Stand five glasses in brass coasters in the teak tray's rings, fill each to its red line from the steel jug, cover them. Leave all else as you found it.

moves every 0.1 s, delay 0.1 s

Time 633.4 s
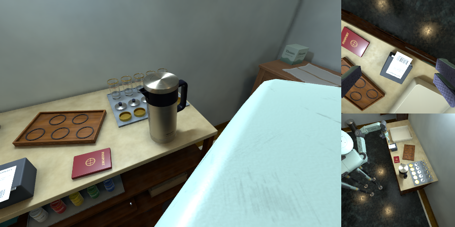C539 R394563297500600500442500419120e411534215 E446539

hold
E510500
E535501
E565501
E585502
E584502
E562502
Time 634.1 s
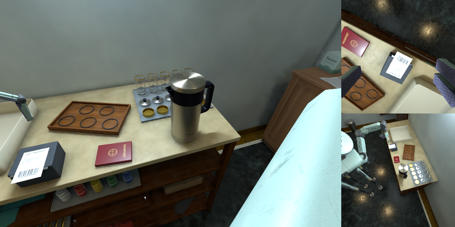C539 R410563317500600500426500432120e410534233 E458540

hold
hold
hold
hold
hold
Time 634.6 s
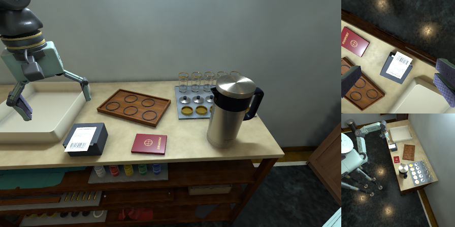C539 R430563334500600500414500450120e413534252 E470540

hold
R505501503500497500500
R511503507500494500500
R519505513500490500500
R527506519500485500500e505497521
R532507522500482500500e504501528
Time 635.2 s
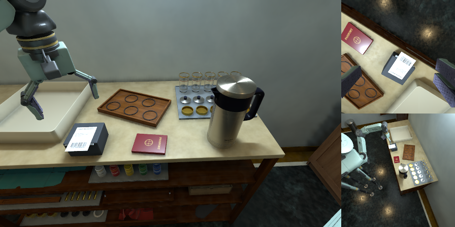C539 R438565340500600500422500438120e414532257 E470540

R533508523500482500500e505501528
R533508523501482500500e505503530
R534508523501481500500e506505531
R533509523500481500500e506510534
R533509523500481499500e510506533
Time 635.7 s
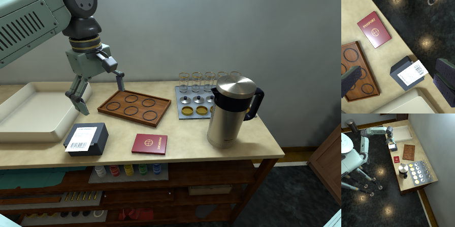C539 R455569351500600499447499415120e417535274 E470540

R533508523501482499500e513500529
R533507523501482500500e514501529
R533507523501481500500e515505532
R533508523500481500500e517504530
R533508522500482500500e518503529
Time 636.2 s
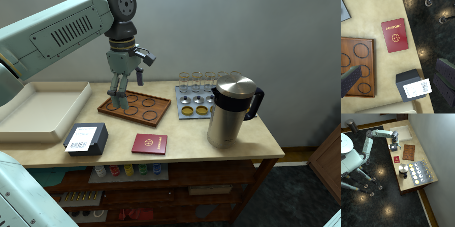C539 R470573362500600500475500403120e423536287 E470540

R534508523501482500500e519508531
R533508522501482500500e519508529
R533509523501481500500e523503526
R533508522501481500500e525498523
R533508522501481500500e527498522
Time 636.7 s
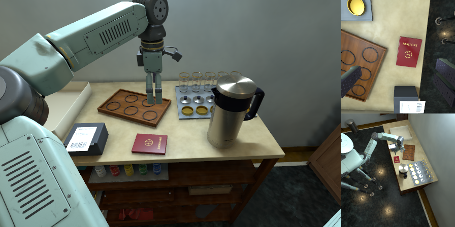C539 R488577374500600500509500400120e434538303 E470540

R533507523501482499500
R533508523501482499500
R532508522500482500500
R530508521500483500500
R523505516501487500500
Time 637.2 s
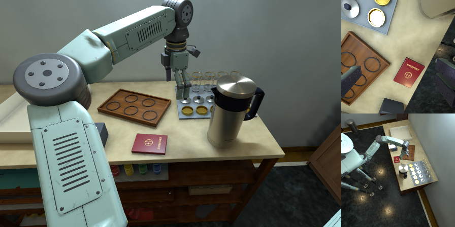C539 R505581386500600499541499409120e450538315 E470540

R515503510501492500500
R507501505
hold
hold
hold
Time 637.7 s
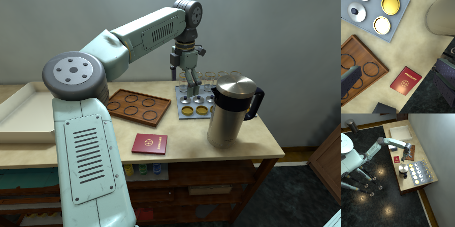C539 R511583390500600500550500413120e457539319 E470540

B501500499
B507499493
B518498482
B531496468
B543494455
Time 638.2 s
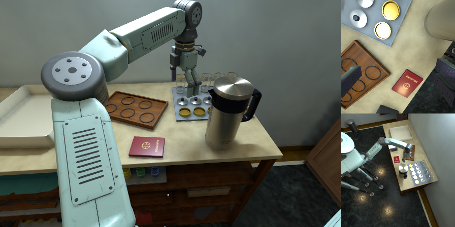C539 R510582390500600500550500413120e456539318 E470540

B553492444
B560491437
R500501501500499500500 B564490433
B565490432
B565490432
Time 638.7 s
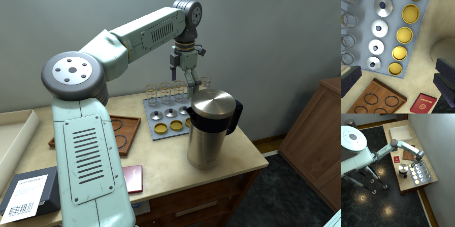C539 R510583390500600500550500414120e456539314 E470540

R500501500 B560491437
B553492444
B543493454
B532495465
B520497478
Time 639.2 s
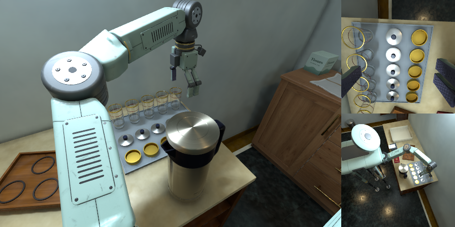C540 R510583390500600500550500414120e457539319 E470540

B508499491
hold
hold
hold
hold
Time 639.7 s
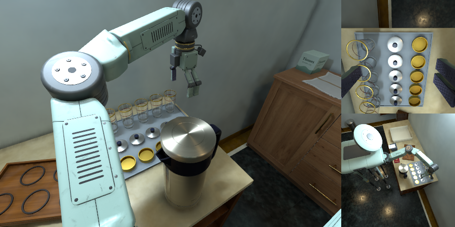C539 R510583390500600500550500414120e457539319 E470540

hold
hold
E503501
E521508
E550519
E579530
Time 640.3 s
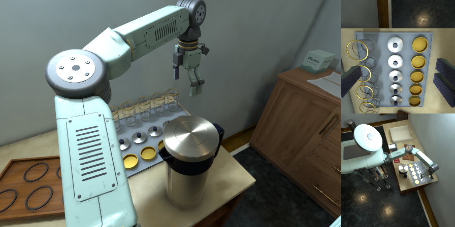C540 R517582389500600500547500412120e460539321 E472541

E593536
E585533
E557522
hold
hold
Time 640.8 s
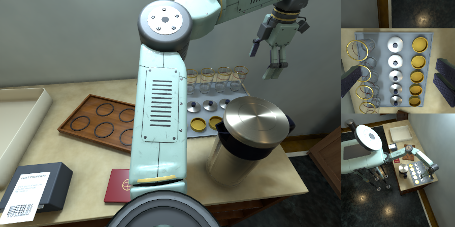C549 R577580372500600500509500400120e499536331 E495550

hold
hold
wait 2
R501504497500500500460
R501509494500500500460
R502517489500500500460
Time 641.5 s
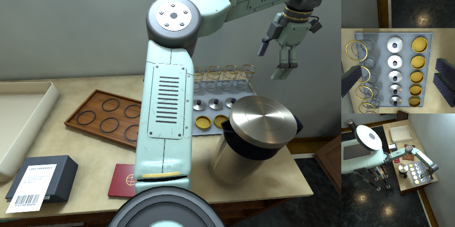C550 R580581369500600500507500400115e500536331 E496550

R503525484500500500461e491513506
R505533478e490521509
R506538476e491522509
R506540474
R505541473
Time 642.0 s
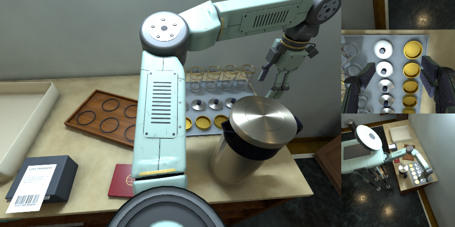C550 R583596360500600500507500400077e497543334 E496550

R505536477
R504531482
R502522489
R501514493
R500506498
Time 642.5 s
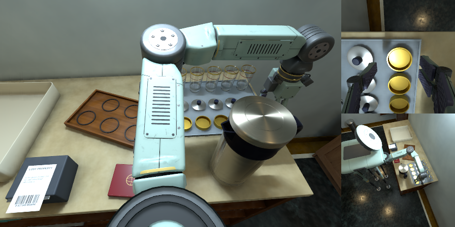C550 R584612350500600500507500400076e495549336 E496550

hold
R500500500
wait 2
R500504500
R500509500
R500516500500501500500
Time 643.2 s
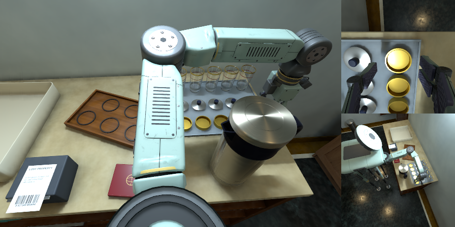C550 R584614350500600500507500400076e495550337 E496550

R500520500
R500519500
R500513500
R500506500
hold
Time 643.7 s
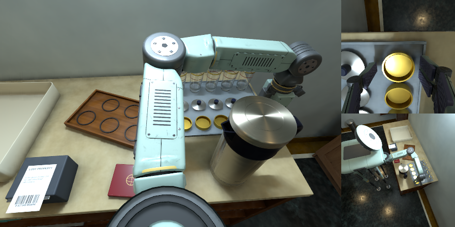C550 R584622350500600500506500400076e495554338 E496550

hold
R500500500500500500476
hold
hold
hold
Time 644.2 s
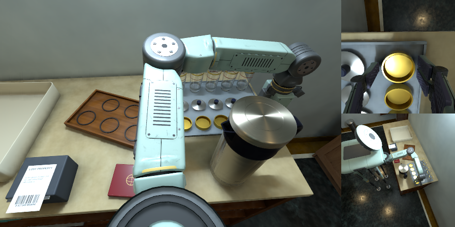C550 R584622350500600500506500400061e495554338 E496550

hold
hold
R500499500
R500494500
R500487500
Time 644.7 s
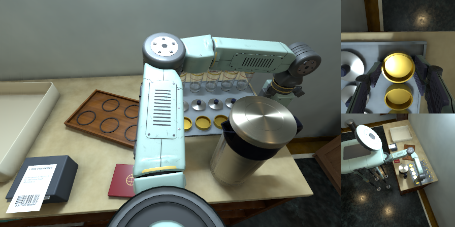C550 R584622350500600500506500400058e495554338 E496550

R499477500
R496472500
R486476502500501500500
R474487503500503500500
R460496504500504500500
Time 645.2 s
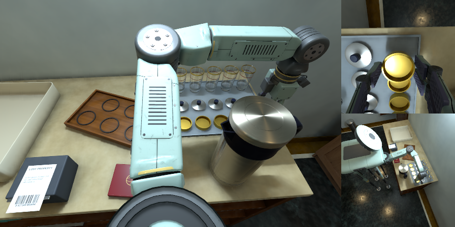C550 R581611350500600500505500400058e493549336 E496550

R449499505500505500500
R444500505499505500500
R444500505499506500500
R443500505500506501500
R443500506500506501500
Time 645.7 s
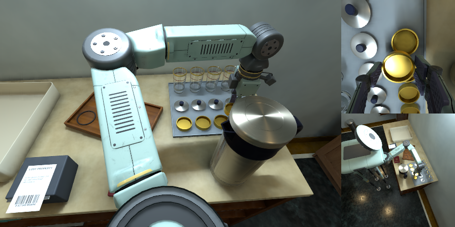C550 R554611353501600500495500400058e468549331 E496550

R444500506499505501500
R442500506499505501500
R443500505500506501500
R443500505500506500500
R444500506500506500500
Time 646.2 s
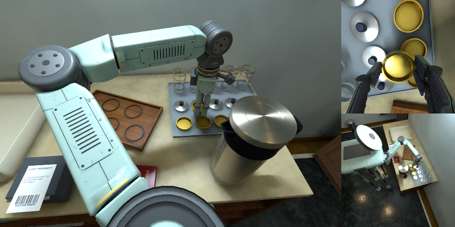C550 R521611356501600500484500401058e440552315 E496550

R444500506500505501500
R443500505500505501500
R443500505500506501500
R444500505500506501500
R444500506500505501500
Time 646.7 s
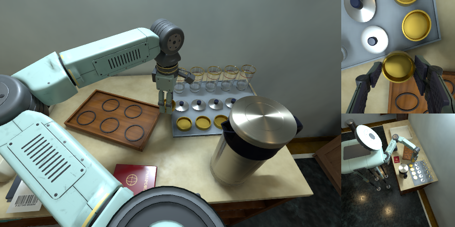C550 R492611359500600500474500404058e424556298 E496550

R443500506500505500500
R445500505500505500500
R454504504500505501500
R467508503500504501500
R481512502
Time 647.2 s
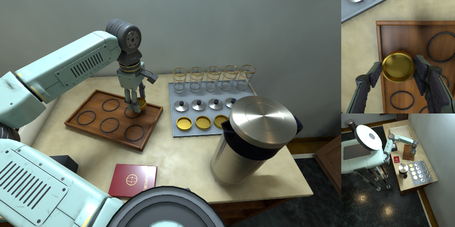C550 R466613361501600500465500406058e417560286 E496550

R491513501
R498508501
hold
hold
hold
R498502498
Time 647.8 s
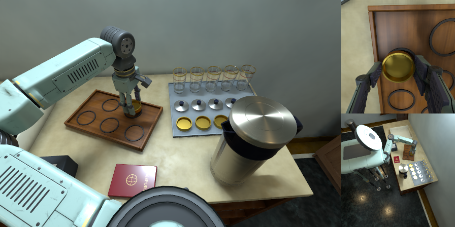C550 R464616361500600500465500406058e416562285 E496550

R496504496
R496506497
R497508498
R499509500
R500507500
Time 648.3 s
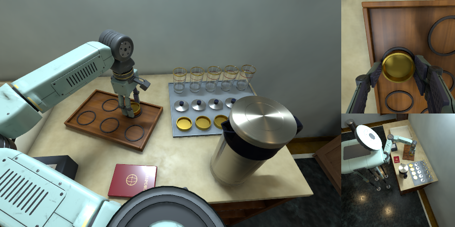C550 R463619360500600500465500406058e415563283 E496550

R500504500
R500501500
hold
hold
R500501500500500500510
R500501500500500500506
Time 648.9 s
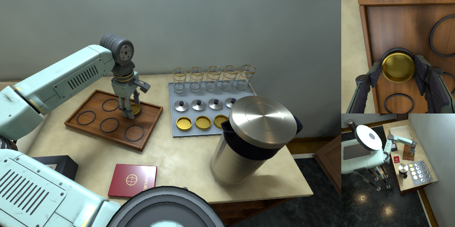C550 R462620360500600500465500406059e415564283 E496550

hold
hold
R500496500
R500491500
R503485500500500500511
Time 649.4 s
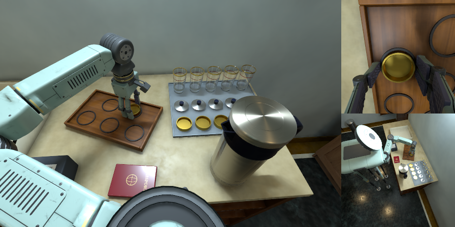C550 R463619360500600500465500406065e415563283 E496550

R507480499500499500500
R518482496500497500500
R531489493500495500500
R544496491500493500500
R551498490500491500500
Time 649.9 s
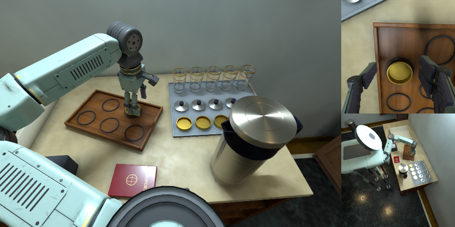C550 R474612358500600500471500404076e418558287 E496550

R555498489500490500500
R554499489500490500500
R554499489500491499500
R554499489499491499500
R556499489499490499500
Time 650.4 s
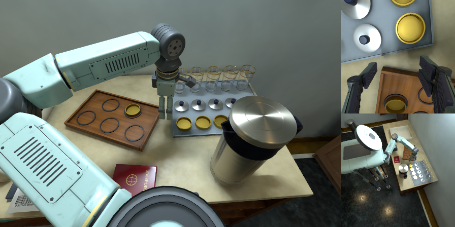C550 R500611352500600500487500401076e425554298 E496550

R555499490500490499500e530493532
R552500490500491499500
R546501490500491499500
R536502492500493500500
R523504495500496500500
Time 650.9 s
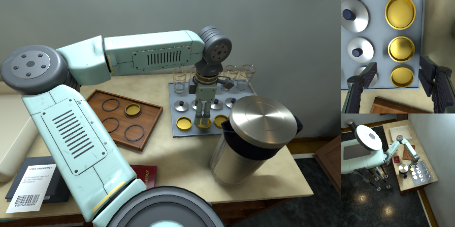C550 R528612347500600500505500400076e443548316 E496550

R511504499
R504503500
hold
hold
hold
R500504500
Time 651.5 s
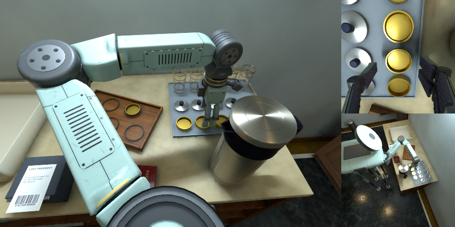C550 R531613346500600500506500400076e445549318 E496550

R499509500
R499516499
R498521499
R499519499
R499512500
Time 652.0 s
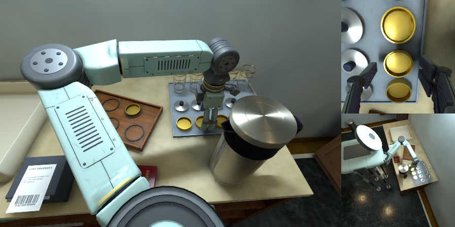C550 R531620346500600500506500400076e445552319 E496550

R499506500
hold
hold
R500500500500500500476
hold
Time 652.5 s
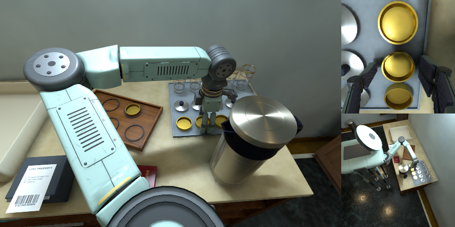C550 R530622346500600500506500400076e445553319 E496550

hold
hold
hold
hold
R501499500
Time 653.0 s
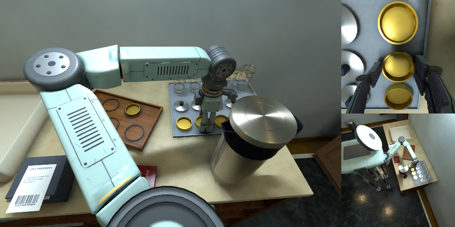C550 R530622346500600500506500400058e445553319 E496550

R500495500
R500489500500500500504
R499479500
R498473500500501500500
R491476498500502500500
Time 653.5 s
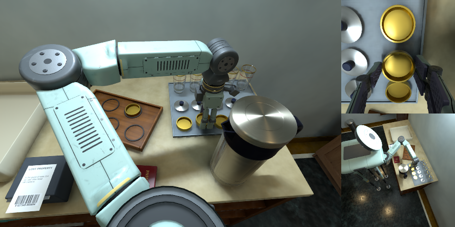C550 R530615346500600500506500400058e444549317 E496550

R481485496500504500500
R467494494500506500500
R457498493500507500500
R451500491500508500500
R449500491500509500500
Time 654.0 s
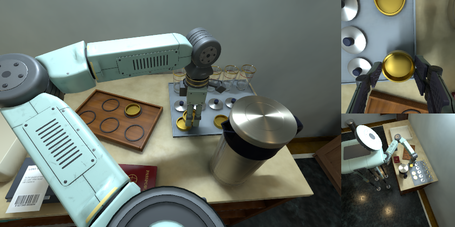C550 R516611343501600500497500400058e434550308 E496550

R447500491499510501500
R448500491499510501500
R447500490500509501500
R448500490500509501500
R448500491500509501500
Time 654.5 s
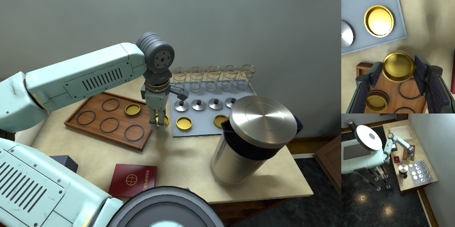C550 R488611338501600501479501402058e418556286 E496550

R453501492499509501500
R461505493499507501500
R471510494500505500500
R483513497500503500500
R493512499
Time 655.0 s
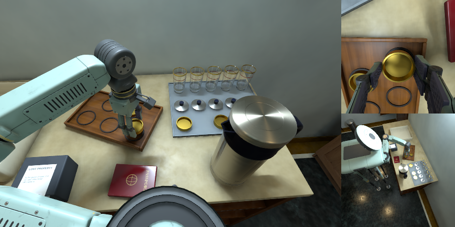C550 R468613335501600500467500406058e410563266 E496550

R499507500
hold
hold
hold
R501504501
R501509501
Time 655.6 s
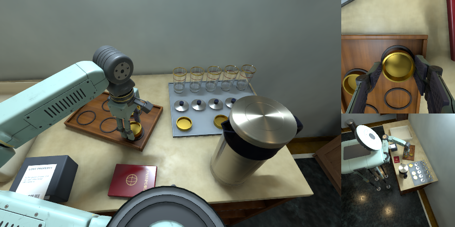C550 R467616334500600500466500406058e410565265 E496550

R501511501
R500509500
R500505500
hold
hold
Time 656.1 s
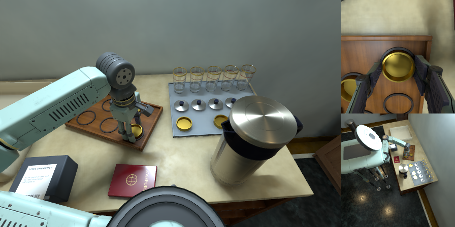C550 R467620335500600500466500406058e410567265 E496550

R500501500500500500510
R500501500500500500506
hold
hold
R500497500
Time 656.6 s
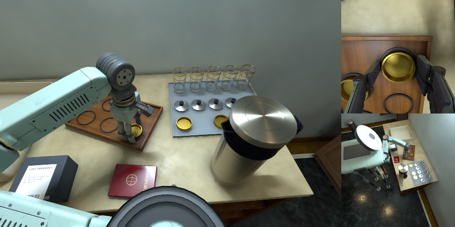C550 R467620335500600500466500406065e410567265 E496550

R500491500
R503485501500499500511
R508479502500498500500
R518481504500496500500
R531489507500492500500
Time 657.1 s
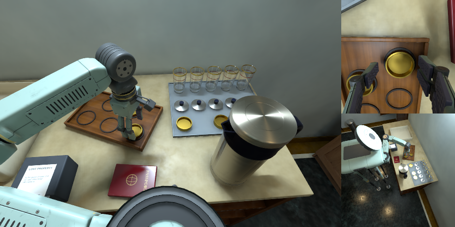C550 R469614335500600500468500405074e410564266 E496550

R543496510500489500500
R549498511500488500500
R555498512500487500500
R554498512500486500500
R551499511500486499500
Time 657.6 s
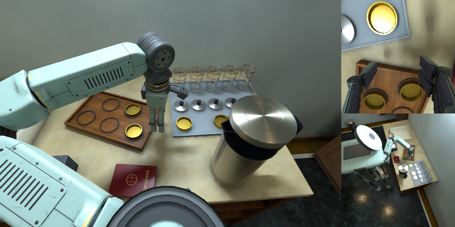C550 R496611341499600500491500400076e421554291 E496550

R547500510501486499500
R536502508501490499500
R522505505500495499500
R511505503
R504503501
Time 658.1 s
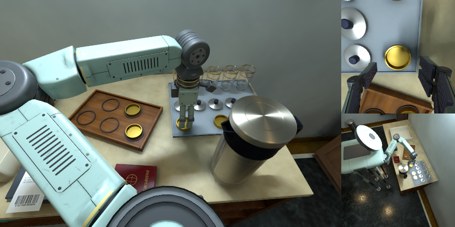C550 R512612345500600500506500400076e431551304 E496550

hold
hold
hold
R500504500
R500509500
R500516500
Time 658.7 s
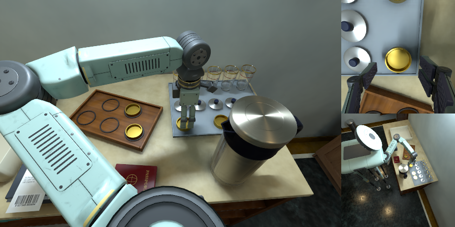C550 R512613345500600500506500400076e431551305 E496550

R500520500
R500518500
R500513500e500510503
R500506500
R500502500
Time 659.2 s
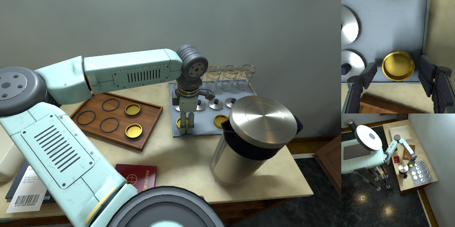C550 R512622345500600500506500400076e431555306 E496550

hold
R500500500500500501476
hold
hold
hold
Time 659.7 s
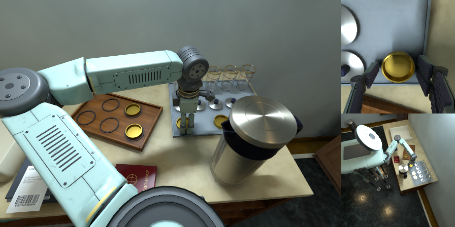C550 R512622345500600500506500400065e431556307 E496550

hold
hold
R500497500
R500492500
R499483500501500500504
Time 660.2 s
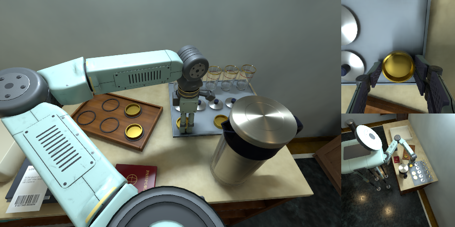C550 R513621345500600500506500400058e431556307 E496550

R498474500
R493473500500501500500
R483482500499503500500
R470492499499505500500
R457497499500507500500
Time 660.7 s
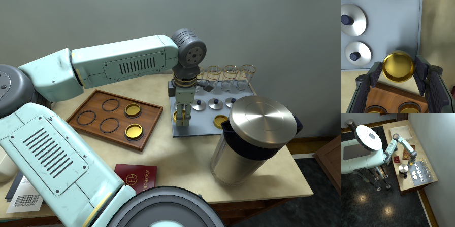C550 R505611345500600500502500400058e427552300 E496550

R449499499500508500500
R446500499500509500500
R445500499500509501500
R443500499500509501500
R443500498500509501500
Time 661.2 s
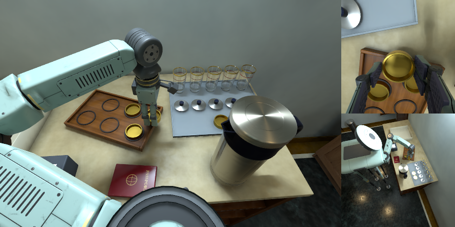C550 R481611344500600500488501401058e417557284 E496550

R444500498500509500500
R446500499500508501500
R445500499499508501500
R452502499500508501500
R461507499500507501500
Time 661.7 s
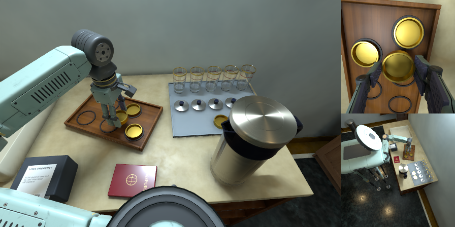C550 R452611343501600500473500404058e410562265 E496550

R474511499500505501500
R487513500
R497510501
R500505500
hold
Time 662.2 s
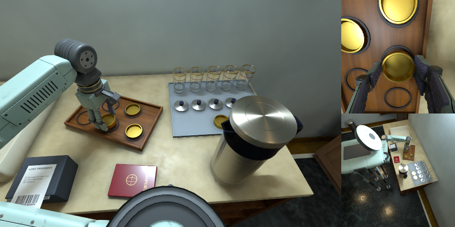C550 R443616343500600500467500406058e409566260 E496550

hold
hold
R501504501
R501509501
R500511501
R500509501
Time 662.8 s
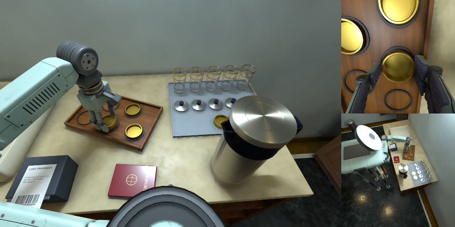C550 R443618343500600500467500406058e409567260 E496550

R500505500
R500502500
hold
hold
R500501500500500500510
R500501500500500500506
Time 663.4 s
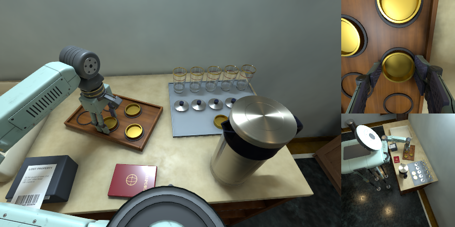C550 R443620343500600500467500406058e409568260 E496550

hold
hold
R500496500
R500491500
R503485500500500500511
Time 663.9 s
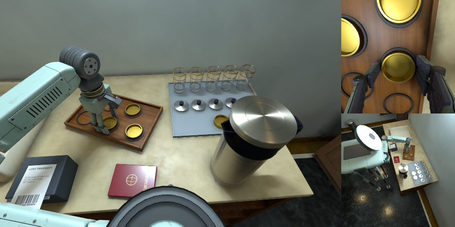C550 R443620343500600500467500406065e409568260 E496550

R508480500500499500500
R519481501500498500500
R532490501500497500500
R544496502500495500500
R551499502500494500500
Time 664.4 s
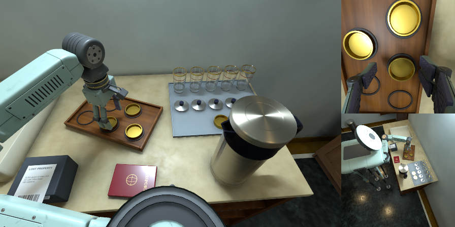C550 R450612344500600500470500405076e410563264 E496550

R556499502500494499500
R557500502500494499500
R557500502500494499500
R557500502500494499500
R557499503500494499500
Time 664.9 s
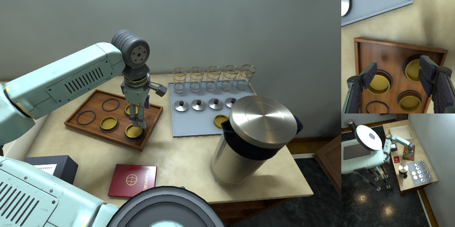C550 R478612345500600500480500402076e415559281 E496550

R556499502500494500500
R556499502500495500500
R556499502500495499500
R556499502500494499500
R557499502501494499500e537494539
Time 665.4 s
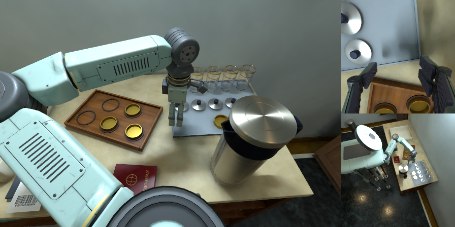C550 R508611346499600500490500400076e429553303 E496550

R557499502501494499500
R555499502500494499500
R553499502500494499500
R549501502500494499500
R537503502
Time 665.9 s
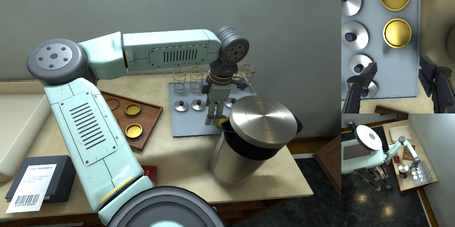C550 R537611347500600500502500400076e450549322 E496550

R524505501501498500500
R511505501
R503502500
R500500500500500499500
R500500500
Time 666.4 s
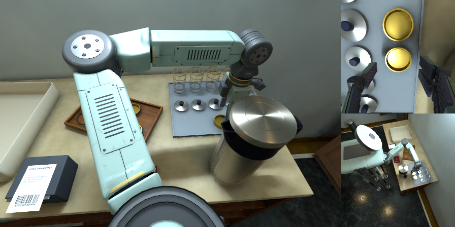C550 R548613347499600500506501400076e461548327 E496550

hold
R500502500
R500506500
R500513500
R500519500
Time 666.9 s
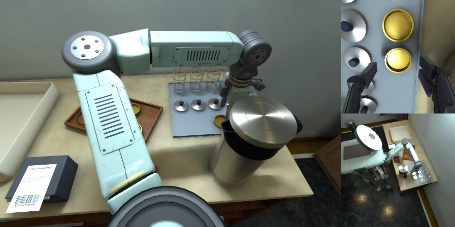C550 R548614347500600500506500400076e460549327 E496550

R500520500
R500516500
R500510500
hold
hold
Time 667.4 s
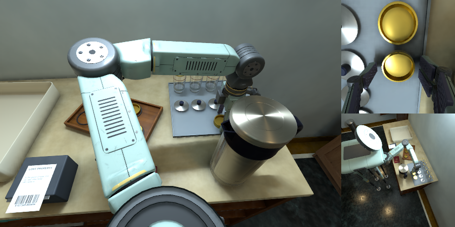C550 R548622347500600500506500400076e460553329 E496550

R500499500500500500476
hold
hold
hold
hold
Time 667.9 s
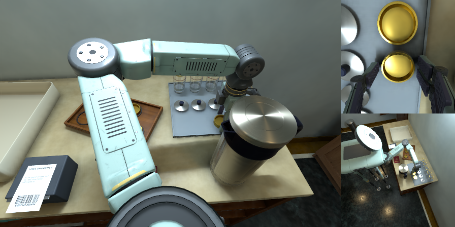C550 R548622347500600500506500400065e460553329 E496550

hold
R500499500
R500494500
R500487500500500500504
R498477501
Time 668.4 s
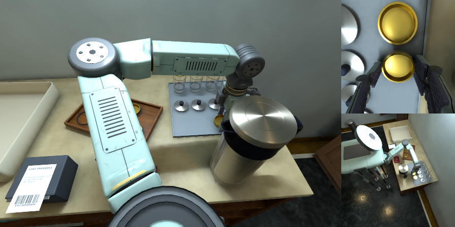C550 R548621347500600500506500400058e460552328 E496550

R495472501
R485478503500501500500
R472488505500503500500
R458496508499505500500
R449499510499505500500
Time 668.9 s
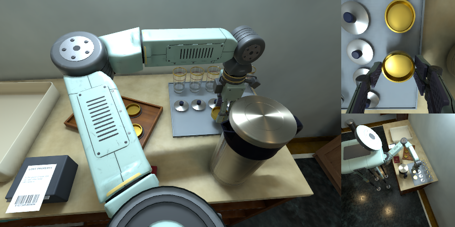C550 R540611349500600501503501400058e451549322 E496550

R444500511500505500500
R442500511500506501500
R442500511500506501500
R443500511500506501500
R443500511500506501500
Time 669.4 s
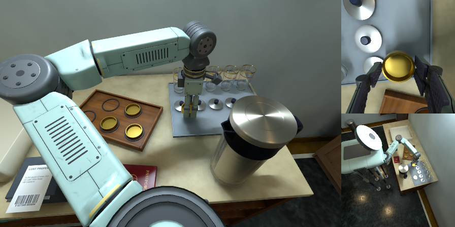C550 R514611354501600500493500400058e435552310 E496550

R443500511500506501500
R443500511500505500500
R442500512500505500500
R442500512500506501500
R443500511500506501500
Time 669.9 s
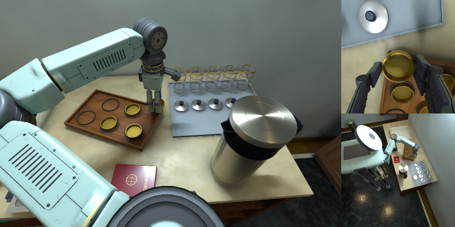C550 R484611360501600500483500401058e422557294 E496550

R443500511500506501500
R443500511500506501500
R443500511500506501500
R446500511500505500500
R454503509500505500500
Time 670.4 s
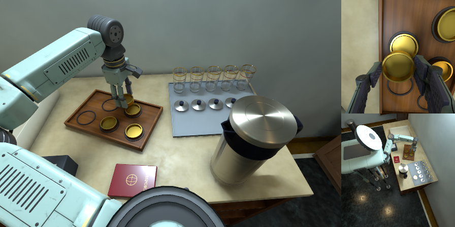C550 R453611366501600500472500404058e416560284 E496550

R463508507500504501500
R479512504
R492513503
R499508501
hold
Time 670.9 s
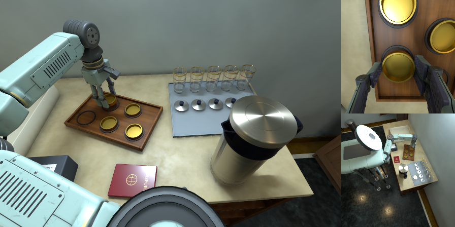C550 R438615369500600499467499405058e415563282 E496550

R501500500
hold
R500501500
R500504500
R500508501
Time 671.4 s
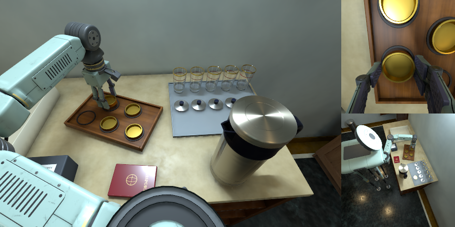C550 R438616369500600500467500406058e415564282 E496550

R501511501
R501510500
R500506500
hold
R500501500500500500500
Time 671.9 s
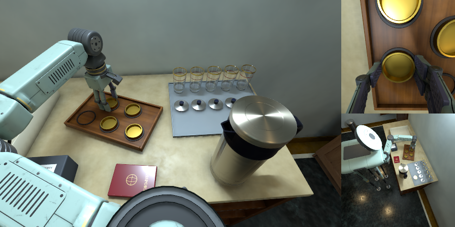C550 R438620369500600500467500406058e414566282 E496550

R500501500
R500501500500500500510
R500501500500500500506
hold
hold
R500499500
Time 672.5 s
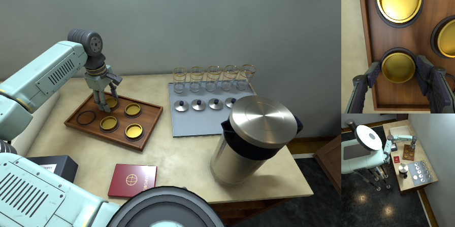C550 R438620369500600500467500406065e414566282 E496550

R500494500
R501488500500500500511
R505481499
R512479498500499500500
R526485496500498500500
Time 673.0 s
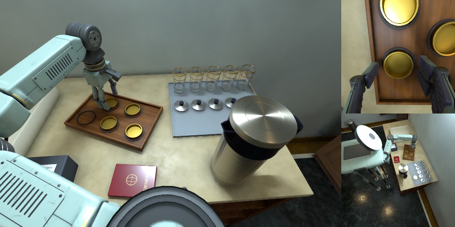C550 R439615369500600500467500405074e415564282 E496550

R539494494500497500500e503498507
R548499493500496500500
R554499492500495500500
R556499491500495500500
R555499491500495499500
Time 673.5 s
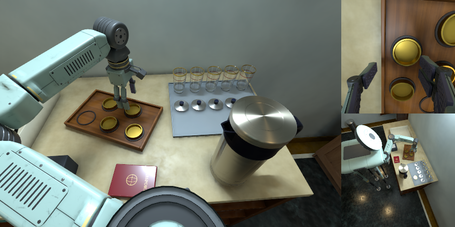C550 R462612365499600501474500403076e417561286 E496550

R556500491499495499500
R557500491499495499500
R557500491500495499500
R555499491500495499500
R555499491500495500500
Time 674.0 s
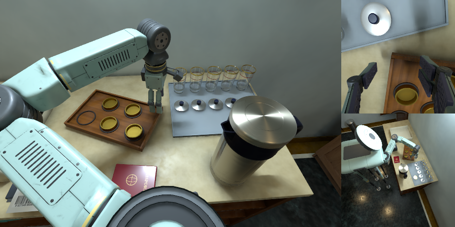C550 R491612361500600500483500401076e424557298 E496550

R557500491500495500500
R557500492500495499500
R555499492500496499500
R556499491500496499500
R556499491500495499500
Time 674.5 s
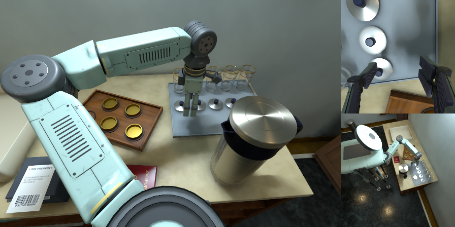C550 R520611356500600500492500400076e438553313 E496550

R555499491500495499500
R555499491500495500500
R556499491500495500500
R555499492500495499500
R551501492500496499500
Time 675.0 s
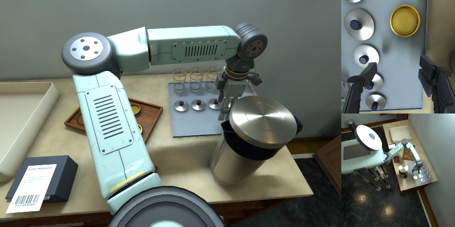C550 R552611351500600500502500400076e465549330 E496550

R542502493501496499500
R530504495
R518505497
R507504499
R502501500500500500500
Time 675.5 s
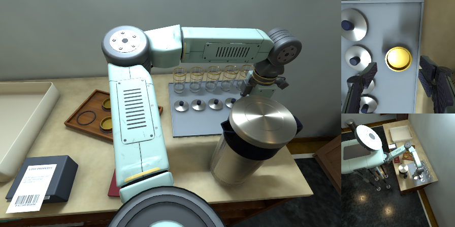C550 R566613349500600500506500400076e477549334 E496550

hold
hold
R499504500
R499509500
R500517500
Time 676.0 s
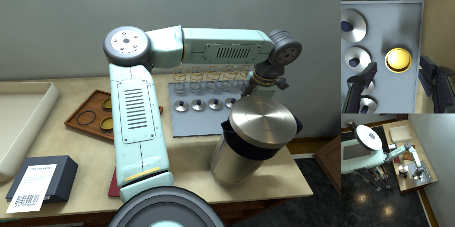C550 R566614349500600500506500400076e477549334 E496550

R500521500
R500519500
R500513500
R500506500
hold
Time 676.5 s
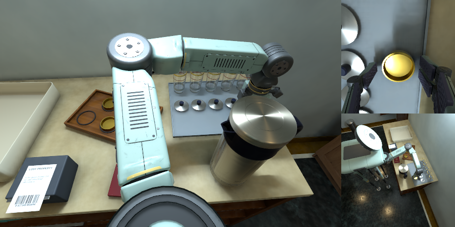C550 R566622349500600500506500400076e477553335 E496550

hold
R500500500500500500476
hold
hold
hold
hold
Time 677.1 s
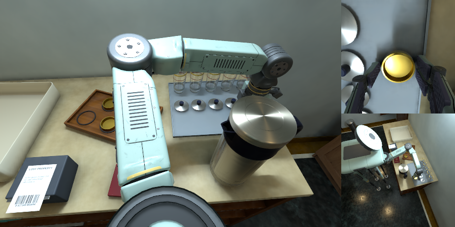C550 R566622349500600500506500400061e477553335 E496550

hold
R500499500
R500494500
R499486500500500500504
R498477500
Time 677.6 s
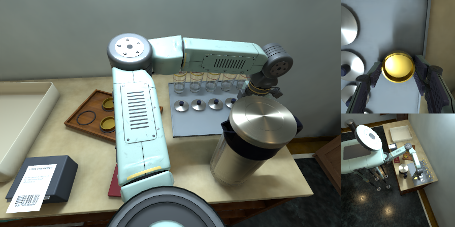C550 R566622349500600500506500400058e477553335 E496550

R495471500
R486477500500501500500
R473488501499502500500
R458496502499503500500
R448499501500504500500e452506482
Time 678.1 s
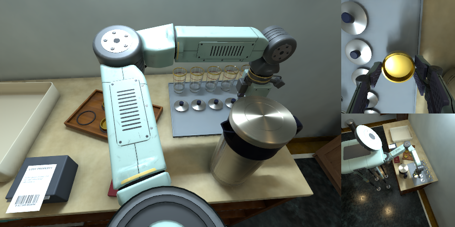C550 R560611349500600500504500400058e471548332 E496550

R443500501500505500500
R440501501500505501500
R442500501499504501500
R441500502499504501500
R441500502500505500500
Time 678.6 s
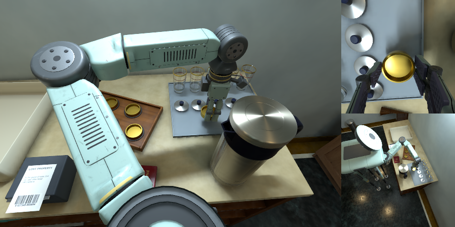C550 R531611349500600500497500400058e446551319 E496550

R441500501500505501500
R443500501500504501500
R442500502500504501500
R442500502500505500500
R442500502499505500500
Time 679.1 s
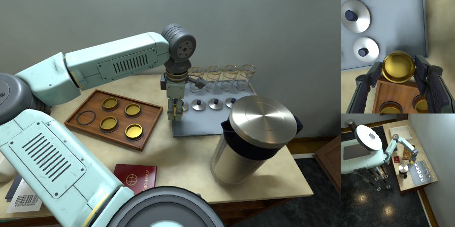C550 R501611350501600500488501401058e426555300 E496550

R441500501499504501500
R443500501500504501500
R441499502501504501500
R442499502500504501500
R442500502500505501500
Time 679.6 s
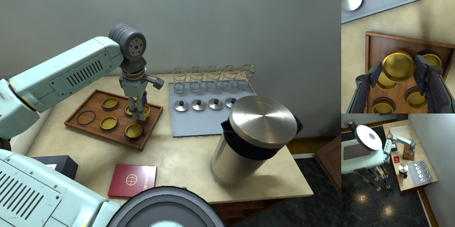C550 R471611351501600500480500402058e415560280 E496550

R441500501500505501500
R441500501500504501500
R442500501500504500500
R443500502500504500500
R444501502500505501500
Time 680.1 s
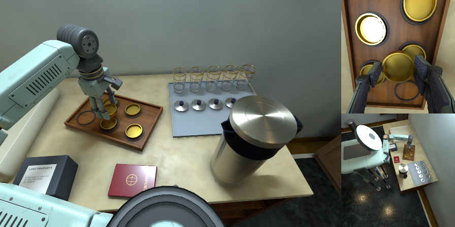C550 R437611351501600500471500404058e410564265 E496550

R453504501500504501500
R464508501500503501500
R479511501
R491513501
R498509500
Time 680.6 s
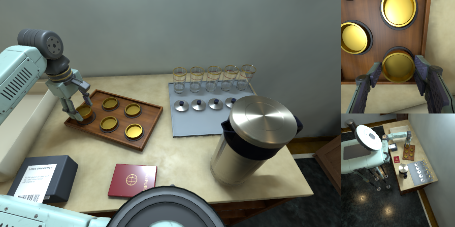C550 R418614352501600500466500406058e409567263 E496550

hold
hold
hold
R501504501
R502509501
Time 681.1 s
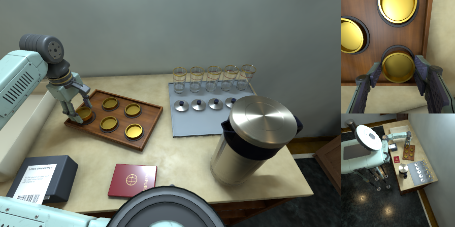C550 R418616352500600500466500406058e409567263 E496550

R502511500
R501509500
R500505500
R500502500
hold
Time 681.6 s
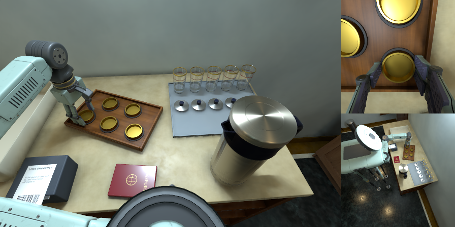C550 R418620352500600500466500406058e409569263 E496550

hold
hold
R500501500500500500510
R500501500500500500506
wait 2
R500498500
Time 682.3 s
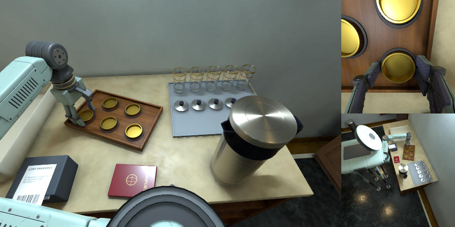C550 R418621352500600500466500406065e409569263 E496550

R500494500
R501488500500500500511
R505480502
R512475505500499500500
R526478510500497500500
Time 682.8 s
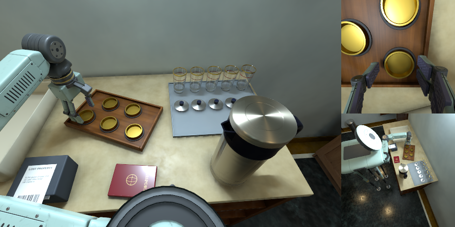C550 R420614353500600500467500406072e409567263 E496550

R538485515500496500500
R546488518500495500500e507493527
R551487520500495500500e509493531
R551487520500495500500
R551486520500494500500
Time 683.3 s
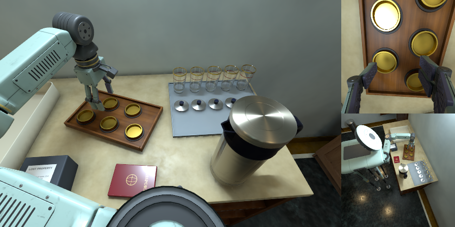C550 R441606361500600500474500403076e413562275 E496550

R552487520500494499500
R552486520500495499500
R551487520500495500500
R551487520500495500500
R551487520501495499500
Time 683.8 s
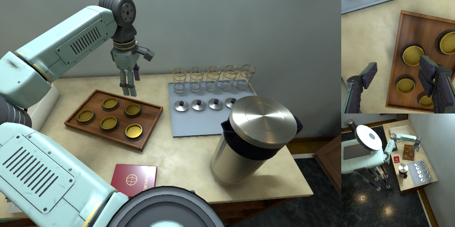C550 R471599373500600499485499401076e424554297 E496550

R552487520501494499500
R551489519500494500500
R553491520500495500500
R553494521501495500500
R553496521501495500500
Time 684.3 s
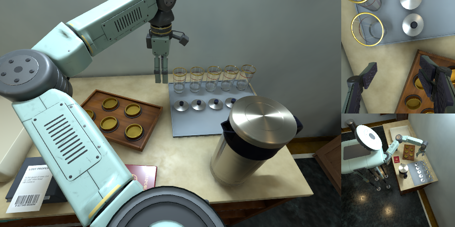C550 R495593382500600499494499400076e438550311 E496550

R552497520501495500500
R552497520501494499500
R547498518501494499500
R540499516500495500500
R529502512
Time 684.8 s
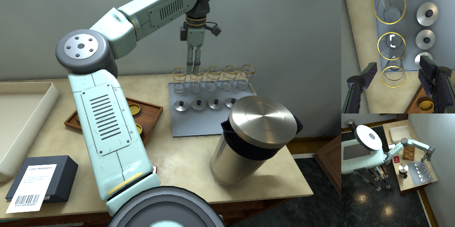C550 R523592393500600499505499400076e463547328 E496550

R517505507
R507504503
R502502501501500499500
R500500500
hold
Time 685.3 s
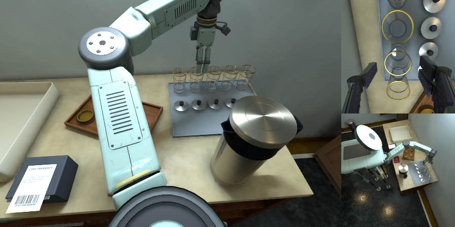C550 R528593395500600500506500400076e467548330 E496550

hold
hold
R500505500
R499510500
R498518500
R498523500
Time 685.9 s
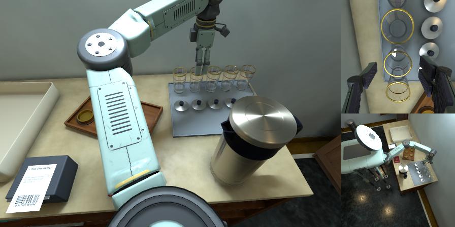C550 R527596395500600500506500400076e466550330 E496550

R499522500
R499514501
R499507500
hold
hold
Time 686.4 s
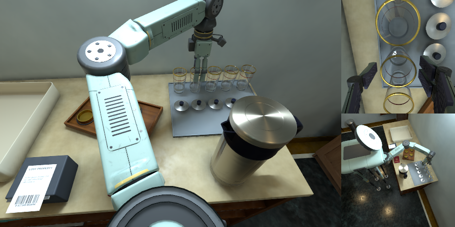C550 R527604395500600500506500400076e464553330 E496550

R500500500500500500474
hold
hold
hold
hold
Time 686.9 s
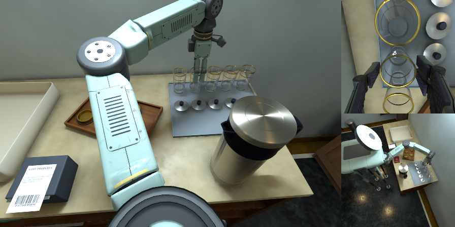C550 R527604395500600500506500400056e464553330 E496550

hold
R500499500
R500494500
R500485500
R501471500
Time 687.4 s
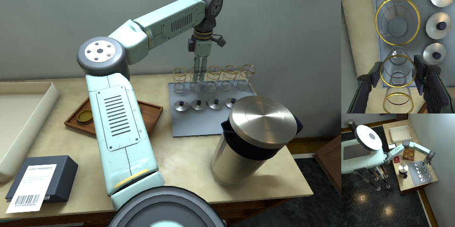C550 R527603395500600500506500400055e464553330 E496550

R500459500
R500449500
R499446500
R496453498
R489466495500501501500
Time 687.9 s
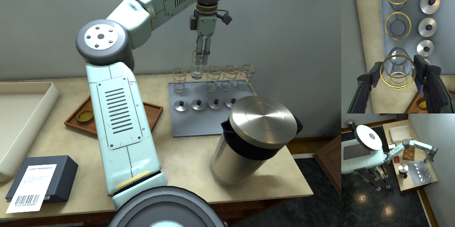C550 R527582395501600500506500400055e469543329 E496550

R475481490500503501500
R462492486500504500500
R451499482500505500500
R446501479499505500500
R446502479499505500500
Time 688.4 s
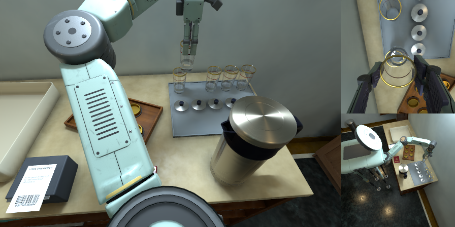C550 R512572389500600501500501400055e458539322 E496550

R444503478499505500500
R446504479499506500500
R447507479499506500500
R446511479499505501500
R447512479500505501500
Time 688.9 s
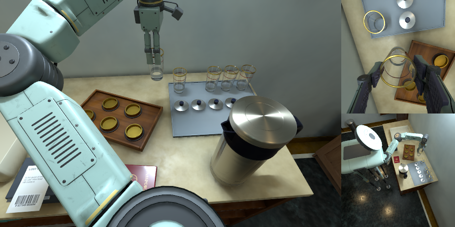C550 R484574378500600500490500400055e436542306 E496550

R447513480500506500500e472507464
R448513480499506500500e476501461
R446513479499505500500e478503462
R447513479500505500500
R448513480500505500500
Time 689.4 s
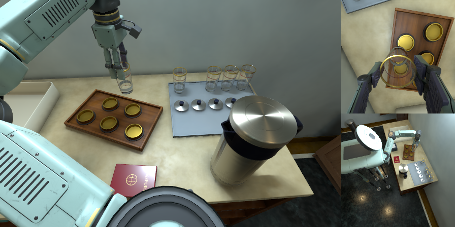C550 R456581367500600500480500402055e422545287 E496550

R447513479499506501500e487500464
R446513479499506501500e490497465
R448512479500505501500
R455514482500504500500
R464515486500504500500
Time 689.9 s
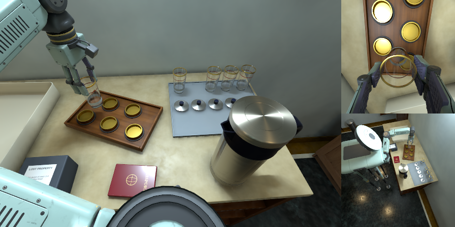C550 R429588356500600500471500404055e414549270 E496550

R478515492
R490514497
R498508499
R500503500
hold
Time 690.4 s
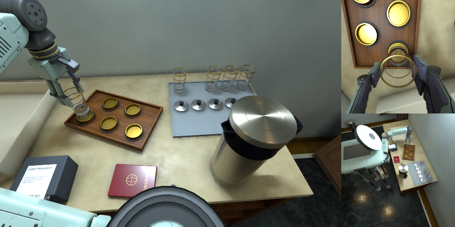C550 R418595352500600500467500406055e412553264 E496550

hold
R500503500
R500507500
R500510500
R501511500
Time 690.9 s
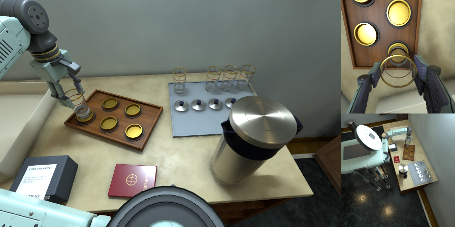C550 R418597352500600500467500406055e412554264 E496550

R500509500
R500507500
hold
hold
hold
R500501500500500500514
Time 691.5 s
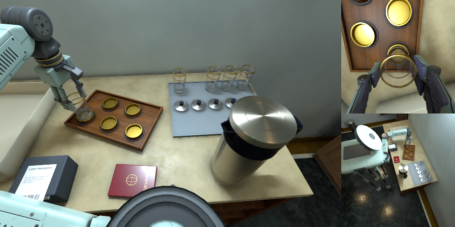C550 R418601352500600500467500405055e411556263 E496550

hold
hold
hold
hold
hold
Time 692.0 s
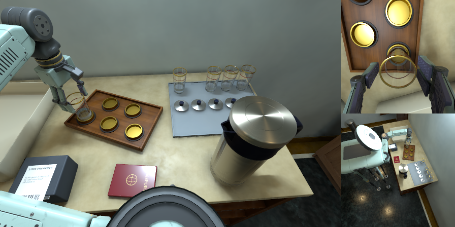C550 R418601352500600500467500405069e411556263 E496550

R500497500
R500491500
R501483501
R503475502
R511475504500499500506
R521483509500497500500
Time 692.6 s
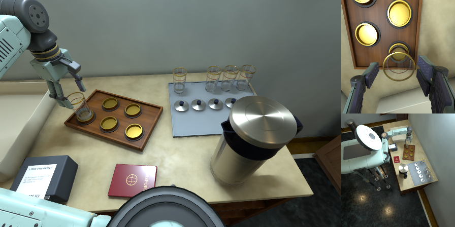C550 R419595352500600500467500406069e412553264 E496550

R533492515500496500500
R543499520499495500500
R549501522500494500500
R550501523500494500500
R550501523500494500500
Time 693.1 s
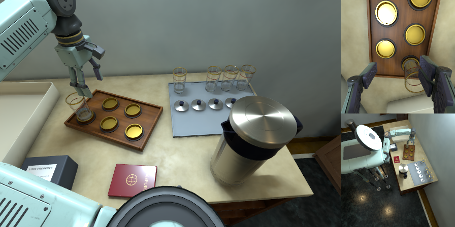C550 R437590360500600500475500403075e416549275 E496550

R550501523500494500500
R549501522501494500500
R551500523501494499500
R551500523500494499500
R551501523500494499500
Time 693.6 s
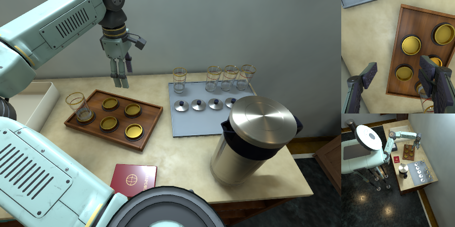C550 R463591372500600500486500401075e424546292 E496550

R550501523500494500500
R549501522501494500500
R551501523501494500500
R550501523501494500500
R547501521501494500500
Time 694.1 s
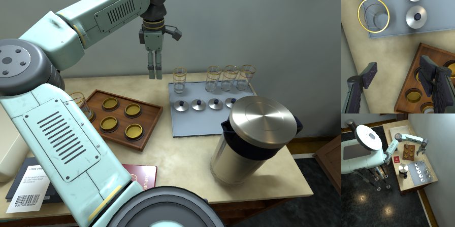C550 R492591386500600499498499400075e443544314 E496550

R543502520501494499500
R532504515500495499500
R521506509
R510505504
R503503502501500500500
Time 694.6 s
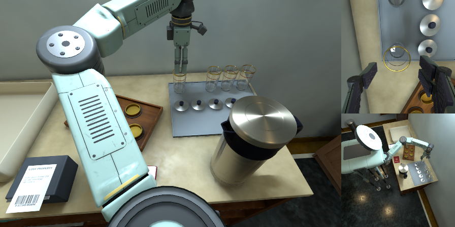C550 R509593393500600499506499400075e454544322 E496550

hold
R500500500
hold
hold
R500505500
R500510500
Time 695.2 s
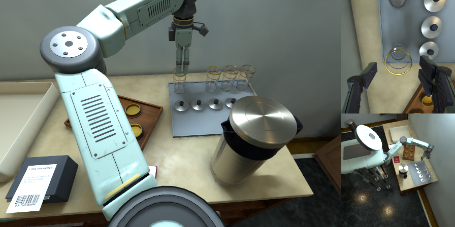C550 R509593394500600500506500400075e455545323 E496550

R499518500
R499523500
R499521500
R499515500
hold
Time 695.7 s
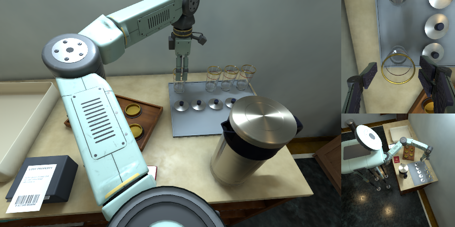C550 R509602394500600500506500400075e453549323 E496550

R500502499
R500500500
R500500500500500500475
hold
hold
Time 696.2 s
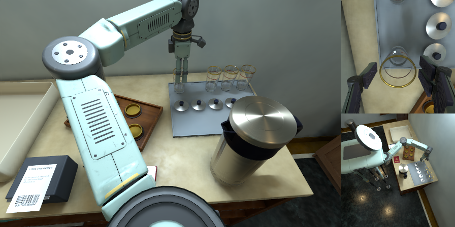C550 R509604393500600500506500400073e453549323 E496550

hold
hold
hold
hold
hold
R500497500
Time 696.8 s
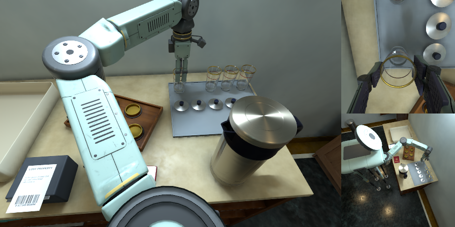C550 R509604393500600500506500400055e453549323 E496550

R500492500
R500483500
R500473500
R496471499500501500500
R489476497500502500500
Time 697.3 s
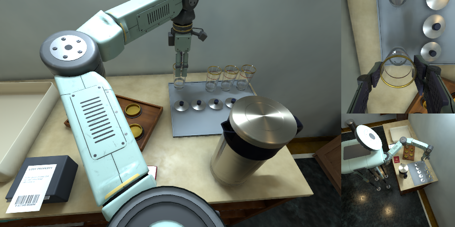C550 R509596393500600500506500400055e454547323 E496550

R478487493500503500500
R466494488500505500500
R458498485500507500500
R452500483499508500500
R449500482499508500500
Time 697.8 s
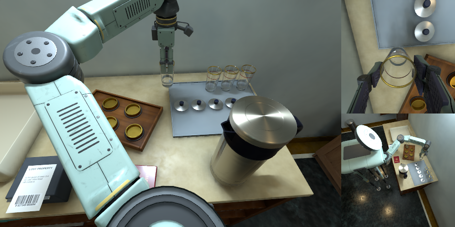C550 R493591388500600501497501400055e445544316 E496550

R450500483500508500500
R450500483500508501500
R450500483499508501500
R449500483499508500500e479501471
R449499482500508500500
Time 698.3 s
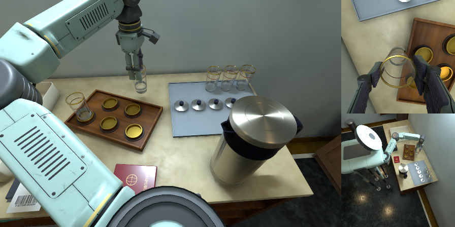C550 R467591379500600500482500402055e430546300 E496550

R449499482500508500500
R451499483500507501500
R456502485499506501500
R466506488499506500500
R477509492500504500500
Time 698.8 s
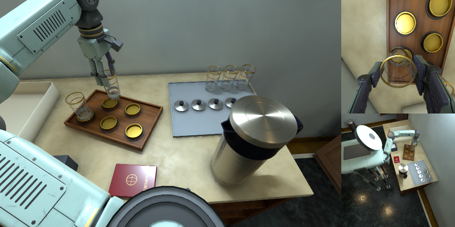C550 R442591370500600500469500405055e420548286 E496550

R488511496
R496509499
hold
hold
hold
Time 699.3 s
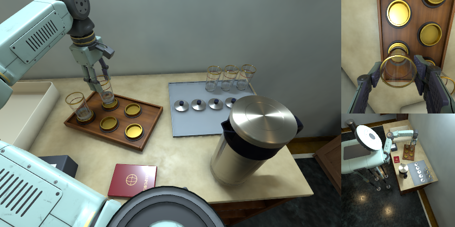C550 R438595369500600500467500406055e418550282 E496550

R500500500
R500500500
R501498500499500499500
R502495499
R502496499499500499500
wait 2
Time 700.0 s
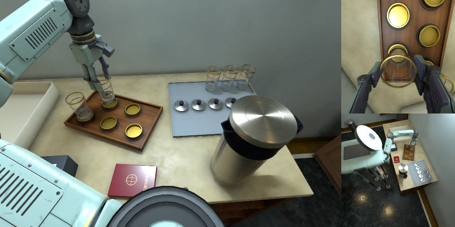C550 R438594369501600499467500406055e418550283 E496550

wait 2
R500504501
R499508501
R499512500
R499512500
R500511500
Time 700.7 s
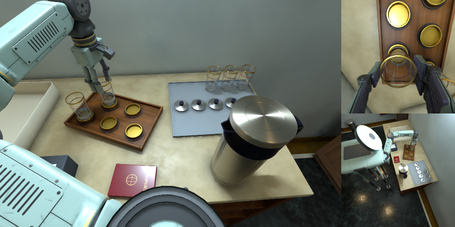C550 R438597369501600499467499406055e418552283 E496550

R500509500
hold
hold
hold
R500501500500500500514
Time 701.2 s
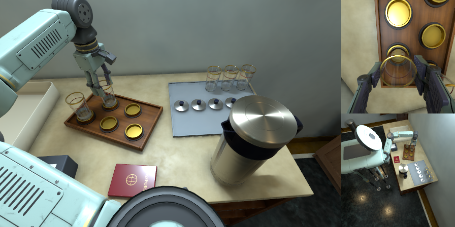C550 R438601369501600499467499406055e417553283 E496550

hold
hold
hold
hold
hold
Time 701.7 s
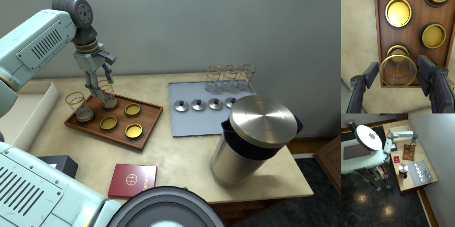C550 R438601369501600499467499406069e417553283 E496550

R500497500
R500491500
R501482501500500500506
R504474501
R513475503
R525484506500498500500
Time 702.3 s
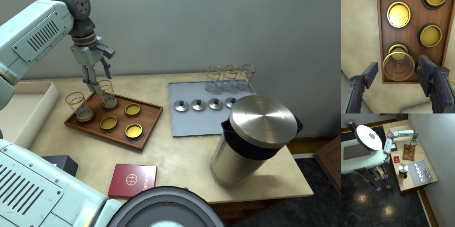C550 R439594369502600499467499406074e418550283 E496550

R539494508500496500500
R549498511500495500500
R555500512500495500500
R556501513500495500500
R556501513500495500500
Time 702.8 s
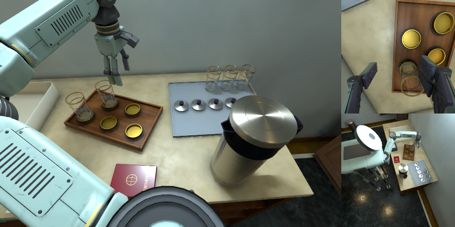C550 R459590374501600499473499404075e424546292 E496550

R555501513500495500500
R556501512500495500500
R556501512501495500500
R556500512501495500500
R556500513500495500500
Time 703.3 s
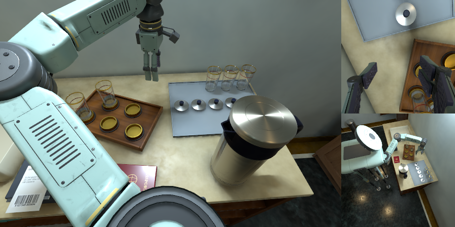C550 R488590380500600499482499402075e437543308 E496550

R555500513500496499500
R554501512501496499500
R555501512501495500500
R556501513501495500500
R557501513501495500500
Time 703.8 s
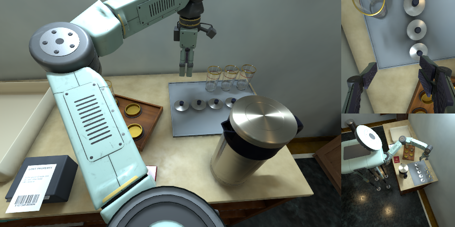C550 R520591388500600499492499400075e460542325 E496550

R555501512501495500500
R555500512500495500500
R555501512500495500500
R552502512501495500500
R547503511501495500500
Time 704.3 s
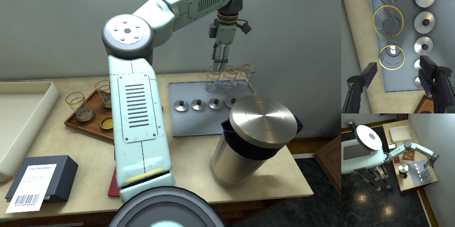C550 R549591394500600499501499400075e487544334 E496550

R538503509
R523505506501498499500
R511505503
R503503501501500500500
hold
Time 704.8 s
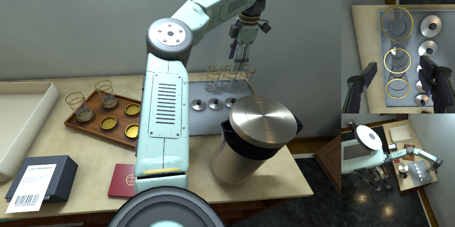C550 R563593397500600499506499400075e499546335 E496550

hold
hold
hold
R500505501
R500510501
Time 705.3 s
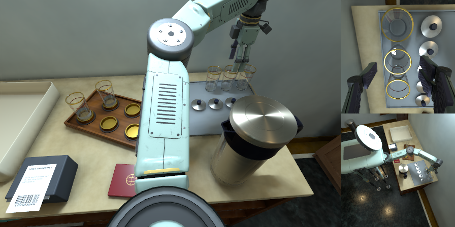C550 R563593397500600500506500400075e499546335 E496550

R499518501
R499523500
R499521500
R500515500
R500507500
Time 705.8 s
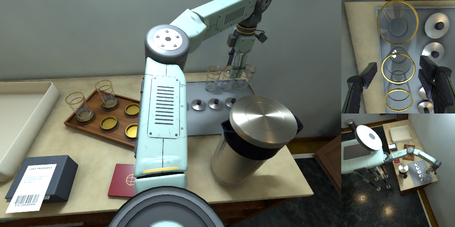C550 R563602397500600500506500400075e497550337 E496550

hold
hold
R500500500500500499475
hold
hold
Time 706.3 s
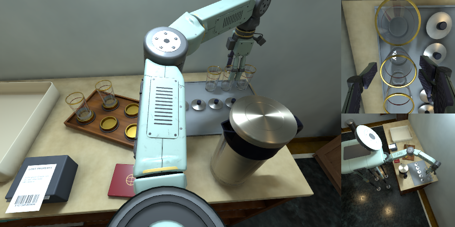C550 R563604397500600500506500400075e496551337 E496550

hold
hold
hold
hold
hold
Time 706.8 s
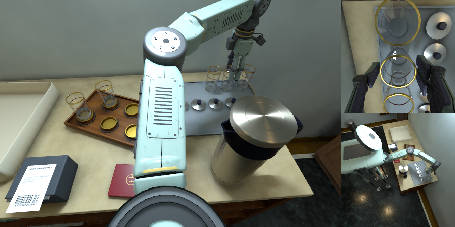C550 R563604397500600500506500400060e496551337 E496550

hold
hold
R500499500
R500494500
R500486500
R500474500
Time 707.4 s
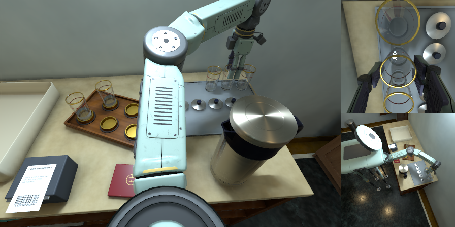C550 R563602397500600500506500400055e496551337 E496550

R500462500
R500452500
R500447499
R497453498
R493463496
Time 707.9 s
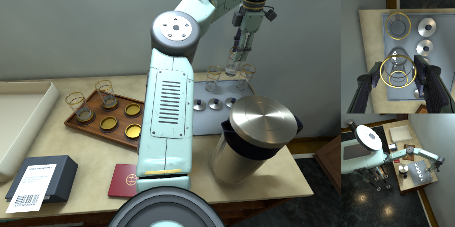C550 R563580397501600500506500400055e501542334 E496550

R482478492500501501500
R470489487500503501500
R458497483500504500500
R452500479499505500500e441490488
R449501477499505500500e441491483
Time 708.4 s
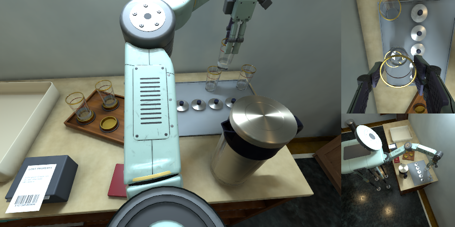C550 R546572390500600501500501400055e483535329 E496550

R449502477499505500500
R447504477499505500500
R449504478499505500500
R450507477499505500500
R450509477499504500500
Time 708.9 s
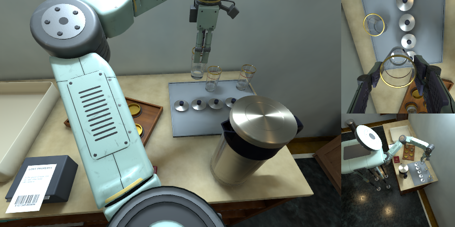C550 R522574379500600501492501400055e460533320 E496550

R449511477499504500500
R450511478499505500500
R449511477499505500500
R448511477499505500500
R450510478499505501500
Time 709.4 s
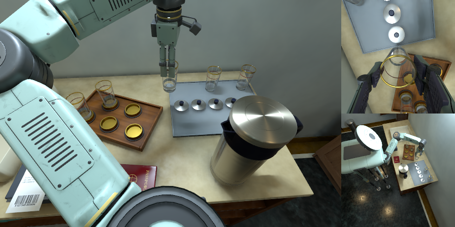C550 R496579367501600501484501401055e437537304 E496550

R449511478499505501500
R450510478499505500500
R449511477499505500500
R451510478500504500500
R450510478500504501500
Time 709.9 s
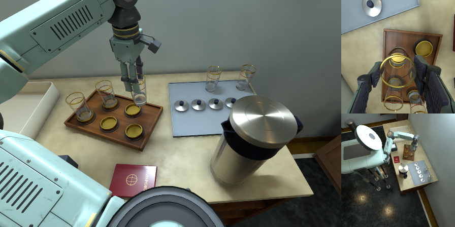C550 R470585356500600500475500403055e421545285 E496550

R450511477500505501500e483510459
R451511478499505500500e489498456
R459511482499504500500e493496463
R469512486
R482514492500502501500
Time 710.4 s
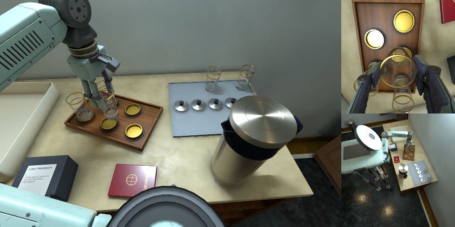C550 R446591345500600500467500405055e413548264 E496550

R493513496
R498508499
hold
hold
hold
R501503501
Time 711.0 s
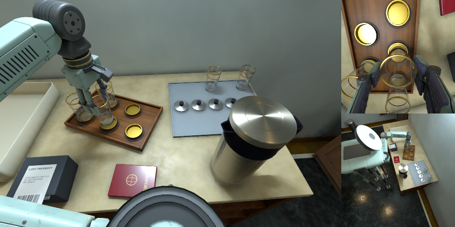C550 R443596343500600500466500406055e412552260 E496550

R501507500
R500510500
R499510500
R500509500
R500507500
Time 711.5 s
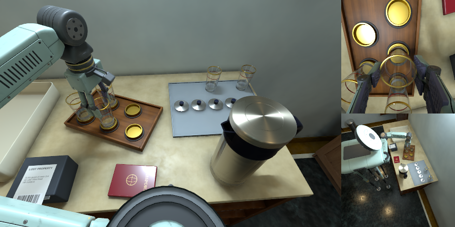C550 R443599343500600500466500406055e411553260 E496550

hold
R500501500
hold
hold
R500500500500500500514
hold
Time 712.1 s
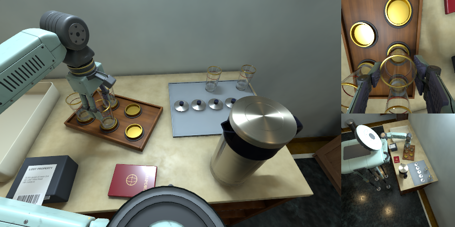C550 R443601343500600500466500406055e411554260 E496550

hold
hold
hold
hold
R500497500
R500491500
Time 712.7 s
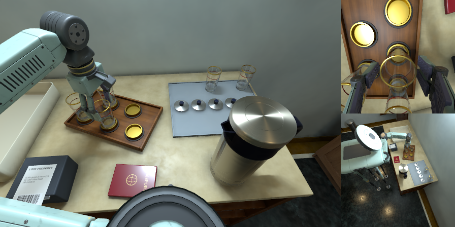C550 R443601343500600500466500406069e411554260 E496550

R502483501
R504475502
R511475506500499500506
R522483511500497500500
R535493517500496500500
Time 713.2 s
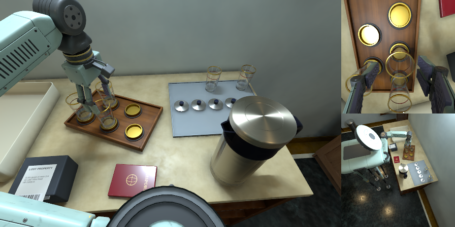C550 R445592345500600500467500406070e413550262 E496550

R544499523500495500500
R550501526500494500500
R550500526500494499500
R552500526500494499500
R551501526501495500500
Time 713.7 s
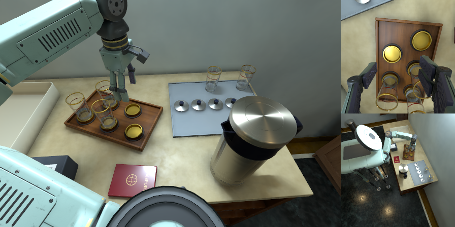C550 R467590356500600499476499403075e420544281 E496550

R551501526501495500500
R550501525501494500500
R550501526500494499500
R550501526501495499500e532502539
R550501526501495500500e534509540
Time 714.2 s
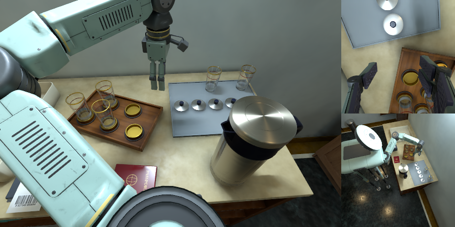C550 R493591369500600499486499401075e434540303 E496550

R551501526501494500500e537508538
R551501525500494499500
R551500526501495499500
R550500526501495500500
R550501526501494500500
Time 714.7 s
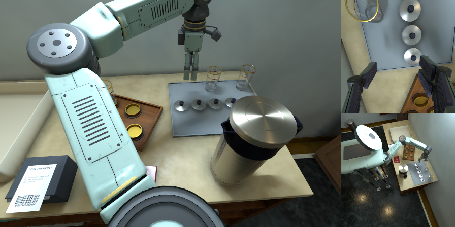C550 R520591383500600499496499400075e455543322 E496550

R547502524501494500500
R542502522501495500500
R533504517501496500500
R520506511
R510505506
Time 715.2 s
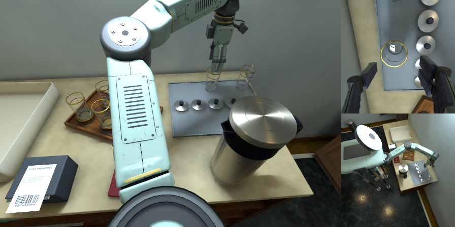C550 R543592394499600499505499400075e479544333 E496550

R503503503
hold
hold
hold
hold
R500504500
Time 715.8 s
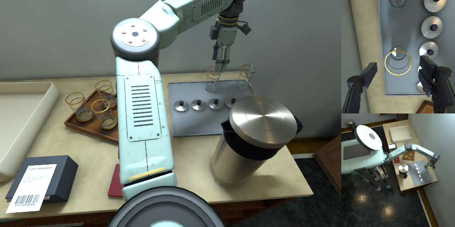C550 R545593396500600500506500400075e482545334 E496550

R499510500
R499518500
R499523500
R499520500
R499515500
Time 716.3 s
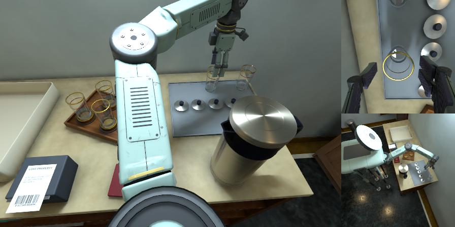C550 R545600396500600500506500400075e480548334 E496550

hold
R500502500
hold
R500500500500500500474
hold
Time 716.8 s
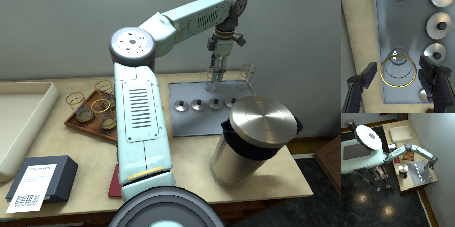C550 R545604396500600500506500400075e479550335 E496550

hold
hold
hold
hold
R500497500
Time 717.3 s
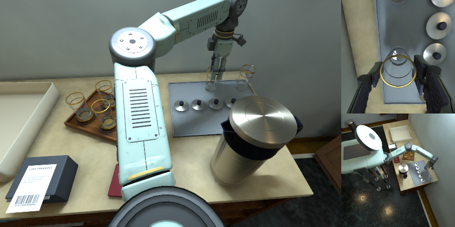C550 R545604396500600500506500400055e479550335 E496550

R500491500
R500480500
R500470499
R495469495500501500500
R486479489500502500500
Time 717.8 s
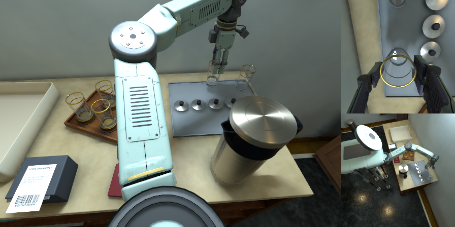C550 R545595396500600500506500400055e480547334 E496550

R474490481500504500500
R464496473500505500500
R458499467499506500500
R455500465499507500500
R453500463499507500500
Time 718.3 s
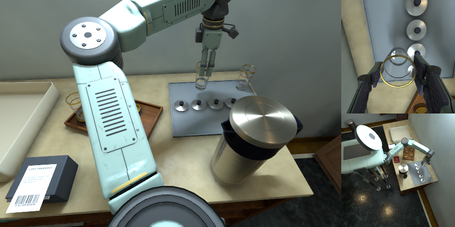C550 R528591383500600501497501400055e463542326 E496550

R454500463499507500500
R453500463499507500500
R453500464499507500500
R453500463499506500500
R453500463499506500500
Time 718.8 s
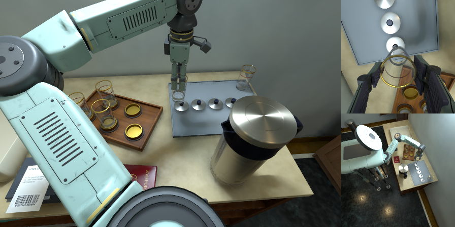C550 R502591362501600501484501401055e434543304 E496550

R453500463499507500500
R454500464498507501500
R454500464499507501500
R454500464499507500500
R458502467499506500500e479512452
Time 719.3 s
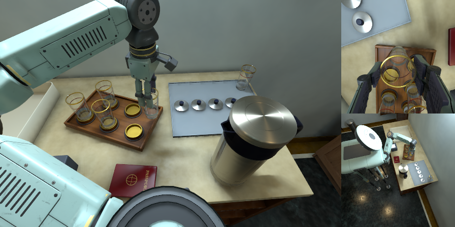C550 R480591345500600501473501404055e420547284 E496550

R465504473499505500500e487500454
R475508481499504501500e493494464
R487511490e496498480
R495511497e498502493
hold
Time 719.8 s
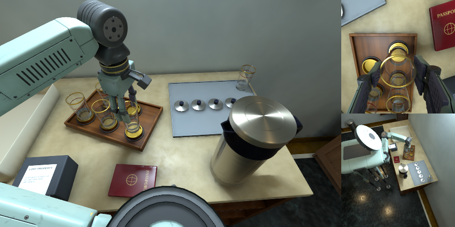C550 R467595335500600500467500406055e413549264 E496550

hold
hold
hold
R501503500
R501507499
R501510499
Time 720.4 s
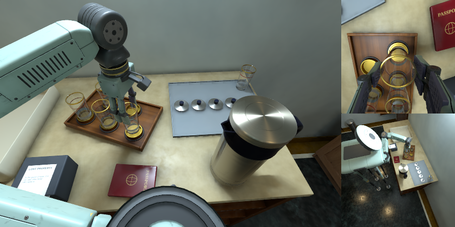C550 R467596335500600500467500406055e413549264 E496550

R500511499
R500509500
R500507500
hold
hold
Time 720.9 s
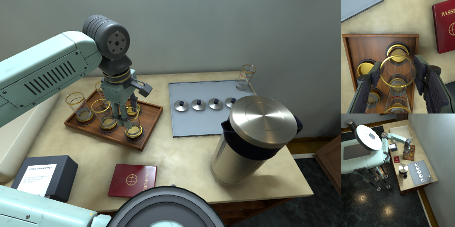C550 R467601334500600500467500406055e412552264 E496550

R500501500500500500514
hold
hold
hold
hold
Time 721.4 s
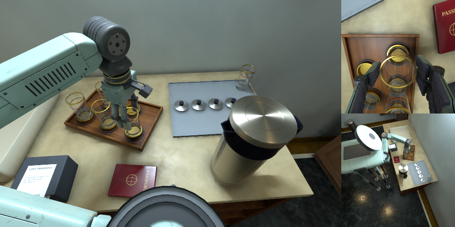C550 R467601334500600500467500406066e412552264 E496550

hold
R500499500
R500494500
R501487500500500500506
R503478501
R507473504
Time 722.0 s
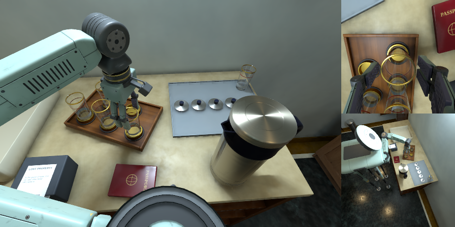C550 R467598334500600500467500406070e413551264 E496550

R517479510500498500500
R530489517500497500500
R540497523500496500500
R548500527500495499500
R549501528500495499500
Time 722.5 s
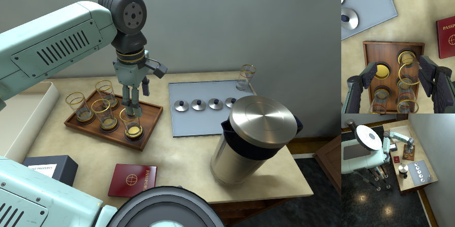C550 R479590341500600500470500405075e418543276 E496550

R551501529501495500500e527500553
R550501528501495500500e529504552
R551501528500495499500
R551500529501495499500
R551501529501495500500
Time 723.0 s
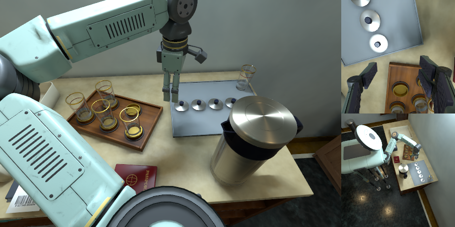C550 R505590355500600499479499402075e433541302 E496550

R551501529501495500500e542504540
R550501529501495500500e542513539
R550501529501495499500e545511535
R550501529501495499500
R550500528501495500500
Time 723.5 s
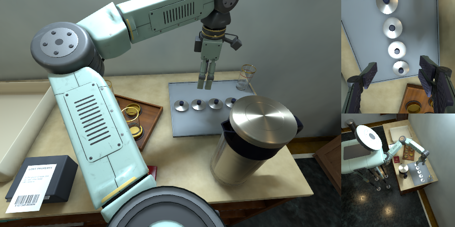C550 R531590370500600499488499401075e456543323 E496550

R549501528501495500500
R549501529501495500500
R550501529501495499500
R551501529501495499500
R548501529501495500500
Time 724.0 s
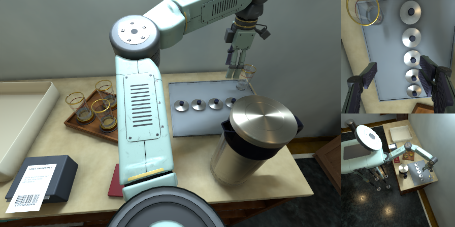C550 R560591387500600499498499400075e492545335 E496550

R544502527501495500500
R539504524501495500500
R527505517
R515506510502499500500
R506504505
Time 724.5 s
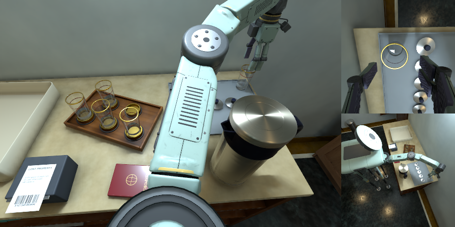C550 R579592397500600498506498400075e518549334 E496550

R501502503
hold
hold
R499504500
R499510500
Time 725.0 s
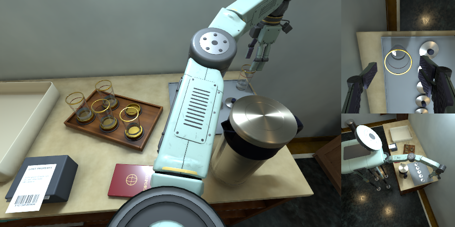C550 R581593399500600500506500400075e521550334 E496550

R500518500
R500523500
R500521500
R499514500
R500507500
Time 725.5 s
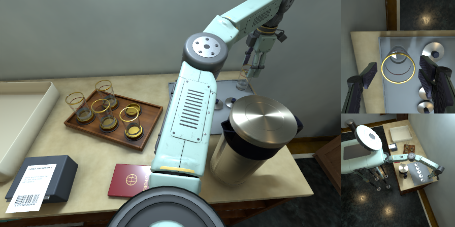C550 R581602399500600500506500400075e517554336 E496550

hold
hold
R500500499500500500474
hold
hold
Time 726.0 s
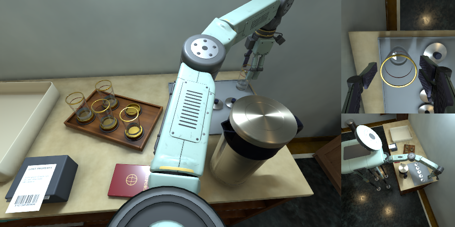C550 R580604399500600500506500400075e516554336 E496550

hold
hold
hold
R500499500
R501494500
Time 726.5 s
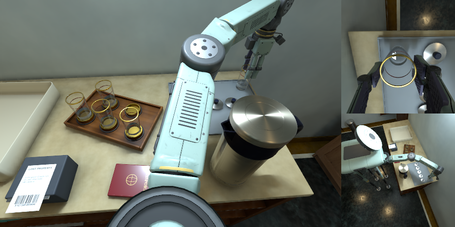C550 R580604399500600500506500400055e516554336 E496550

R501487500
R500477500
R498470500
R492473497500501500500
R483482494500502500500e477485500
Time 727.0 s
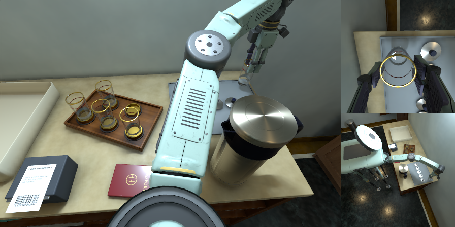C550 R580594398500600500506500400055e518549334 E496550

R469491491500503500500
R458497487499504500500
R451500485499504500500
R448500483499505500500
R447499483499505500500
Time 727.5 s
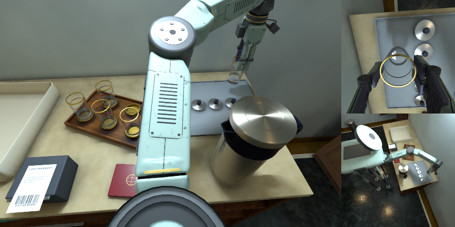C550 R564591393500600501500501400055e496545335 E496550

R446499482499505500500
R447500483499505500500
R447500483499505500500
R447500483499505500500
R447500483499505500500
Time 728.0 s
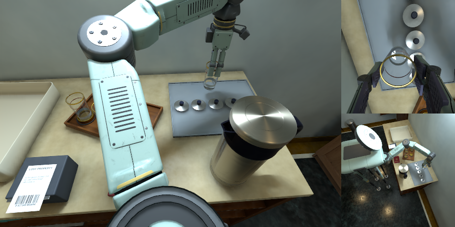C550 R537591384500600500491501400055e467542328 E496550

R446500483499505500500
R447499483500505500500
R448500483500505501500
R448500483499505501500
R447500483499505500500
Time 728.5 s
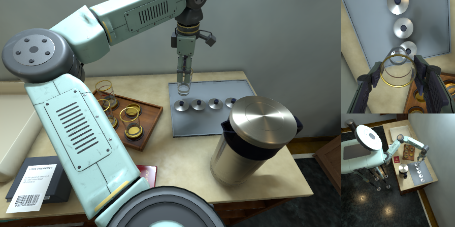C550 R509591375500600501482501402055e444543314 E496550

R446500483499505500500
R448499483500505500500
R448499484500505501500e474503465
R449500484499505501500e477504466
R451501484499505500500e479506467
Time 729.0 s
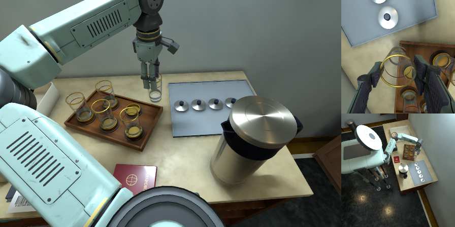C550 R482591366501600501473501404055e427546296 E496550

R458503486499504500500
R469506490500503500500
R482510495500502501500
R492511498
R499507499
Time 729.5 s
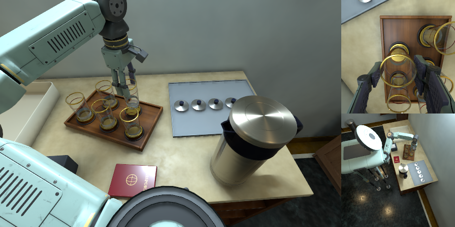C550 R463594360501600500466500406055e418550283 E496550

hold
R500500500
hold
hold
R499503500
R499507500
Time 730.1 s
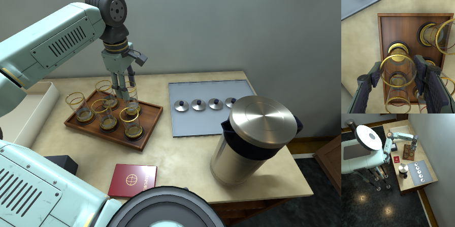C550 R463595360500600500466500406055e418550283 E496550

R499510500
R499510500
R499509500
R500507500
R500504500
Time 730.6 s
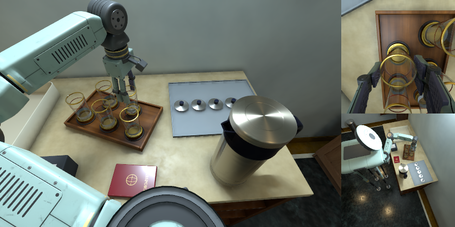C550 R462600360500600500466500406055e417553283 E496550

hold
hold
hold
R500500500500500500514
hold
hold
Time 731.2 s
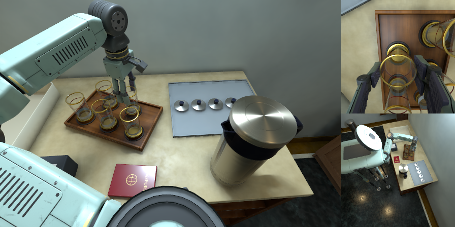C550 R462601360500600500467500406059e417553283 E496550

hold
hold
R500496500
R500491500
R500483500
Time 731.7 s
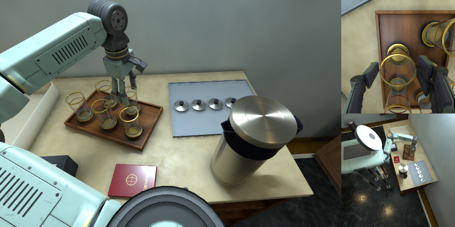C550 R462600360500600500467500406069e417553283 E496550

R500476500
R500471500
R500472500
R501478500
R500488500
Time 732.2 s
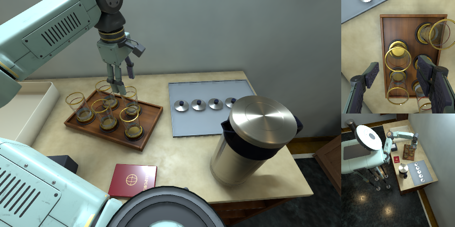C550 R462587360500600500467500406069e419547283 E496550

R500494500
hold
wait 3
B499500500
B496502496
B491505490
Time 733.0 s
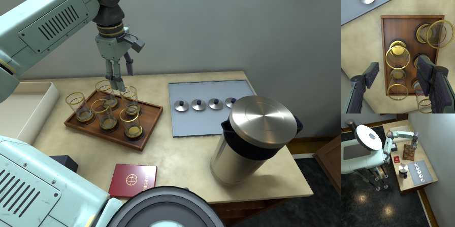C550 R462585360500600500466500406069e420546283 E496550

B484509481
B477512474
B470516466
B464520459
B460524453
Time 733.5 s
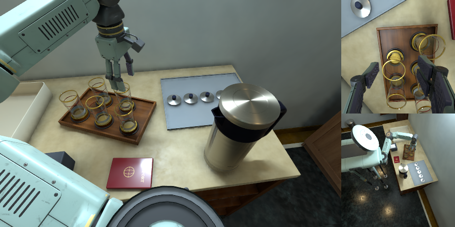C550 R462585360500600500466500406069e420546283 E496550

B455527446
B450530440
B446532436
B443534433
B440536429
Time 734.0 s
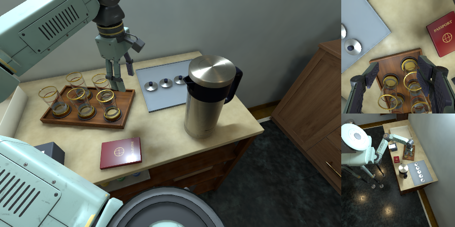C550 R462585360500600500466500406069e421546282 E496550

B438537427
B438538426
B436539424
B435540422
B438538426
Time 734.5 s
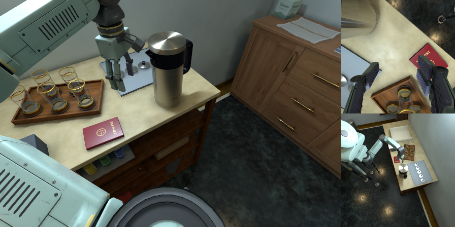C550 R462585360500600500466500406069e420545283 E496550

B439538426
B440537428
B443534433
B446532437
B450529440
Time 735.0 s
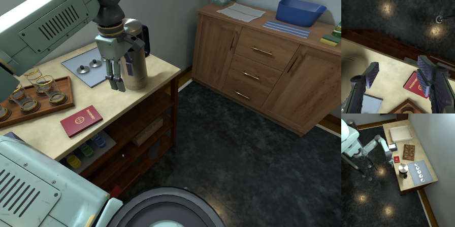C550 R462585360500600500467500406069e421546282 E496550

B456526448
B460523453
B465520459
B471516466
B477512474
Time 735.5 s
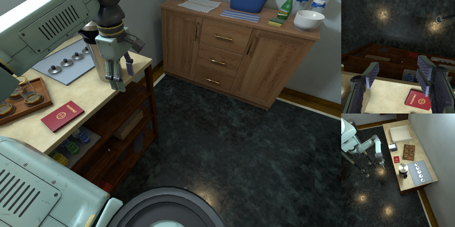C549 R462585360500600500467500406069e420546283 E496550

B485508482
B491505490
hold
hold
hold
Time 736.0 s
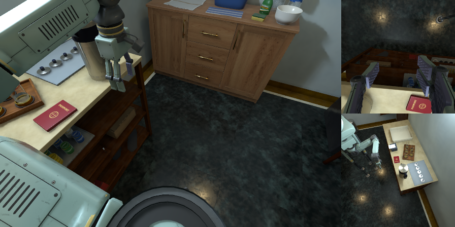C550 R462585360500600500466500406069e420546283 E496550

hold
hold
R507512501501497496460
R517524504503494491500
R534535509506489485500
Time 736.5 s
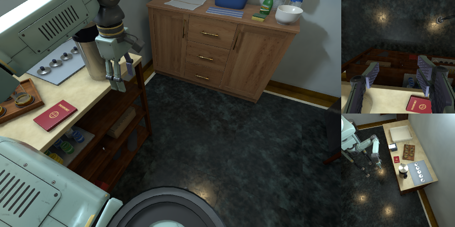C550 R463586360502600501468501405069e419547283 E496550

R547536514509486480500
R556528517510485476500
R557516519510486475500
R558504520509486474500
R556495520508486473500
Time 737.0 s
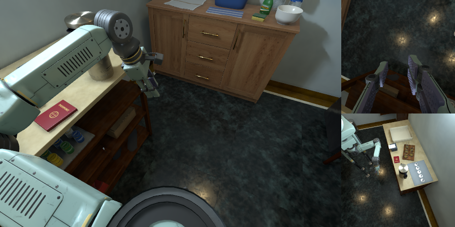C550 R489601368537591520498523403030e415569285 E496550

R553486521508487472500
R548480520507488472500
R545474521506488471500
R542470521504489471500
R535467520503490471500
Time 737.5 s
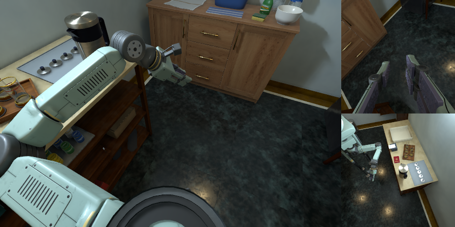C550 R515593379568561541532526409029e418584290 E496550

R531465519503490470500
R526463519503490470500
R522462520502491470500
R517462521501492470500
R511462521501492470500
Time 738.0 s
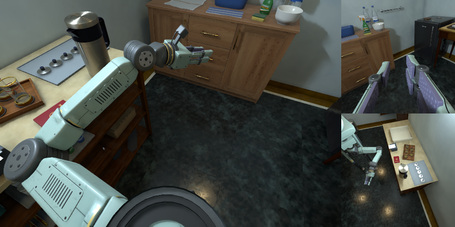C550 R529576388580524554554508416029e422595294 E496550

R506463520501493470500
R503464520501493470500
R498467521501494470500
R495468521501494469500
R490472521500494469500
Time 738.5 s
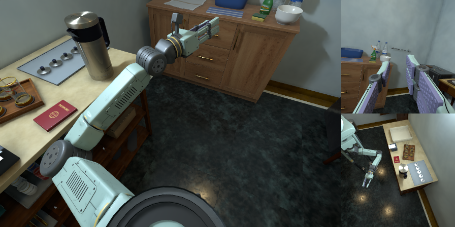C550 R531556400573477565559474424029e436615302 E496550

R487475522500494469500
R483479523501494470500
R481482522501494470500
R478486521502495469500
R477491520502495469500
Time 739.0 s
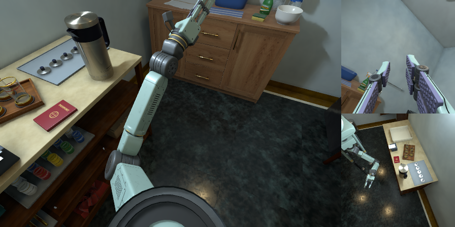C550 R525544410549447569546448428029e463636307 E496550

R476495519503494469500
R477499517503494470500
R476502515504495470500
R475505514504495470500
R476509512505495470500
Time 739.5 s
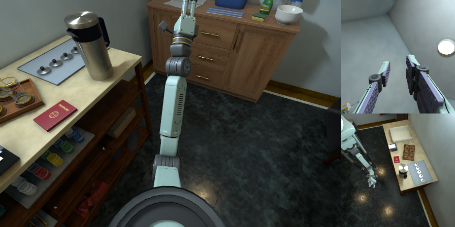C550 R514541418509427568519434427029e499644309 E496550

R477513510505495469500
R478517508505495469500
R480520506506495469500
R483523504506494470500
R485525502506495470500
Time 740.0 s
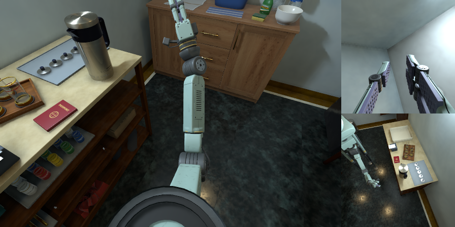C550 R502548423465428559490440421029e520640310 E496550

R488529501507495470500
R490531500507495470500
R493534499507495469500
R496534497507495470500e524479506
R498535496507495471500e524477506
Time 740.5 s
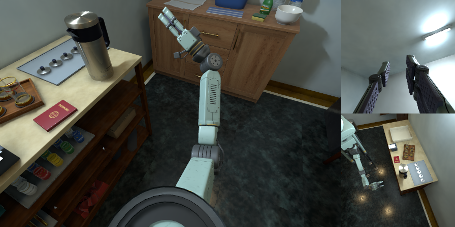C550 R496563423427450547470461413029e531632313 E496550

R500535496507494471500
R502534496508494471500
R504532495508494472500
R503525496507495478500
R503515498505496485500
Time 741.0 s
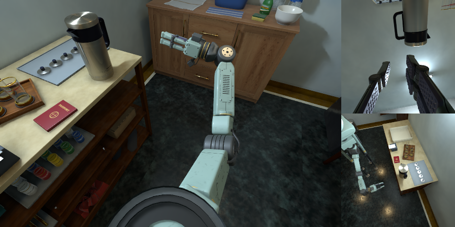C550 R496581420407488534467491406029e541621316 E496550

R501508499502497492500
hold
R499500500500500499500
hold
hold
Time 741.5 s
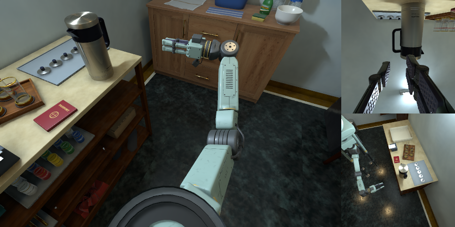C550 R497586420405500530470500405029e542617318 E496550

B502503500
B506509500
B510517499
B514524498
B517530498
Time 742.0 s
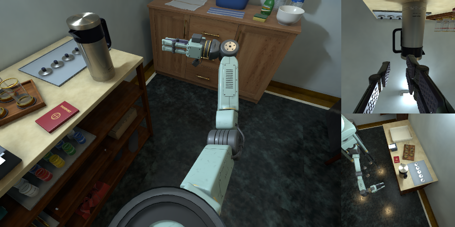C550 R497585420405500530470500405029e541617318 E496550

B520535498
B521539498
B523541497
B523540497
B523540497
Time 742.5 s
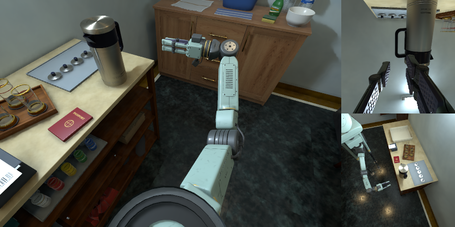C550 R497585420405500530470500405029e543617318 E496550

B522538498
B519534498
B516529499
B513523499
B509516499
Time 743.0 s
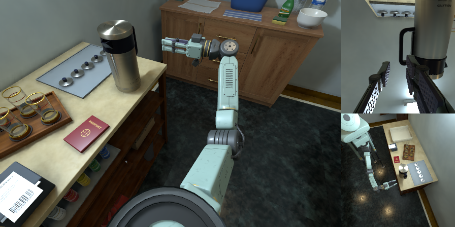C550 R497585420405500530470500405029e542616317 E496550

B505508499
hold
hold
hold
hold
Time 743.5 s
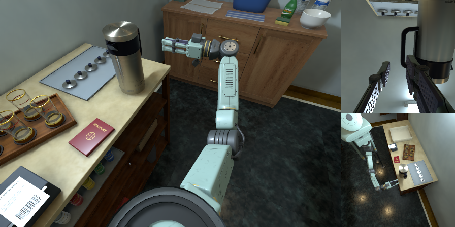C550 R497585420405500530470500405029e542616318 E496550

hold
E509497
E532488
E565476
E593465
E605461
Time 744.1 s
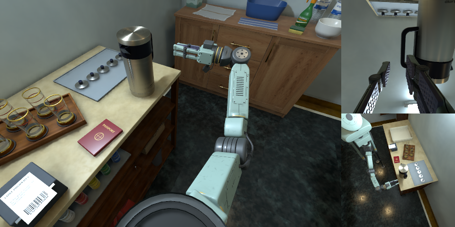C547 R516586418408500540460500408029e551617312 E502548

E595464
E567475
hold
hold
hold
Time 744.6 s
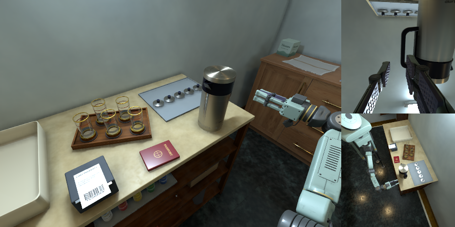C538 R594589391434500575425500434029e580620280 E528538

hold
hold
hold
R497500503
R492499506
R485500511
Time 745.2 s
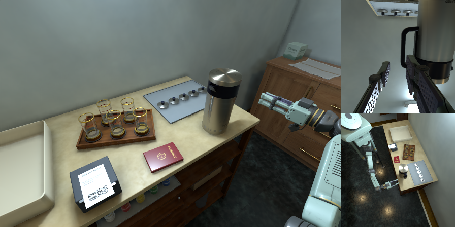C538 R594589392434500576424500434029e580621280 E528538

R481500515500501500500
R478501517
R478501517500501500500
R477500518
R479500516500501500500
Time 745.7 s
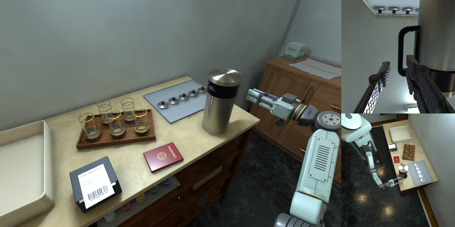C538 R584589400435500576424500435029e577624284 E528538

R483500513e497502503
R490501508
R496500504
hold
R500500500
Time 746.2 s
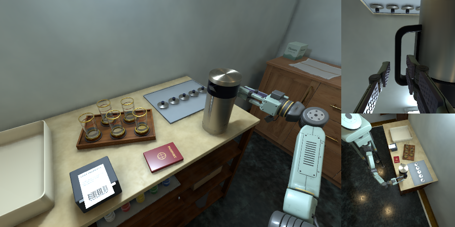C538 R578589404436500577423500436029e576624285 E528538

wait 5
R500501500
hold
hold
hold
R497500503500501500500
R494499507
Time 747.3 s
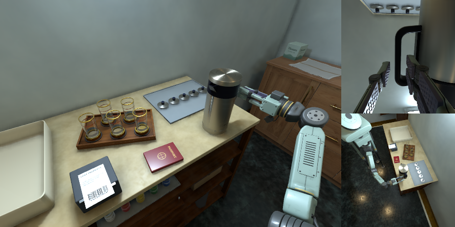C538 R578589404436500577423500436029e575624285 E528538

R489500513
R487500516
R485500518
R486500517
R489500514
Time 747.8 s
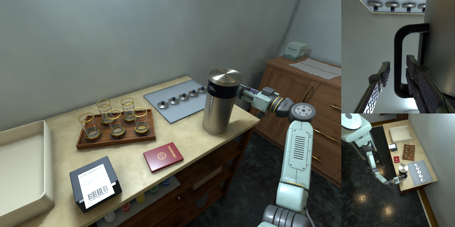C538 R572589411436500577423500436029e573624289 E528538

R492500510
R496499505
hold
R500500500
R500500500500500500470
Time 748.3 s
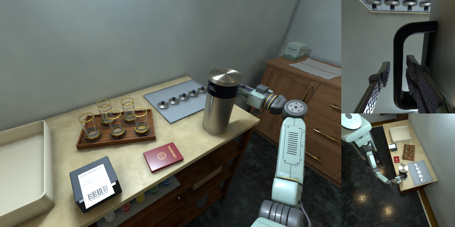C538 R569589415437500577423500437029e572623292 E528538

hold
hold
hold
hold
hold
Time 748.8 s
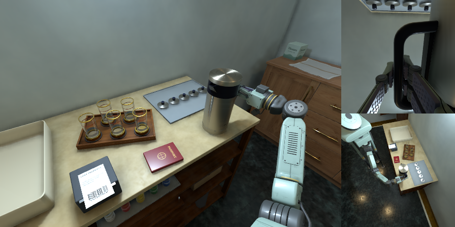C538 R569589415437500577423500437013e572623292 E528538

hold
hold
R496497497502500497500
R492493494504500495500
R489489491506500493500
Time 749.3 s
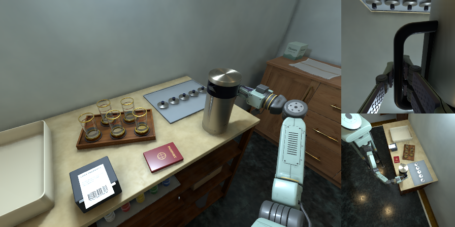C538 R569588414437500577423502437012e572623292 E528538

R488488490506500493500
R487488489507500493500
R486488489507500492500e503504492
R486488489507500492500
R487488489506500493500
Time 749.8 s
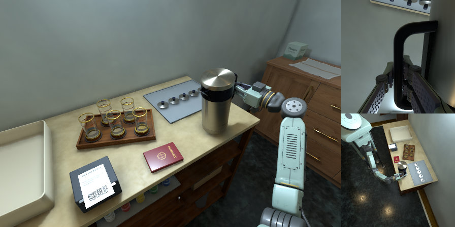C538 R562583409437501578424519438012e572626288 E528538

R487489489506499493500
R487489488507499493500
R487489488507500493500
R487489488506500493500
R486484488506500493500
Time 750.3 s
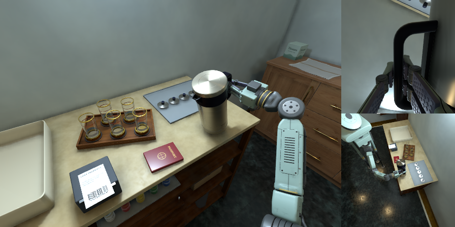C538 R555578403437501578428536441012e572629285 E528538

R486480488506500494500
R487474488505499496500
R488470489504499497500
R491467491503500498500
R494469494502500499500e509484503
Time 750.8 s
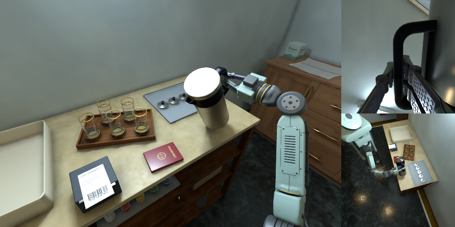C538 R548568398437500577433551445012e573629284 E528538

R497478496
R499490498
R500497500499500501500
R500497500
R500495499
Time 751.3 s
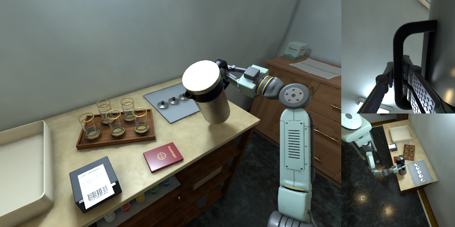C538 R547562397437500577434553446012e575624285 E528538

R499485497
R499474494500501501500
R505471490501503500500
R515476485500505500500
R528486480500507500500
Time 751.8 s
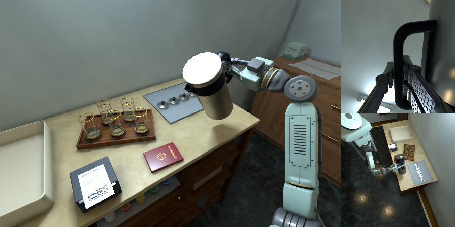C538 R548554394439500579433554449012e577621286 E528538

R537492476500509500500e511503476
R542496475500510501500e510506473
R542497474499510502500e508506473
R541497475499510502500e506506475
R540497475500510501500e505506477
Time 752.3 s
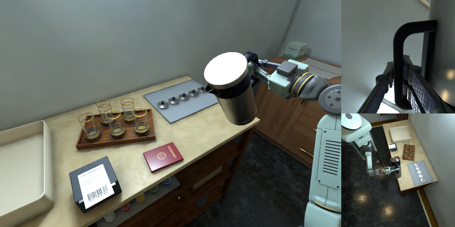C538 R568552382453500588426554460012e582622274 E528538

R540497475500511501500e504505478
R540497475500511502500e504504478
R540496475499510502500e504503479
R542497475499510501500e504502480
R542497474500510501500e503502480
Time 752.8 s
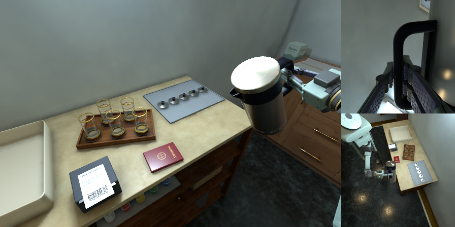C538 R592551368473501596420555477012e585624261 E528538

R541497474500510502500e502502481
R541497475500511502500e502502482
R542496475500511502500e502500483
R542496474500511501500e502500483
R541496473500510501500e502499484
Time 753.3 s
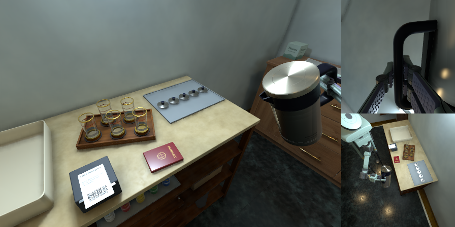C538 R614551355492500600417555493012e586624252 E528538

R539497475500510501500e502498485
R542496474500511502500e501498485
R541496474500511502500e502497487
R541496473500511502500e502497487
R541497474500511502500e502496488
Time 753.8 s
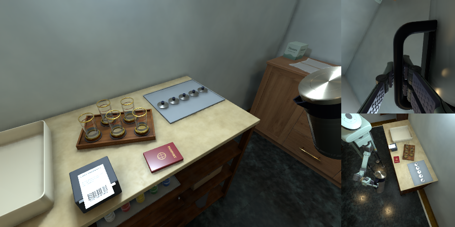C538 R633552343508501600417555507012e587623246 E528538

R541496474500510502500e502495489
R540496475500510501500e502495490
R541496474500511501500e502495490
R541497474500511502500e502494490
R540496474501510502500e502493491
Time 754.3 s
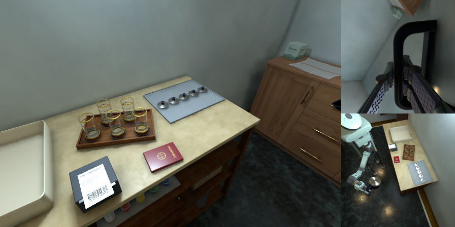C538 R655552330527501596420556522012e588620241 E528538

R541495473501511501500e503491492
R541496473500511501500e502492493
R540497474500510502500e503490494
R540496473501510502500e503490495
R539496474501511501500e503490495
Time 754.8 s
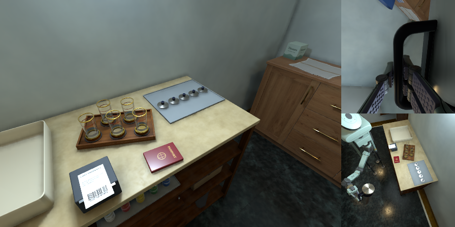C538 R677552316544501590425555536012e590616237 E528538

R540495474501511501500e503488495
R540495474500511502500e504485497
R540495474501510502500e504484498
R537495475501510501500e504485500
R535495477501510501500e504484500
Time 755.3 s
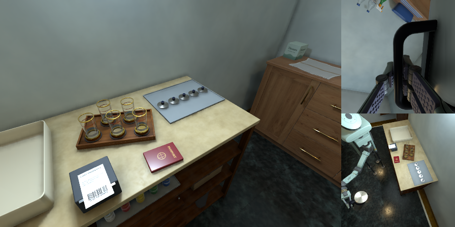C538 R698552303561501580433555550012e593609235 E528538

R526495483501507501500e503486500
R516495489501505501500e502491501
R506495495e500496501
R500494500e499498500
Re499498499
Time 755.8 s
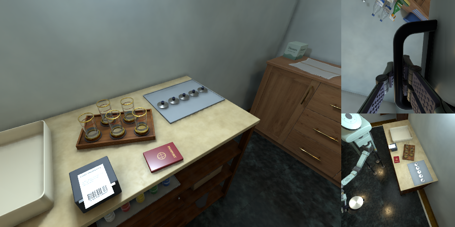C538 R708552296568501573439556556012e594603235 E528538

hold
R499496500502499501500
hold
R499496500502500501500
hold
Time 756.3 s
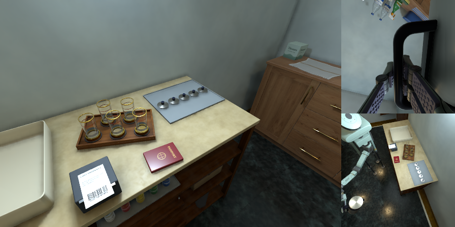C538 R708552296568500574438555556012e594603235 E528538

hold
hold
hold
R498495499502500501500
R497494499
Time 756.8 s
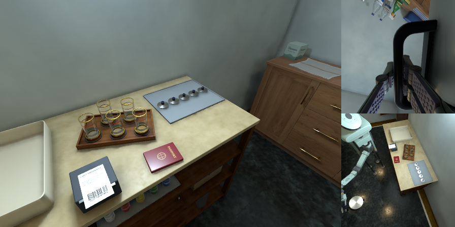C538 R708552296568500573439555557012e594603235 E528538

hold
hold
hold
hold
B498503504
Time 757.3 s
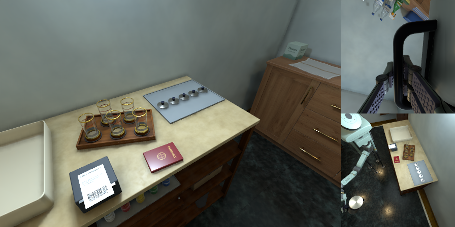C538 R708551296568500573439555557012e594604235 E528538

B495508509
B492513515
B490518520
B487523526
B484527532
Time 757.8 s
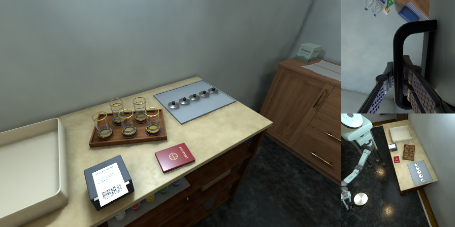C538 R708552296568500573438554557012e596603234 E528538

B482531536
B480534540
B478537543
R499496499 B476539546
B475541548
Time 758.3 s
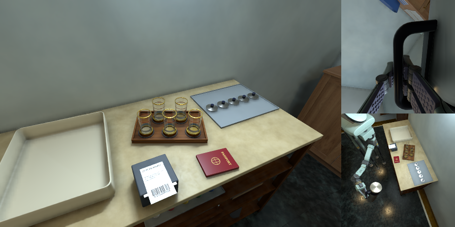C538 R708551296568500573439554557012e594604235 E528538

B474543551
B473544552
B473544552
B474543550
B474542549
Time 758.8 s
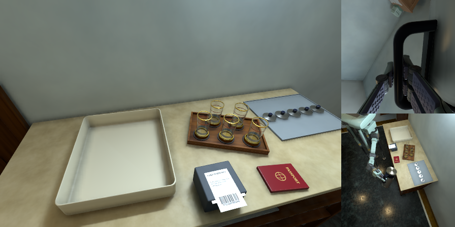C538 R708551296568500573439554557012e598604233 E528538

B475541548
B476539546
B478537544
B480533539
B483530534
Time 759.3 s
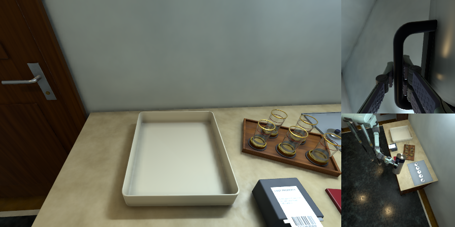C538 R708551296568500573439554557012e597604234 E528538

B485526530
B487522525
B490517520
B493513515
B496508509
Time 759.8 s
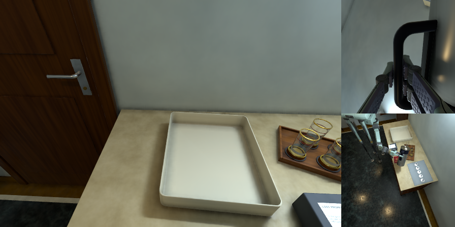C538 R708551296568500573439554557012e595604235 E528538

hold
hold
hold
hold
hold
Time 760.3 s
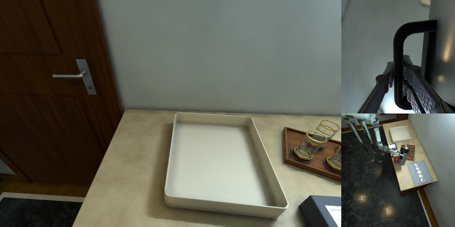C538 R708552296568500573439555557012e594603235 E528538

R499496499 E496502
R499497499 E476512
E444527
E410544
E388555
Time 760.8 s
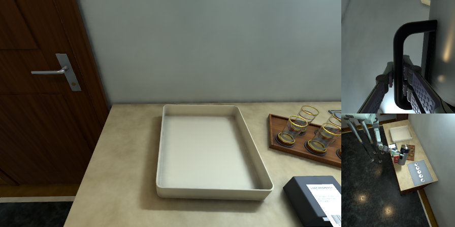C541 R698550322559500581432554549012e593602247 E521542

E383558
E399550
E431534
hold
hold
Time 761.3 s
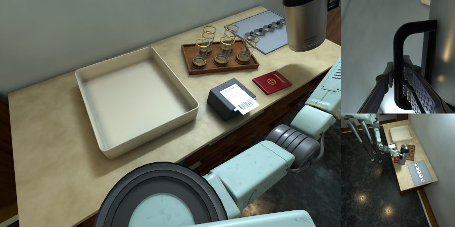C556 R628546411511500599417555510012e572598294 E492556

hold
hold
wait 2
R500496499500500501500
R499497499500500500500
R499500499500500499500
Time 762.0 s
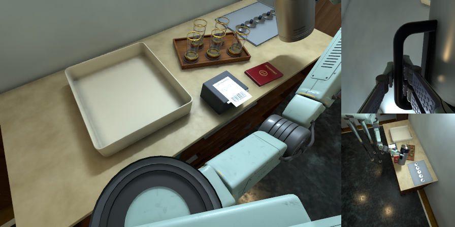C557 R623546415508500600417555507012e571598297 E490557

R499503499501500498500
R499505499500500497500
R498507499500500497500
R497509499500500496500
R497510499500499495500
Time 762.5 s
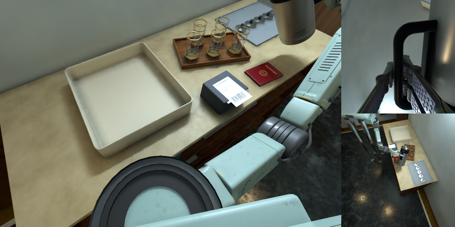C557 R622549415509500600420560507012e570600296 E490557

R497510499500499494500
R497511499500500494500
R496512500499500493500
R495512500499500493500
R495509499500499493500
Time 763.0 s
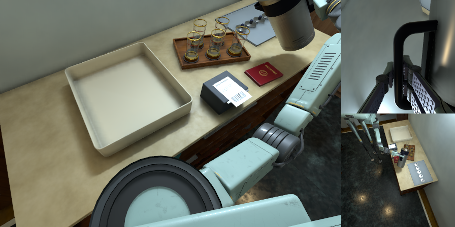C557 R621557416508500600429570506012e569606295 E490557

R495509499500499494500
R496508499500500494500
R496507499500500494500
R496506499500500495500
R497505499499500496500
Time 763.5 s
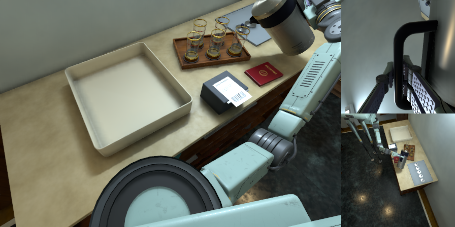C557 R619563416508500600438578505012e567611293 E490557

R497504499
R498503499500500498500
hold
hold
hold
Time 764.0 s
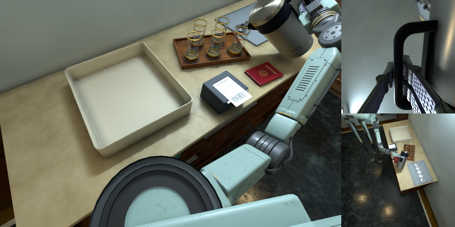C557 R618568416508500600441581504012e566614293 E490557

hold
R499494501501500497500
R499492502501499496500
R498491502500499496500
R499493500
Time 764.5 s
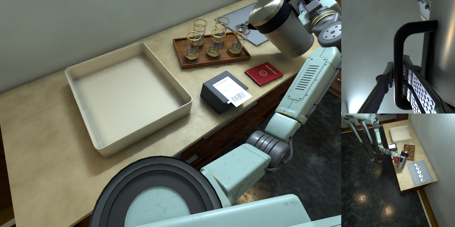C557 R617566417507499600444583504012e566612293 E490557

R499495499500501498500
hold
hold
hold
hold
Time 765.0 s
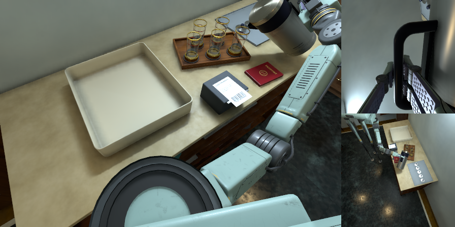C557 R617566417507500600445583504012e566612293 E490557

R498494499500500498500
R497493499500500497500
R496492499500500496500
R497493499
R498494499
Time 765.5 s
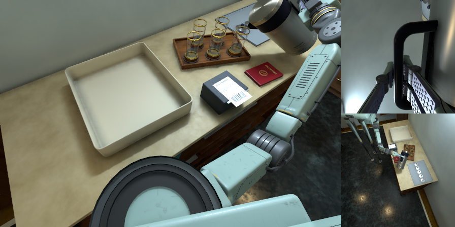C557 R616565417508500600447585504012e566612293 E490557

hold
hold
R498495499500500497500
R497493499500500496500
R497492499
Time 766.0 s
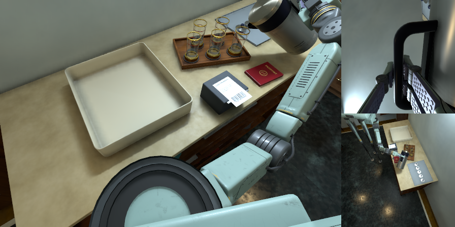C557 R616564417507500600449586504012e567612293 E490557

R498493499500499497500
R498495499
hold
hold
hold
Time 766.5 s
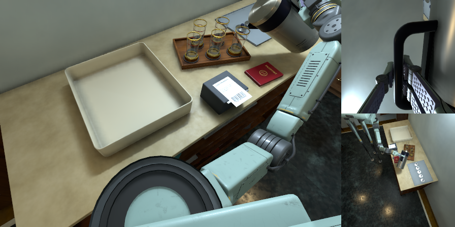C557 R615563417507500600451587503012e567611293 E490557

R498495499501500498500
R497494499501500497500
R497493499500500497500
R498493499
R499494499500500498500
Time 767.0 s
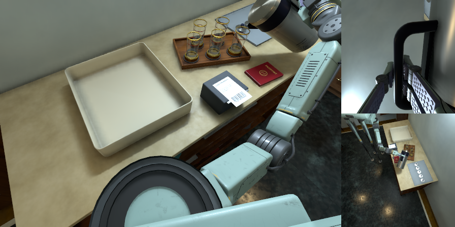C557 R614562417507500600453588503012e567611293 E490557

hold
hold
hold
hold
R498495499500501497500
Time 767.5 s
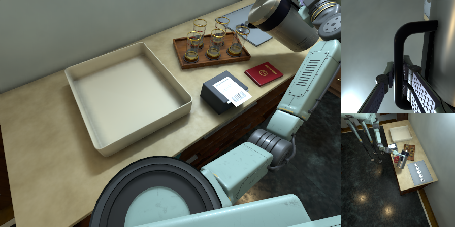C557 R614562417507500600453588503012e567611293 E490557

R497494499e502499497
R497493499500500497500e502498497
R498493499e501498498
R498494499500499497500e500499498
R498496499e500500499
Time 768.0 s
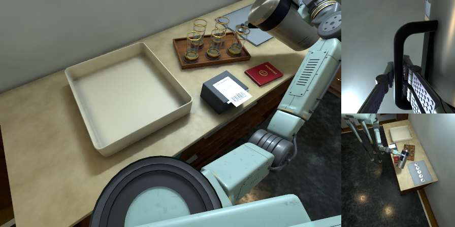C557 R613561417507500600456590503012e567611293 E490557

Re500500499
hold
hold
hold
hold
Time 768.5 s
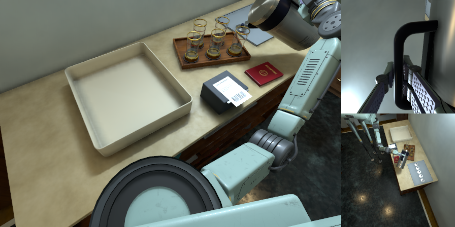C557 R613561417507500600456590503012e568611293 E490557

hold
hold
hold
hold
R498495499501500498500
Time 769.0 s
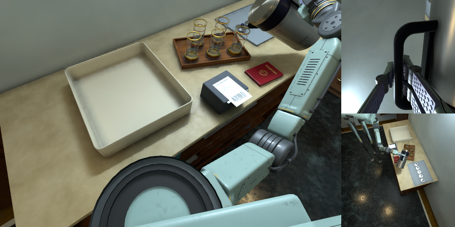C557 R613561417507500600456590503012e568611293 E490557

R497494499500500497500
R497493499500500497500
R498493499500500497500
hold
hold
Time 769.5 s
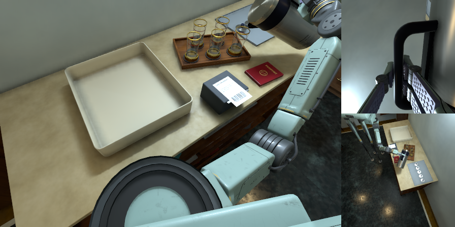C557 R612560417507500600459591503012e568610293 E490557

hold
hold
hold
hold
hold
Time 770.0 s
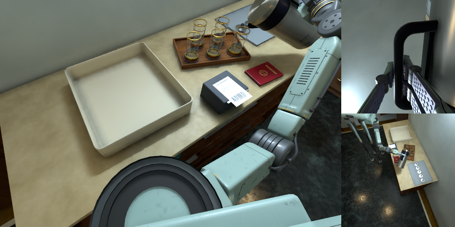C557 R612560417507500600459591503012e568610293 E490557

hold
hold
hold
R498495499500500497500
R497494499
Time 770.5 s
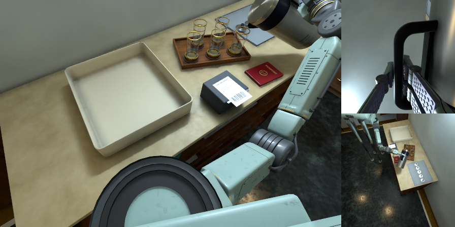C557 R612560417507500600459591503012e568610293 E490557

R497493499501500497500
R498494499501500497500
hold
hold
hold
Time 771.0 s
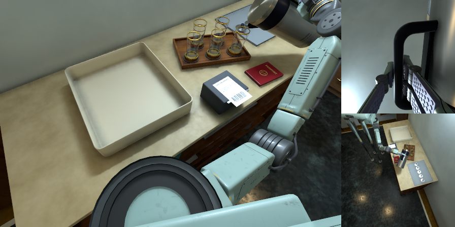C557 R611559417507500600461592503012e568610293 E490557

hold
hold
hold
hold
hold
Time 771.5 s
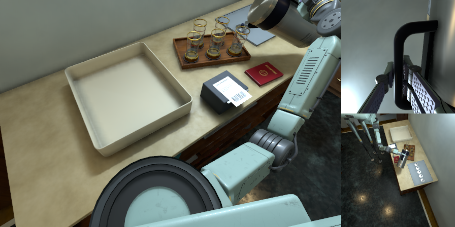C557 R611559417507500600461592503012e568610293 E490557

hold
R498495499500500498500
hold
R498495498
R499496498500500498500
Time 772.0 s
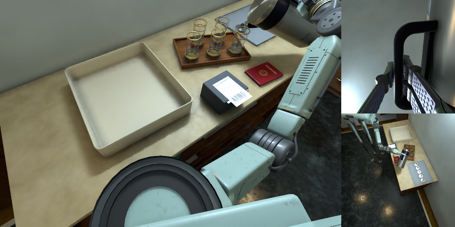C557 R611559417507500600461592503012e568610293 E490557

hold
hold
hold
hold
hold
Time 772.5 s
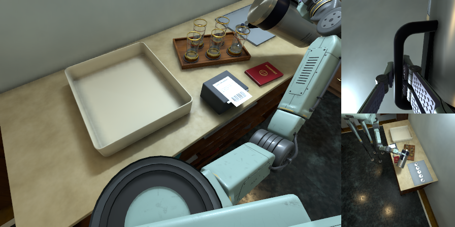C557 R611559417507500600462592502012e568610293 E490557

hold
hold
hold
hold
hold
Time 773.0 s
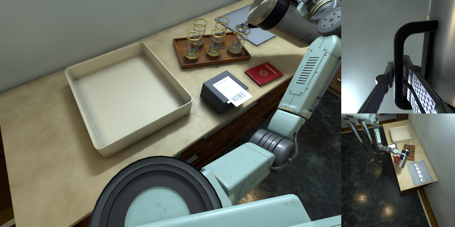C557 R611559417507500600462592502012e568610293 E490557

hold
hold
hold
hold
hold
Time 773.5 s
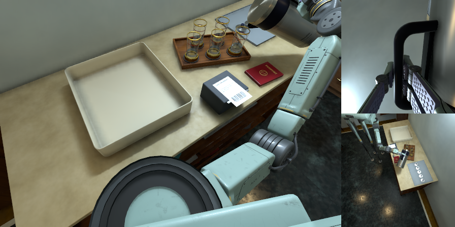C557 R611559417507500600462592502012e568610293 E490557

hold
hold
hold
hold
hold
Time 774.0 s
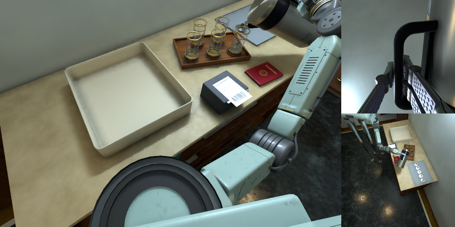C557 R611559417507500600462592502012e568610293 E490557

hold
hold
hold
hold
hold
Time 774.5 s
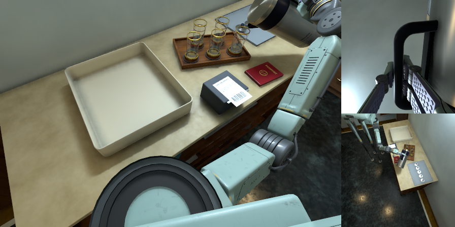C557 R611559417507500600462592502012e568610293 E490557

hold
hold
hold
R497494499500500496500
R495492500500500495500
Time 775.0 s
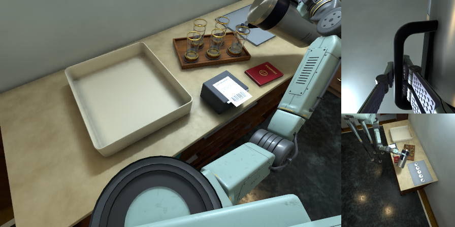C557 R611559417507500600462592502012e568610293 E490557

hold
R498495499
hold
hold
hold
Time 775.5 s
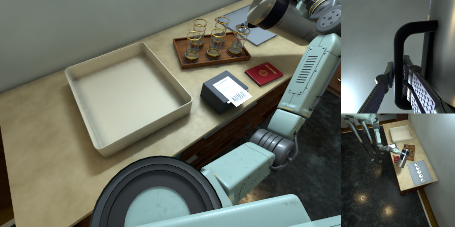C557 R610557417507500600465594502012e568610293 E490557

hold
hold
hold
hold
hold
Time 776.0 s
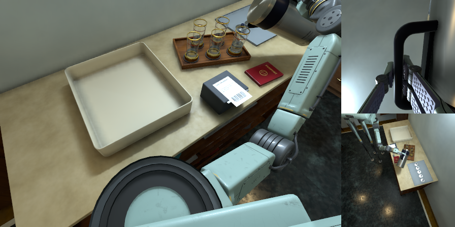C557 R610557417507500600465594502012e568610293 E490557

hold
hold
hold
hold
hold
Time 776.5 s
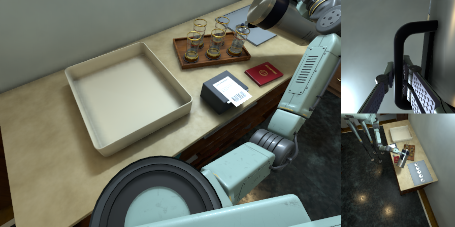C557 R610557417507500600465594502012e568610293 E490557

hold
hold
hold
hold
hold
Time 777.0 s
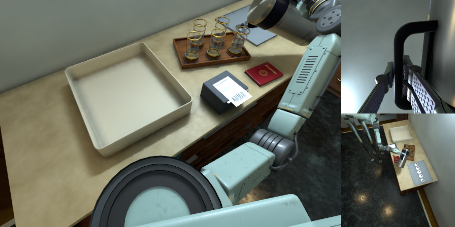C557 R610557417507500600465594502012e568610293 E490557

hold
hold
hold
hold
hold
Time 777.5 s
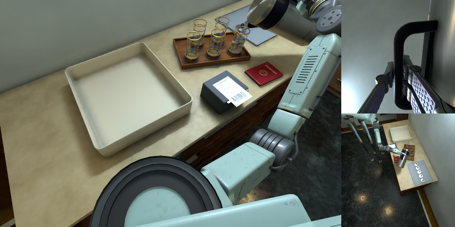C557 R610557417507500600465594502012e568610293 E490557

hold
hold
hold
hold
hold
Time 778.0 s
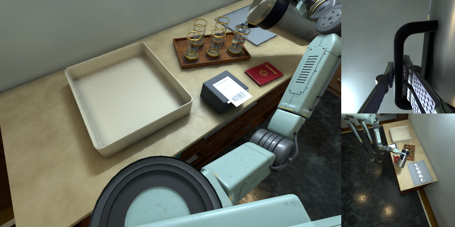C557 R610557417507500600465594502012e568610293 E490557

hold
hold
hold
hold
hold
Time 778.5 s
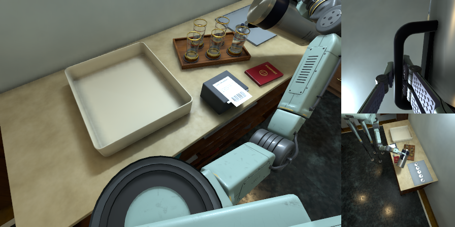C557 R610557417507500600465594502012e568610293 E490557

hold
hold
hold
hold
hold
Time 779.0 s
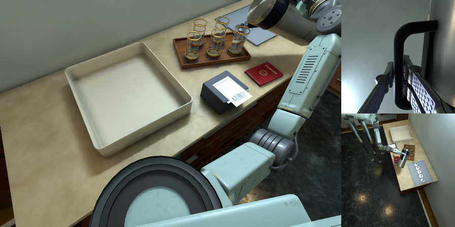C557 R610557417507500600465594502012e568610293 E490557

hold
hold
hold
R497495499500500496500
R495493499500500495500
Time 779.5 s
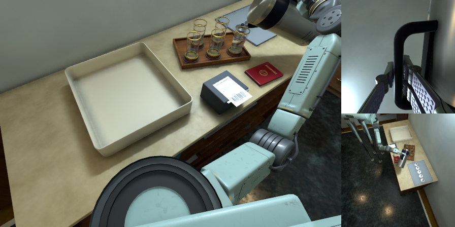C557 R610557417507500600465594502012e568610293 E490557

R496493499
hold
R501498499500500499500
R502499499501500500500
R504500499501500502500
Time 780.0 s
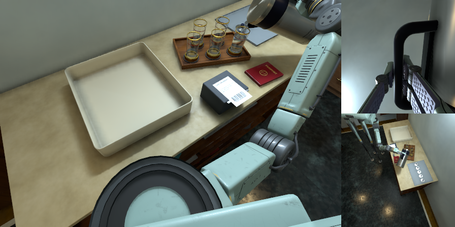C557 R609557417507500600467594502012e568610293 E490557

R505501499500500503500
R504500498500500502500
R502498498
hold
R500497499500501499500
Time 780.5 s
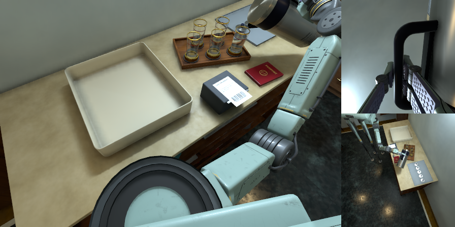C557 R611558417507500600462593503012e568610293 E490557

hold
hold
hold
hold
hold
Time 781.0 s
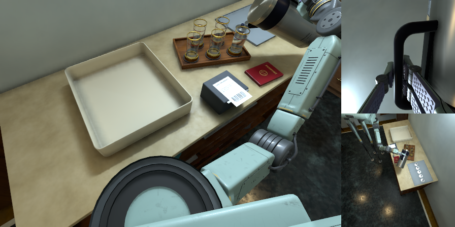C557 R611559417507500600462592503012e568610293 E490557

hold
hold
hold
hold
hold
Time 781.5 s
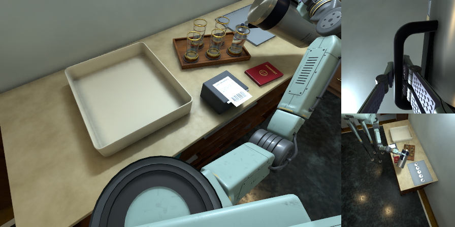C557 R611559417507500600462592503012e568610293 E490557

hold
hold
hold
hold
R498497498500500500500
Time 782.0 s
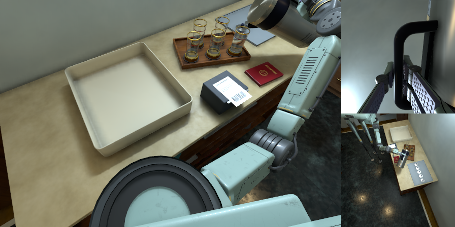C557 R611559417507500600462592503012e568610293 E490557

R496498497501500501500
R491498494501501501500
R487497492501502500500
R481496491500503500500
R478496490501504500500
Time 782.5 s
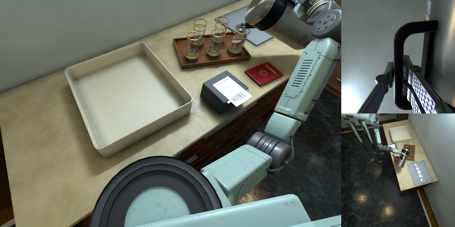C557 R608559415509500600459591504012e566614292 E490557

R475495489501504500500
R472494489501503499500
R471493489501503498500e492513496
R472493490501503498500e492512497
R475492491501502497500e493509499
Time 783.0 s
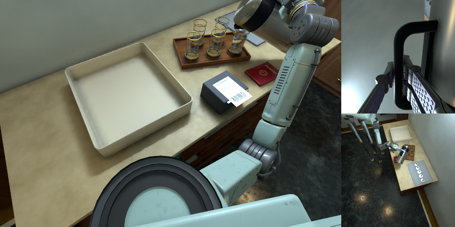C557 R595558410517501599458591507012e562622290 E490557

R479493493500502497500e495507501
R484493495500501496500e497504501
R488494497500501496500e498502501
Re499500500
R498496499
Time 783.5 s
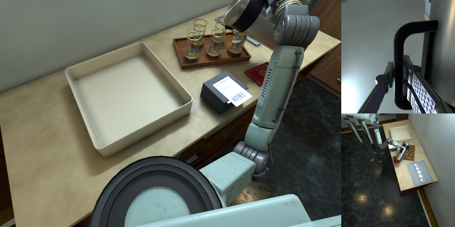C557 R586556407521500598462592508012e559626290 E490557

hold
hold
hold
hold
hold
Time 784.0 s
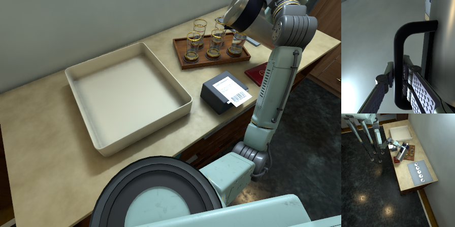C557 R585556407521500598462592508012e559626290 E490557

R500497500
hold
hold
R499497499
hold
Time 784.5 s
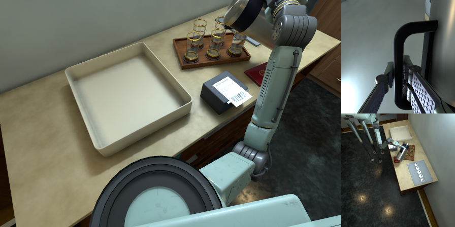C557 R585556407521500598462592508012e559626290 E490557

hold
hold
hold
hold
hold
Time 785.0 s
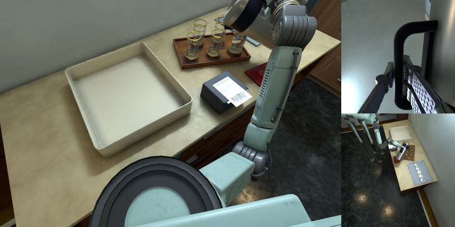C557 R585557407521500598462592508012e559626290 E490557

hold
R496493499499500496500
R493491500499500494500
R491489501499500492500
R492491501499500493500
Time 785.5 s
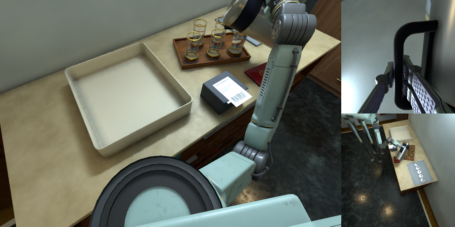C556 R584555407521500598466594507012e560625291 E490557

R495492500499500495500
hold
R499496499
hold
hold
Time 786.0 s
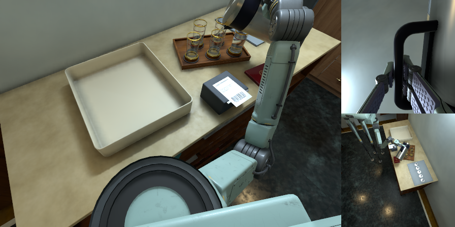C556 R582553408521500598470595506012e560624292 E490557

hold
hold
hold
hold
hold
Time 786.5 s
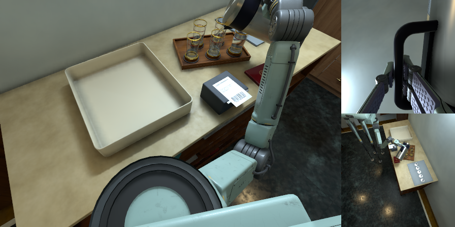C557 R582554408521500598470595506012e560624291 E490557

hold
hold
hold
hold
hold
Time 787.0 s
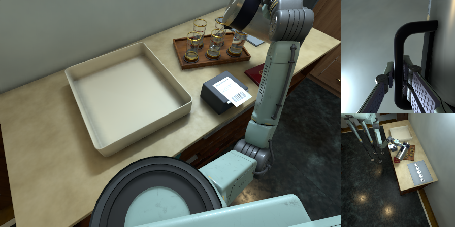C557 R582553408521500598470595506012e560624291 E490557

hold
hold
hold
hold
hold
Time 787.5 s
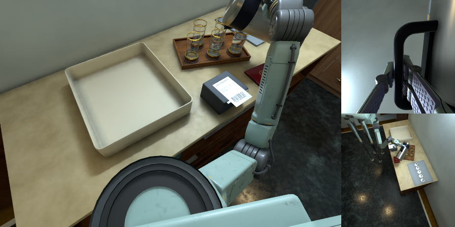C557 R582553408521500598470595506012e560624291 E490557

hold
hold
hold
hold
hold
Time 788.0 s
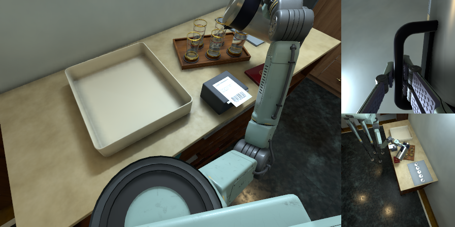C557 R582553408521500598470595506012e560624292 E490557

hold
hold
hold
hold
hold
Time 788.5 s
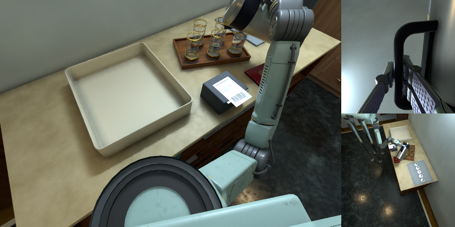C556 R582553408521500598470595506012e560624291 E490557

hold
hold
hold
hold
hold
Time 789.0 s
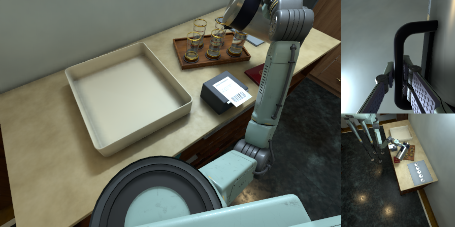C556 R582553408521500598470595506012e560624292 E490557

hold
hold
hold
hold
hold
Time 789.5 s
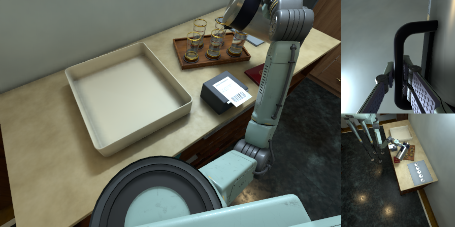C556 R582553408521500598470595506012e560624292 E490557

hold
hold
hold
hold
hold
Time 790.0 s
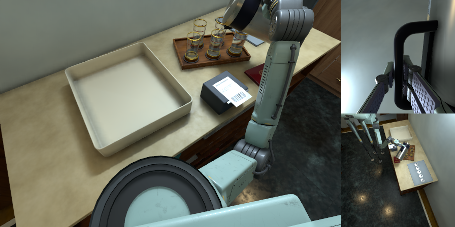C556 R582553408521500598470595506012e560624292 E490557

hold
hold
hold
hold
hold
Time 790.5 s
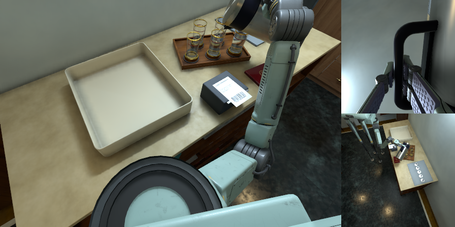C556 R582553408521500598470595506012e560624292 E490557

R499497499500500498500
R497495499500500497500
R496494500500500496500
R500497499500500498500
R504501498500500502500
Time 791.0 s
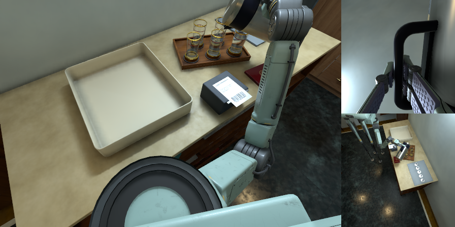C556 R581553408521500598472596506012e560623292 E490557

R505502498500500503500
R503499499
R502498499501500499500
R502498498501500500500
hold
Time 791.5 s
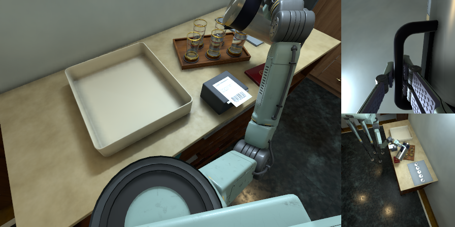C556 R583554407521500598468595507012e560625291 E490557

hold
hold
hold
hold
hold
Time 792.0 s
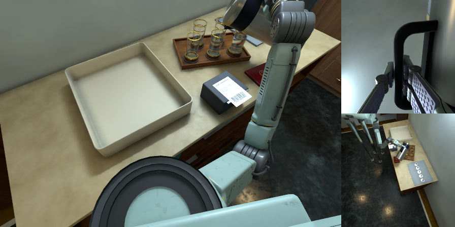C556 R583554407521500598467594507012e560625291 E490557

hold
hold
hold
hold
R498498498500500499500
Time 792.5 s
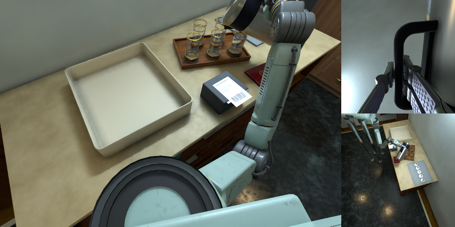C556 R583554407521500598467594507012e560625291 E490557

R496499497500500500500
R492500496500501501500
R487499495501501501500
R481498494501501501500
R477497493
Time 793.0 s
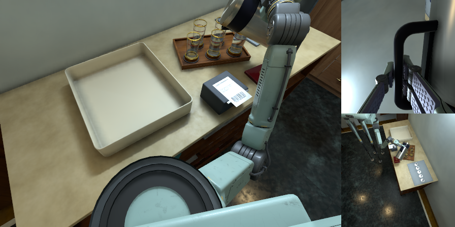C556 R580555406522500597465593508012e557627291 E490557

R474497492501501499500
R474498492501501499500
R472500492500501499500
R473501493500501498500e492508501
R476501494500501497500e493507500
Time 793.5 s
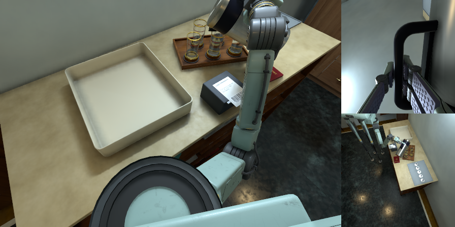C556 R568556402524500597464593509012e553631293 E490557

R480500496500501497500e495505501
R484498497500500497500e497502502
R488496498500500496500e499500502
R494496499e500499501
Re501499500
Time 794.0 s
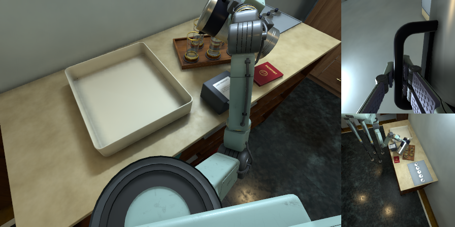C557 R558557400526500597467594509012e550633293 E490557

hold
hold
hold
hold
hold
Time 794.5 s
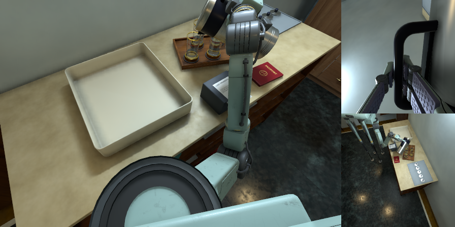C556 R557557400526499597467594509012e550633293 E490557

hold
hold
hold
hold
hold
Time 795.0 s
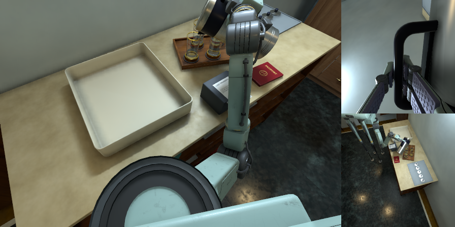C556 R557557400526499597467594509012e550633293 E490557

R496495500499500496500
R493492501498500494500
R491489501498500492500
R491490501498500493500
R494494501499499495500
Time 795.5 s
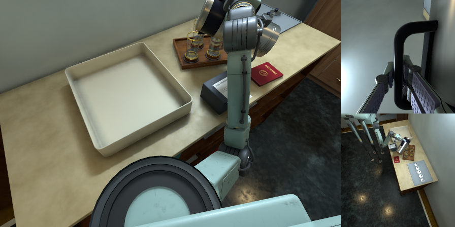C556 R555555401526500596473596507012e551631295 E490557

hold
hold
hold
hold
hold
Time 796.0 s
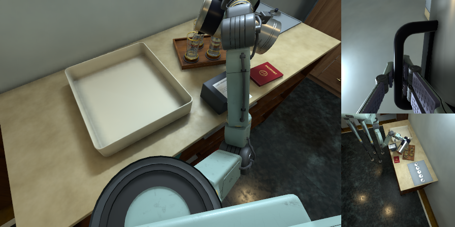C556 R554554401525500597476597506012e551630295 E490557

hold
hold
hold
hold
hold
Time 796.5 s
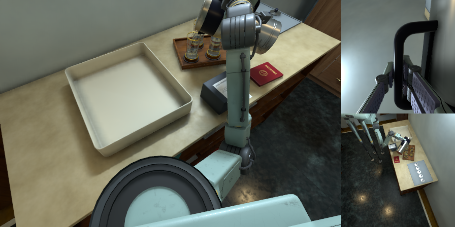C556 R554554401526500597476597506012e551630295 E490557

hold
hold
hold
hold
hold
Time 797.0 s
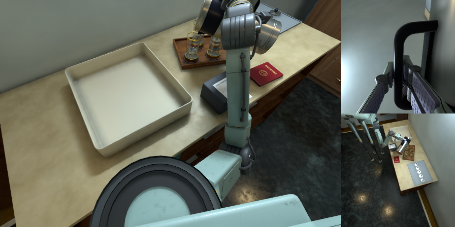C556 R554554401526500597476597506012e551630295 E490557

hold
hold
hold
hold
hold
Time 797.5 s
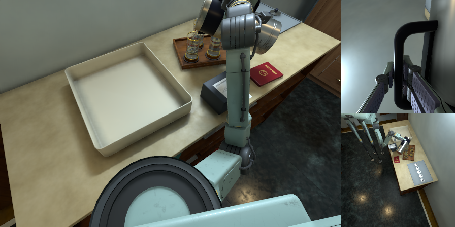C556 R554554401526500597476597506012e551630295 E490557

hold
hold
hold
hold
hold
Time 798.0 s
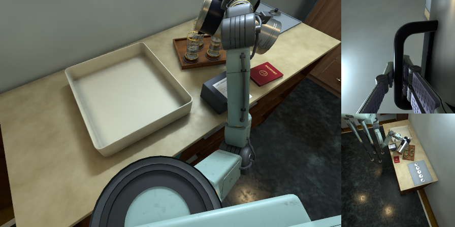C556 R554554401526500597476597506012e551630295 E490557

hold
hold
hold
hold
hold
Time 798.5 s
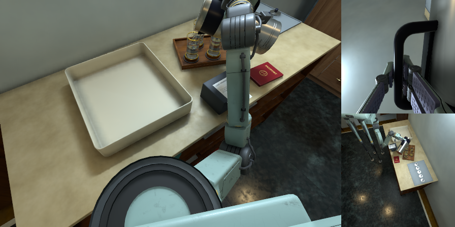C556 R554554401526500597476597506012e551630295 E490557

hold
hold
hold
hold
hold
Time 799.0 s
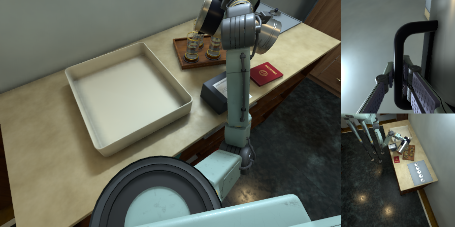C556 R554554401526500597476597506012e551630295 E490557

hold
hold
hold
hold
hold
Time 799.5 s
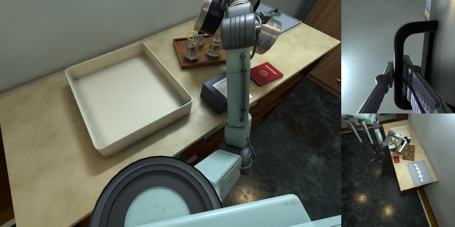C556 R554554401526500597476597506012e551630295 E490557

hold
hold
hold
hold
hold
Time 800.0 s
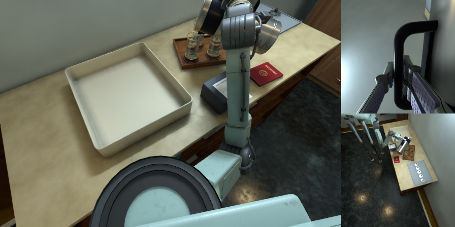C556 R554554401526500597476597506012e551630295 E490557

hold
hold
hold
hold
hold
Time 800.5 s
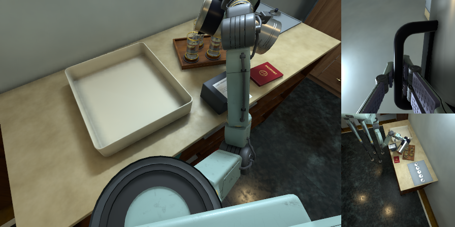C556 R554554401526500597476597506012e551630295 E490557

R502499498500500500500
R505501498501500502500
hold
hold
hold
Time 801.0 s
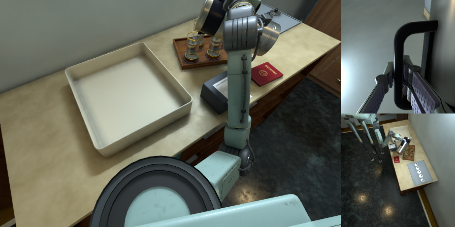C556 R555555401525500597473596507012e551631295 E490557

hold
hold
hold
hold
hold
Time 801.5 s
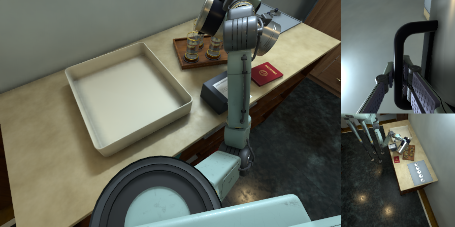C556 R555555401526500597473596507012e551631295 E490557

R500498499
hold
hold
hold
hold
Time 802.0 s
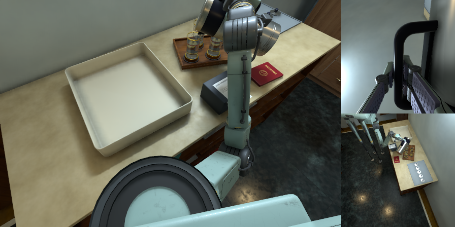C556 R555555401526500597473596507012e551631295 E490557

hold
hold
hold
hold
hold
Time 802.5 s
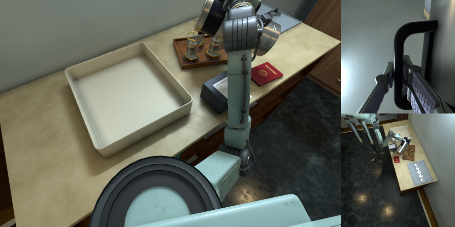C556 R555555401526500597473596507012e551631295 E490557

hold
hold
hold
hold
hold
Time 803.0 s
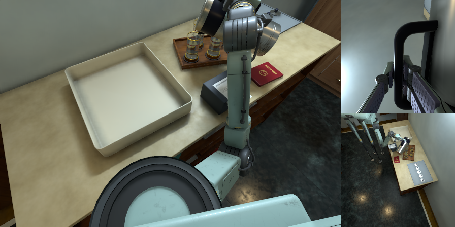C556 R555555401526500597473596507012e551631295 E490557

hold
hold
hold
hold
hold
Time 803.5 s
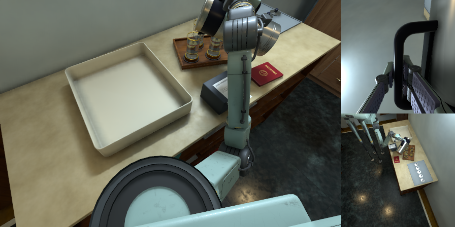C556 R555555401526500597473596507012e551631295 E490557

hold
hold
hold
hold
hold
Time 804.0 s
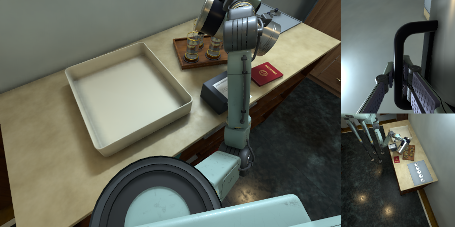C556 R555555401526500597473596507012e551631295 E490557

hold
hold
hold
hold
hold
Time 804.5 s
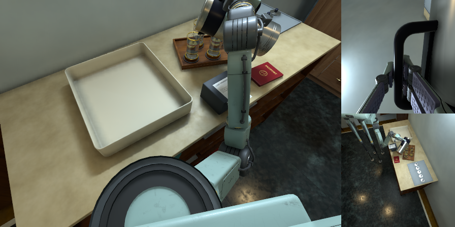C556 R555555401526500597473596507012e551631295 E490557

hold
hold
hold
hold
hold
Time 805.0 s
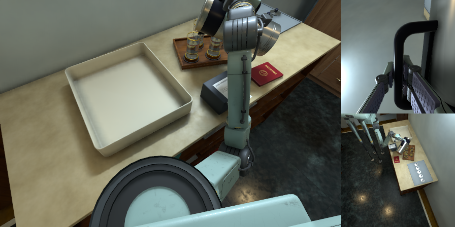C556 R555555401526500597473596507012e551631295 E490557

hold
hold
hold
hold
hold
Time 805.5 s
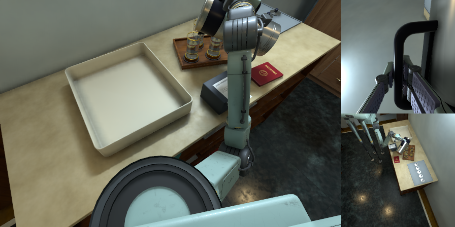C556 R555555401526500597473596507012e551631295 E490557

hold
hold
hold
hold
hold
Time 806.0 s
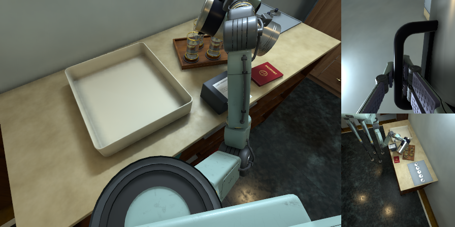C556 R555555401526500597473596507012e551631295 E490557

hold
hold
hold
hold
hold
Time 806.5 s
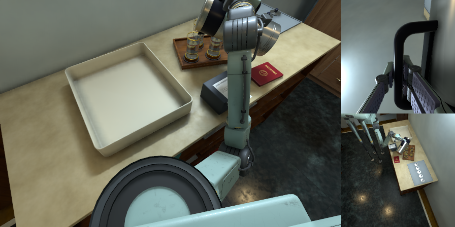C556 R555555401526500597473596507012e551631295 E490557

hold
hold
hold
hold
hold
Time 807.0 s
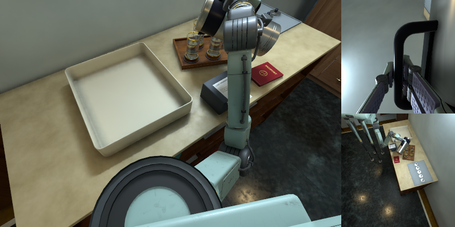C556 R555555401526500597473596507012e551631295 E490557

hold
R502497500500500500500
R505497502
R508495505500499500500
R511494508500499500500
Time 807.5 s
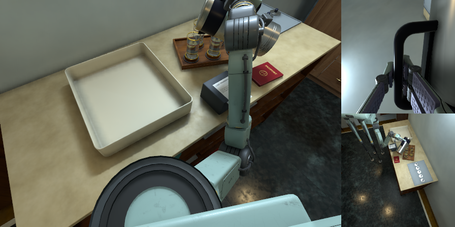C556 R556555401525500597472596507012e551631295 E490557

R514492511500499500500
R515491513500498500500
R518489516500497500500
R520489518500497500500
R522492520500497500500
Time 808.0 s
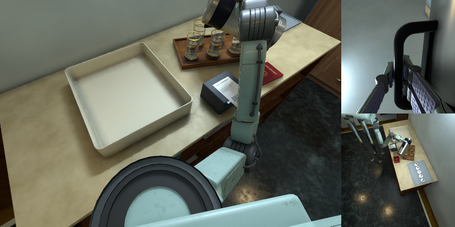C556 R564552408522500598469595507012e554626297 E490557

R522496522500497500500
R523499523499497499500
R522501522499497499500
R522504522499497499500
R521506522499497498500e507486503
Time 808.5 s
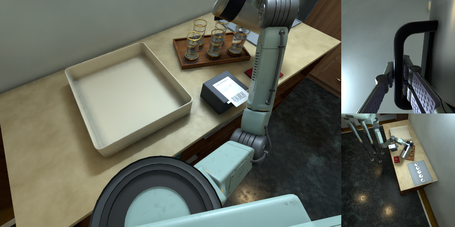C556 R575551420515500599468594505012e559619299 E490557

R520507522499498498500e507485503
R519505520500498498500e507484504
R516503517499498498500
R514500514499498498500
R510498513499498498500
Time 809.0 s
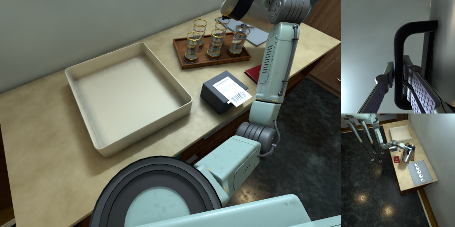C557 R586556432509500600469595503012e562610302 E490557

R507497510499499497500
R503496507500499497500
R501496503500499497500
R500496501
hold
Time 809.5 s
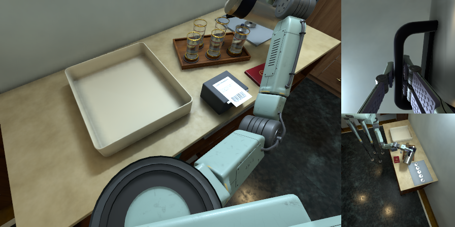C557 R589556437507500600471596502012e562606304 E490557

hold
hold
hold
hold
hold
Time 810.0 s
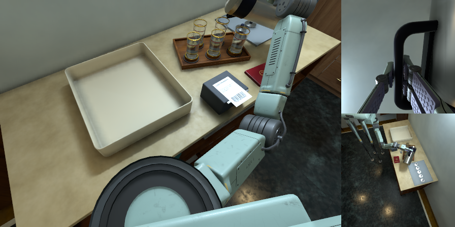C557 R589556437507500600471596502012e563606304 E490557

hold
hold
hold
R496494499500500496500
R492492500500500493500
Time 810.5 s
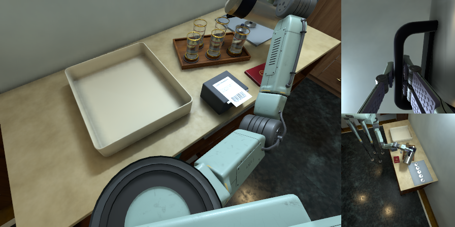C556 R589556437507500600471596502012e563606304 E490557

R489490500500500492500
R489491500500500492500
R493493499
R498495499
R500497499
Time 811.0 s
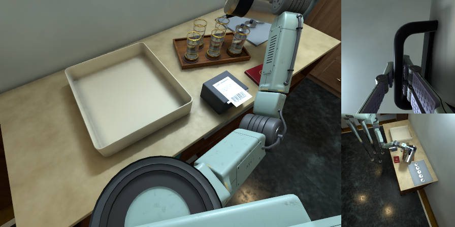C556 R585553437507500600481598501012e563605304 E490557

hold
hold
hold
hold
hold
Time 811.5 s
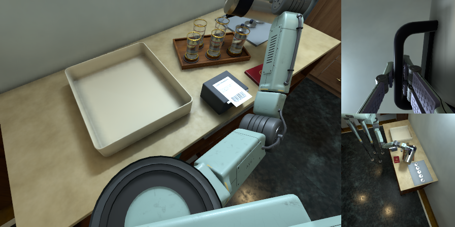C556 R585553437507500600480598501012e563605304 E490557

R500497499500500498500
hold
hold
hold
hold
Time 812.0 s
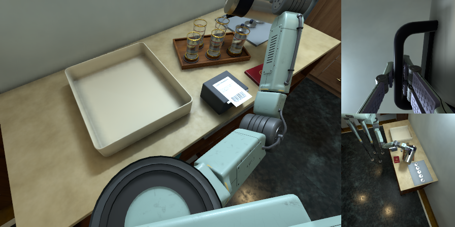C556 R585553437507500600481598501012e563605304 E490557

hold
hold
hold
hold
hold
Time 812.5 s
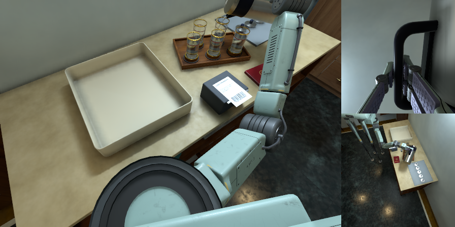C556 R585553437507500600481598501012e563605304 E490557

hold
hold
hold
hold
hold
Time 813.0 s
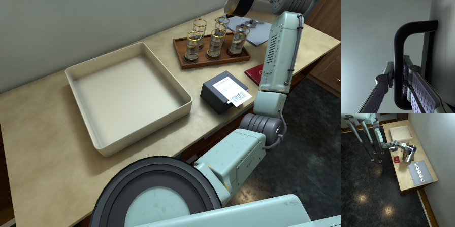C556 R585553437507500600481598501012e563605304 E490557

hold
hold
hold
hold
hold
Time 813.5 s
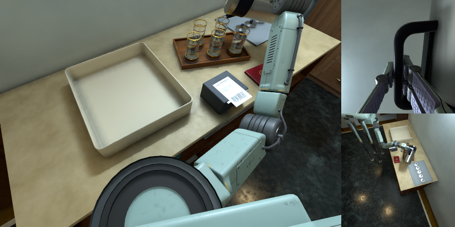C556 R585553437507500600481598501012e563605304 E490557

hold
hold
hold
hold
hold
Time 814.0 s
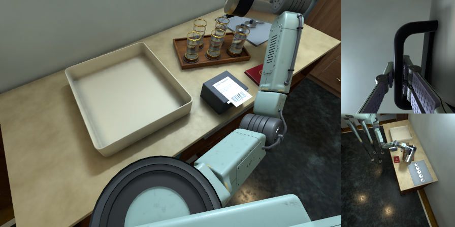C556 R585553437507500600481598501012e563605304 E490557

hold
hold
hold
hold
hold
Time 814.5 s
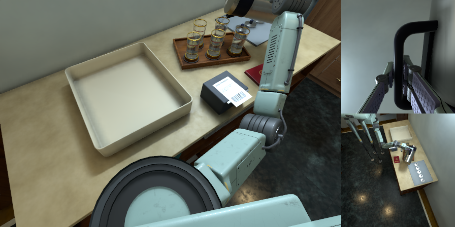C556 R585553437507500600481598501012e563605304 E490557

hold
hold
hold
hold
hold
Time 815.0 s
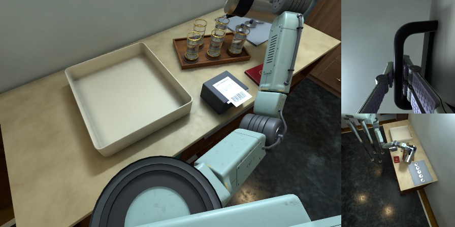C556 R585553437507500600481598501012e563605304 E490557

hold
hold
hold
hold
hold
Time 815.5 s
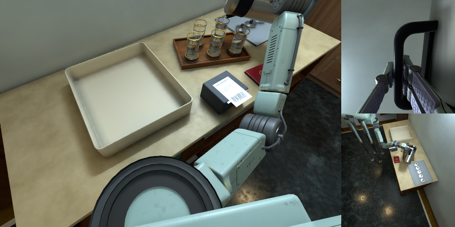C556 R585553437507500600481598501012e563605304 E490557

hold
hold
hold
R502499499500500501500
R504500499500500502500
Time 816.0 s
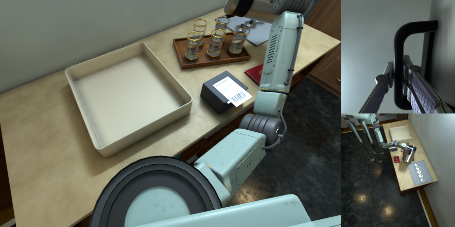C556 R585553437507500600481598501012e563605304 E490557

R504500499
R502498499501500500500
hold
hold
hold
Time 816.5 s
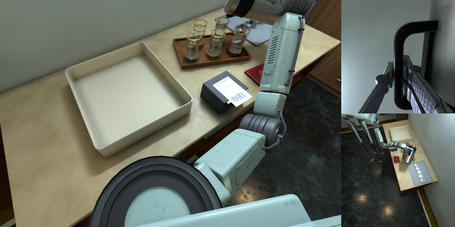C556 R587554437507500600477597502012e563605304 E490557

hold
hold
hold
hold
hold
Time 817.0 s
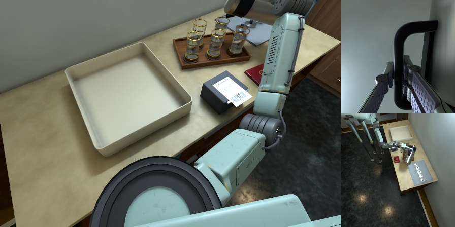C556 R587554437507500600477597502012e563605304 E490557

hold
hold
R498498499500500499500
R497499499500499500500
R492500499500497501500
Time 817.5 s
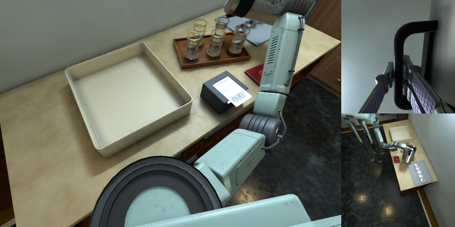C556 R587554437507500600477597502012e562605304 E490557

R488500500500496501500
R482499500500495501500
R478498500500495500500
R475498500500494500500
R473498501501494499500
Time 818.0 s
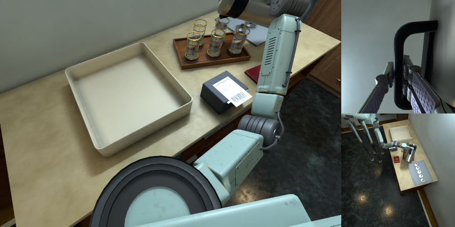C556 R580555437500500600473596500012e562607304 E490557

R473498501501494498500
R473497500500494498500
R476495500500495498500
R479495500501496497500
R483496500501497496500
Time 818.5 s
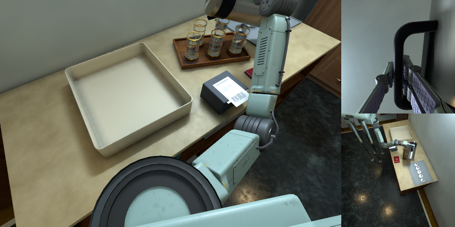C556 R565554438489500599474597497012e559609306 E490557

R489496499500498496500
R494496498
R498496498
R500497499501500499500
hold
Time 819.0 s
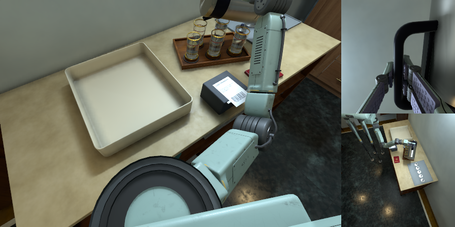C556 R561554438486501599477597496012e559609306 E490557

hold
hold
hold
hold
hold
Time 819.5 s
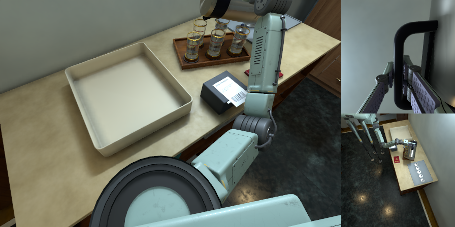C556 R561554438486500599477597497012e559609306 E490557

hold
hold
R495495499501500496500e503497498
R491492498501500493500
R489490497501500491500
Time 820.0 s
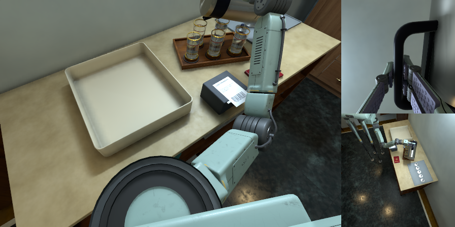C556 R560554438486500599478597497012e559609306 E490557

R490492497501499492500
R493494499
R497496499
R499497499501500498500
hold
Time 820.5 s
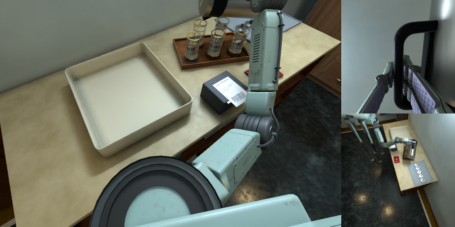C556 R556551437486500599486599498012e560607306 E490557

hold
hold
hold
hold
hold
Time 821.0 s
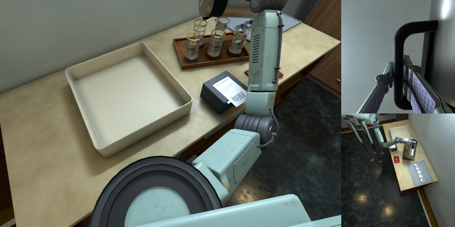C556 R556551437486500599487599498012e560607306 E490557

hold
hold
hold
hold
hold
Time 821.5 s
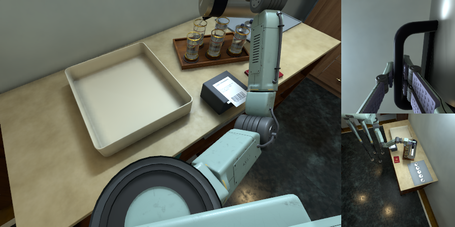C556 R556551437486500599487599498012e560607306 E490557

hold
hold
hold
hold
hold
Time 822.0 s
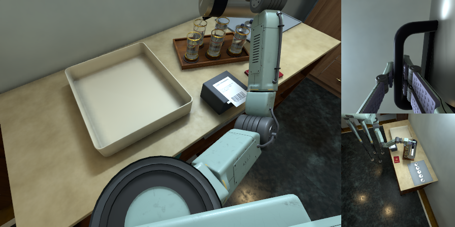C556 R556551437486500599487599498012e560607306 E490557

hold
hold
hold
hold
hold
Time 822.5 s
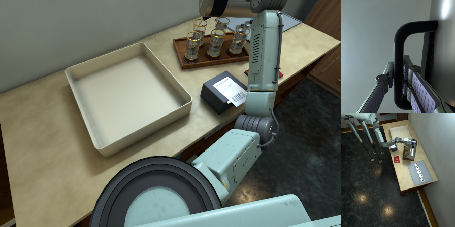C556 R556551437486500599487599498012e560607306 E490557

hold
hold
hold
hold
hold
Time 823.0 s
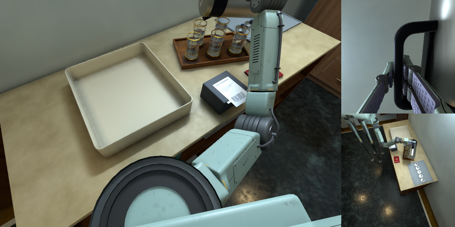C556 R556551437486500599487599498012e560607306 E490557

hold
hold
hold
hold
hold
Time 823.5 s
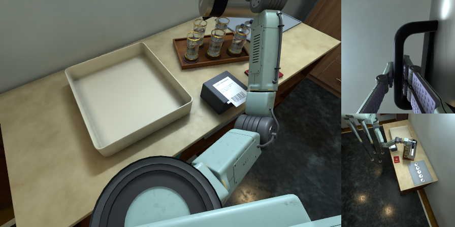C556 R556551437486500599487599498012e560607306 E490557

hold
hold
hold
hold
hold
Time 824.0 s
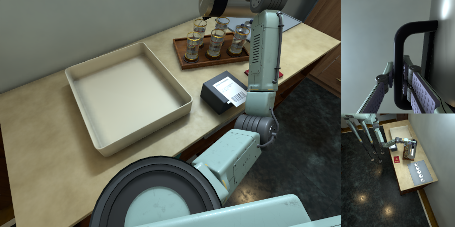C556 R556551437486500599487599498012e560607306 E490557

hold
hold
hold
hold
hold
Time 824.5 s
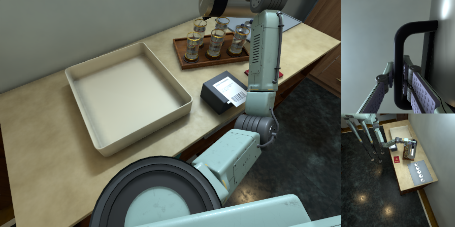C556 R556551437486500599487599498012e560607306 E490557

hold
hold
hold
hold
hold
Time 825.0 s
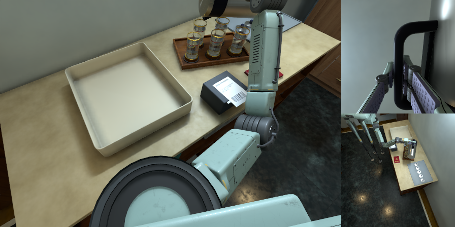C556 R556551437486500599487599498012e560607306 E490557

hold
hold
hold
R503499500500500501500
R505501500500500502500
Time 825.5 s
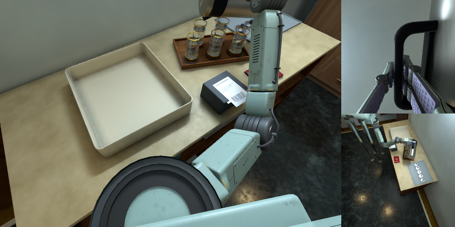C556 R556551437486500599487599498012e560607306 E490557

R504500500500500501500
hold
hold
hold
hold
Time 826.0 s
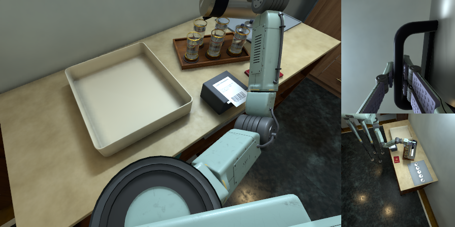C556 R558552438486500599484599498012e560608306 E490557

R500498499
R500499499
hold
hold
hold
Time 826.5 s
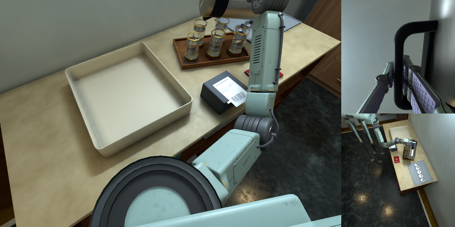C556 R558552438486500599484599498012e560608306 E490557

hold
hold
hold
hold
hold
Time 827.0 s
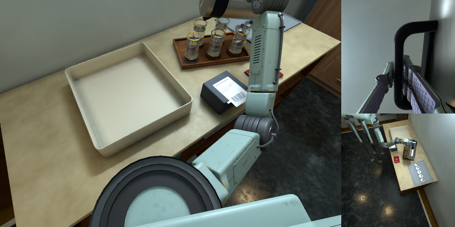C556 R558552438486500599484599498012e560608306 E490557

hold
hold
R501493498500500500500
R501489497
R502487494500499500500
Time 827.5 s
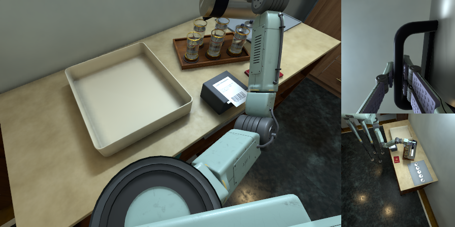C556 R558552437486500599484599498012e560608306 E490557

R504488492500499501500
R506489489500498502500
R506490487500497503500
R508490485500497503500
R509490483500497504500
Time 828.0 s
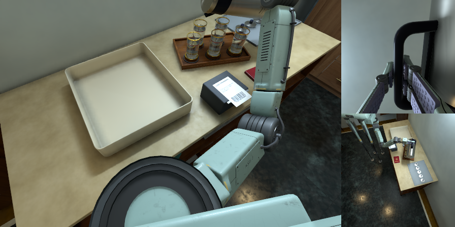C556 R560547433483500599479598496012e562606305 E490557

R509490482500497504500
R510491480499496505500
R511490478499496506500
R511490477499495507500
R511490476498495507500
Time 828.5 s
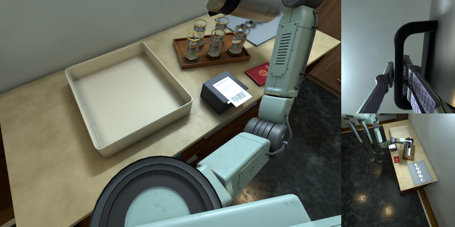C556 R565543423477500597469595492012e565606300 E490557

R512490475498495507500e509497488
R511489474498495507500e509497488
R511491474498494508500e507499489
R510494474497494508500e506500489
R511498473497494509500e505503488
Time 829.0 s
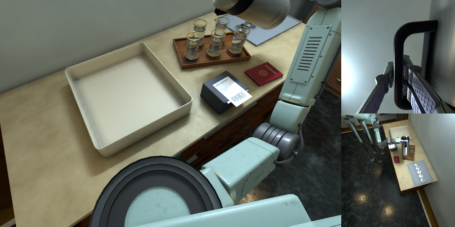C556 R571539411467500595456588485012e569605295 E490557

R509500474497494508500e504505488
R508502475497494508500e504505488
R507502475496494508500
R508501474496495509500
R506501475496495508500
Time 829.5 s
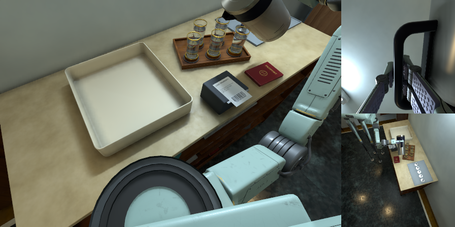C556 R576540397457500591445579474012e572606289 E490557

R505501476496495508500
R504501478496494508500
R504502478496495508500
R503502480496496507500
R502501481496496506500
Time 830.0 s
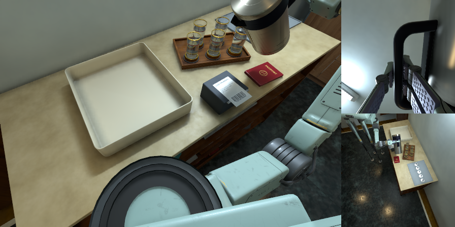C556 R579541385449500586437568463012e573608284 E490557

R501501483497496505500e502502491
R502502484497496505500e502502491
R501503485497497505500e501504492
R501503488497497504500e500504495
R500502491498498503500e500503496
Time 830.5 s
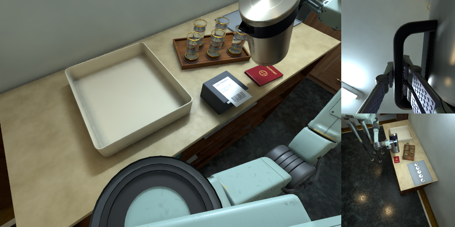C556 R580543376444500583434560454012e574610280 E490557

R500502492498498503500
R500502494
R500502496499499502500
R500500499499500502500
R500499500499500502500
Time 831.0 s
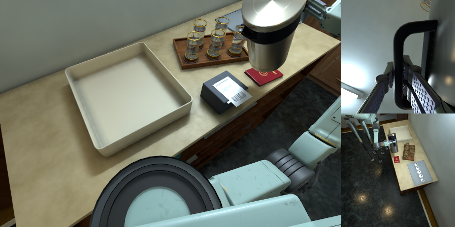C556 R580545372441500581433556451012e574612278 E490557

R500498500499500502500
hold
hold
hold
hold
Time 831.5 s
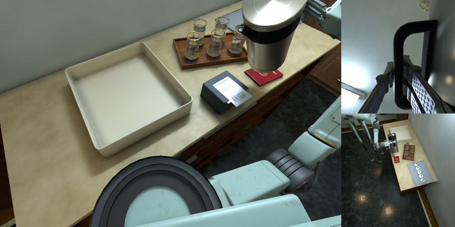C556 R580545372441500581432555451012e574612278 E490557

hold
hold
hold
hold
hold
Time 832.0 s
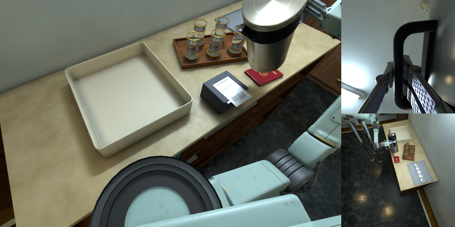C556 R580545372441500581432555451012e574612278 E490557

B501497500
B502494501
B504489501
B505485502
B507480502
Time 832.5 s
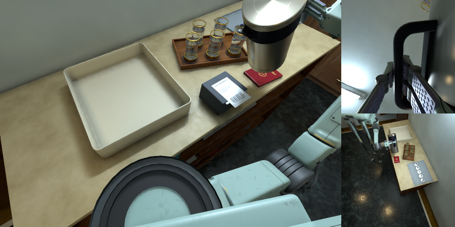C556 R580545372441500581432555451012e575612279 E490557

B508476503
B509473504
B510469504
B512466504
R500499499 B513462505
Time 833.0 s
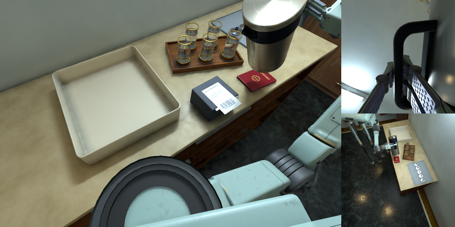C556 R580545372441500581433555451012e574612278 E490557

B514460506
B514458505
B514457505
B515456506
B516455506
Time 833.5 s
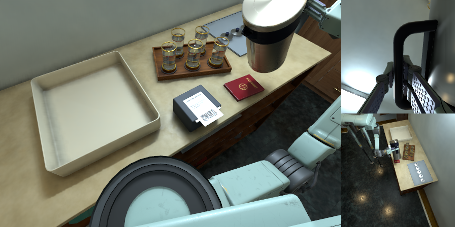C556 R580545372441500581433555451012e574612278 E490557

B516455506
B515455506
B515455506
B515455506
B515457505
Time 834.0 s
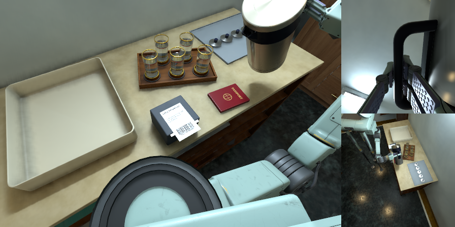C556 R580545372441500581433555451012e574612278 E490557

B514459505
B513461505
B512464505
B511468504
B510471504
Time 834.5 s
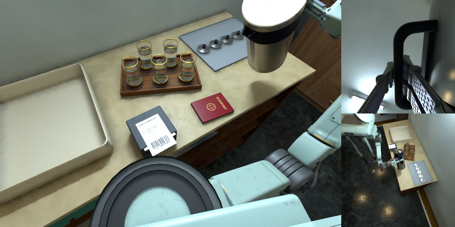C556 R580545372441500581432555451012e574612278 E490557

B509475503
B507479503
B506483502
B504487502
B503491501
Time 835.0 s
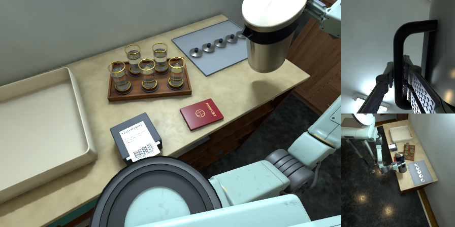C556 R580545372441500581433555451012e574612278 E490557

hold
hold
hold
hold
hold
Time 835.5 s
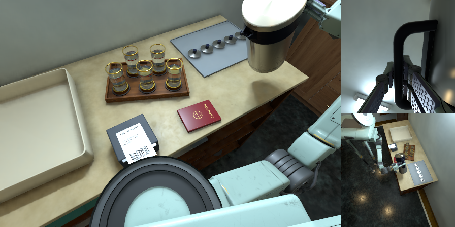C556 R580545372441500581433555451012e574612278 E490557

hold
hold
hold
hold
hold
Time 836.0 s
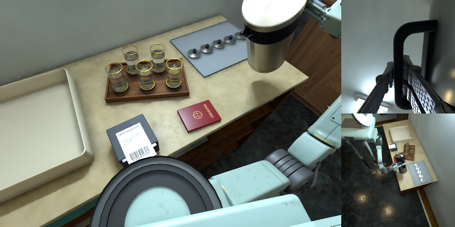C556 R580545372441500581432555451012e574612278 E490557

hold
hold
hold
hold
R502503500499500502500
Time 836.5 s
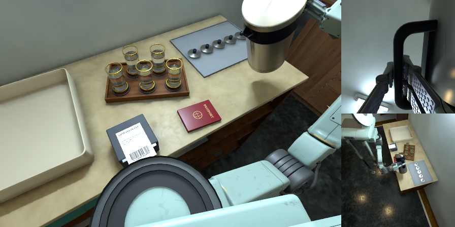C556 R580545372441500581433555451012e574612278 E490557

R504510501
R507519502498500503500
R508524503497500504500
R509527503496501505500
R508527503496501505500
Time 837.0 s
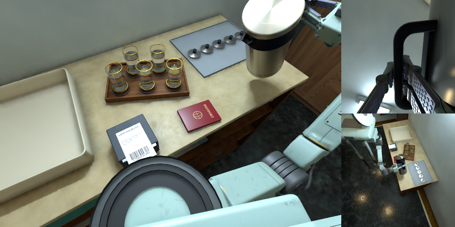C556 R583554373441500581430551450012e571617278 E490557

R509526504496500506500
R511525506495500506500e497506497
R511519507495500506500e500501497
R511513507496500506500
R510509507496500506500
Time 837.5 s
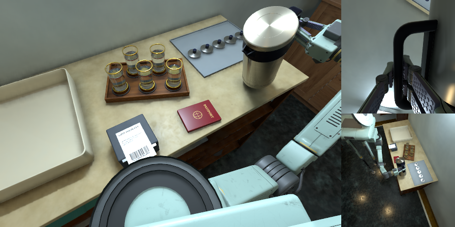C556 R588567376442500581427543447012e570620277 E490557

R510509507495501506500
R510507507495501507500
R512507507495500508500
R512506508495500508500
R512506508494501507500
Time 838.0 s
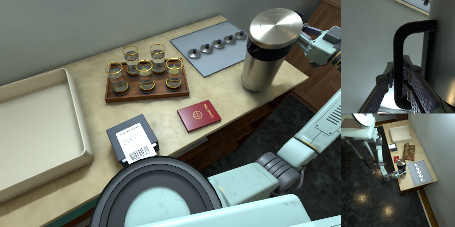C556 R593572380442500581423532445012e570618279 E490557

R511506508494501507500
R511507508494500508500
R511507508495500508500
R512507507495500508500
R511507507494501508500
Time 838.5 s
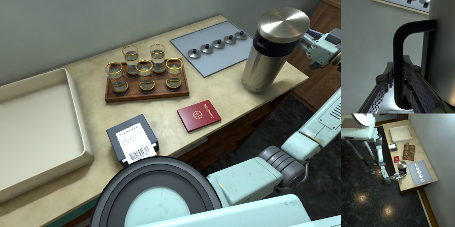C556 R599577384442500581420518443012e571614282 E490557

R510508507494501507500
R510508507494500507500
R510509507495500508500
R509509506495500507500
R507507505496500505500
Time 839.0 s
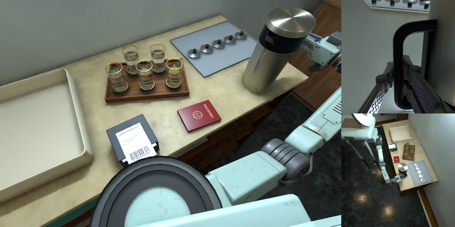C556 R605581388442500581419504442012e572609285 E490557

R504504503497500503500
hold
hold
R500500499
R500501499500500500517
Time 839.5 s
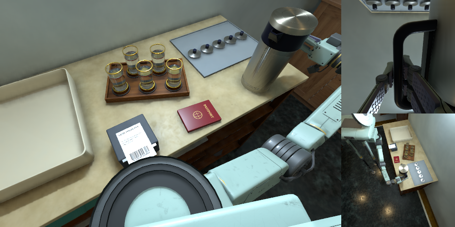C556 R607583390442500581419498442012e573607287 E490557

hold
hold
hold
hold
hold
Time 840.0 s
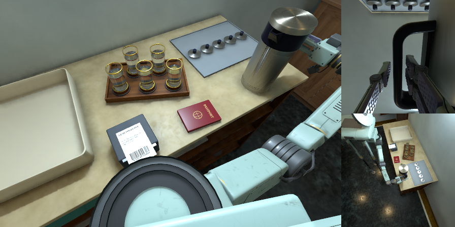C556 R607584389442500582418498442029e573607287 E490557

hold
R502500497
R505499492
R510499485501500500500
R513499479501500499500
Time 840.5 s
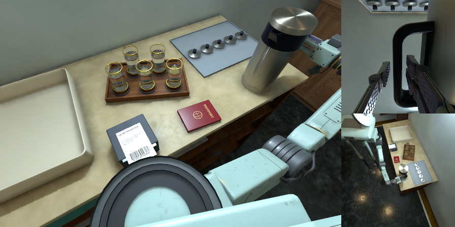C556 R608584388442500582418498442029e573607286 E490557

R516499476e508495487
R517499475
R516499474500500499500
R515499476501500499500
R511499482
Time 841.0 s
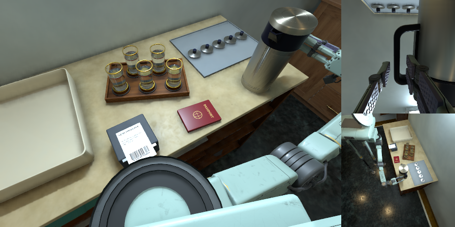C556 R615583376442500582418500442029e576605280 E490557

R507500490
R503500495
hold
hold
hold
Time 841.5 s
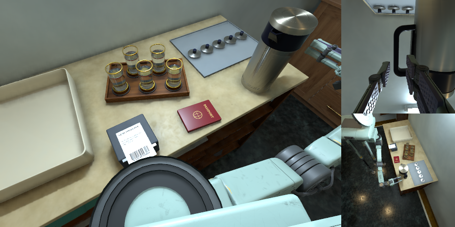C556 R619583370442500582418500442029e577604278 E490557

hold
hold
R500500501
hold
R500500501
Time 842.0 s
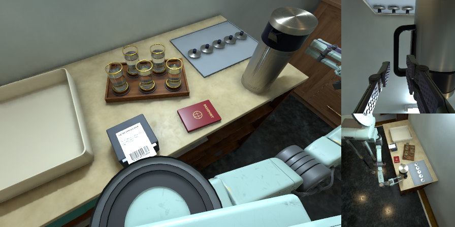C556 R619583371442500582418500442029e577604278 E490557

hold
hold
B499498500
B495494501
B488488503
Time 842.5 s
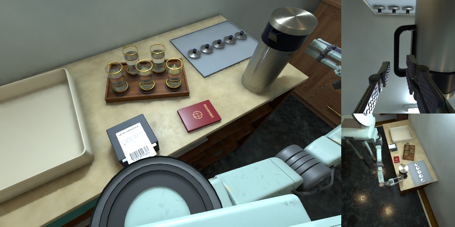C556 R619583371442500582418500442029e578604278 E490557

B481482505
B476476506
B471471507
B466466508
B463463509
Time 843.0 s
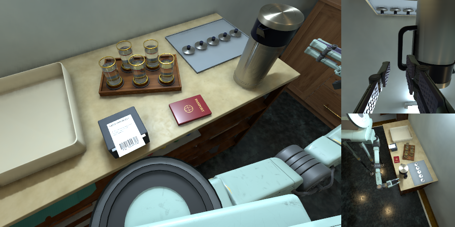C557 R619583371442500582418501442029e578604278 E490557

B461460509
B458457510
B456456510
B457457510
B458458510
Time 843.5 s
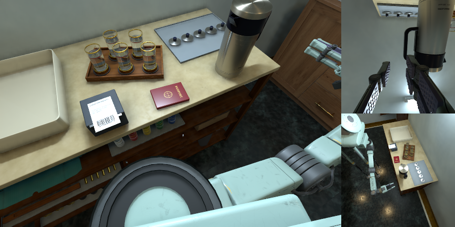C556 R619583371442500582418500442029e579604277 E490557

B460459510
B463462509
B466465508
B469469508
B474475506
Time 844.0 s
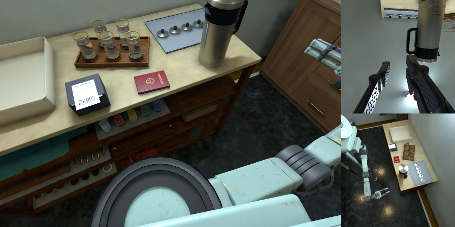C556 R619583371442500582418500442029e579604277 E490557

B481481504
B486486503
B493493502
hold
hold
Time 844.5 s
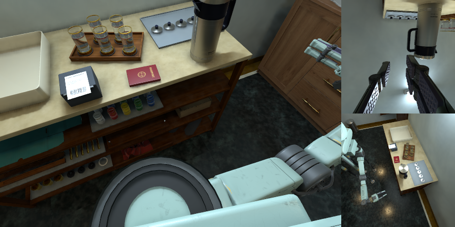C556 R619583371442500582418500442029e577604278 E490557

hold
hold
hold
hold
R495497510498504501509
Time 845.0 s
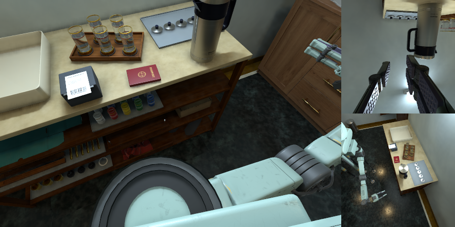C556 R619583371442500582418500442029e577604278 E490557

R490492521496508503500
R482481538497514507500
R478469548501520511500
R476457547507521513500e480532508
R477448540513520514500e480527510
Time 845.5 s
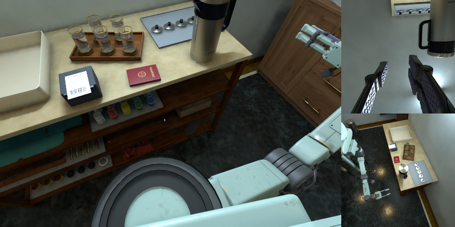C556 R613576385458498591410491458038e572614280 E490557

R481445527517518515500
R484446517519516516500
R485447508521514516500
R487451501521512515500
R489455495522510516500e481514513
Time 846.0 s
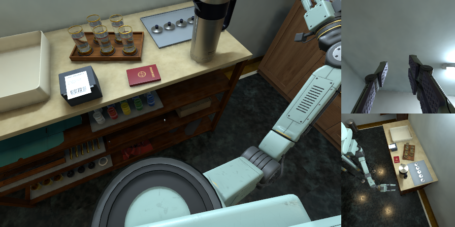C556 R603548398492465593405474482038e562625286 E490557

R491458490523510516500
R492464486523509516500
R492467482523508516500
R494471477523507517500
R495477475523507517500
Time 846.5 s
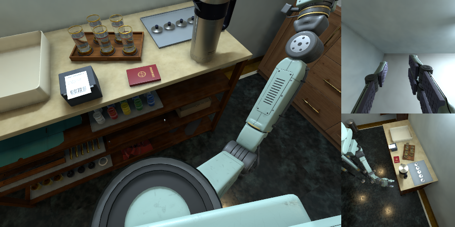C556 R598527392521434572413454483038e550632295 E490557

R497485475522507517500
R498492476520506517500
R500498475520506518500
R500503474521506519500
R499511476520506520500
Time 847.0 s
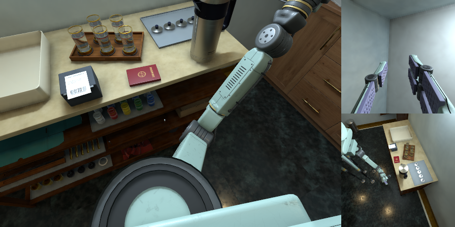C556 R596519379548423541427439471038e518633316 E490557

R499517477520505521500
R497524479519505522500
R496529481518505523500
R494534484518504524500
R492539487517504524500
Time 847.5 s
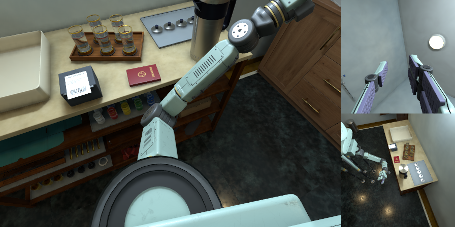C556 R595529366576436511447429454038e486623326 E490557

R489544491516504525500
R485548494515504526500
R480549497514504526500
R476550499513504526500
R471551501512503526500
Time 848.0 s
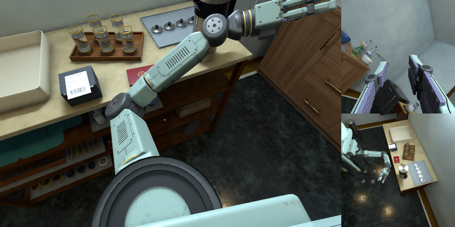C556 R588551361596474491475428436038e461610326 E490557

R467552503511503526500
R461552505510503527500
R456550506510503528500
R450547507509503528500
R446543508508503528500
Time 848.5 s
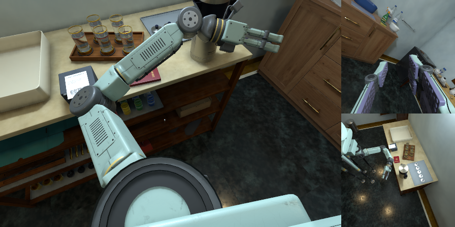C556 R567580363595527486506438421038e439592319 E490557

R443538508507503528500
R439533508508503528500
R437526508507503528500e483456487
R436519508506503528500
R435511507506504529500
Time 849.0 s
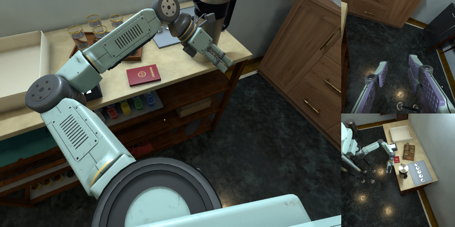C556 R539597366574566488526455414038e430577313 E490557

R435503507507504529500
R438492507507504528500
R442483506506505527500
R447474506507506528500
R454467506507506527500
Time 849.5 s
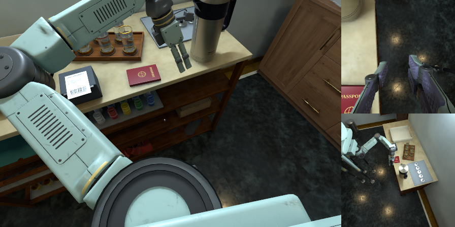C556 R506597370533594493536481409038e428554307 E490557

R468468505506505521500
R482475503504504514500
R492487502502503508500
hold
hold
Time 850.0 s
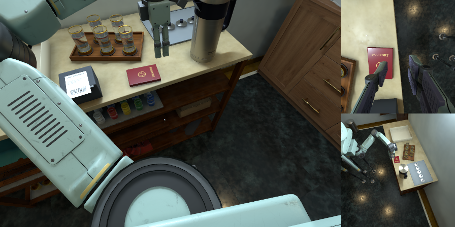C556 R490584371500600500531500405038e432538304 E490557

hold
hold
B504499501
B512497502
B522493503
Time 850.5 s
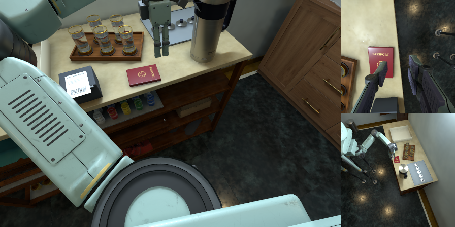C556 R490584372500600500531500405038e432538304 E490557

B532490504
B542487506
B550485508
B556483509
B561481509
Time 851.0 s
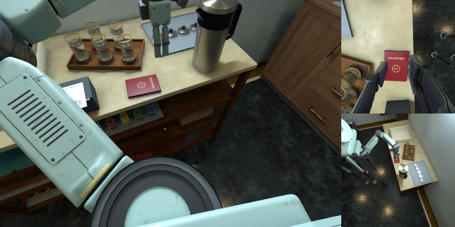C556 R490584372500600500531501405038e432538304 E490557

B565480510
B568479510
B567480510
B566480510
B565480510
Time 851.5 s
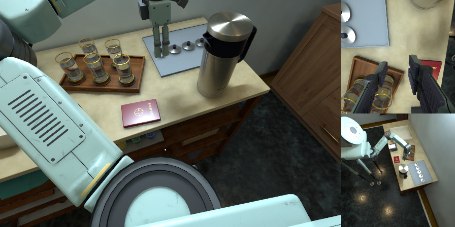C556 R490584372500600500531500405038e432538308 E490557

B560482509
B555483508
B548485507
B541487507
B530491505
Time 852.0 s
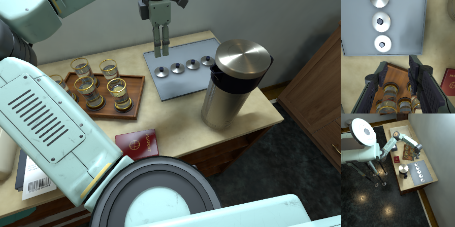C556 R490584372500600500531500405038e432538304 E490557

B521494503
B511497501
hold
hold
hold
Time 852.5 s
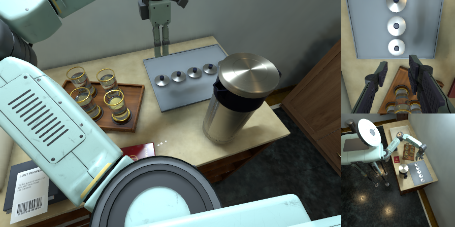C556 R490584372500600500531500405038e432538304 E490557

hold
hold
hold
hold
E508493
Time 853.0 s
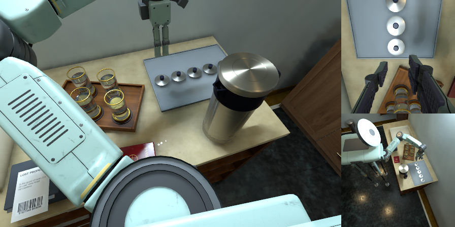C556 R490584372500600500531500405038e432538304 E490557

E525480
E539468
E539468
hold
hold
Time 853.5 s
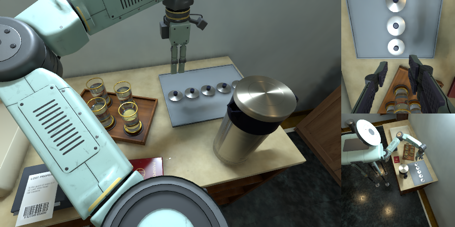C551 R507585370500600500520500402038e441539310 E497551

hold
hold
hold
hold
hold
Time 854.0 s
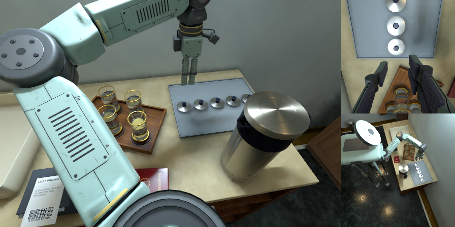C549 R513586369500600500515500401038e445540312 E499549

R500506501
R501514501
R502528503
R502539504
R502545504
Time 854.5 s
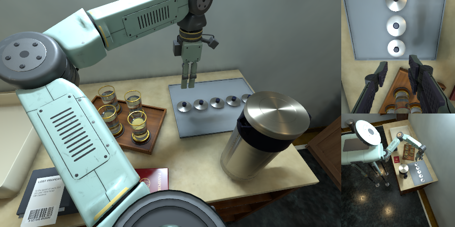C549 R513592370500600500515500401038e444542313 E499549

R502543504
R502532503
R501520501
R501509500
hold
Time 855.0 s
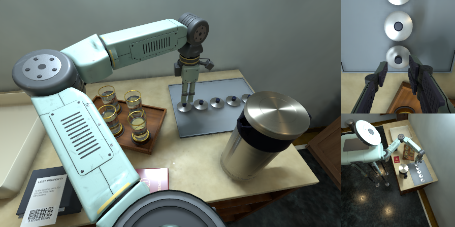C549 R514611371500600500515500401038e443551316 E499549

R500500500
hold
hold
hold
hold
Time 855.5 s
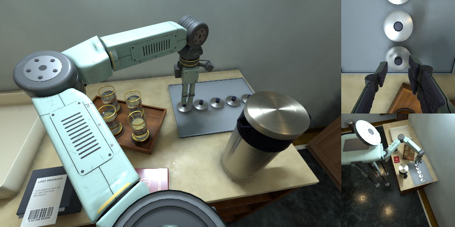C549 R514611371500600500515500401038e443551316 E499549

R499499499
hold
hold
hold
R500504500
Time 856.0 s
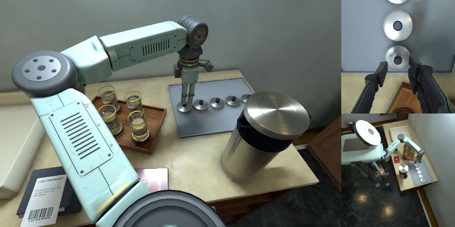C549 R514611371500600500515500401038e443551316 E499549

R500509500
R499515500
R499519500500501500500
R499518500
R500512500
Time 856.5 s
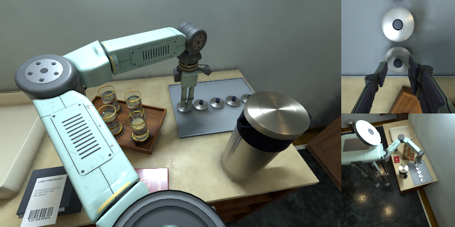C549 R514617371500600500515500401038e442554316 E499549

R500505500
hold
hold
R500500500500500500471
hold
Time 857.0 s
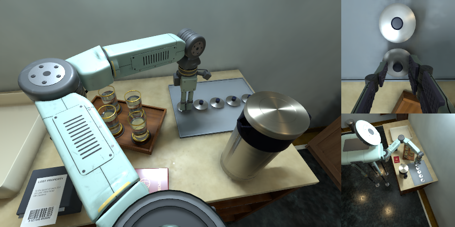C549 R514620371500600500514500401038e442555316 E499549

hold
hold
hold
hold
hold
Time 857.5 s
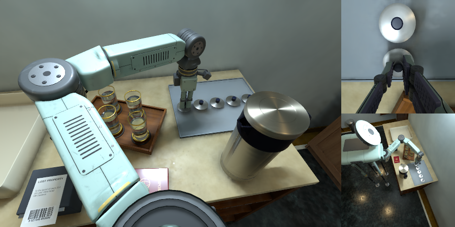C549 R514620371500600500514500401017e442555316 E499549

hold
R500499500
R500494500500500500504
R500487500
R497477499
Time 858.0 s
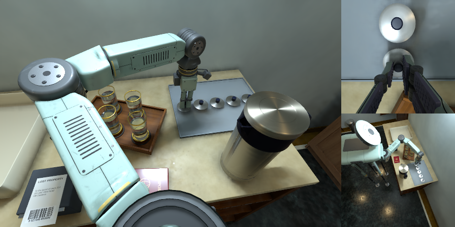C549 R514618371500600500514500401016e442554316 E499549

R493469498
R481466495500502500500
R469467492500505500500
R460469489499506500500
R457468489499506500500
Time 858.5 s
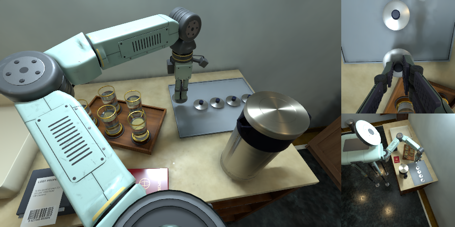C549 R506604369500600501511501401016e438548310 E499549

R455467489499506500500
R454468488500507500500
R452475487500507501500
R449483487500506501500
R448491487499506501500
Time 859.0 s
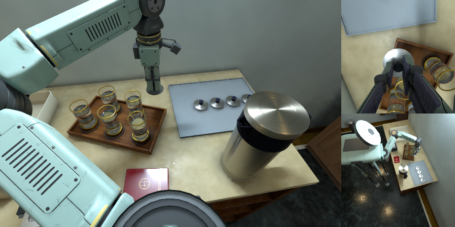C549 R483588363501600501499501400016e427545294 E499549

R446495486499506500500
R445497486499506500500
R445497486500506501500e487501466
R446496486500506501500e492492465
R446496485500506501500e493495468
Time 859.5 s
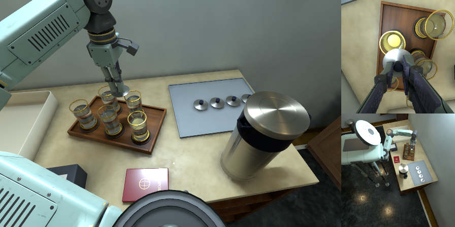C549 R455585356501600500488500401016e418548277 E499549

R445496486500506500500e493502473
R447497487500506500500
R456499489499505501500e496502481
R466501491499505501500e501490484
R479505494
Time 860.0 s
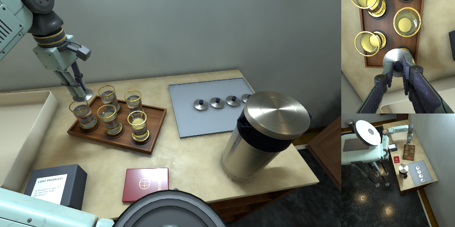C549 R428583349501600500478500402016e414548263 E499549

R490508497
R497507500
hold
R500500500
hold
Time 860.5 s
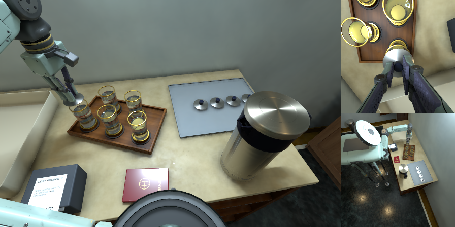C549 R422586347500600500475500403016e414547260 E499549

R500501500
R502504500
R503509500
R502512500
R501512500
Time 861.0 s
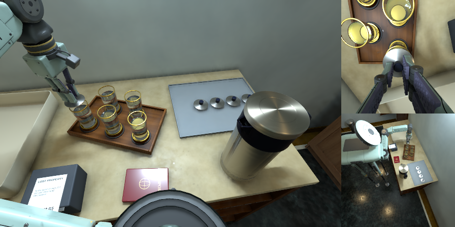C549 R422588347500600500475500403016e414548260 E499549

R501510500
R501508500
R500505500
hold
hold
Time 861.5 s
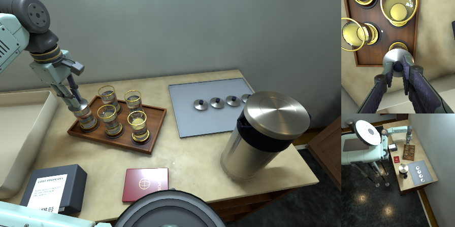C549 R423592347500600500475500403016e413550259 E499549

hold
R500501500500500500514
hold
hold
hold
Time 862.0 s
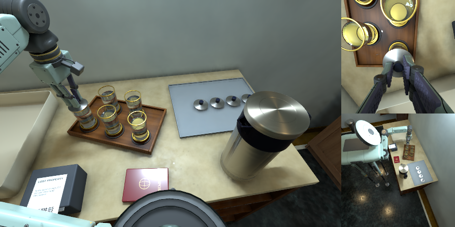C549 R423593347500600500475500403020e413550259 E499549

hold
R500500500
R500497500
R500492500
R503484501500500500508
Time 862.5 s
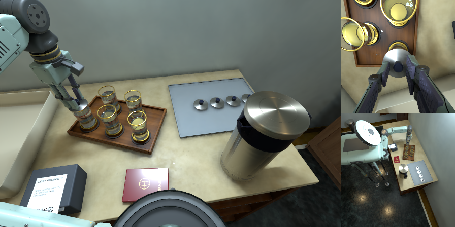C549 R423592347500600500475500403030e413549259 E499549

R507478502
R517480504500498500500
R530489507500497500500
R542498510500496500500
R550503513500495500500
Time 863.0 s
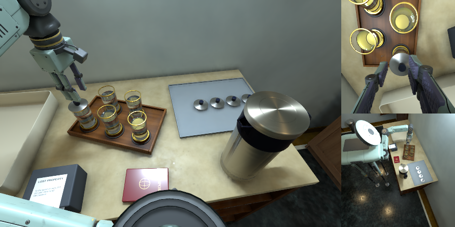C549 R430584349500600500478500403038e415545262 E499549

R553504513500494500500
R554506513500494500500e510490524
R554507513500495500500e512489526
R553507514501495500500
R554507514501495499500
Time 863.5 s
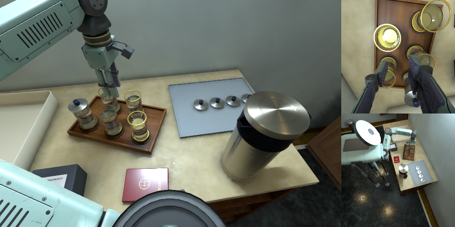C549 R457586355499600500487500401038e420540275 E499549

R554508513500494499500e512508537
R555509513500494499500e514511540
R553510514500495499500
R552512513501495500500
R552516513501495500500
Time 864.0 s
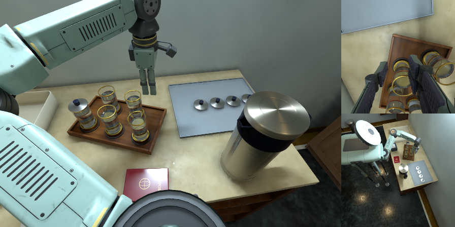C549 R485591362500600500497500400038e428541293 E499549

R551520513500494499500e522516538
R549522513500494499500e523522539
R551523512500495499500
R550521512501495500500
R548521512501495500500
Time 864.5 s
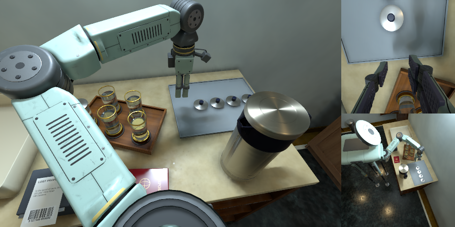C549 R514602370500600499508499400038e445547316 E499549

R543521511501495500500
R531518508501496499500
R518513504
R508508502
R503504501500500500500
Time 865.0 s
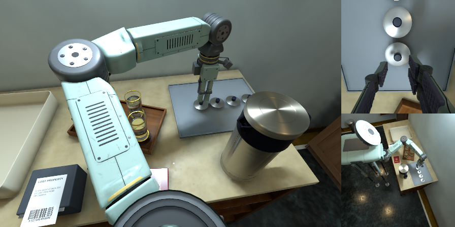C549 R531611374500600500515500401038e455550324 E499549

hold
hold
hold
R500503500
R500508500
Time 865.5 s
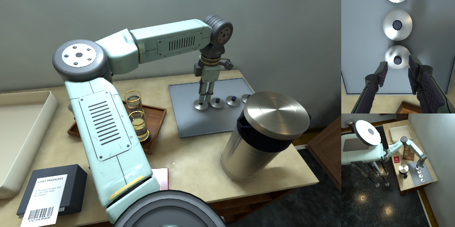C549 R531612374500600500515500401038e456550325 E499549

R500515500
R500519500
R500516500
R500511501
R501505500
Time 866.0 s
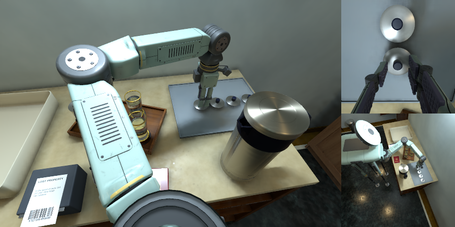C549 R531619374500600500515500401038e455553325 E499549

R501502500
hold
R499500500500500500472
hold
R500500500
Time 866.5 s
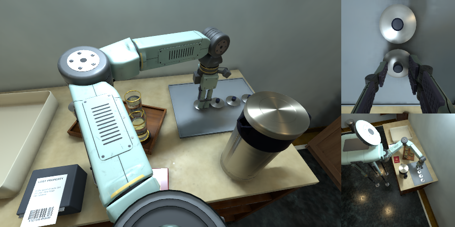C549 R531620374500600500514500401038e455554326 E499549

hold
hold
hold
R500499500
R500494500
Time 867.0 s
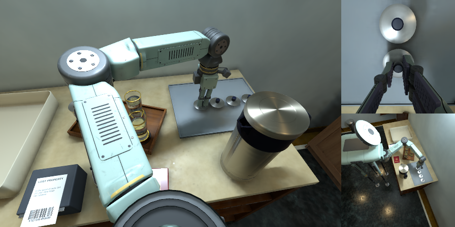C549 R532620374500600500514500401016e455554326 E499549

R500488500
R498479500
R494472499
R482473498500502500500
R469477497500504500500
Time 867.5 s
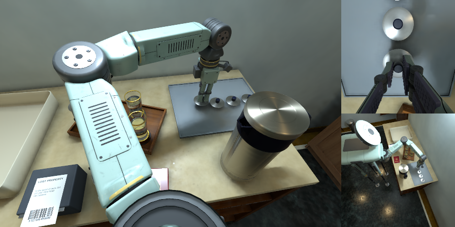C549 R530612374500600500514500401016e455550324 E499549

R458478497500506500500
R453478496499507500500
R450478496499507500500
R450478495500506500500
R449478495500506501500
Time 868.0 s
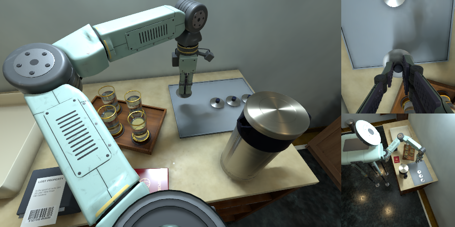C549 R510600372501600500504500400016e442547313 E499549

R450478495500507501500
R450479496499507501500
R449480496499507500500
R447484495500506500500
R447489495500506501500
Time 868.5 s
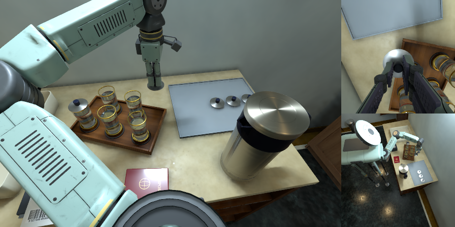C549 R483589370501600500492500400016e430545299 E499549

R447493495500506501500
R446494496500507501500
R446494495500507500500
R448495495499506500500
R456497496500505501500
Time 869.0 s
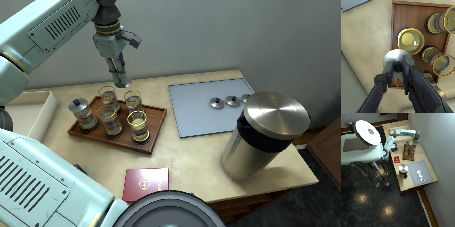C549 R453584367501600500479501402016e421548284 E499549

R467500497500504501500
R481505499500503501500e497501493
R491509500e499498495
R497507500e500496496
Re500498498
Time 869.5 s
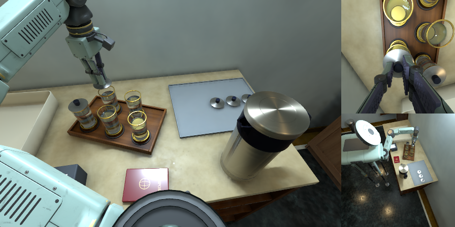C549 R440586366500600500474500403016e419548281 E499549

hold
hold
R502504500
R504509500
R504512499
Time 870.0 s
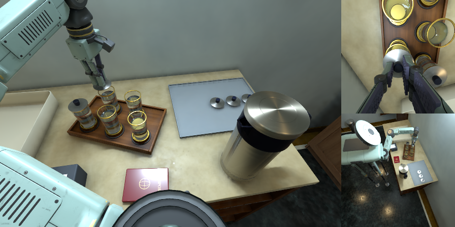C549 R440587365500600500474500403016e419549281 E499549

R503512499
R501511500
R501508501
R500505500
hold
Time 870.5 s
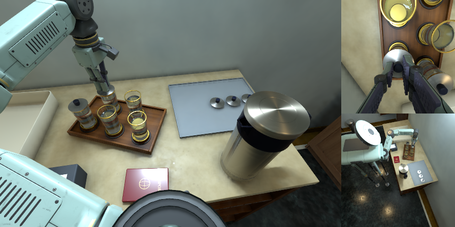C549 R442592365500600500474500403016e418551280 E499549

R500501500
hold
R500501500500500500514
hold
R500501500
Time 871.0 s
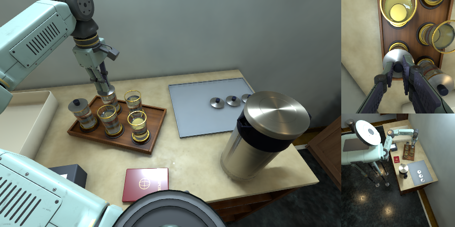C549 R442593365500600500474500403017e418551280 E499549

hold
R500499500
R500494500
R501488500500500500508
R505481501
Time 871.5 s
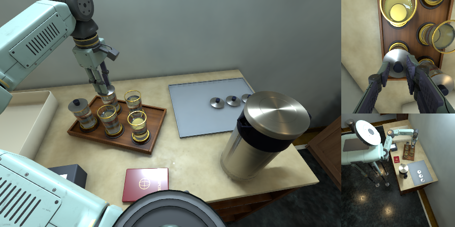C549 R442591365500600500474500403030e418550280 E499549

R510478501500499500500
R522485502500497500500
R535493504500496500500
R546500505500495500500
R552504506500495500500
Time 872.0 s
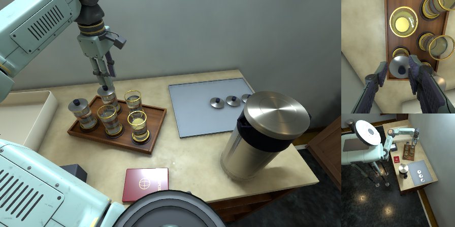C549 R450584366500600500477500403038e421546284 E499549

R553508506500495500500
R553512506500494499500
R553514505500494499500
R553515505500494499500
R553515506500495500500
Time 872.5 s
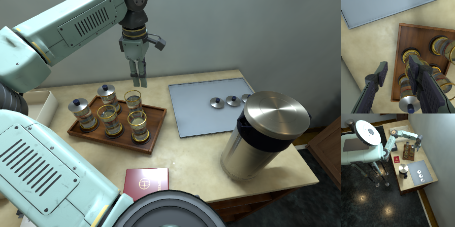C549 R477589369500600500487500401038e428544295 E499549

R553516506500495500500
R552515506500494499500
R551514505501494499500
R552514505501494499500
R552515506500495499500
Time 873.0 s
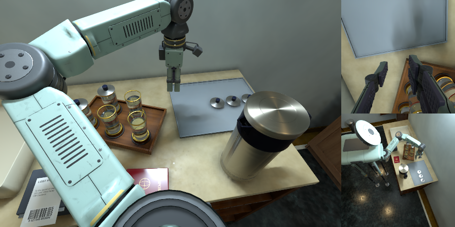C549 R505597372500600500498500400038e440544310 E499549

R552515506500495499500
R553515506500494500500
R552515505501494500500
R551515505501495500500
R546514505500495499500
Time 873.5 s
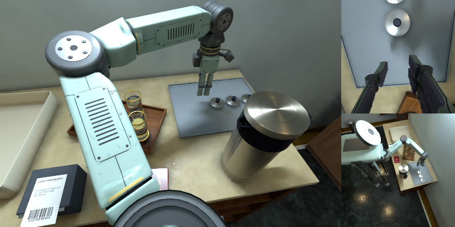C549 R532605375499600500508500400038e458546324 E499549

R539513504500495499500
R527512503
R515509502
R505505501
R501502500
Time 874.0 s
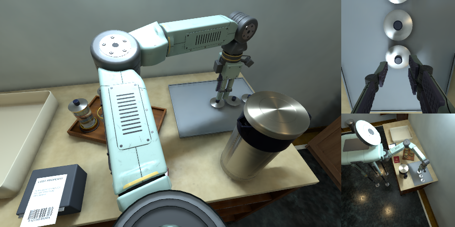C549 R549611377500600500514500401038e472549331 E499549

hold
hold
R500504500
R500508500
R499515500
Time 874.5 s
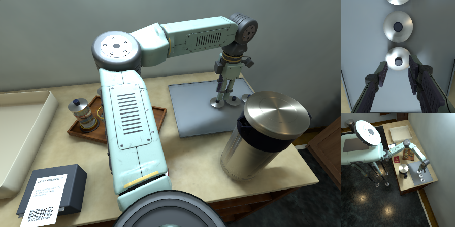C549 R550612377500600500514500401038e472549332 E499549

R499518499
R499517500
R499512500
hold
hold
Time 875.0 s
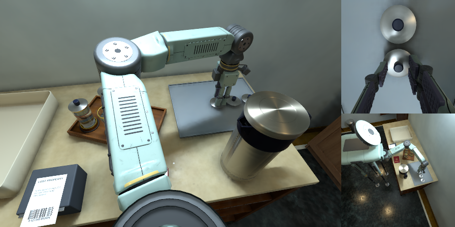C549 R549620377500600500514500401038e471553332 E499549

hold
R500500500500500500472
hold
hold
hold
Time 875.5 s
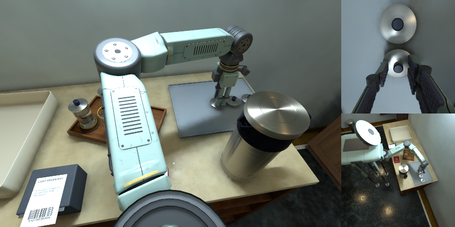C549 R549620377500600500514500401029e471553332 E499549

hold
hold
hold
hold
R500497500
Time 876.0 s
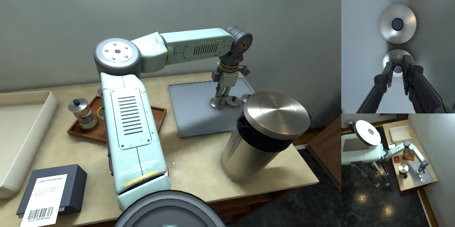C549 R549620377500600500514500401016e471553332 E499549

R500491500
R499482499
R496474499
R488473496500501500500
R475478491500503500500
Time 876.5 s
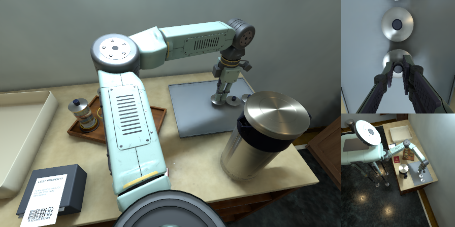C549 R549613377500600500514500401016e470550331 E499549

R462482487500504500500
R453483484500505501500
R450482482499506501500
R450482482499506500500
R449482483499506500500
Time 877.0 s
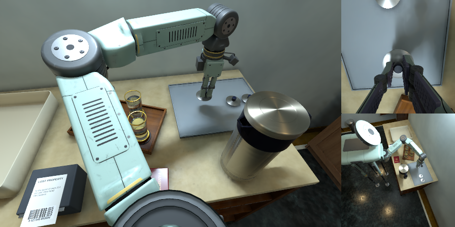C549 R529603370500600501507501400016e453544321 E499549

R448482482499506501500
R449483482499506501500
R449483482499506501500
R449483482499506500500
R448482482499506500500
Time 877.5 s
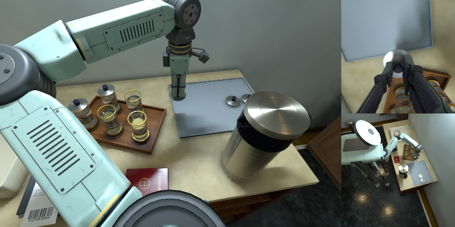C549 R503594360500600501496501400016e434543303 E499549

R448484482499506500500
R449488482500505501500
R447491482500505501500
R447493482499506501500
R447494482499506500500e484508462
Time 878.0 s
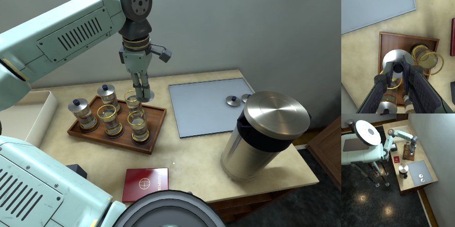C549 R476586351500600501486501401016e421545282 E499549

R448495482499506500500e489498458
R453495483500505501500e494492460
R460497486500504501500e496496470
R472502491500503501500
R485508495
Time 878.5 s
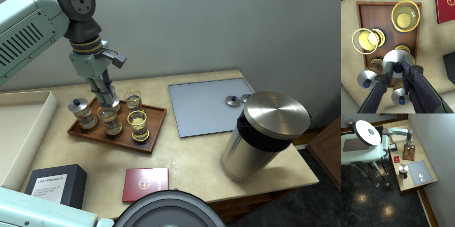C549 R451584342500600501476501403016e415546262 E499549

R495509498500501500500
hold
hold
hold
R502504500
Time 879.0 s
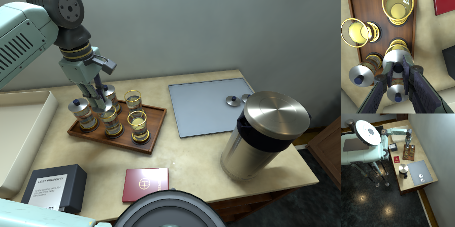C549 R447586340500600500474501403016e414548259 E499549

R504509499
R504512499
R503511500
R501510500
R501509500
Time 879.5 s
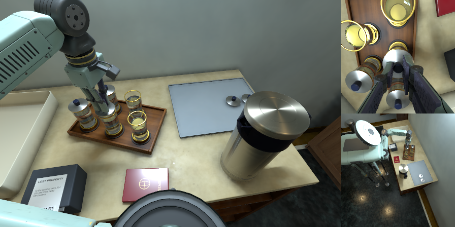C549 R448591340500600500474500403016e413550259 E499549

hold
R500502500
hold
hold
R500501500500500500514
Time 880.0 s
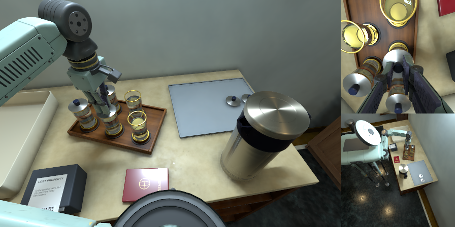C549 R448593340500600501474501403016e413551259 E499549

hold
hold
hold
hold
hold
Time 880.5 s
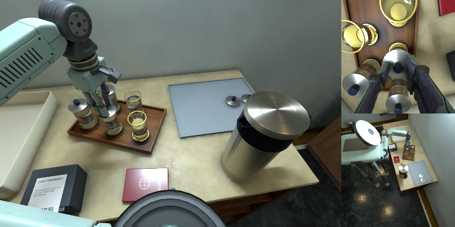C549 R448593340500600501474501403030e413551259 E499549

R500497500
R500491500
R503484501500500500508
R507479502
R517480506500498500500
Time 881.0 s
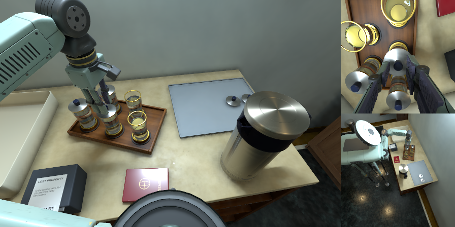C549 R449590340500600500474501403030e413550259 E499549

R529489510499497500500
R541499514499496500500
R549503516500495500500
R553506517501495500500
R552509517500495500500e517488536
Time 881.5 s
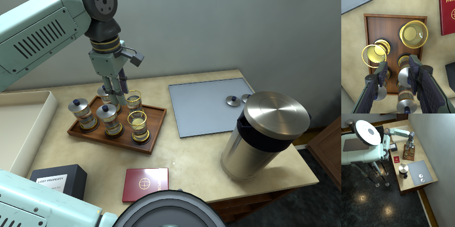C549 R465585346500600500480500402038e418543271 E499549

R552512518500495500500e520489538
R551513518501495499500e518501541
R551513517501495499500e519511545
R553513517500495499500e523509545
R553514517500495500500
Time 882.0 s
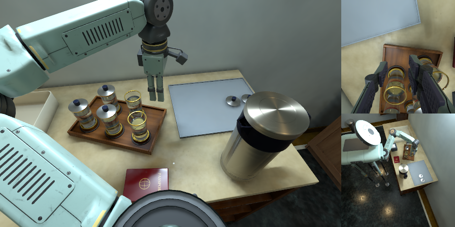C549 R492591355500600500489500401038e428541293 E499549

R552513517501495500500
R551513517501495499500e531514541
R551513518501495499500e533517540
R552514518500495499500e538512537
R551512517501495500500
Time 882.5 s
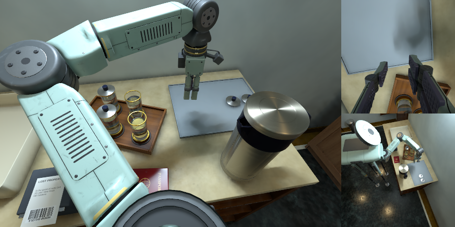C549 R519598364500600499498499400038e445545315 E499549

R552512517501495500500
R552513518501494500500
R552513517501495499500
R552513517501495499500
R548513516501495499500
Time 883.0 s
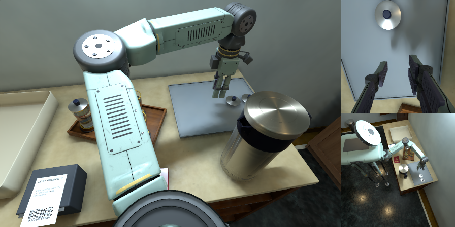C549 R547605373499600499508499400038e468548330 E499549

R543513515501495499500
R532511512501496500500
R521510508
R509507504
R503503502
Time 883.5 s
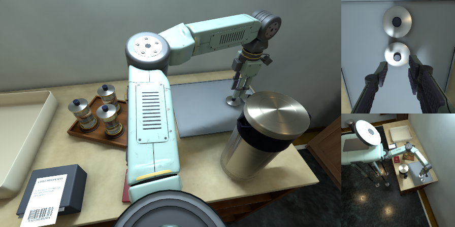C549 R566611379499600500515500401038e487552336 E499549

R500500501500500499500
hold
hold
R500504500
R500508500
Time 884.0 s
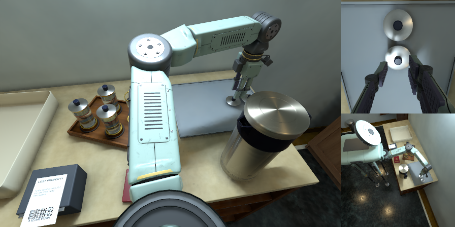C549 R567612380500600500515500401038e488553336 E499549

R500515500
R500518500
R500517500
R500512500
R500506500
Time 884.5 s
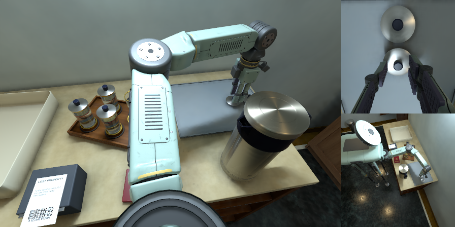C549 R567619380500600500515500401038e487556337 E499549

hold
hold
R500500500500500500471
hold
hold
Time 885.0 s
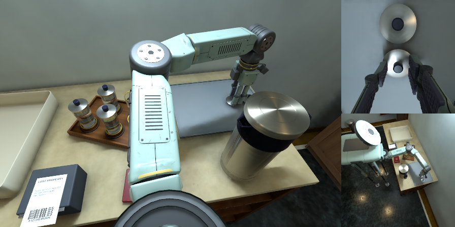C549 R567620380500600500515500401037e487556337 E499549

hold
hold
hold
hold
hold
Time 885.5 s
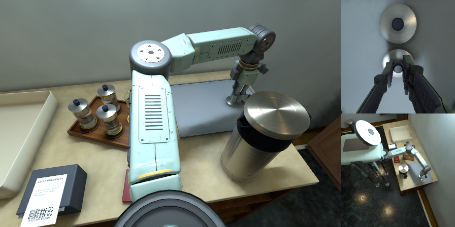C549 R567620380500600500515500401016e487556337 E499549

R500497500500500500504
R500491500
R499483500
R497475499
R489473495500501500500
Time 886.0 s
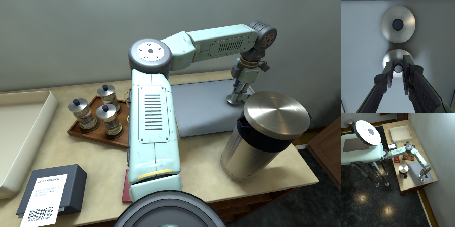C549 R567617380500600500515500401016e487555337 E499549

R478479489500503500500
R466484483500505500500
R457486480500506500500
R453486478499506500500
R451486476499506500500
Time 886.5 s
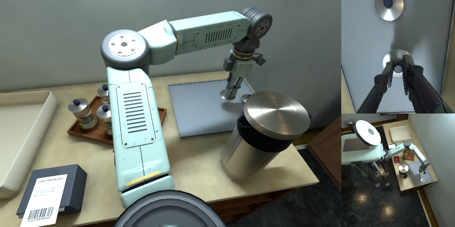C549 R554606373500600501509501400016e473548332 E499549

R450486476499506501500
R451486476499506501500
R451486476499506501500
R451486477499506500500
R451486476499506500500
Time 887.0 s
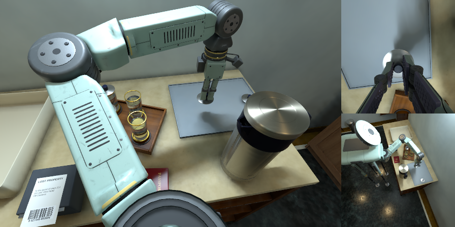C549 R529599361500600501498501400016e449545318 E499549

R450486476499506500500
R451486477499506501500
R450486477499506501500
R451486477499506501500
R451486476499506500500
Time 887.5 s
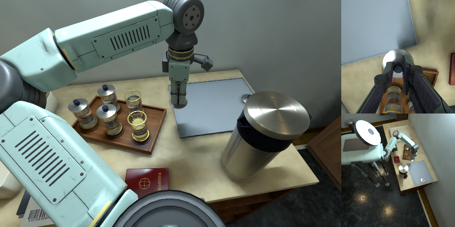C549 R501591348500600501486501401016e426546294 E499549

R451487476499506500500
R452488477499506501500e479497450
R457490480499506501500e485494454
R464492483500505501500e489496460
R475499488500503500500e494497471
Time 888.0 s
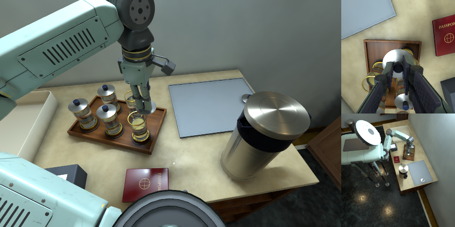C549 R479585337500600500477500403016e418547275 E499549

R486506494499501500500e498493480
R495507498e500494491
hold
R500501500
hold
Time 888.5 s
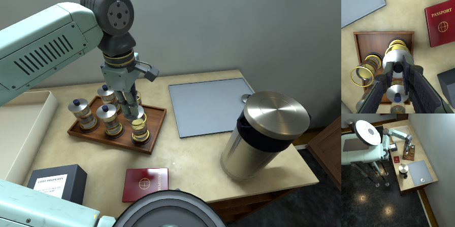C549 R472586334500600500474500403016e416545266 E499549

hold
R503504499
R506508499
R507511499
R504511500
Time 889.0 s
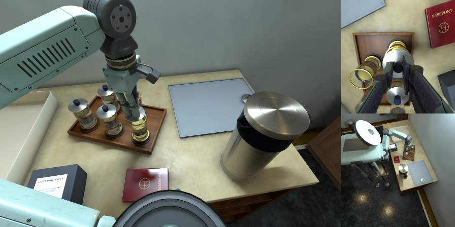C549 R473589333500600500474500403016e416546266 E499549

R502511500
R500509500
R500506500
hold
hold
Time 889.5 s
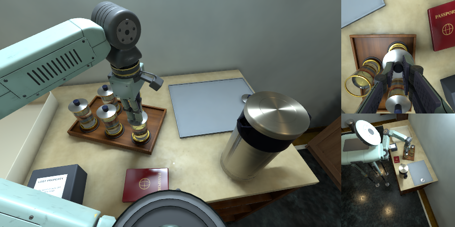C549 R474593333500600500474500403016e415547267 E499549

hold
hold
R500501500500500500514
hold
hold
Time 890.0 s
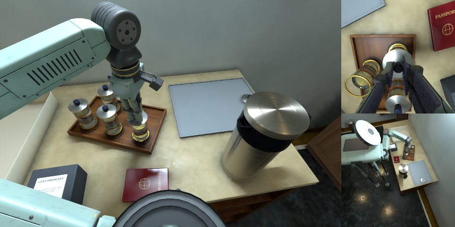C549 R474593333500600500474500403017e415547267 E499549

hold
hold
hold
R500497500
R500492500
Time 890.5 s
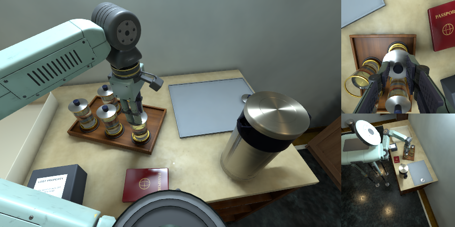C549 R474593333500600500474500403030e415547267 E499549

R503485501500500500508
R506479502
R515480506500499500500
R527489512500497500500
R539497518500496500500
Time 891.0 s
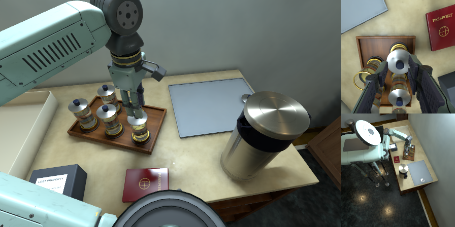C549 R478585335500600500475500403038e419541272 E499549

R545503521500495500500
R548506521500495500500e522498548
R549509521500495500500e524502549
R550512522501495499500e526510551
R548513522501495499500e528512548
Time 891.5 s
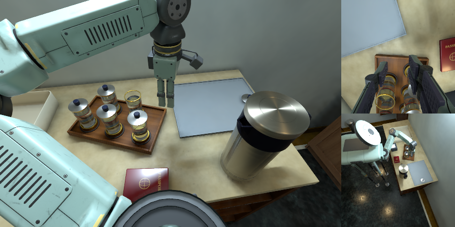C549 R503587346499600499484499401038e431539297 E499549

R549514522501495499500e532508544
R548513522501495500500e535501538
R548513521501495500500
R549513522501495499500
R549514522500495499500
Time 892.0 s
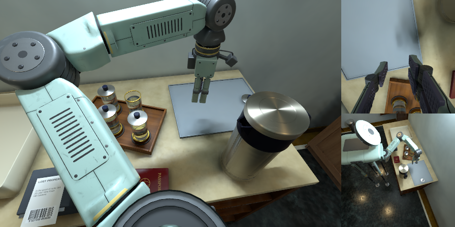C549 R528594357499600500493500400038e450541318 E499549

R549513522500494499500
R549514522501494499500
R548513522501495499500
R548513523501495500500
R549514523501495500500
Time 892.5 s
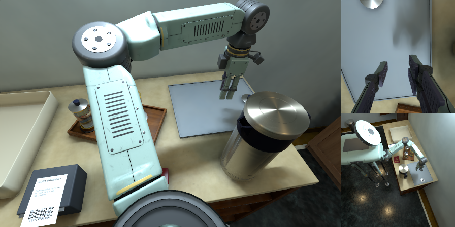C549 R551600367500600499502499400038e470544329 E499549

R549514522501495499500
R549514523501495499500
R545514522501495500500
R541514519501495500500
R531512515501496499500
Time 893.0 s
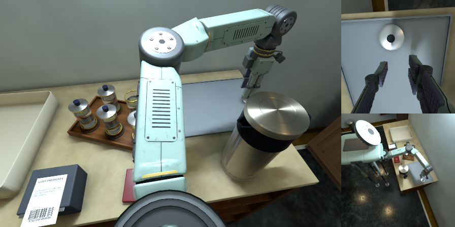C549 R578608379499600499512499401038e502551337 E499549

R518510510
R508508506
R502504502501500500500
hold
hold
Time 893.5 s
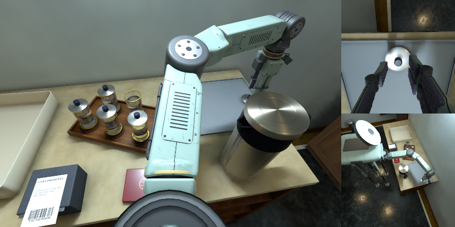C549 R585612383500600500514500401038e508554337 E499549

R500500501
hold
R500500500
R499502500
R499505500
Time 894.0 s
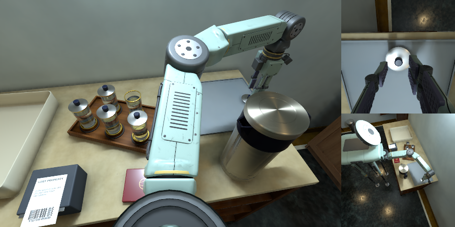C549 R585612383500600500514500401038e507554337 E499549

R500511500
R500517500
R499519499
R499515499
R499508500
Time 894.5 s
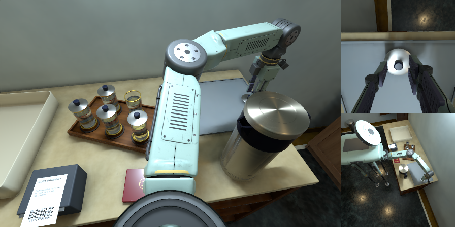C549 R585618383500600500514500401038e507556338 E499549

hold
R500501500
R500500500500500500472
hold
R500500500
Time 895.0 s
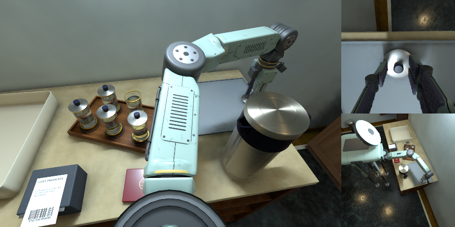C549 R585620383500600500515500401037e506557338 E499549

hold
hold
hold
R500499500
R500494500
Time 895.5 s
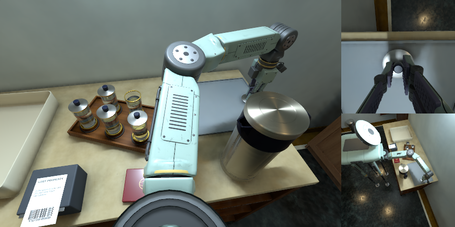C549 R585620383500600500515500401016e506557338 E499549

R500487500
R498478499
R493473498
R481476496500502500500
R468484494500504500500
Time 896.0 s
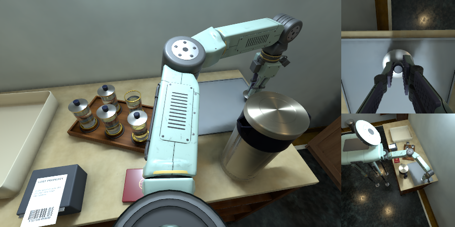C549 R584613382500600500514500401016e505554337 E499549

R455488492500504500500
R448488490499505500500
R446487489499505500500
R445487489499505500500
R445488489499505501500
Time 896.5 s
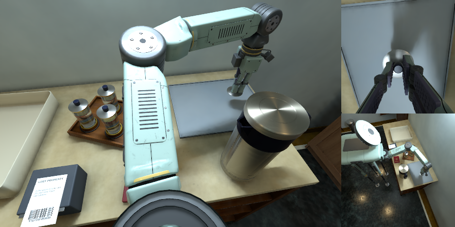C549 R561605378501600501507501400016e482547334 E499549

R444488489499506501500
R445488489499506500500
R445487489499505500500
R444487489499505501500
R445488489499505501500
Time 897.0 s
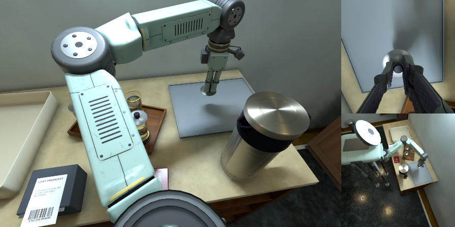C549 R533599372501600501497501400016e457544323 E499549

R445488489499505501500
R444488489500505500500
R444487489500506500500
R444487489499506501500
R445488490499505501500
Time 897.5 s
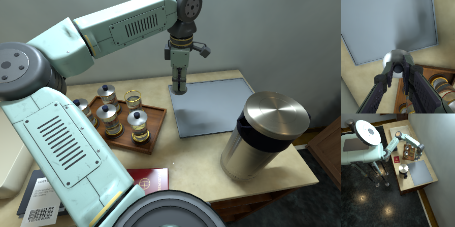C549 R504592366501600501487501401016e437544306 E499549

R446488490499505500500
R447488489500505500500
R447488489500505501500
R456492491500504501500
R466496494499503501500
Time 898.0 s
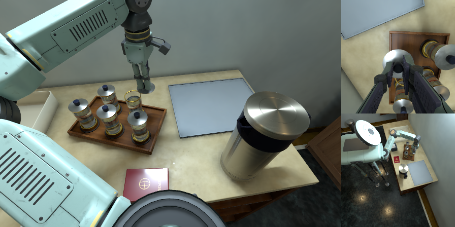C549 R476586361501600501478501402016e424546289 E499549

R479502497499502501500
R490507498
R498507499
R500503500
hold
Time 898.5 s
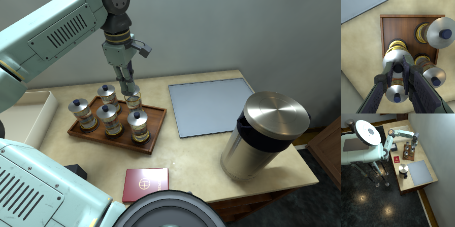C549 R466587358500600500475500403016e420548284 E499549

hold
R501504500
R502509501
R502511501
R501511500
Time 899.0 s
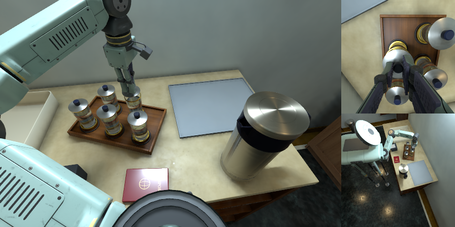C549 R466588359500600500475500403016e420549284 E499549

R500510500
R500509500
hold
hold
R500501500
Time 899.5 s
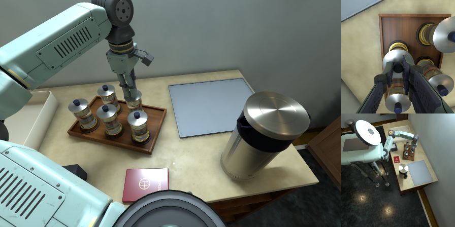C549 R467593359500600500475500403016e420551284 E499549

hold
R500501500500500500514
hold
hold
hold
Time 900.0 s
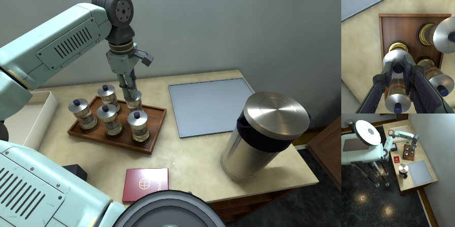C549 R467593359500600500475500403023e420551284 E499549

R500499500
R500495500
R500489500
R500480500
R500474500
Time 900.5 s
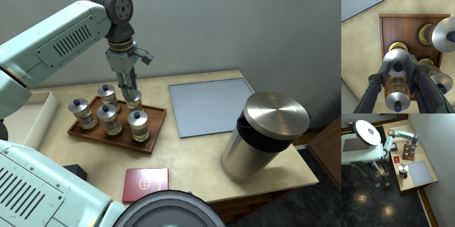C549 R466591359500600500475500403030e420550284 E499549

R500477500
R500484500
R500492500
hold
hold
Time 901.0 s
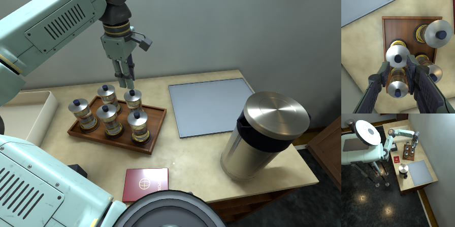C549 R466582359500600500475500403030e422545285 E499549

hold
hold
hold
hold
hold
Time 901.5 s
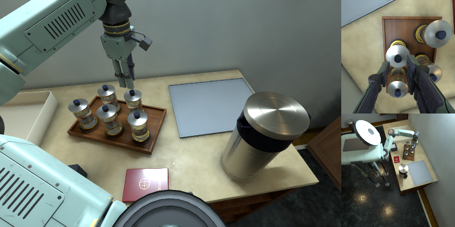C549 R466582359500600500475500403030e422545285 E499549

hold
hold
hold
hold
hold
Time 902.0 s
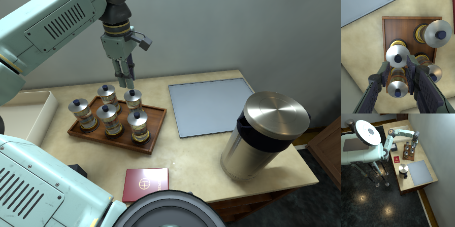C549 R466582359500600500475500403030e422545285 E499549

hold
hold
hold
hold
hold
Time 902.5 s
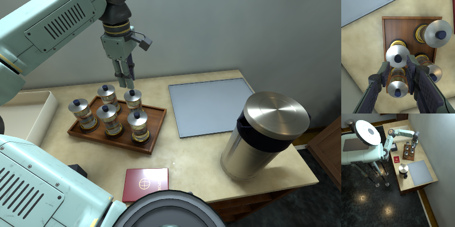C549 R466582359500600500475500403030e422545285 E499549

done
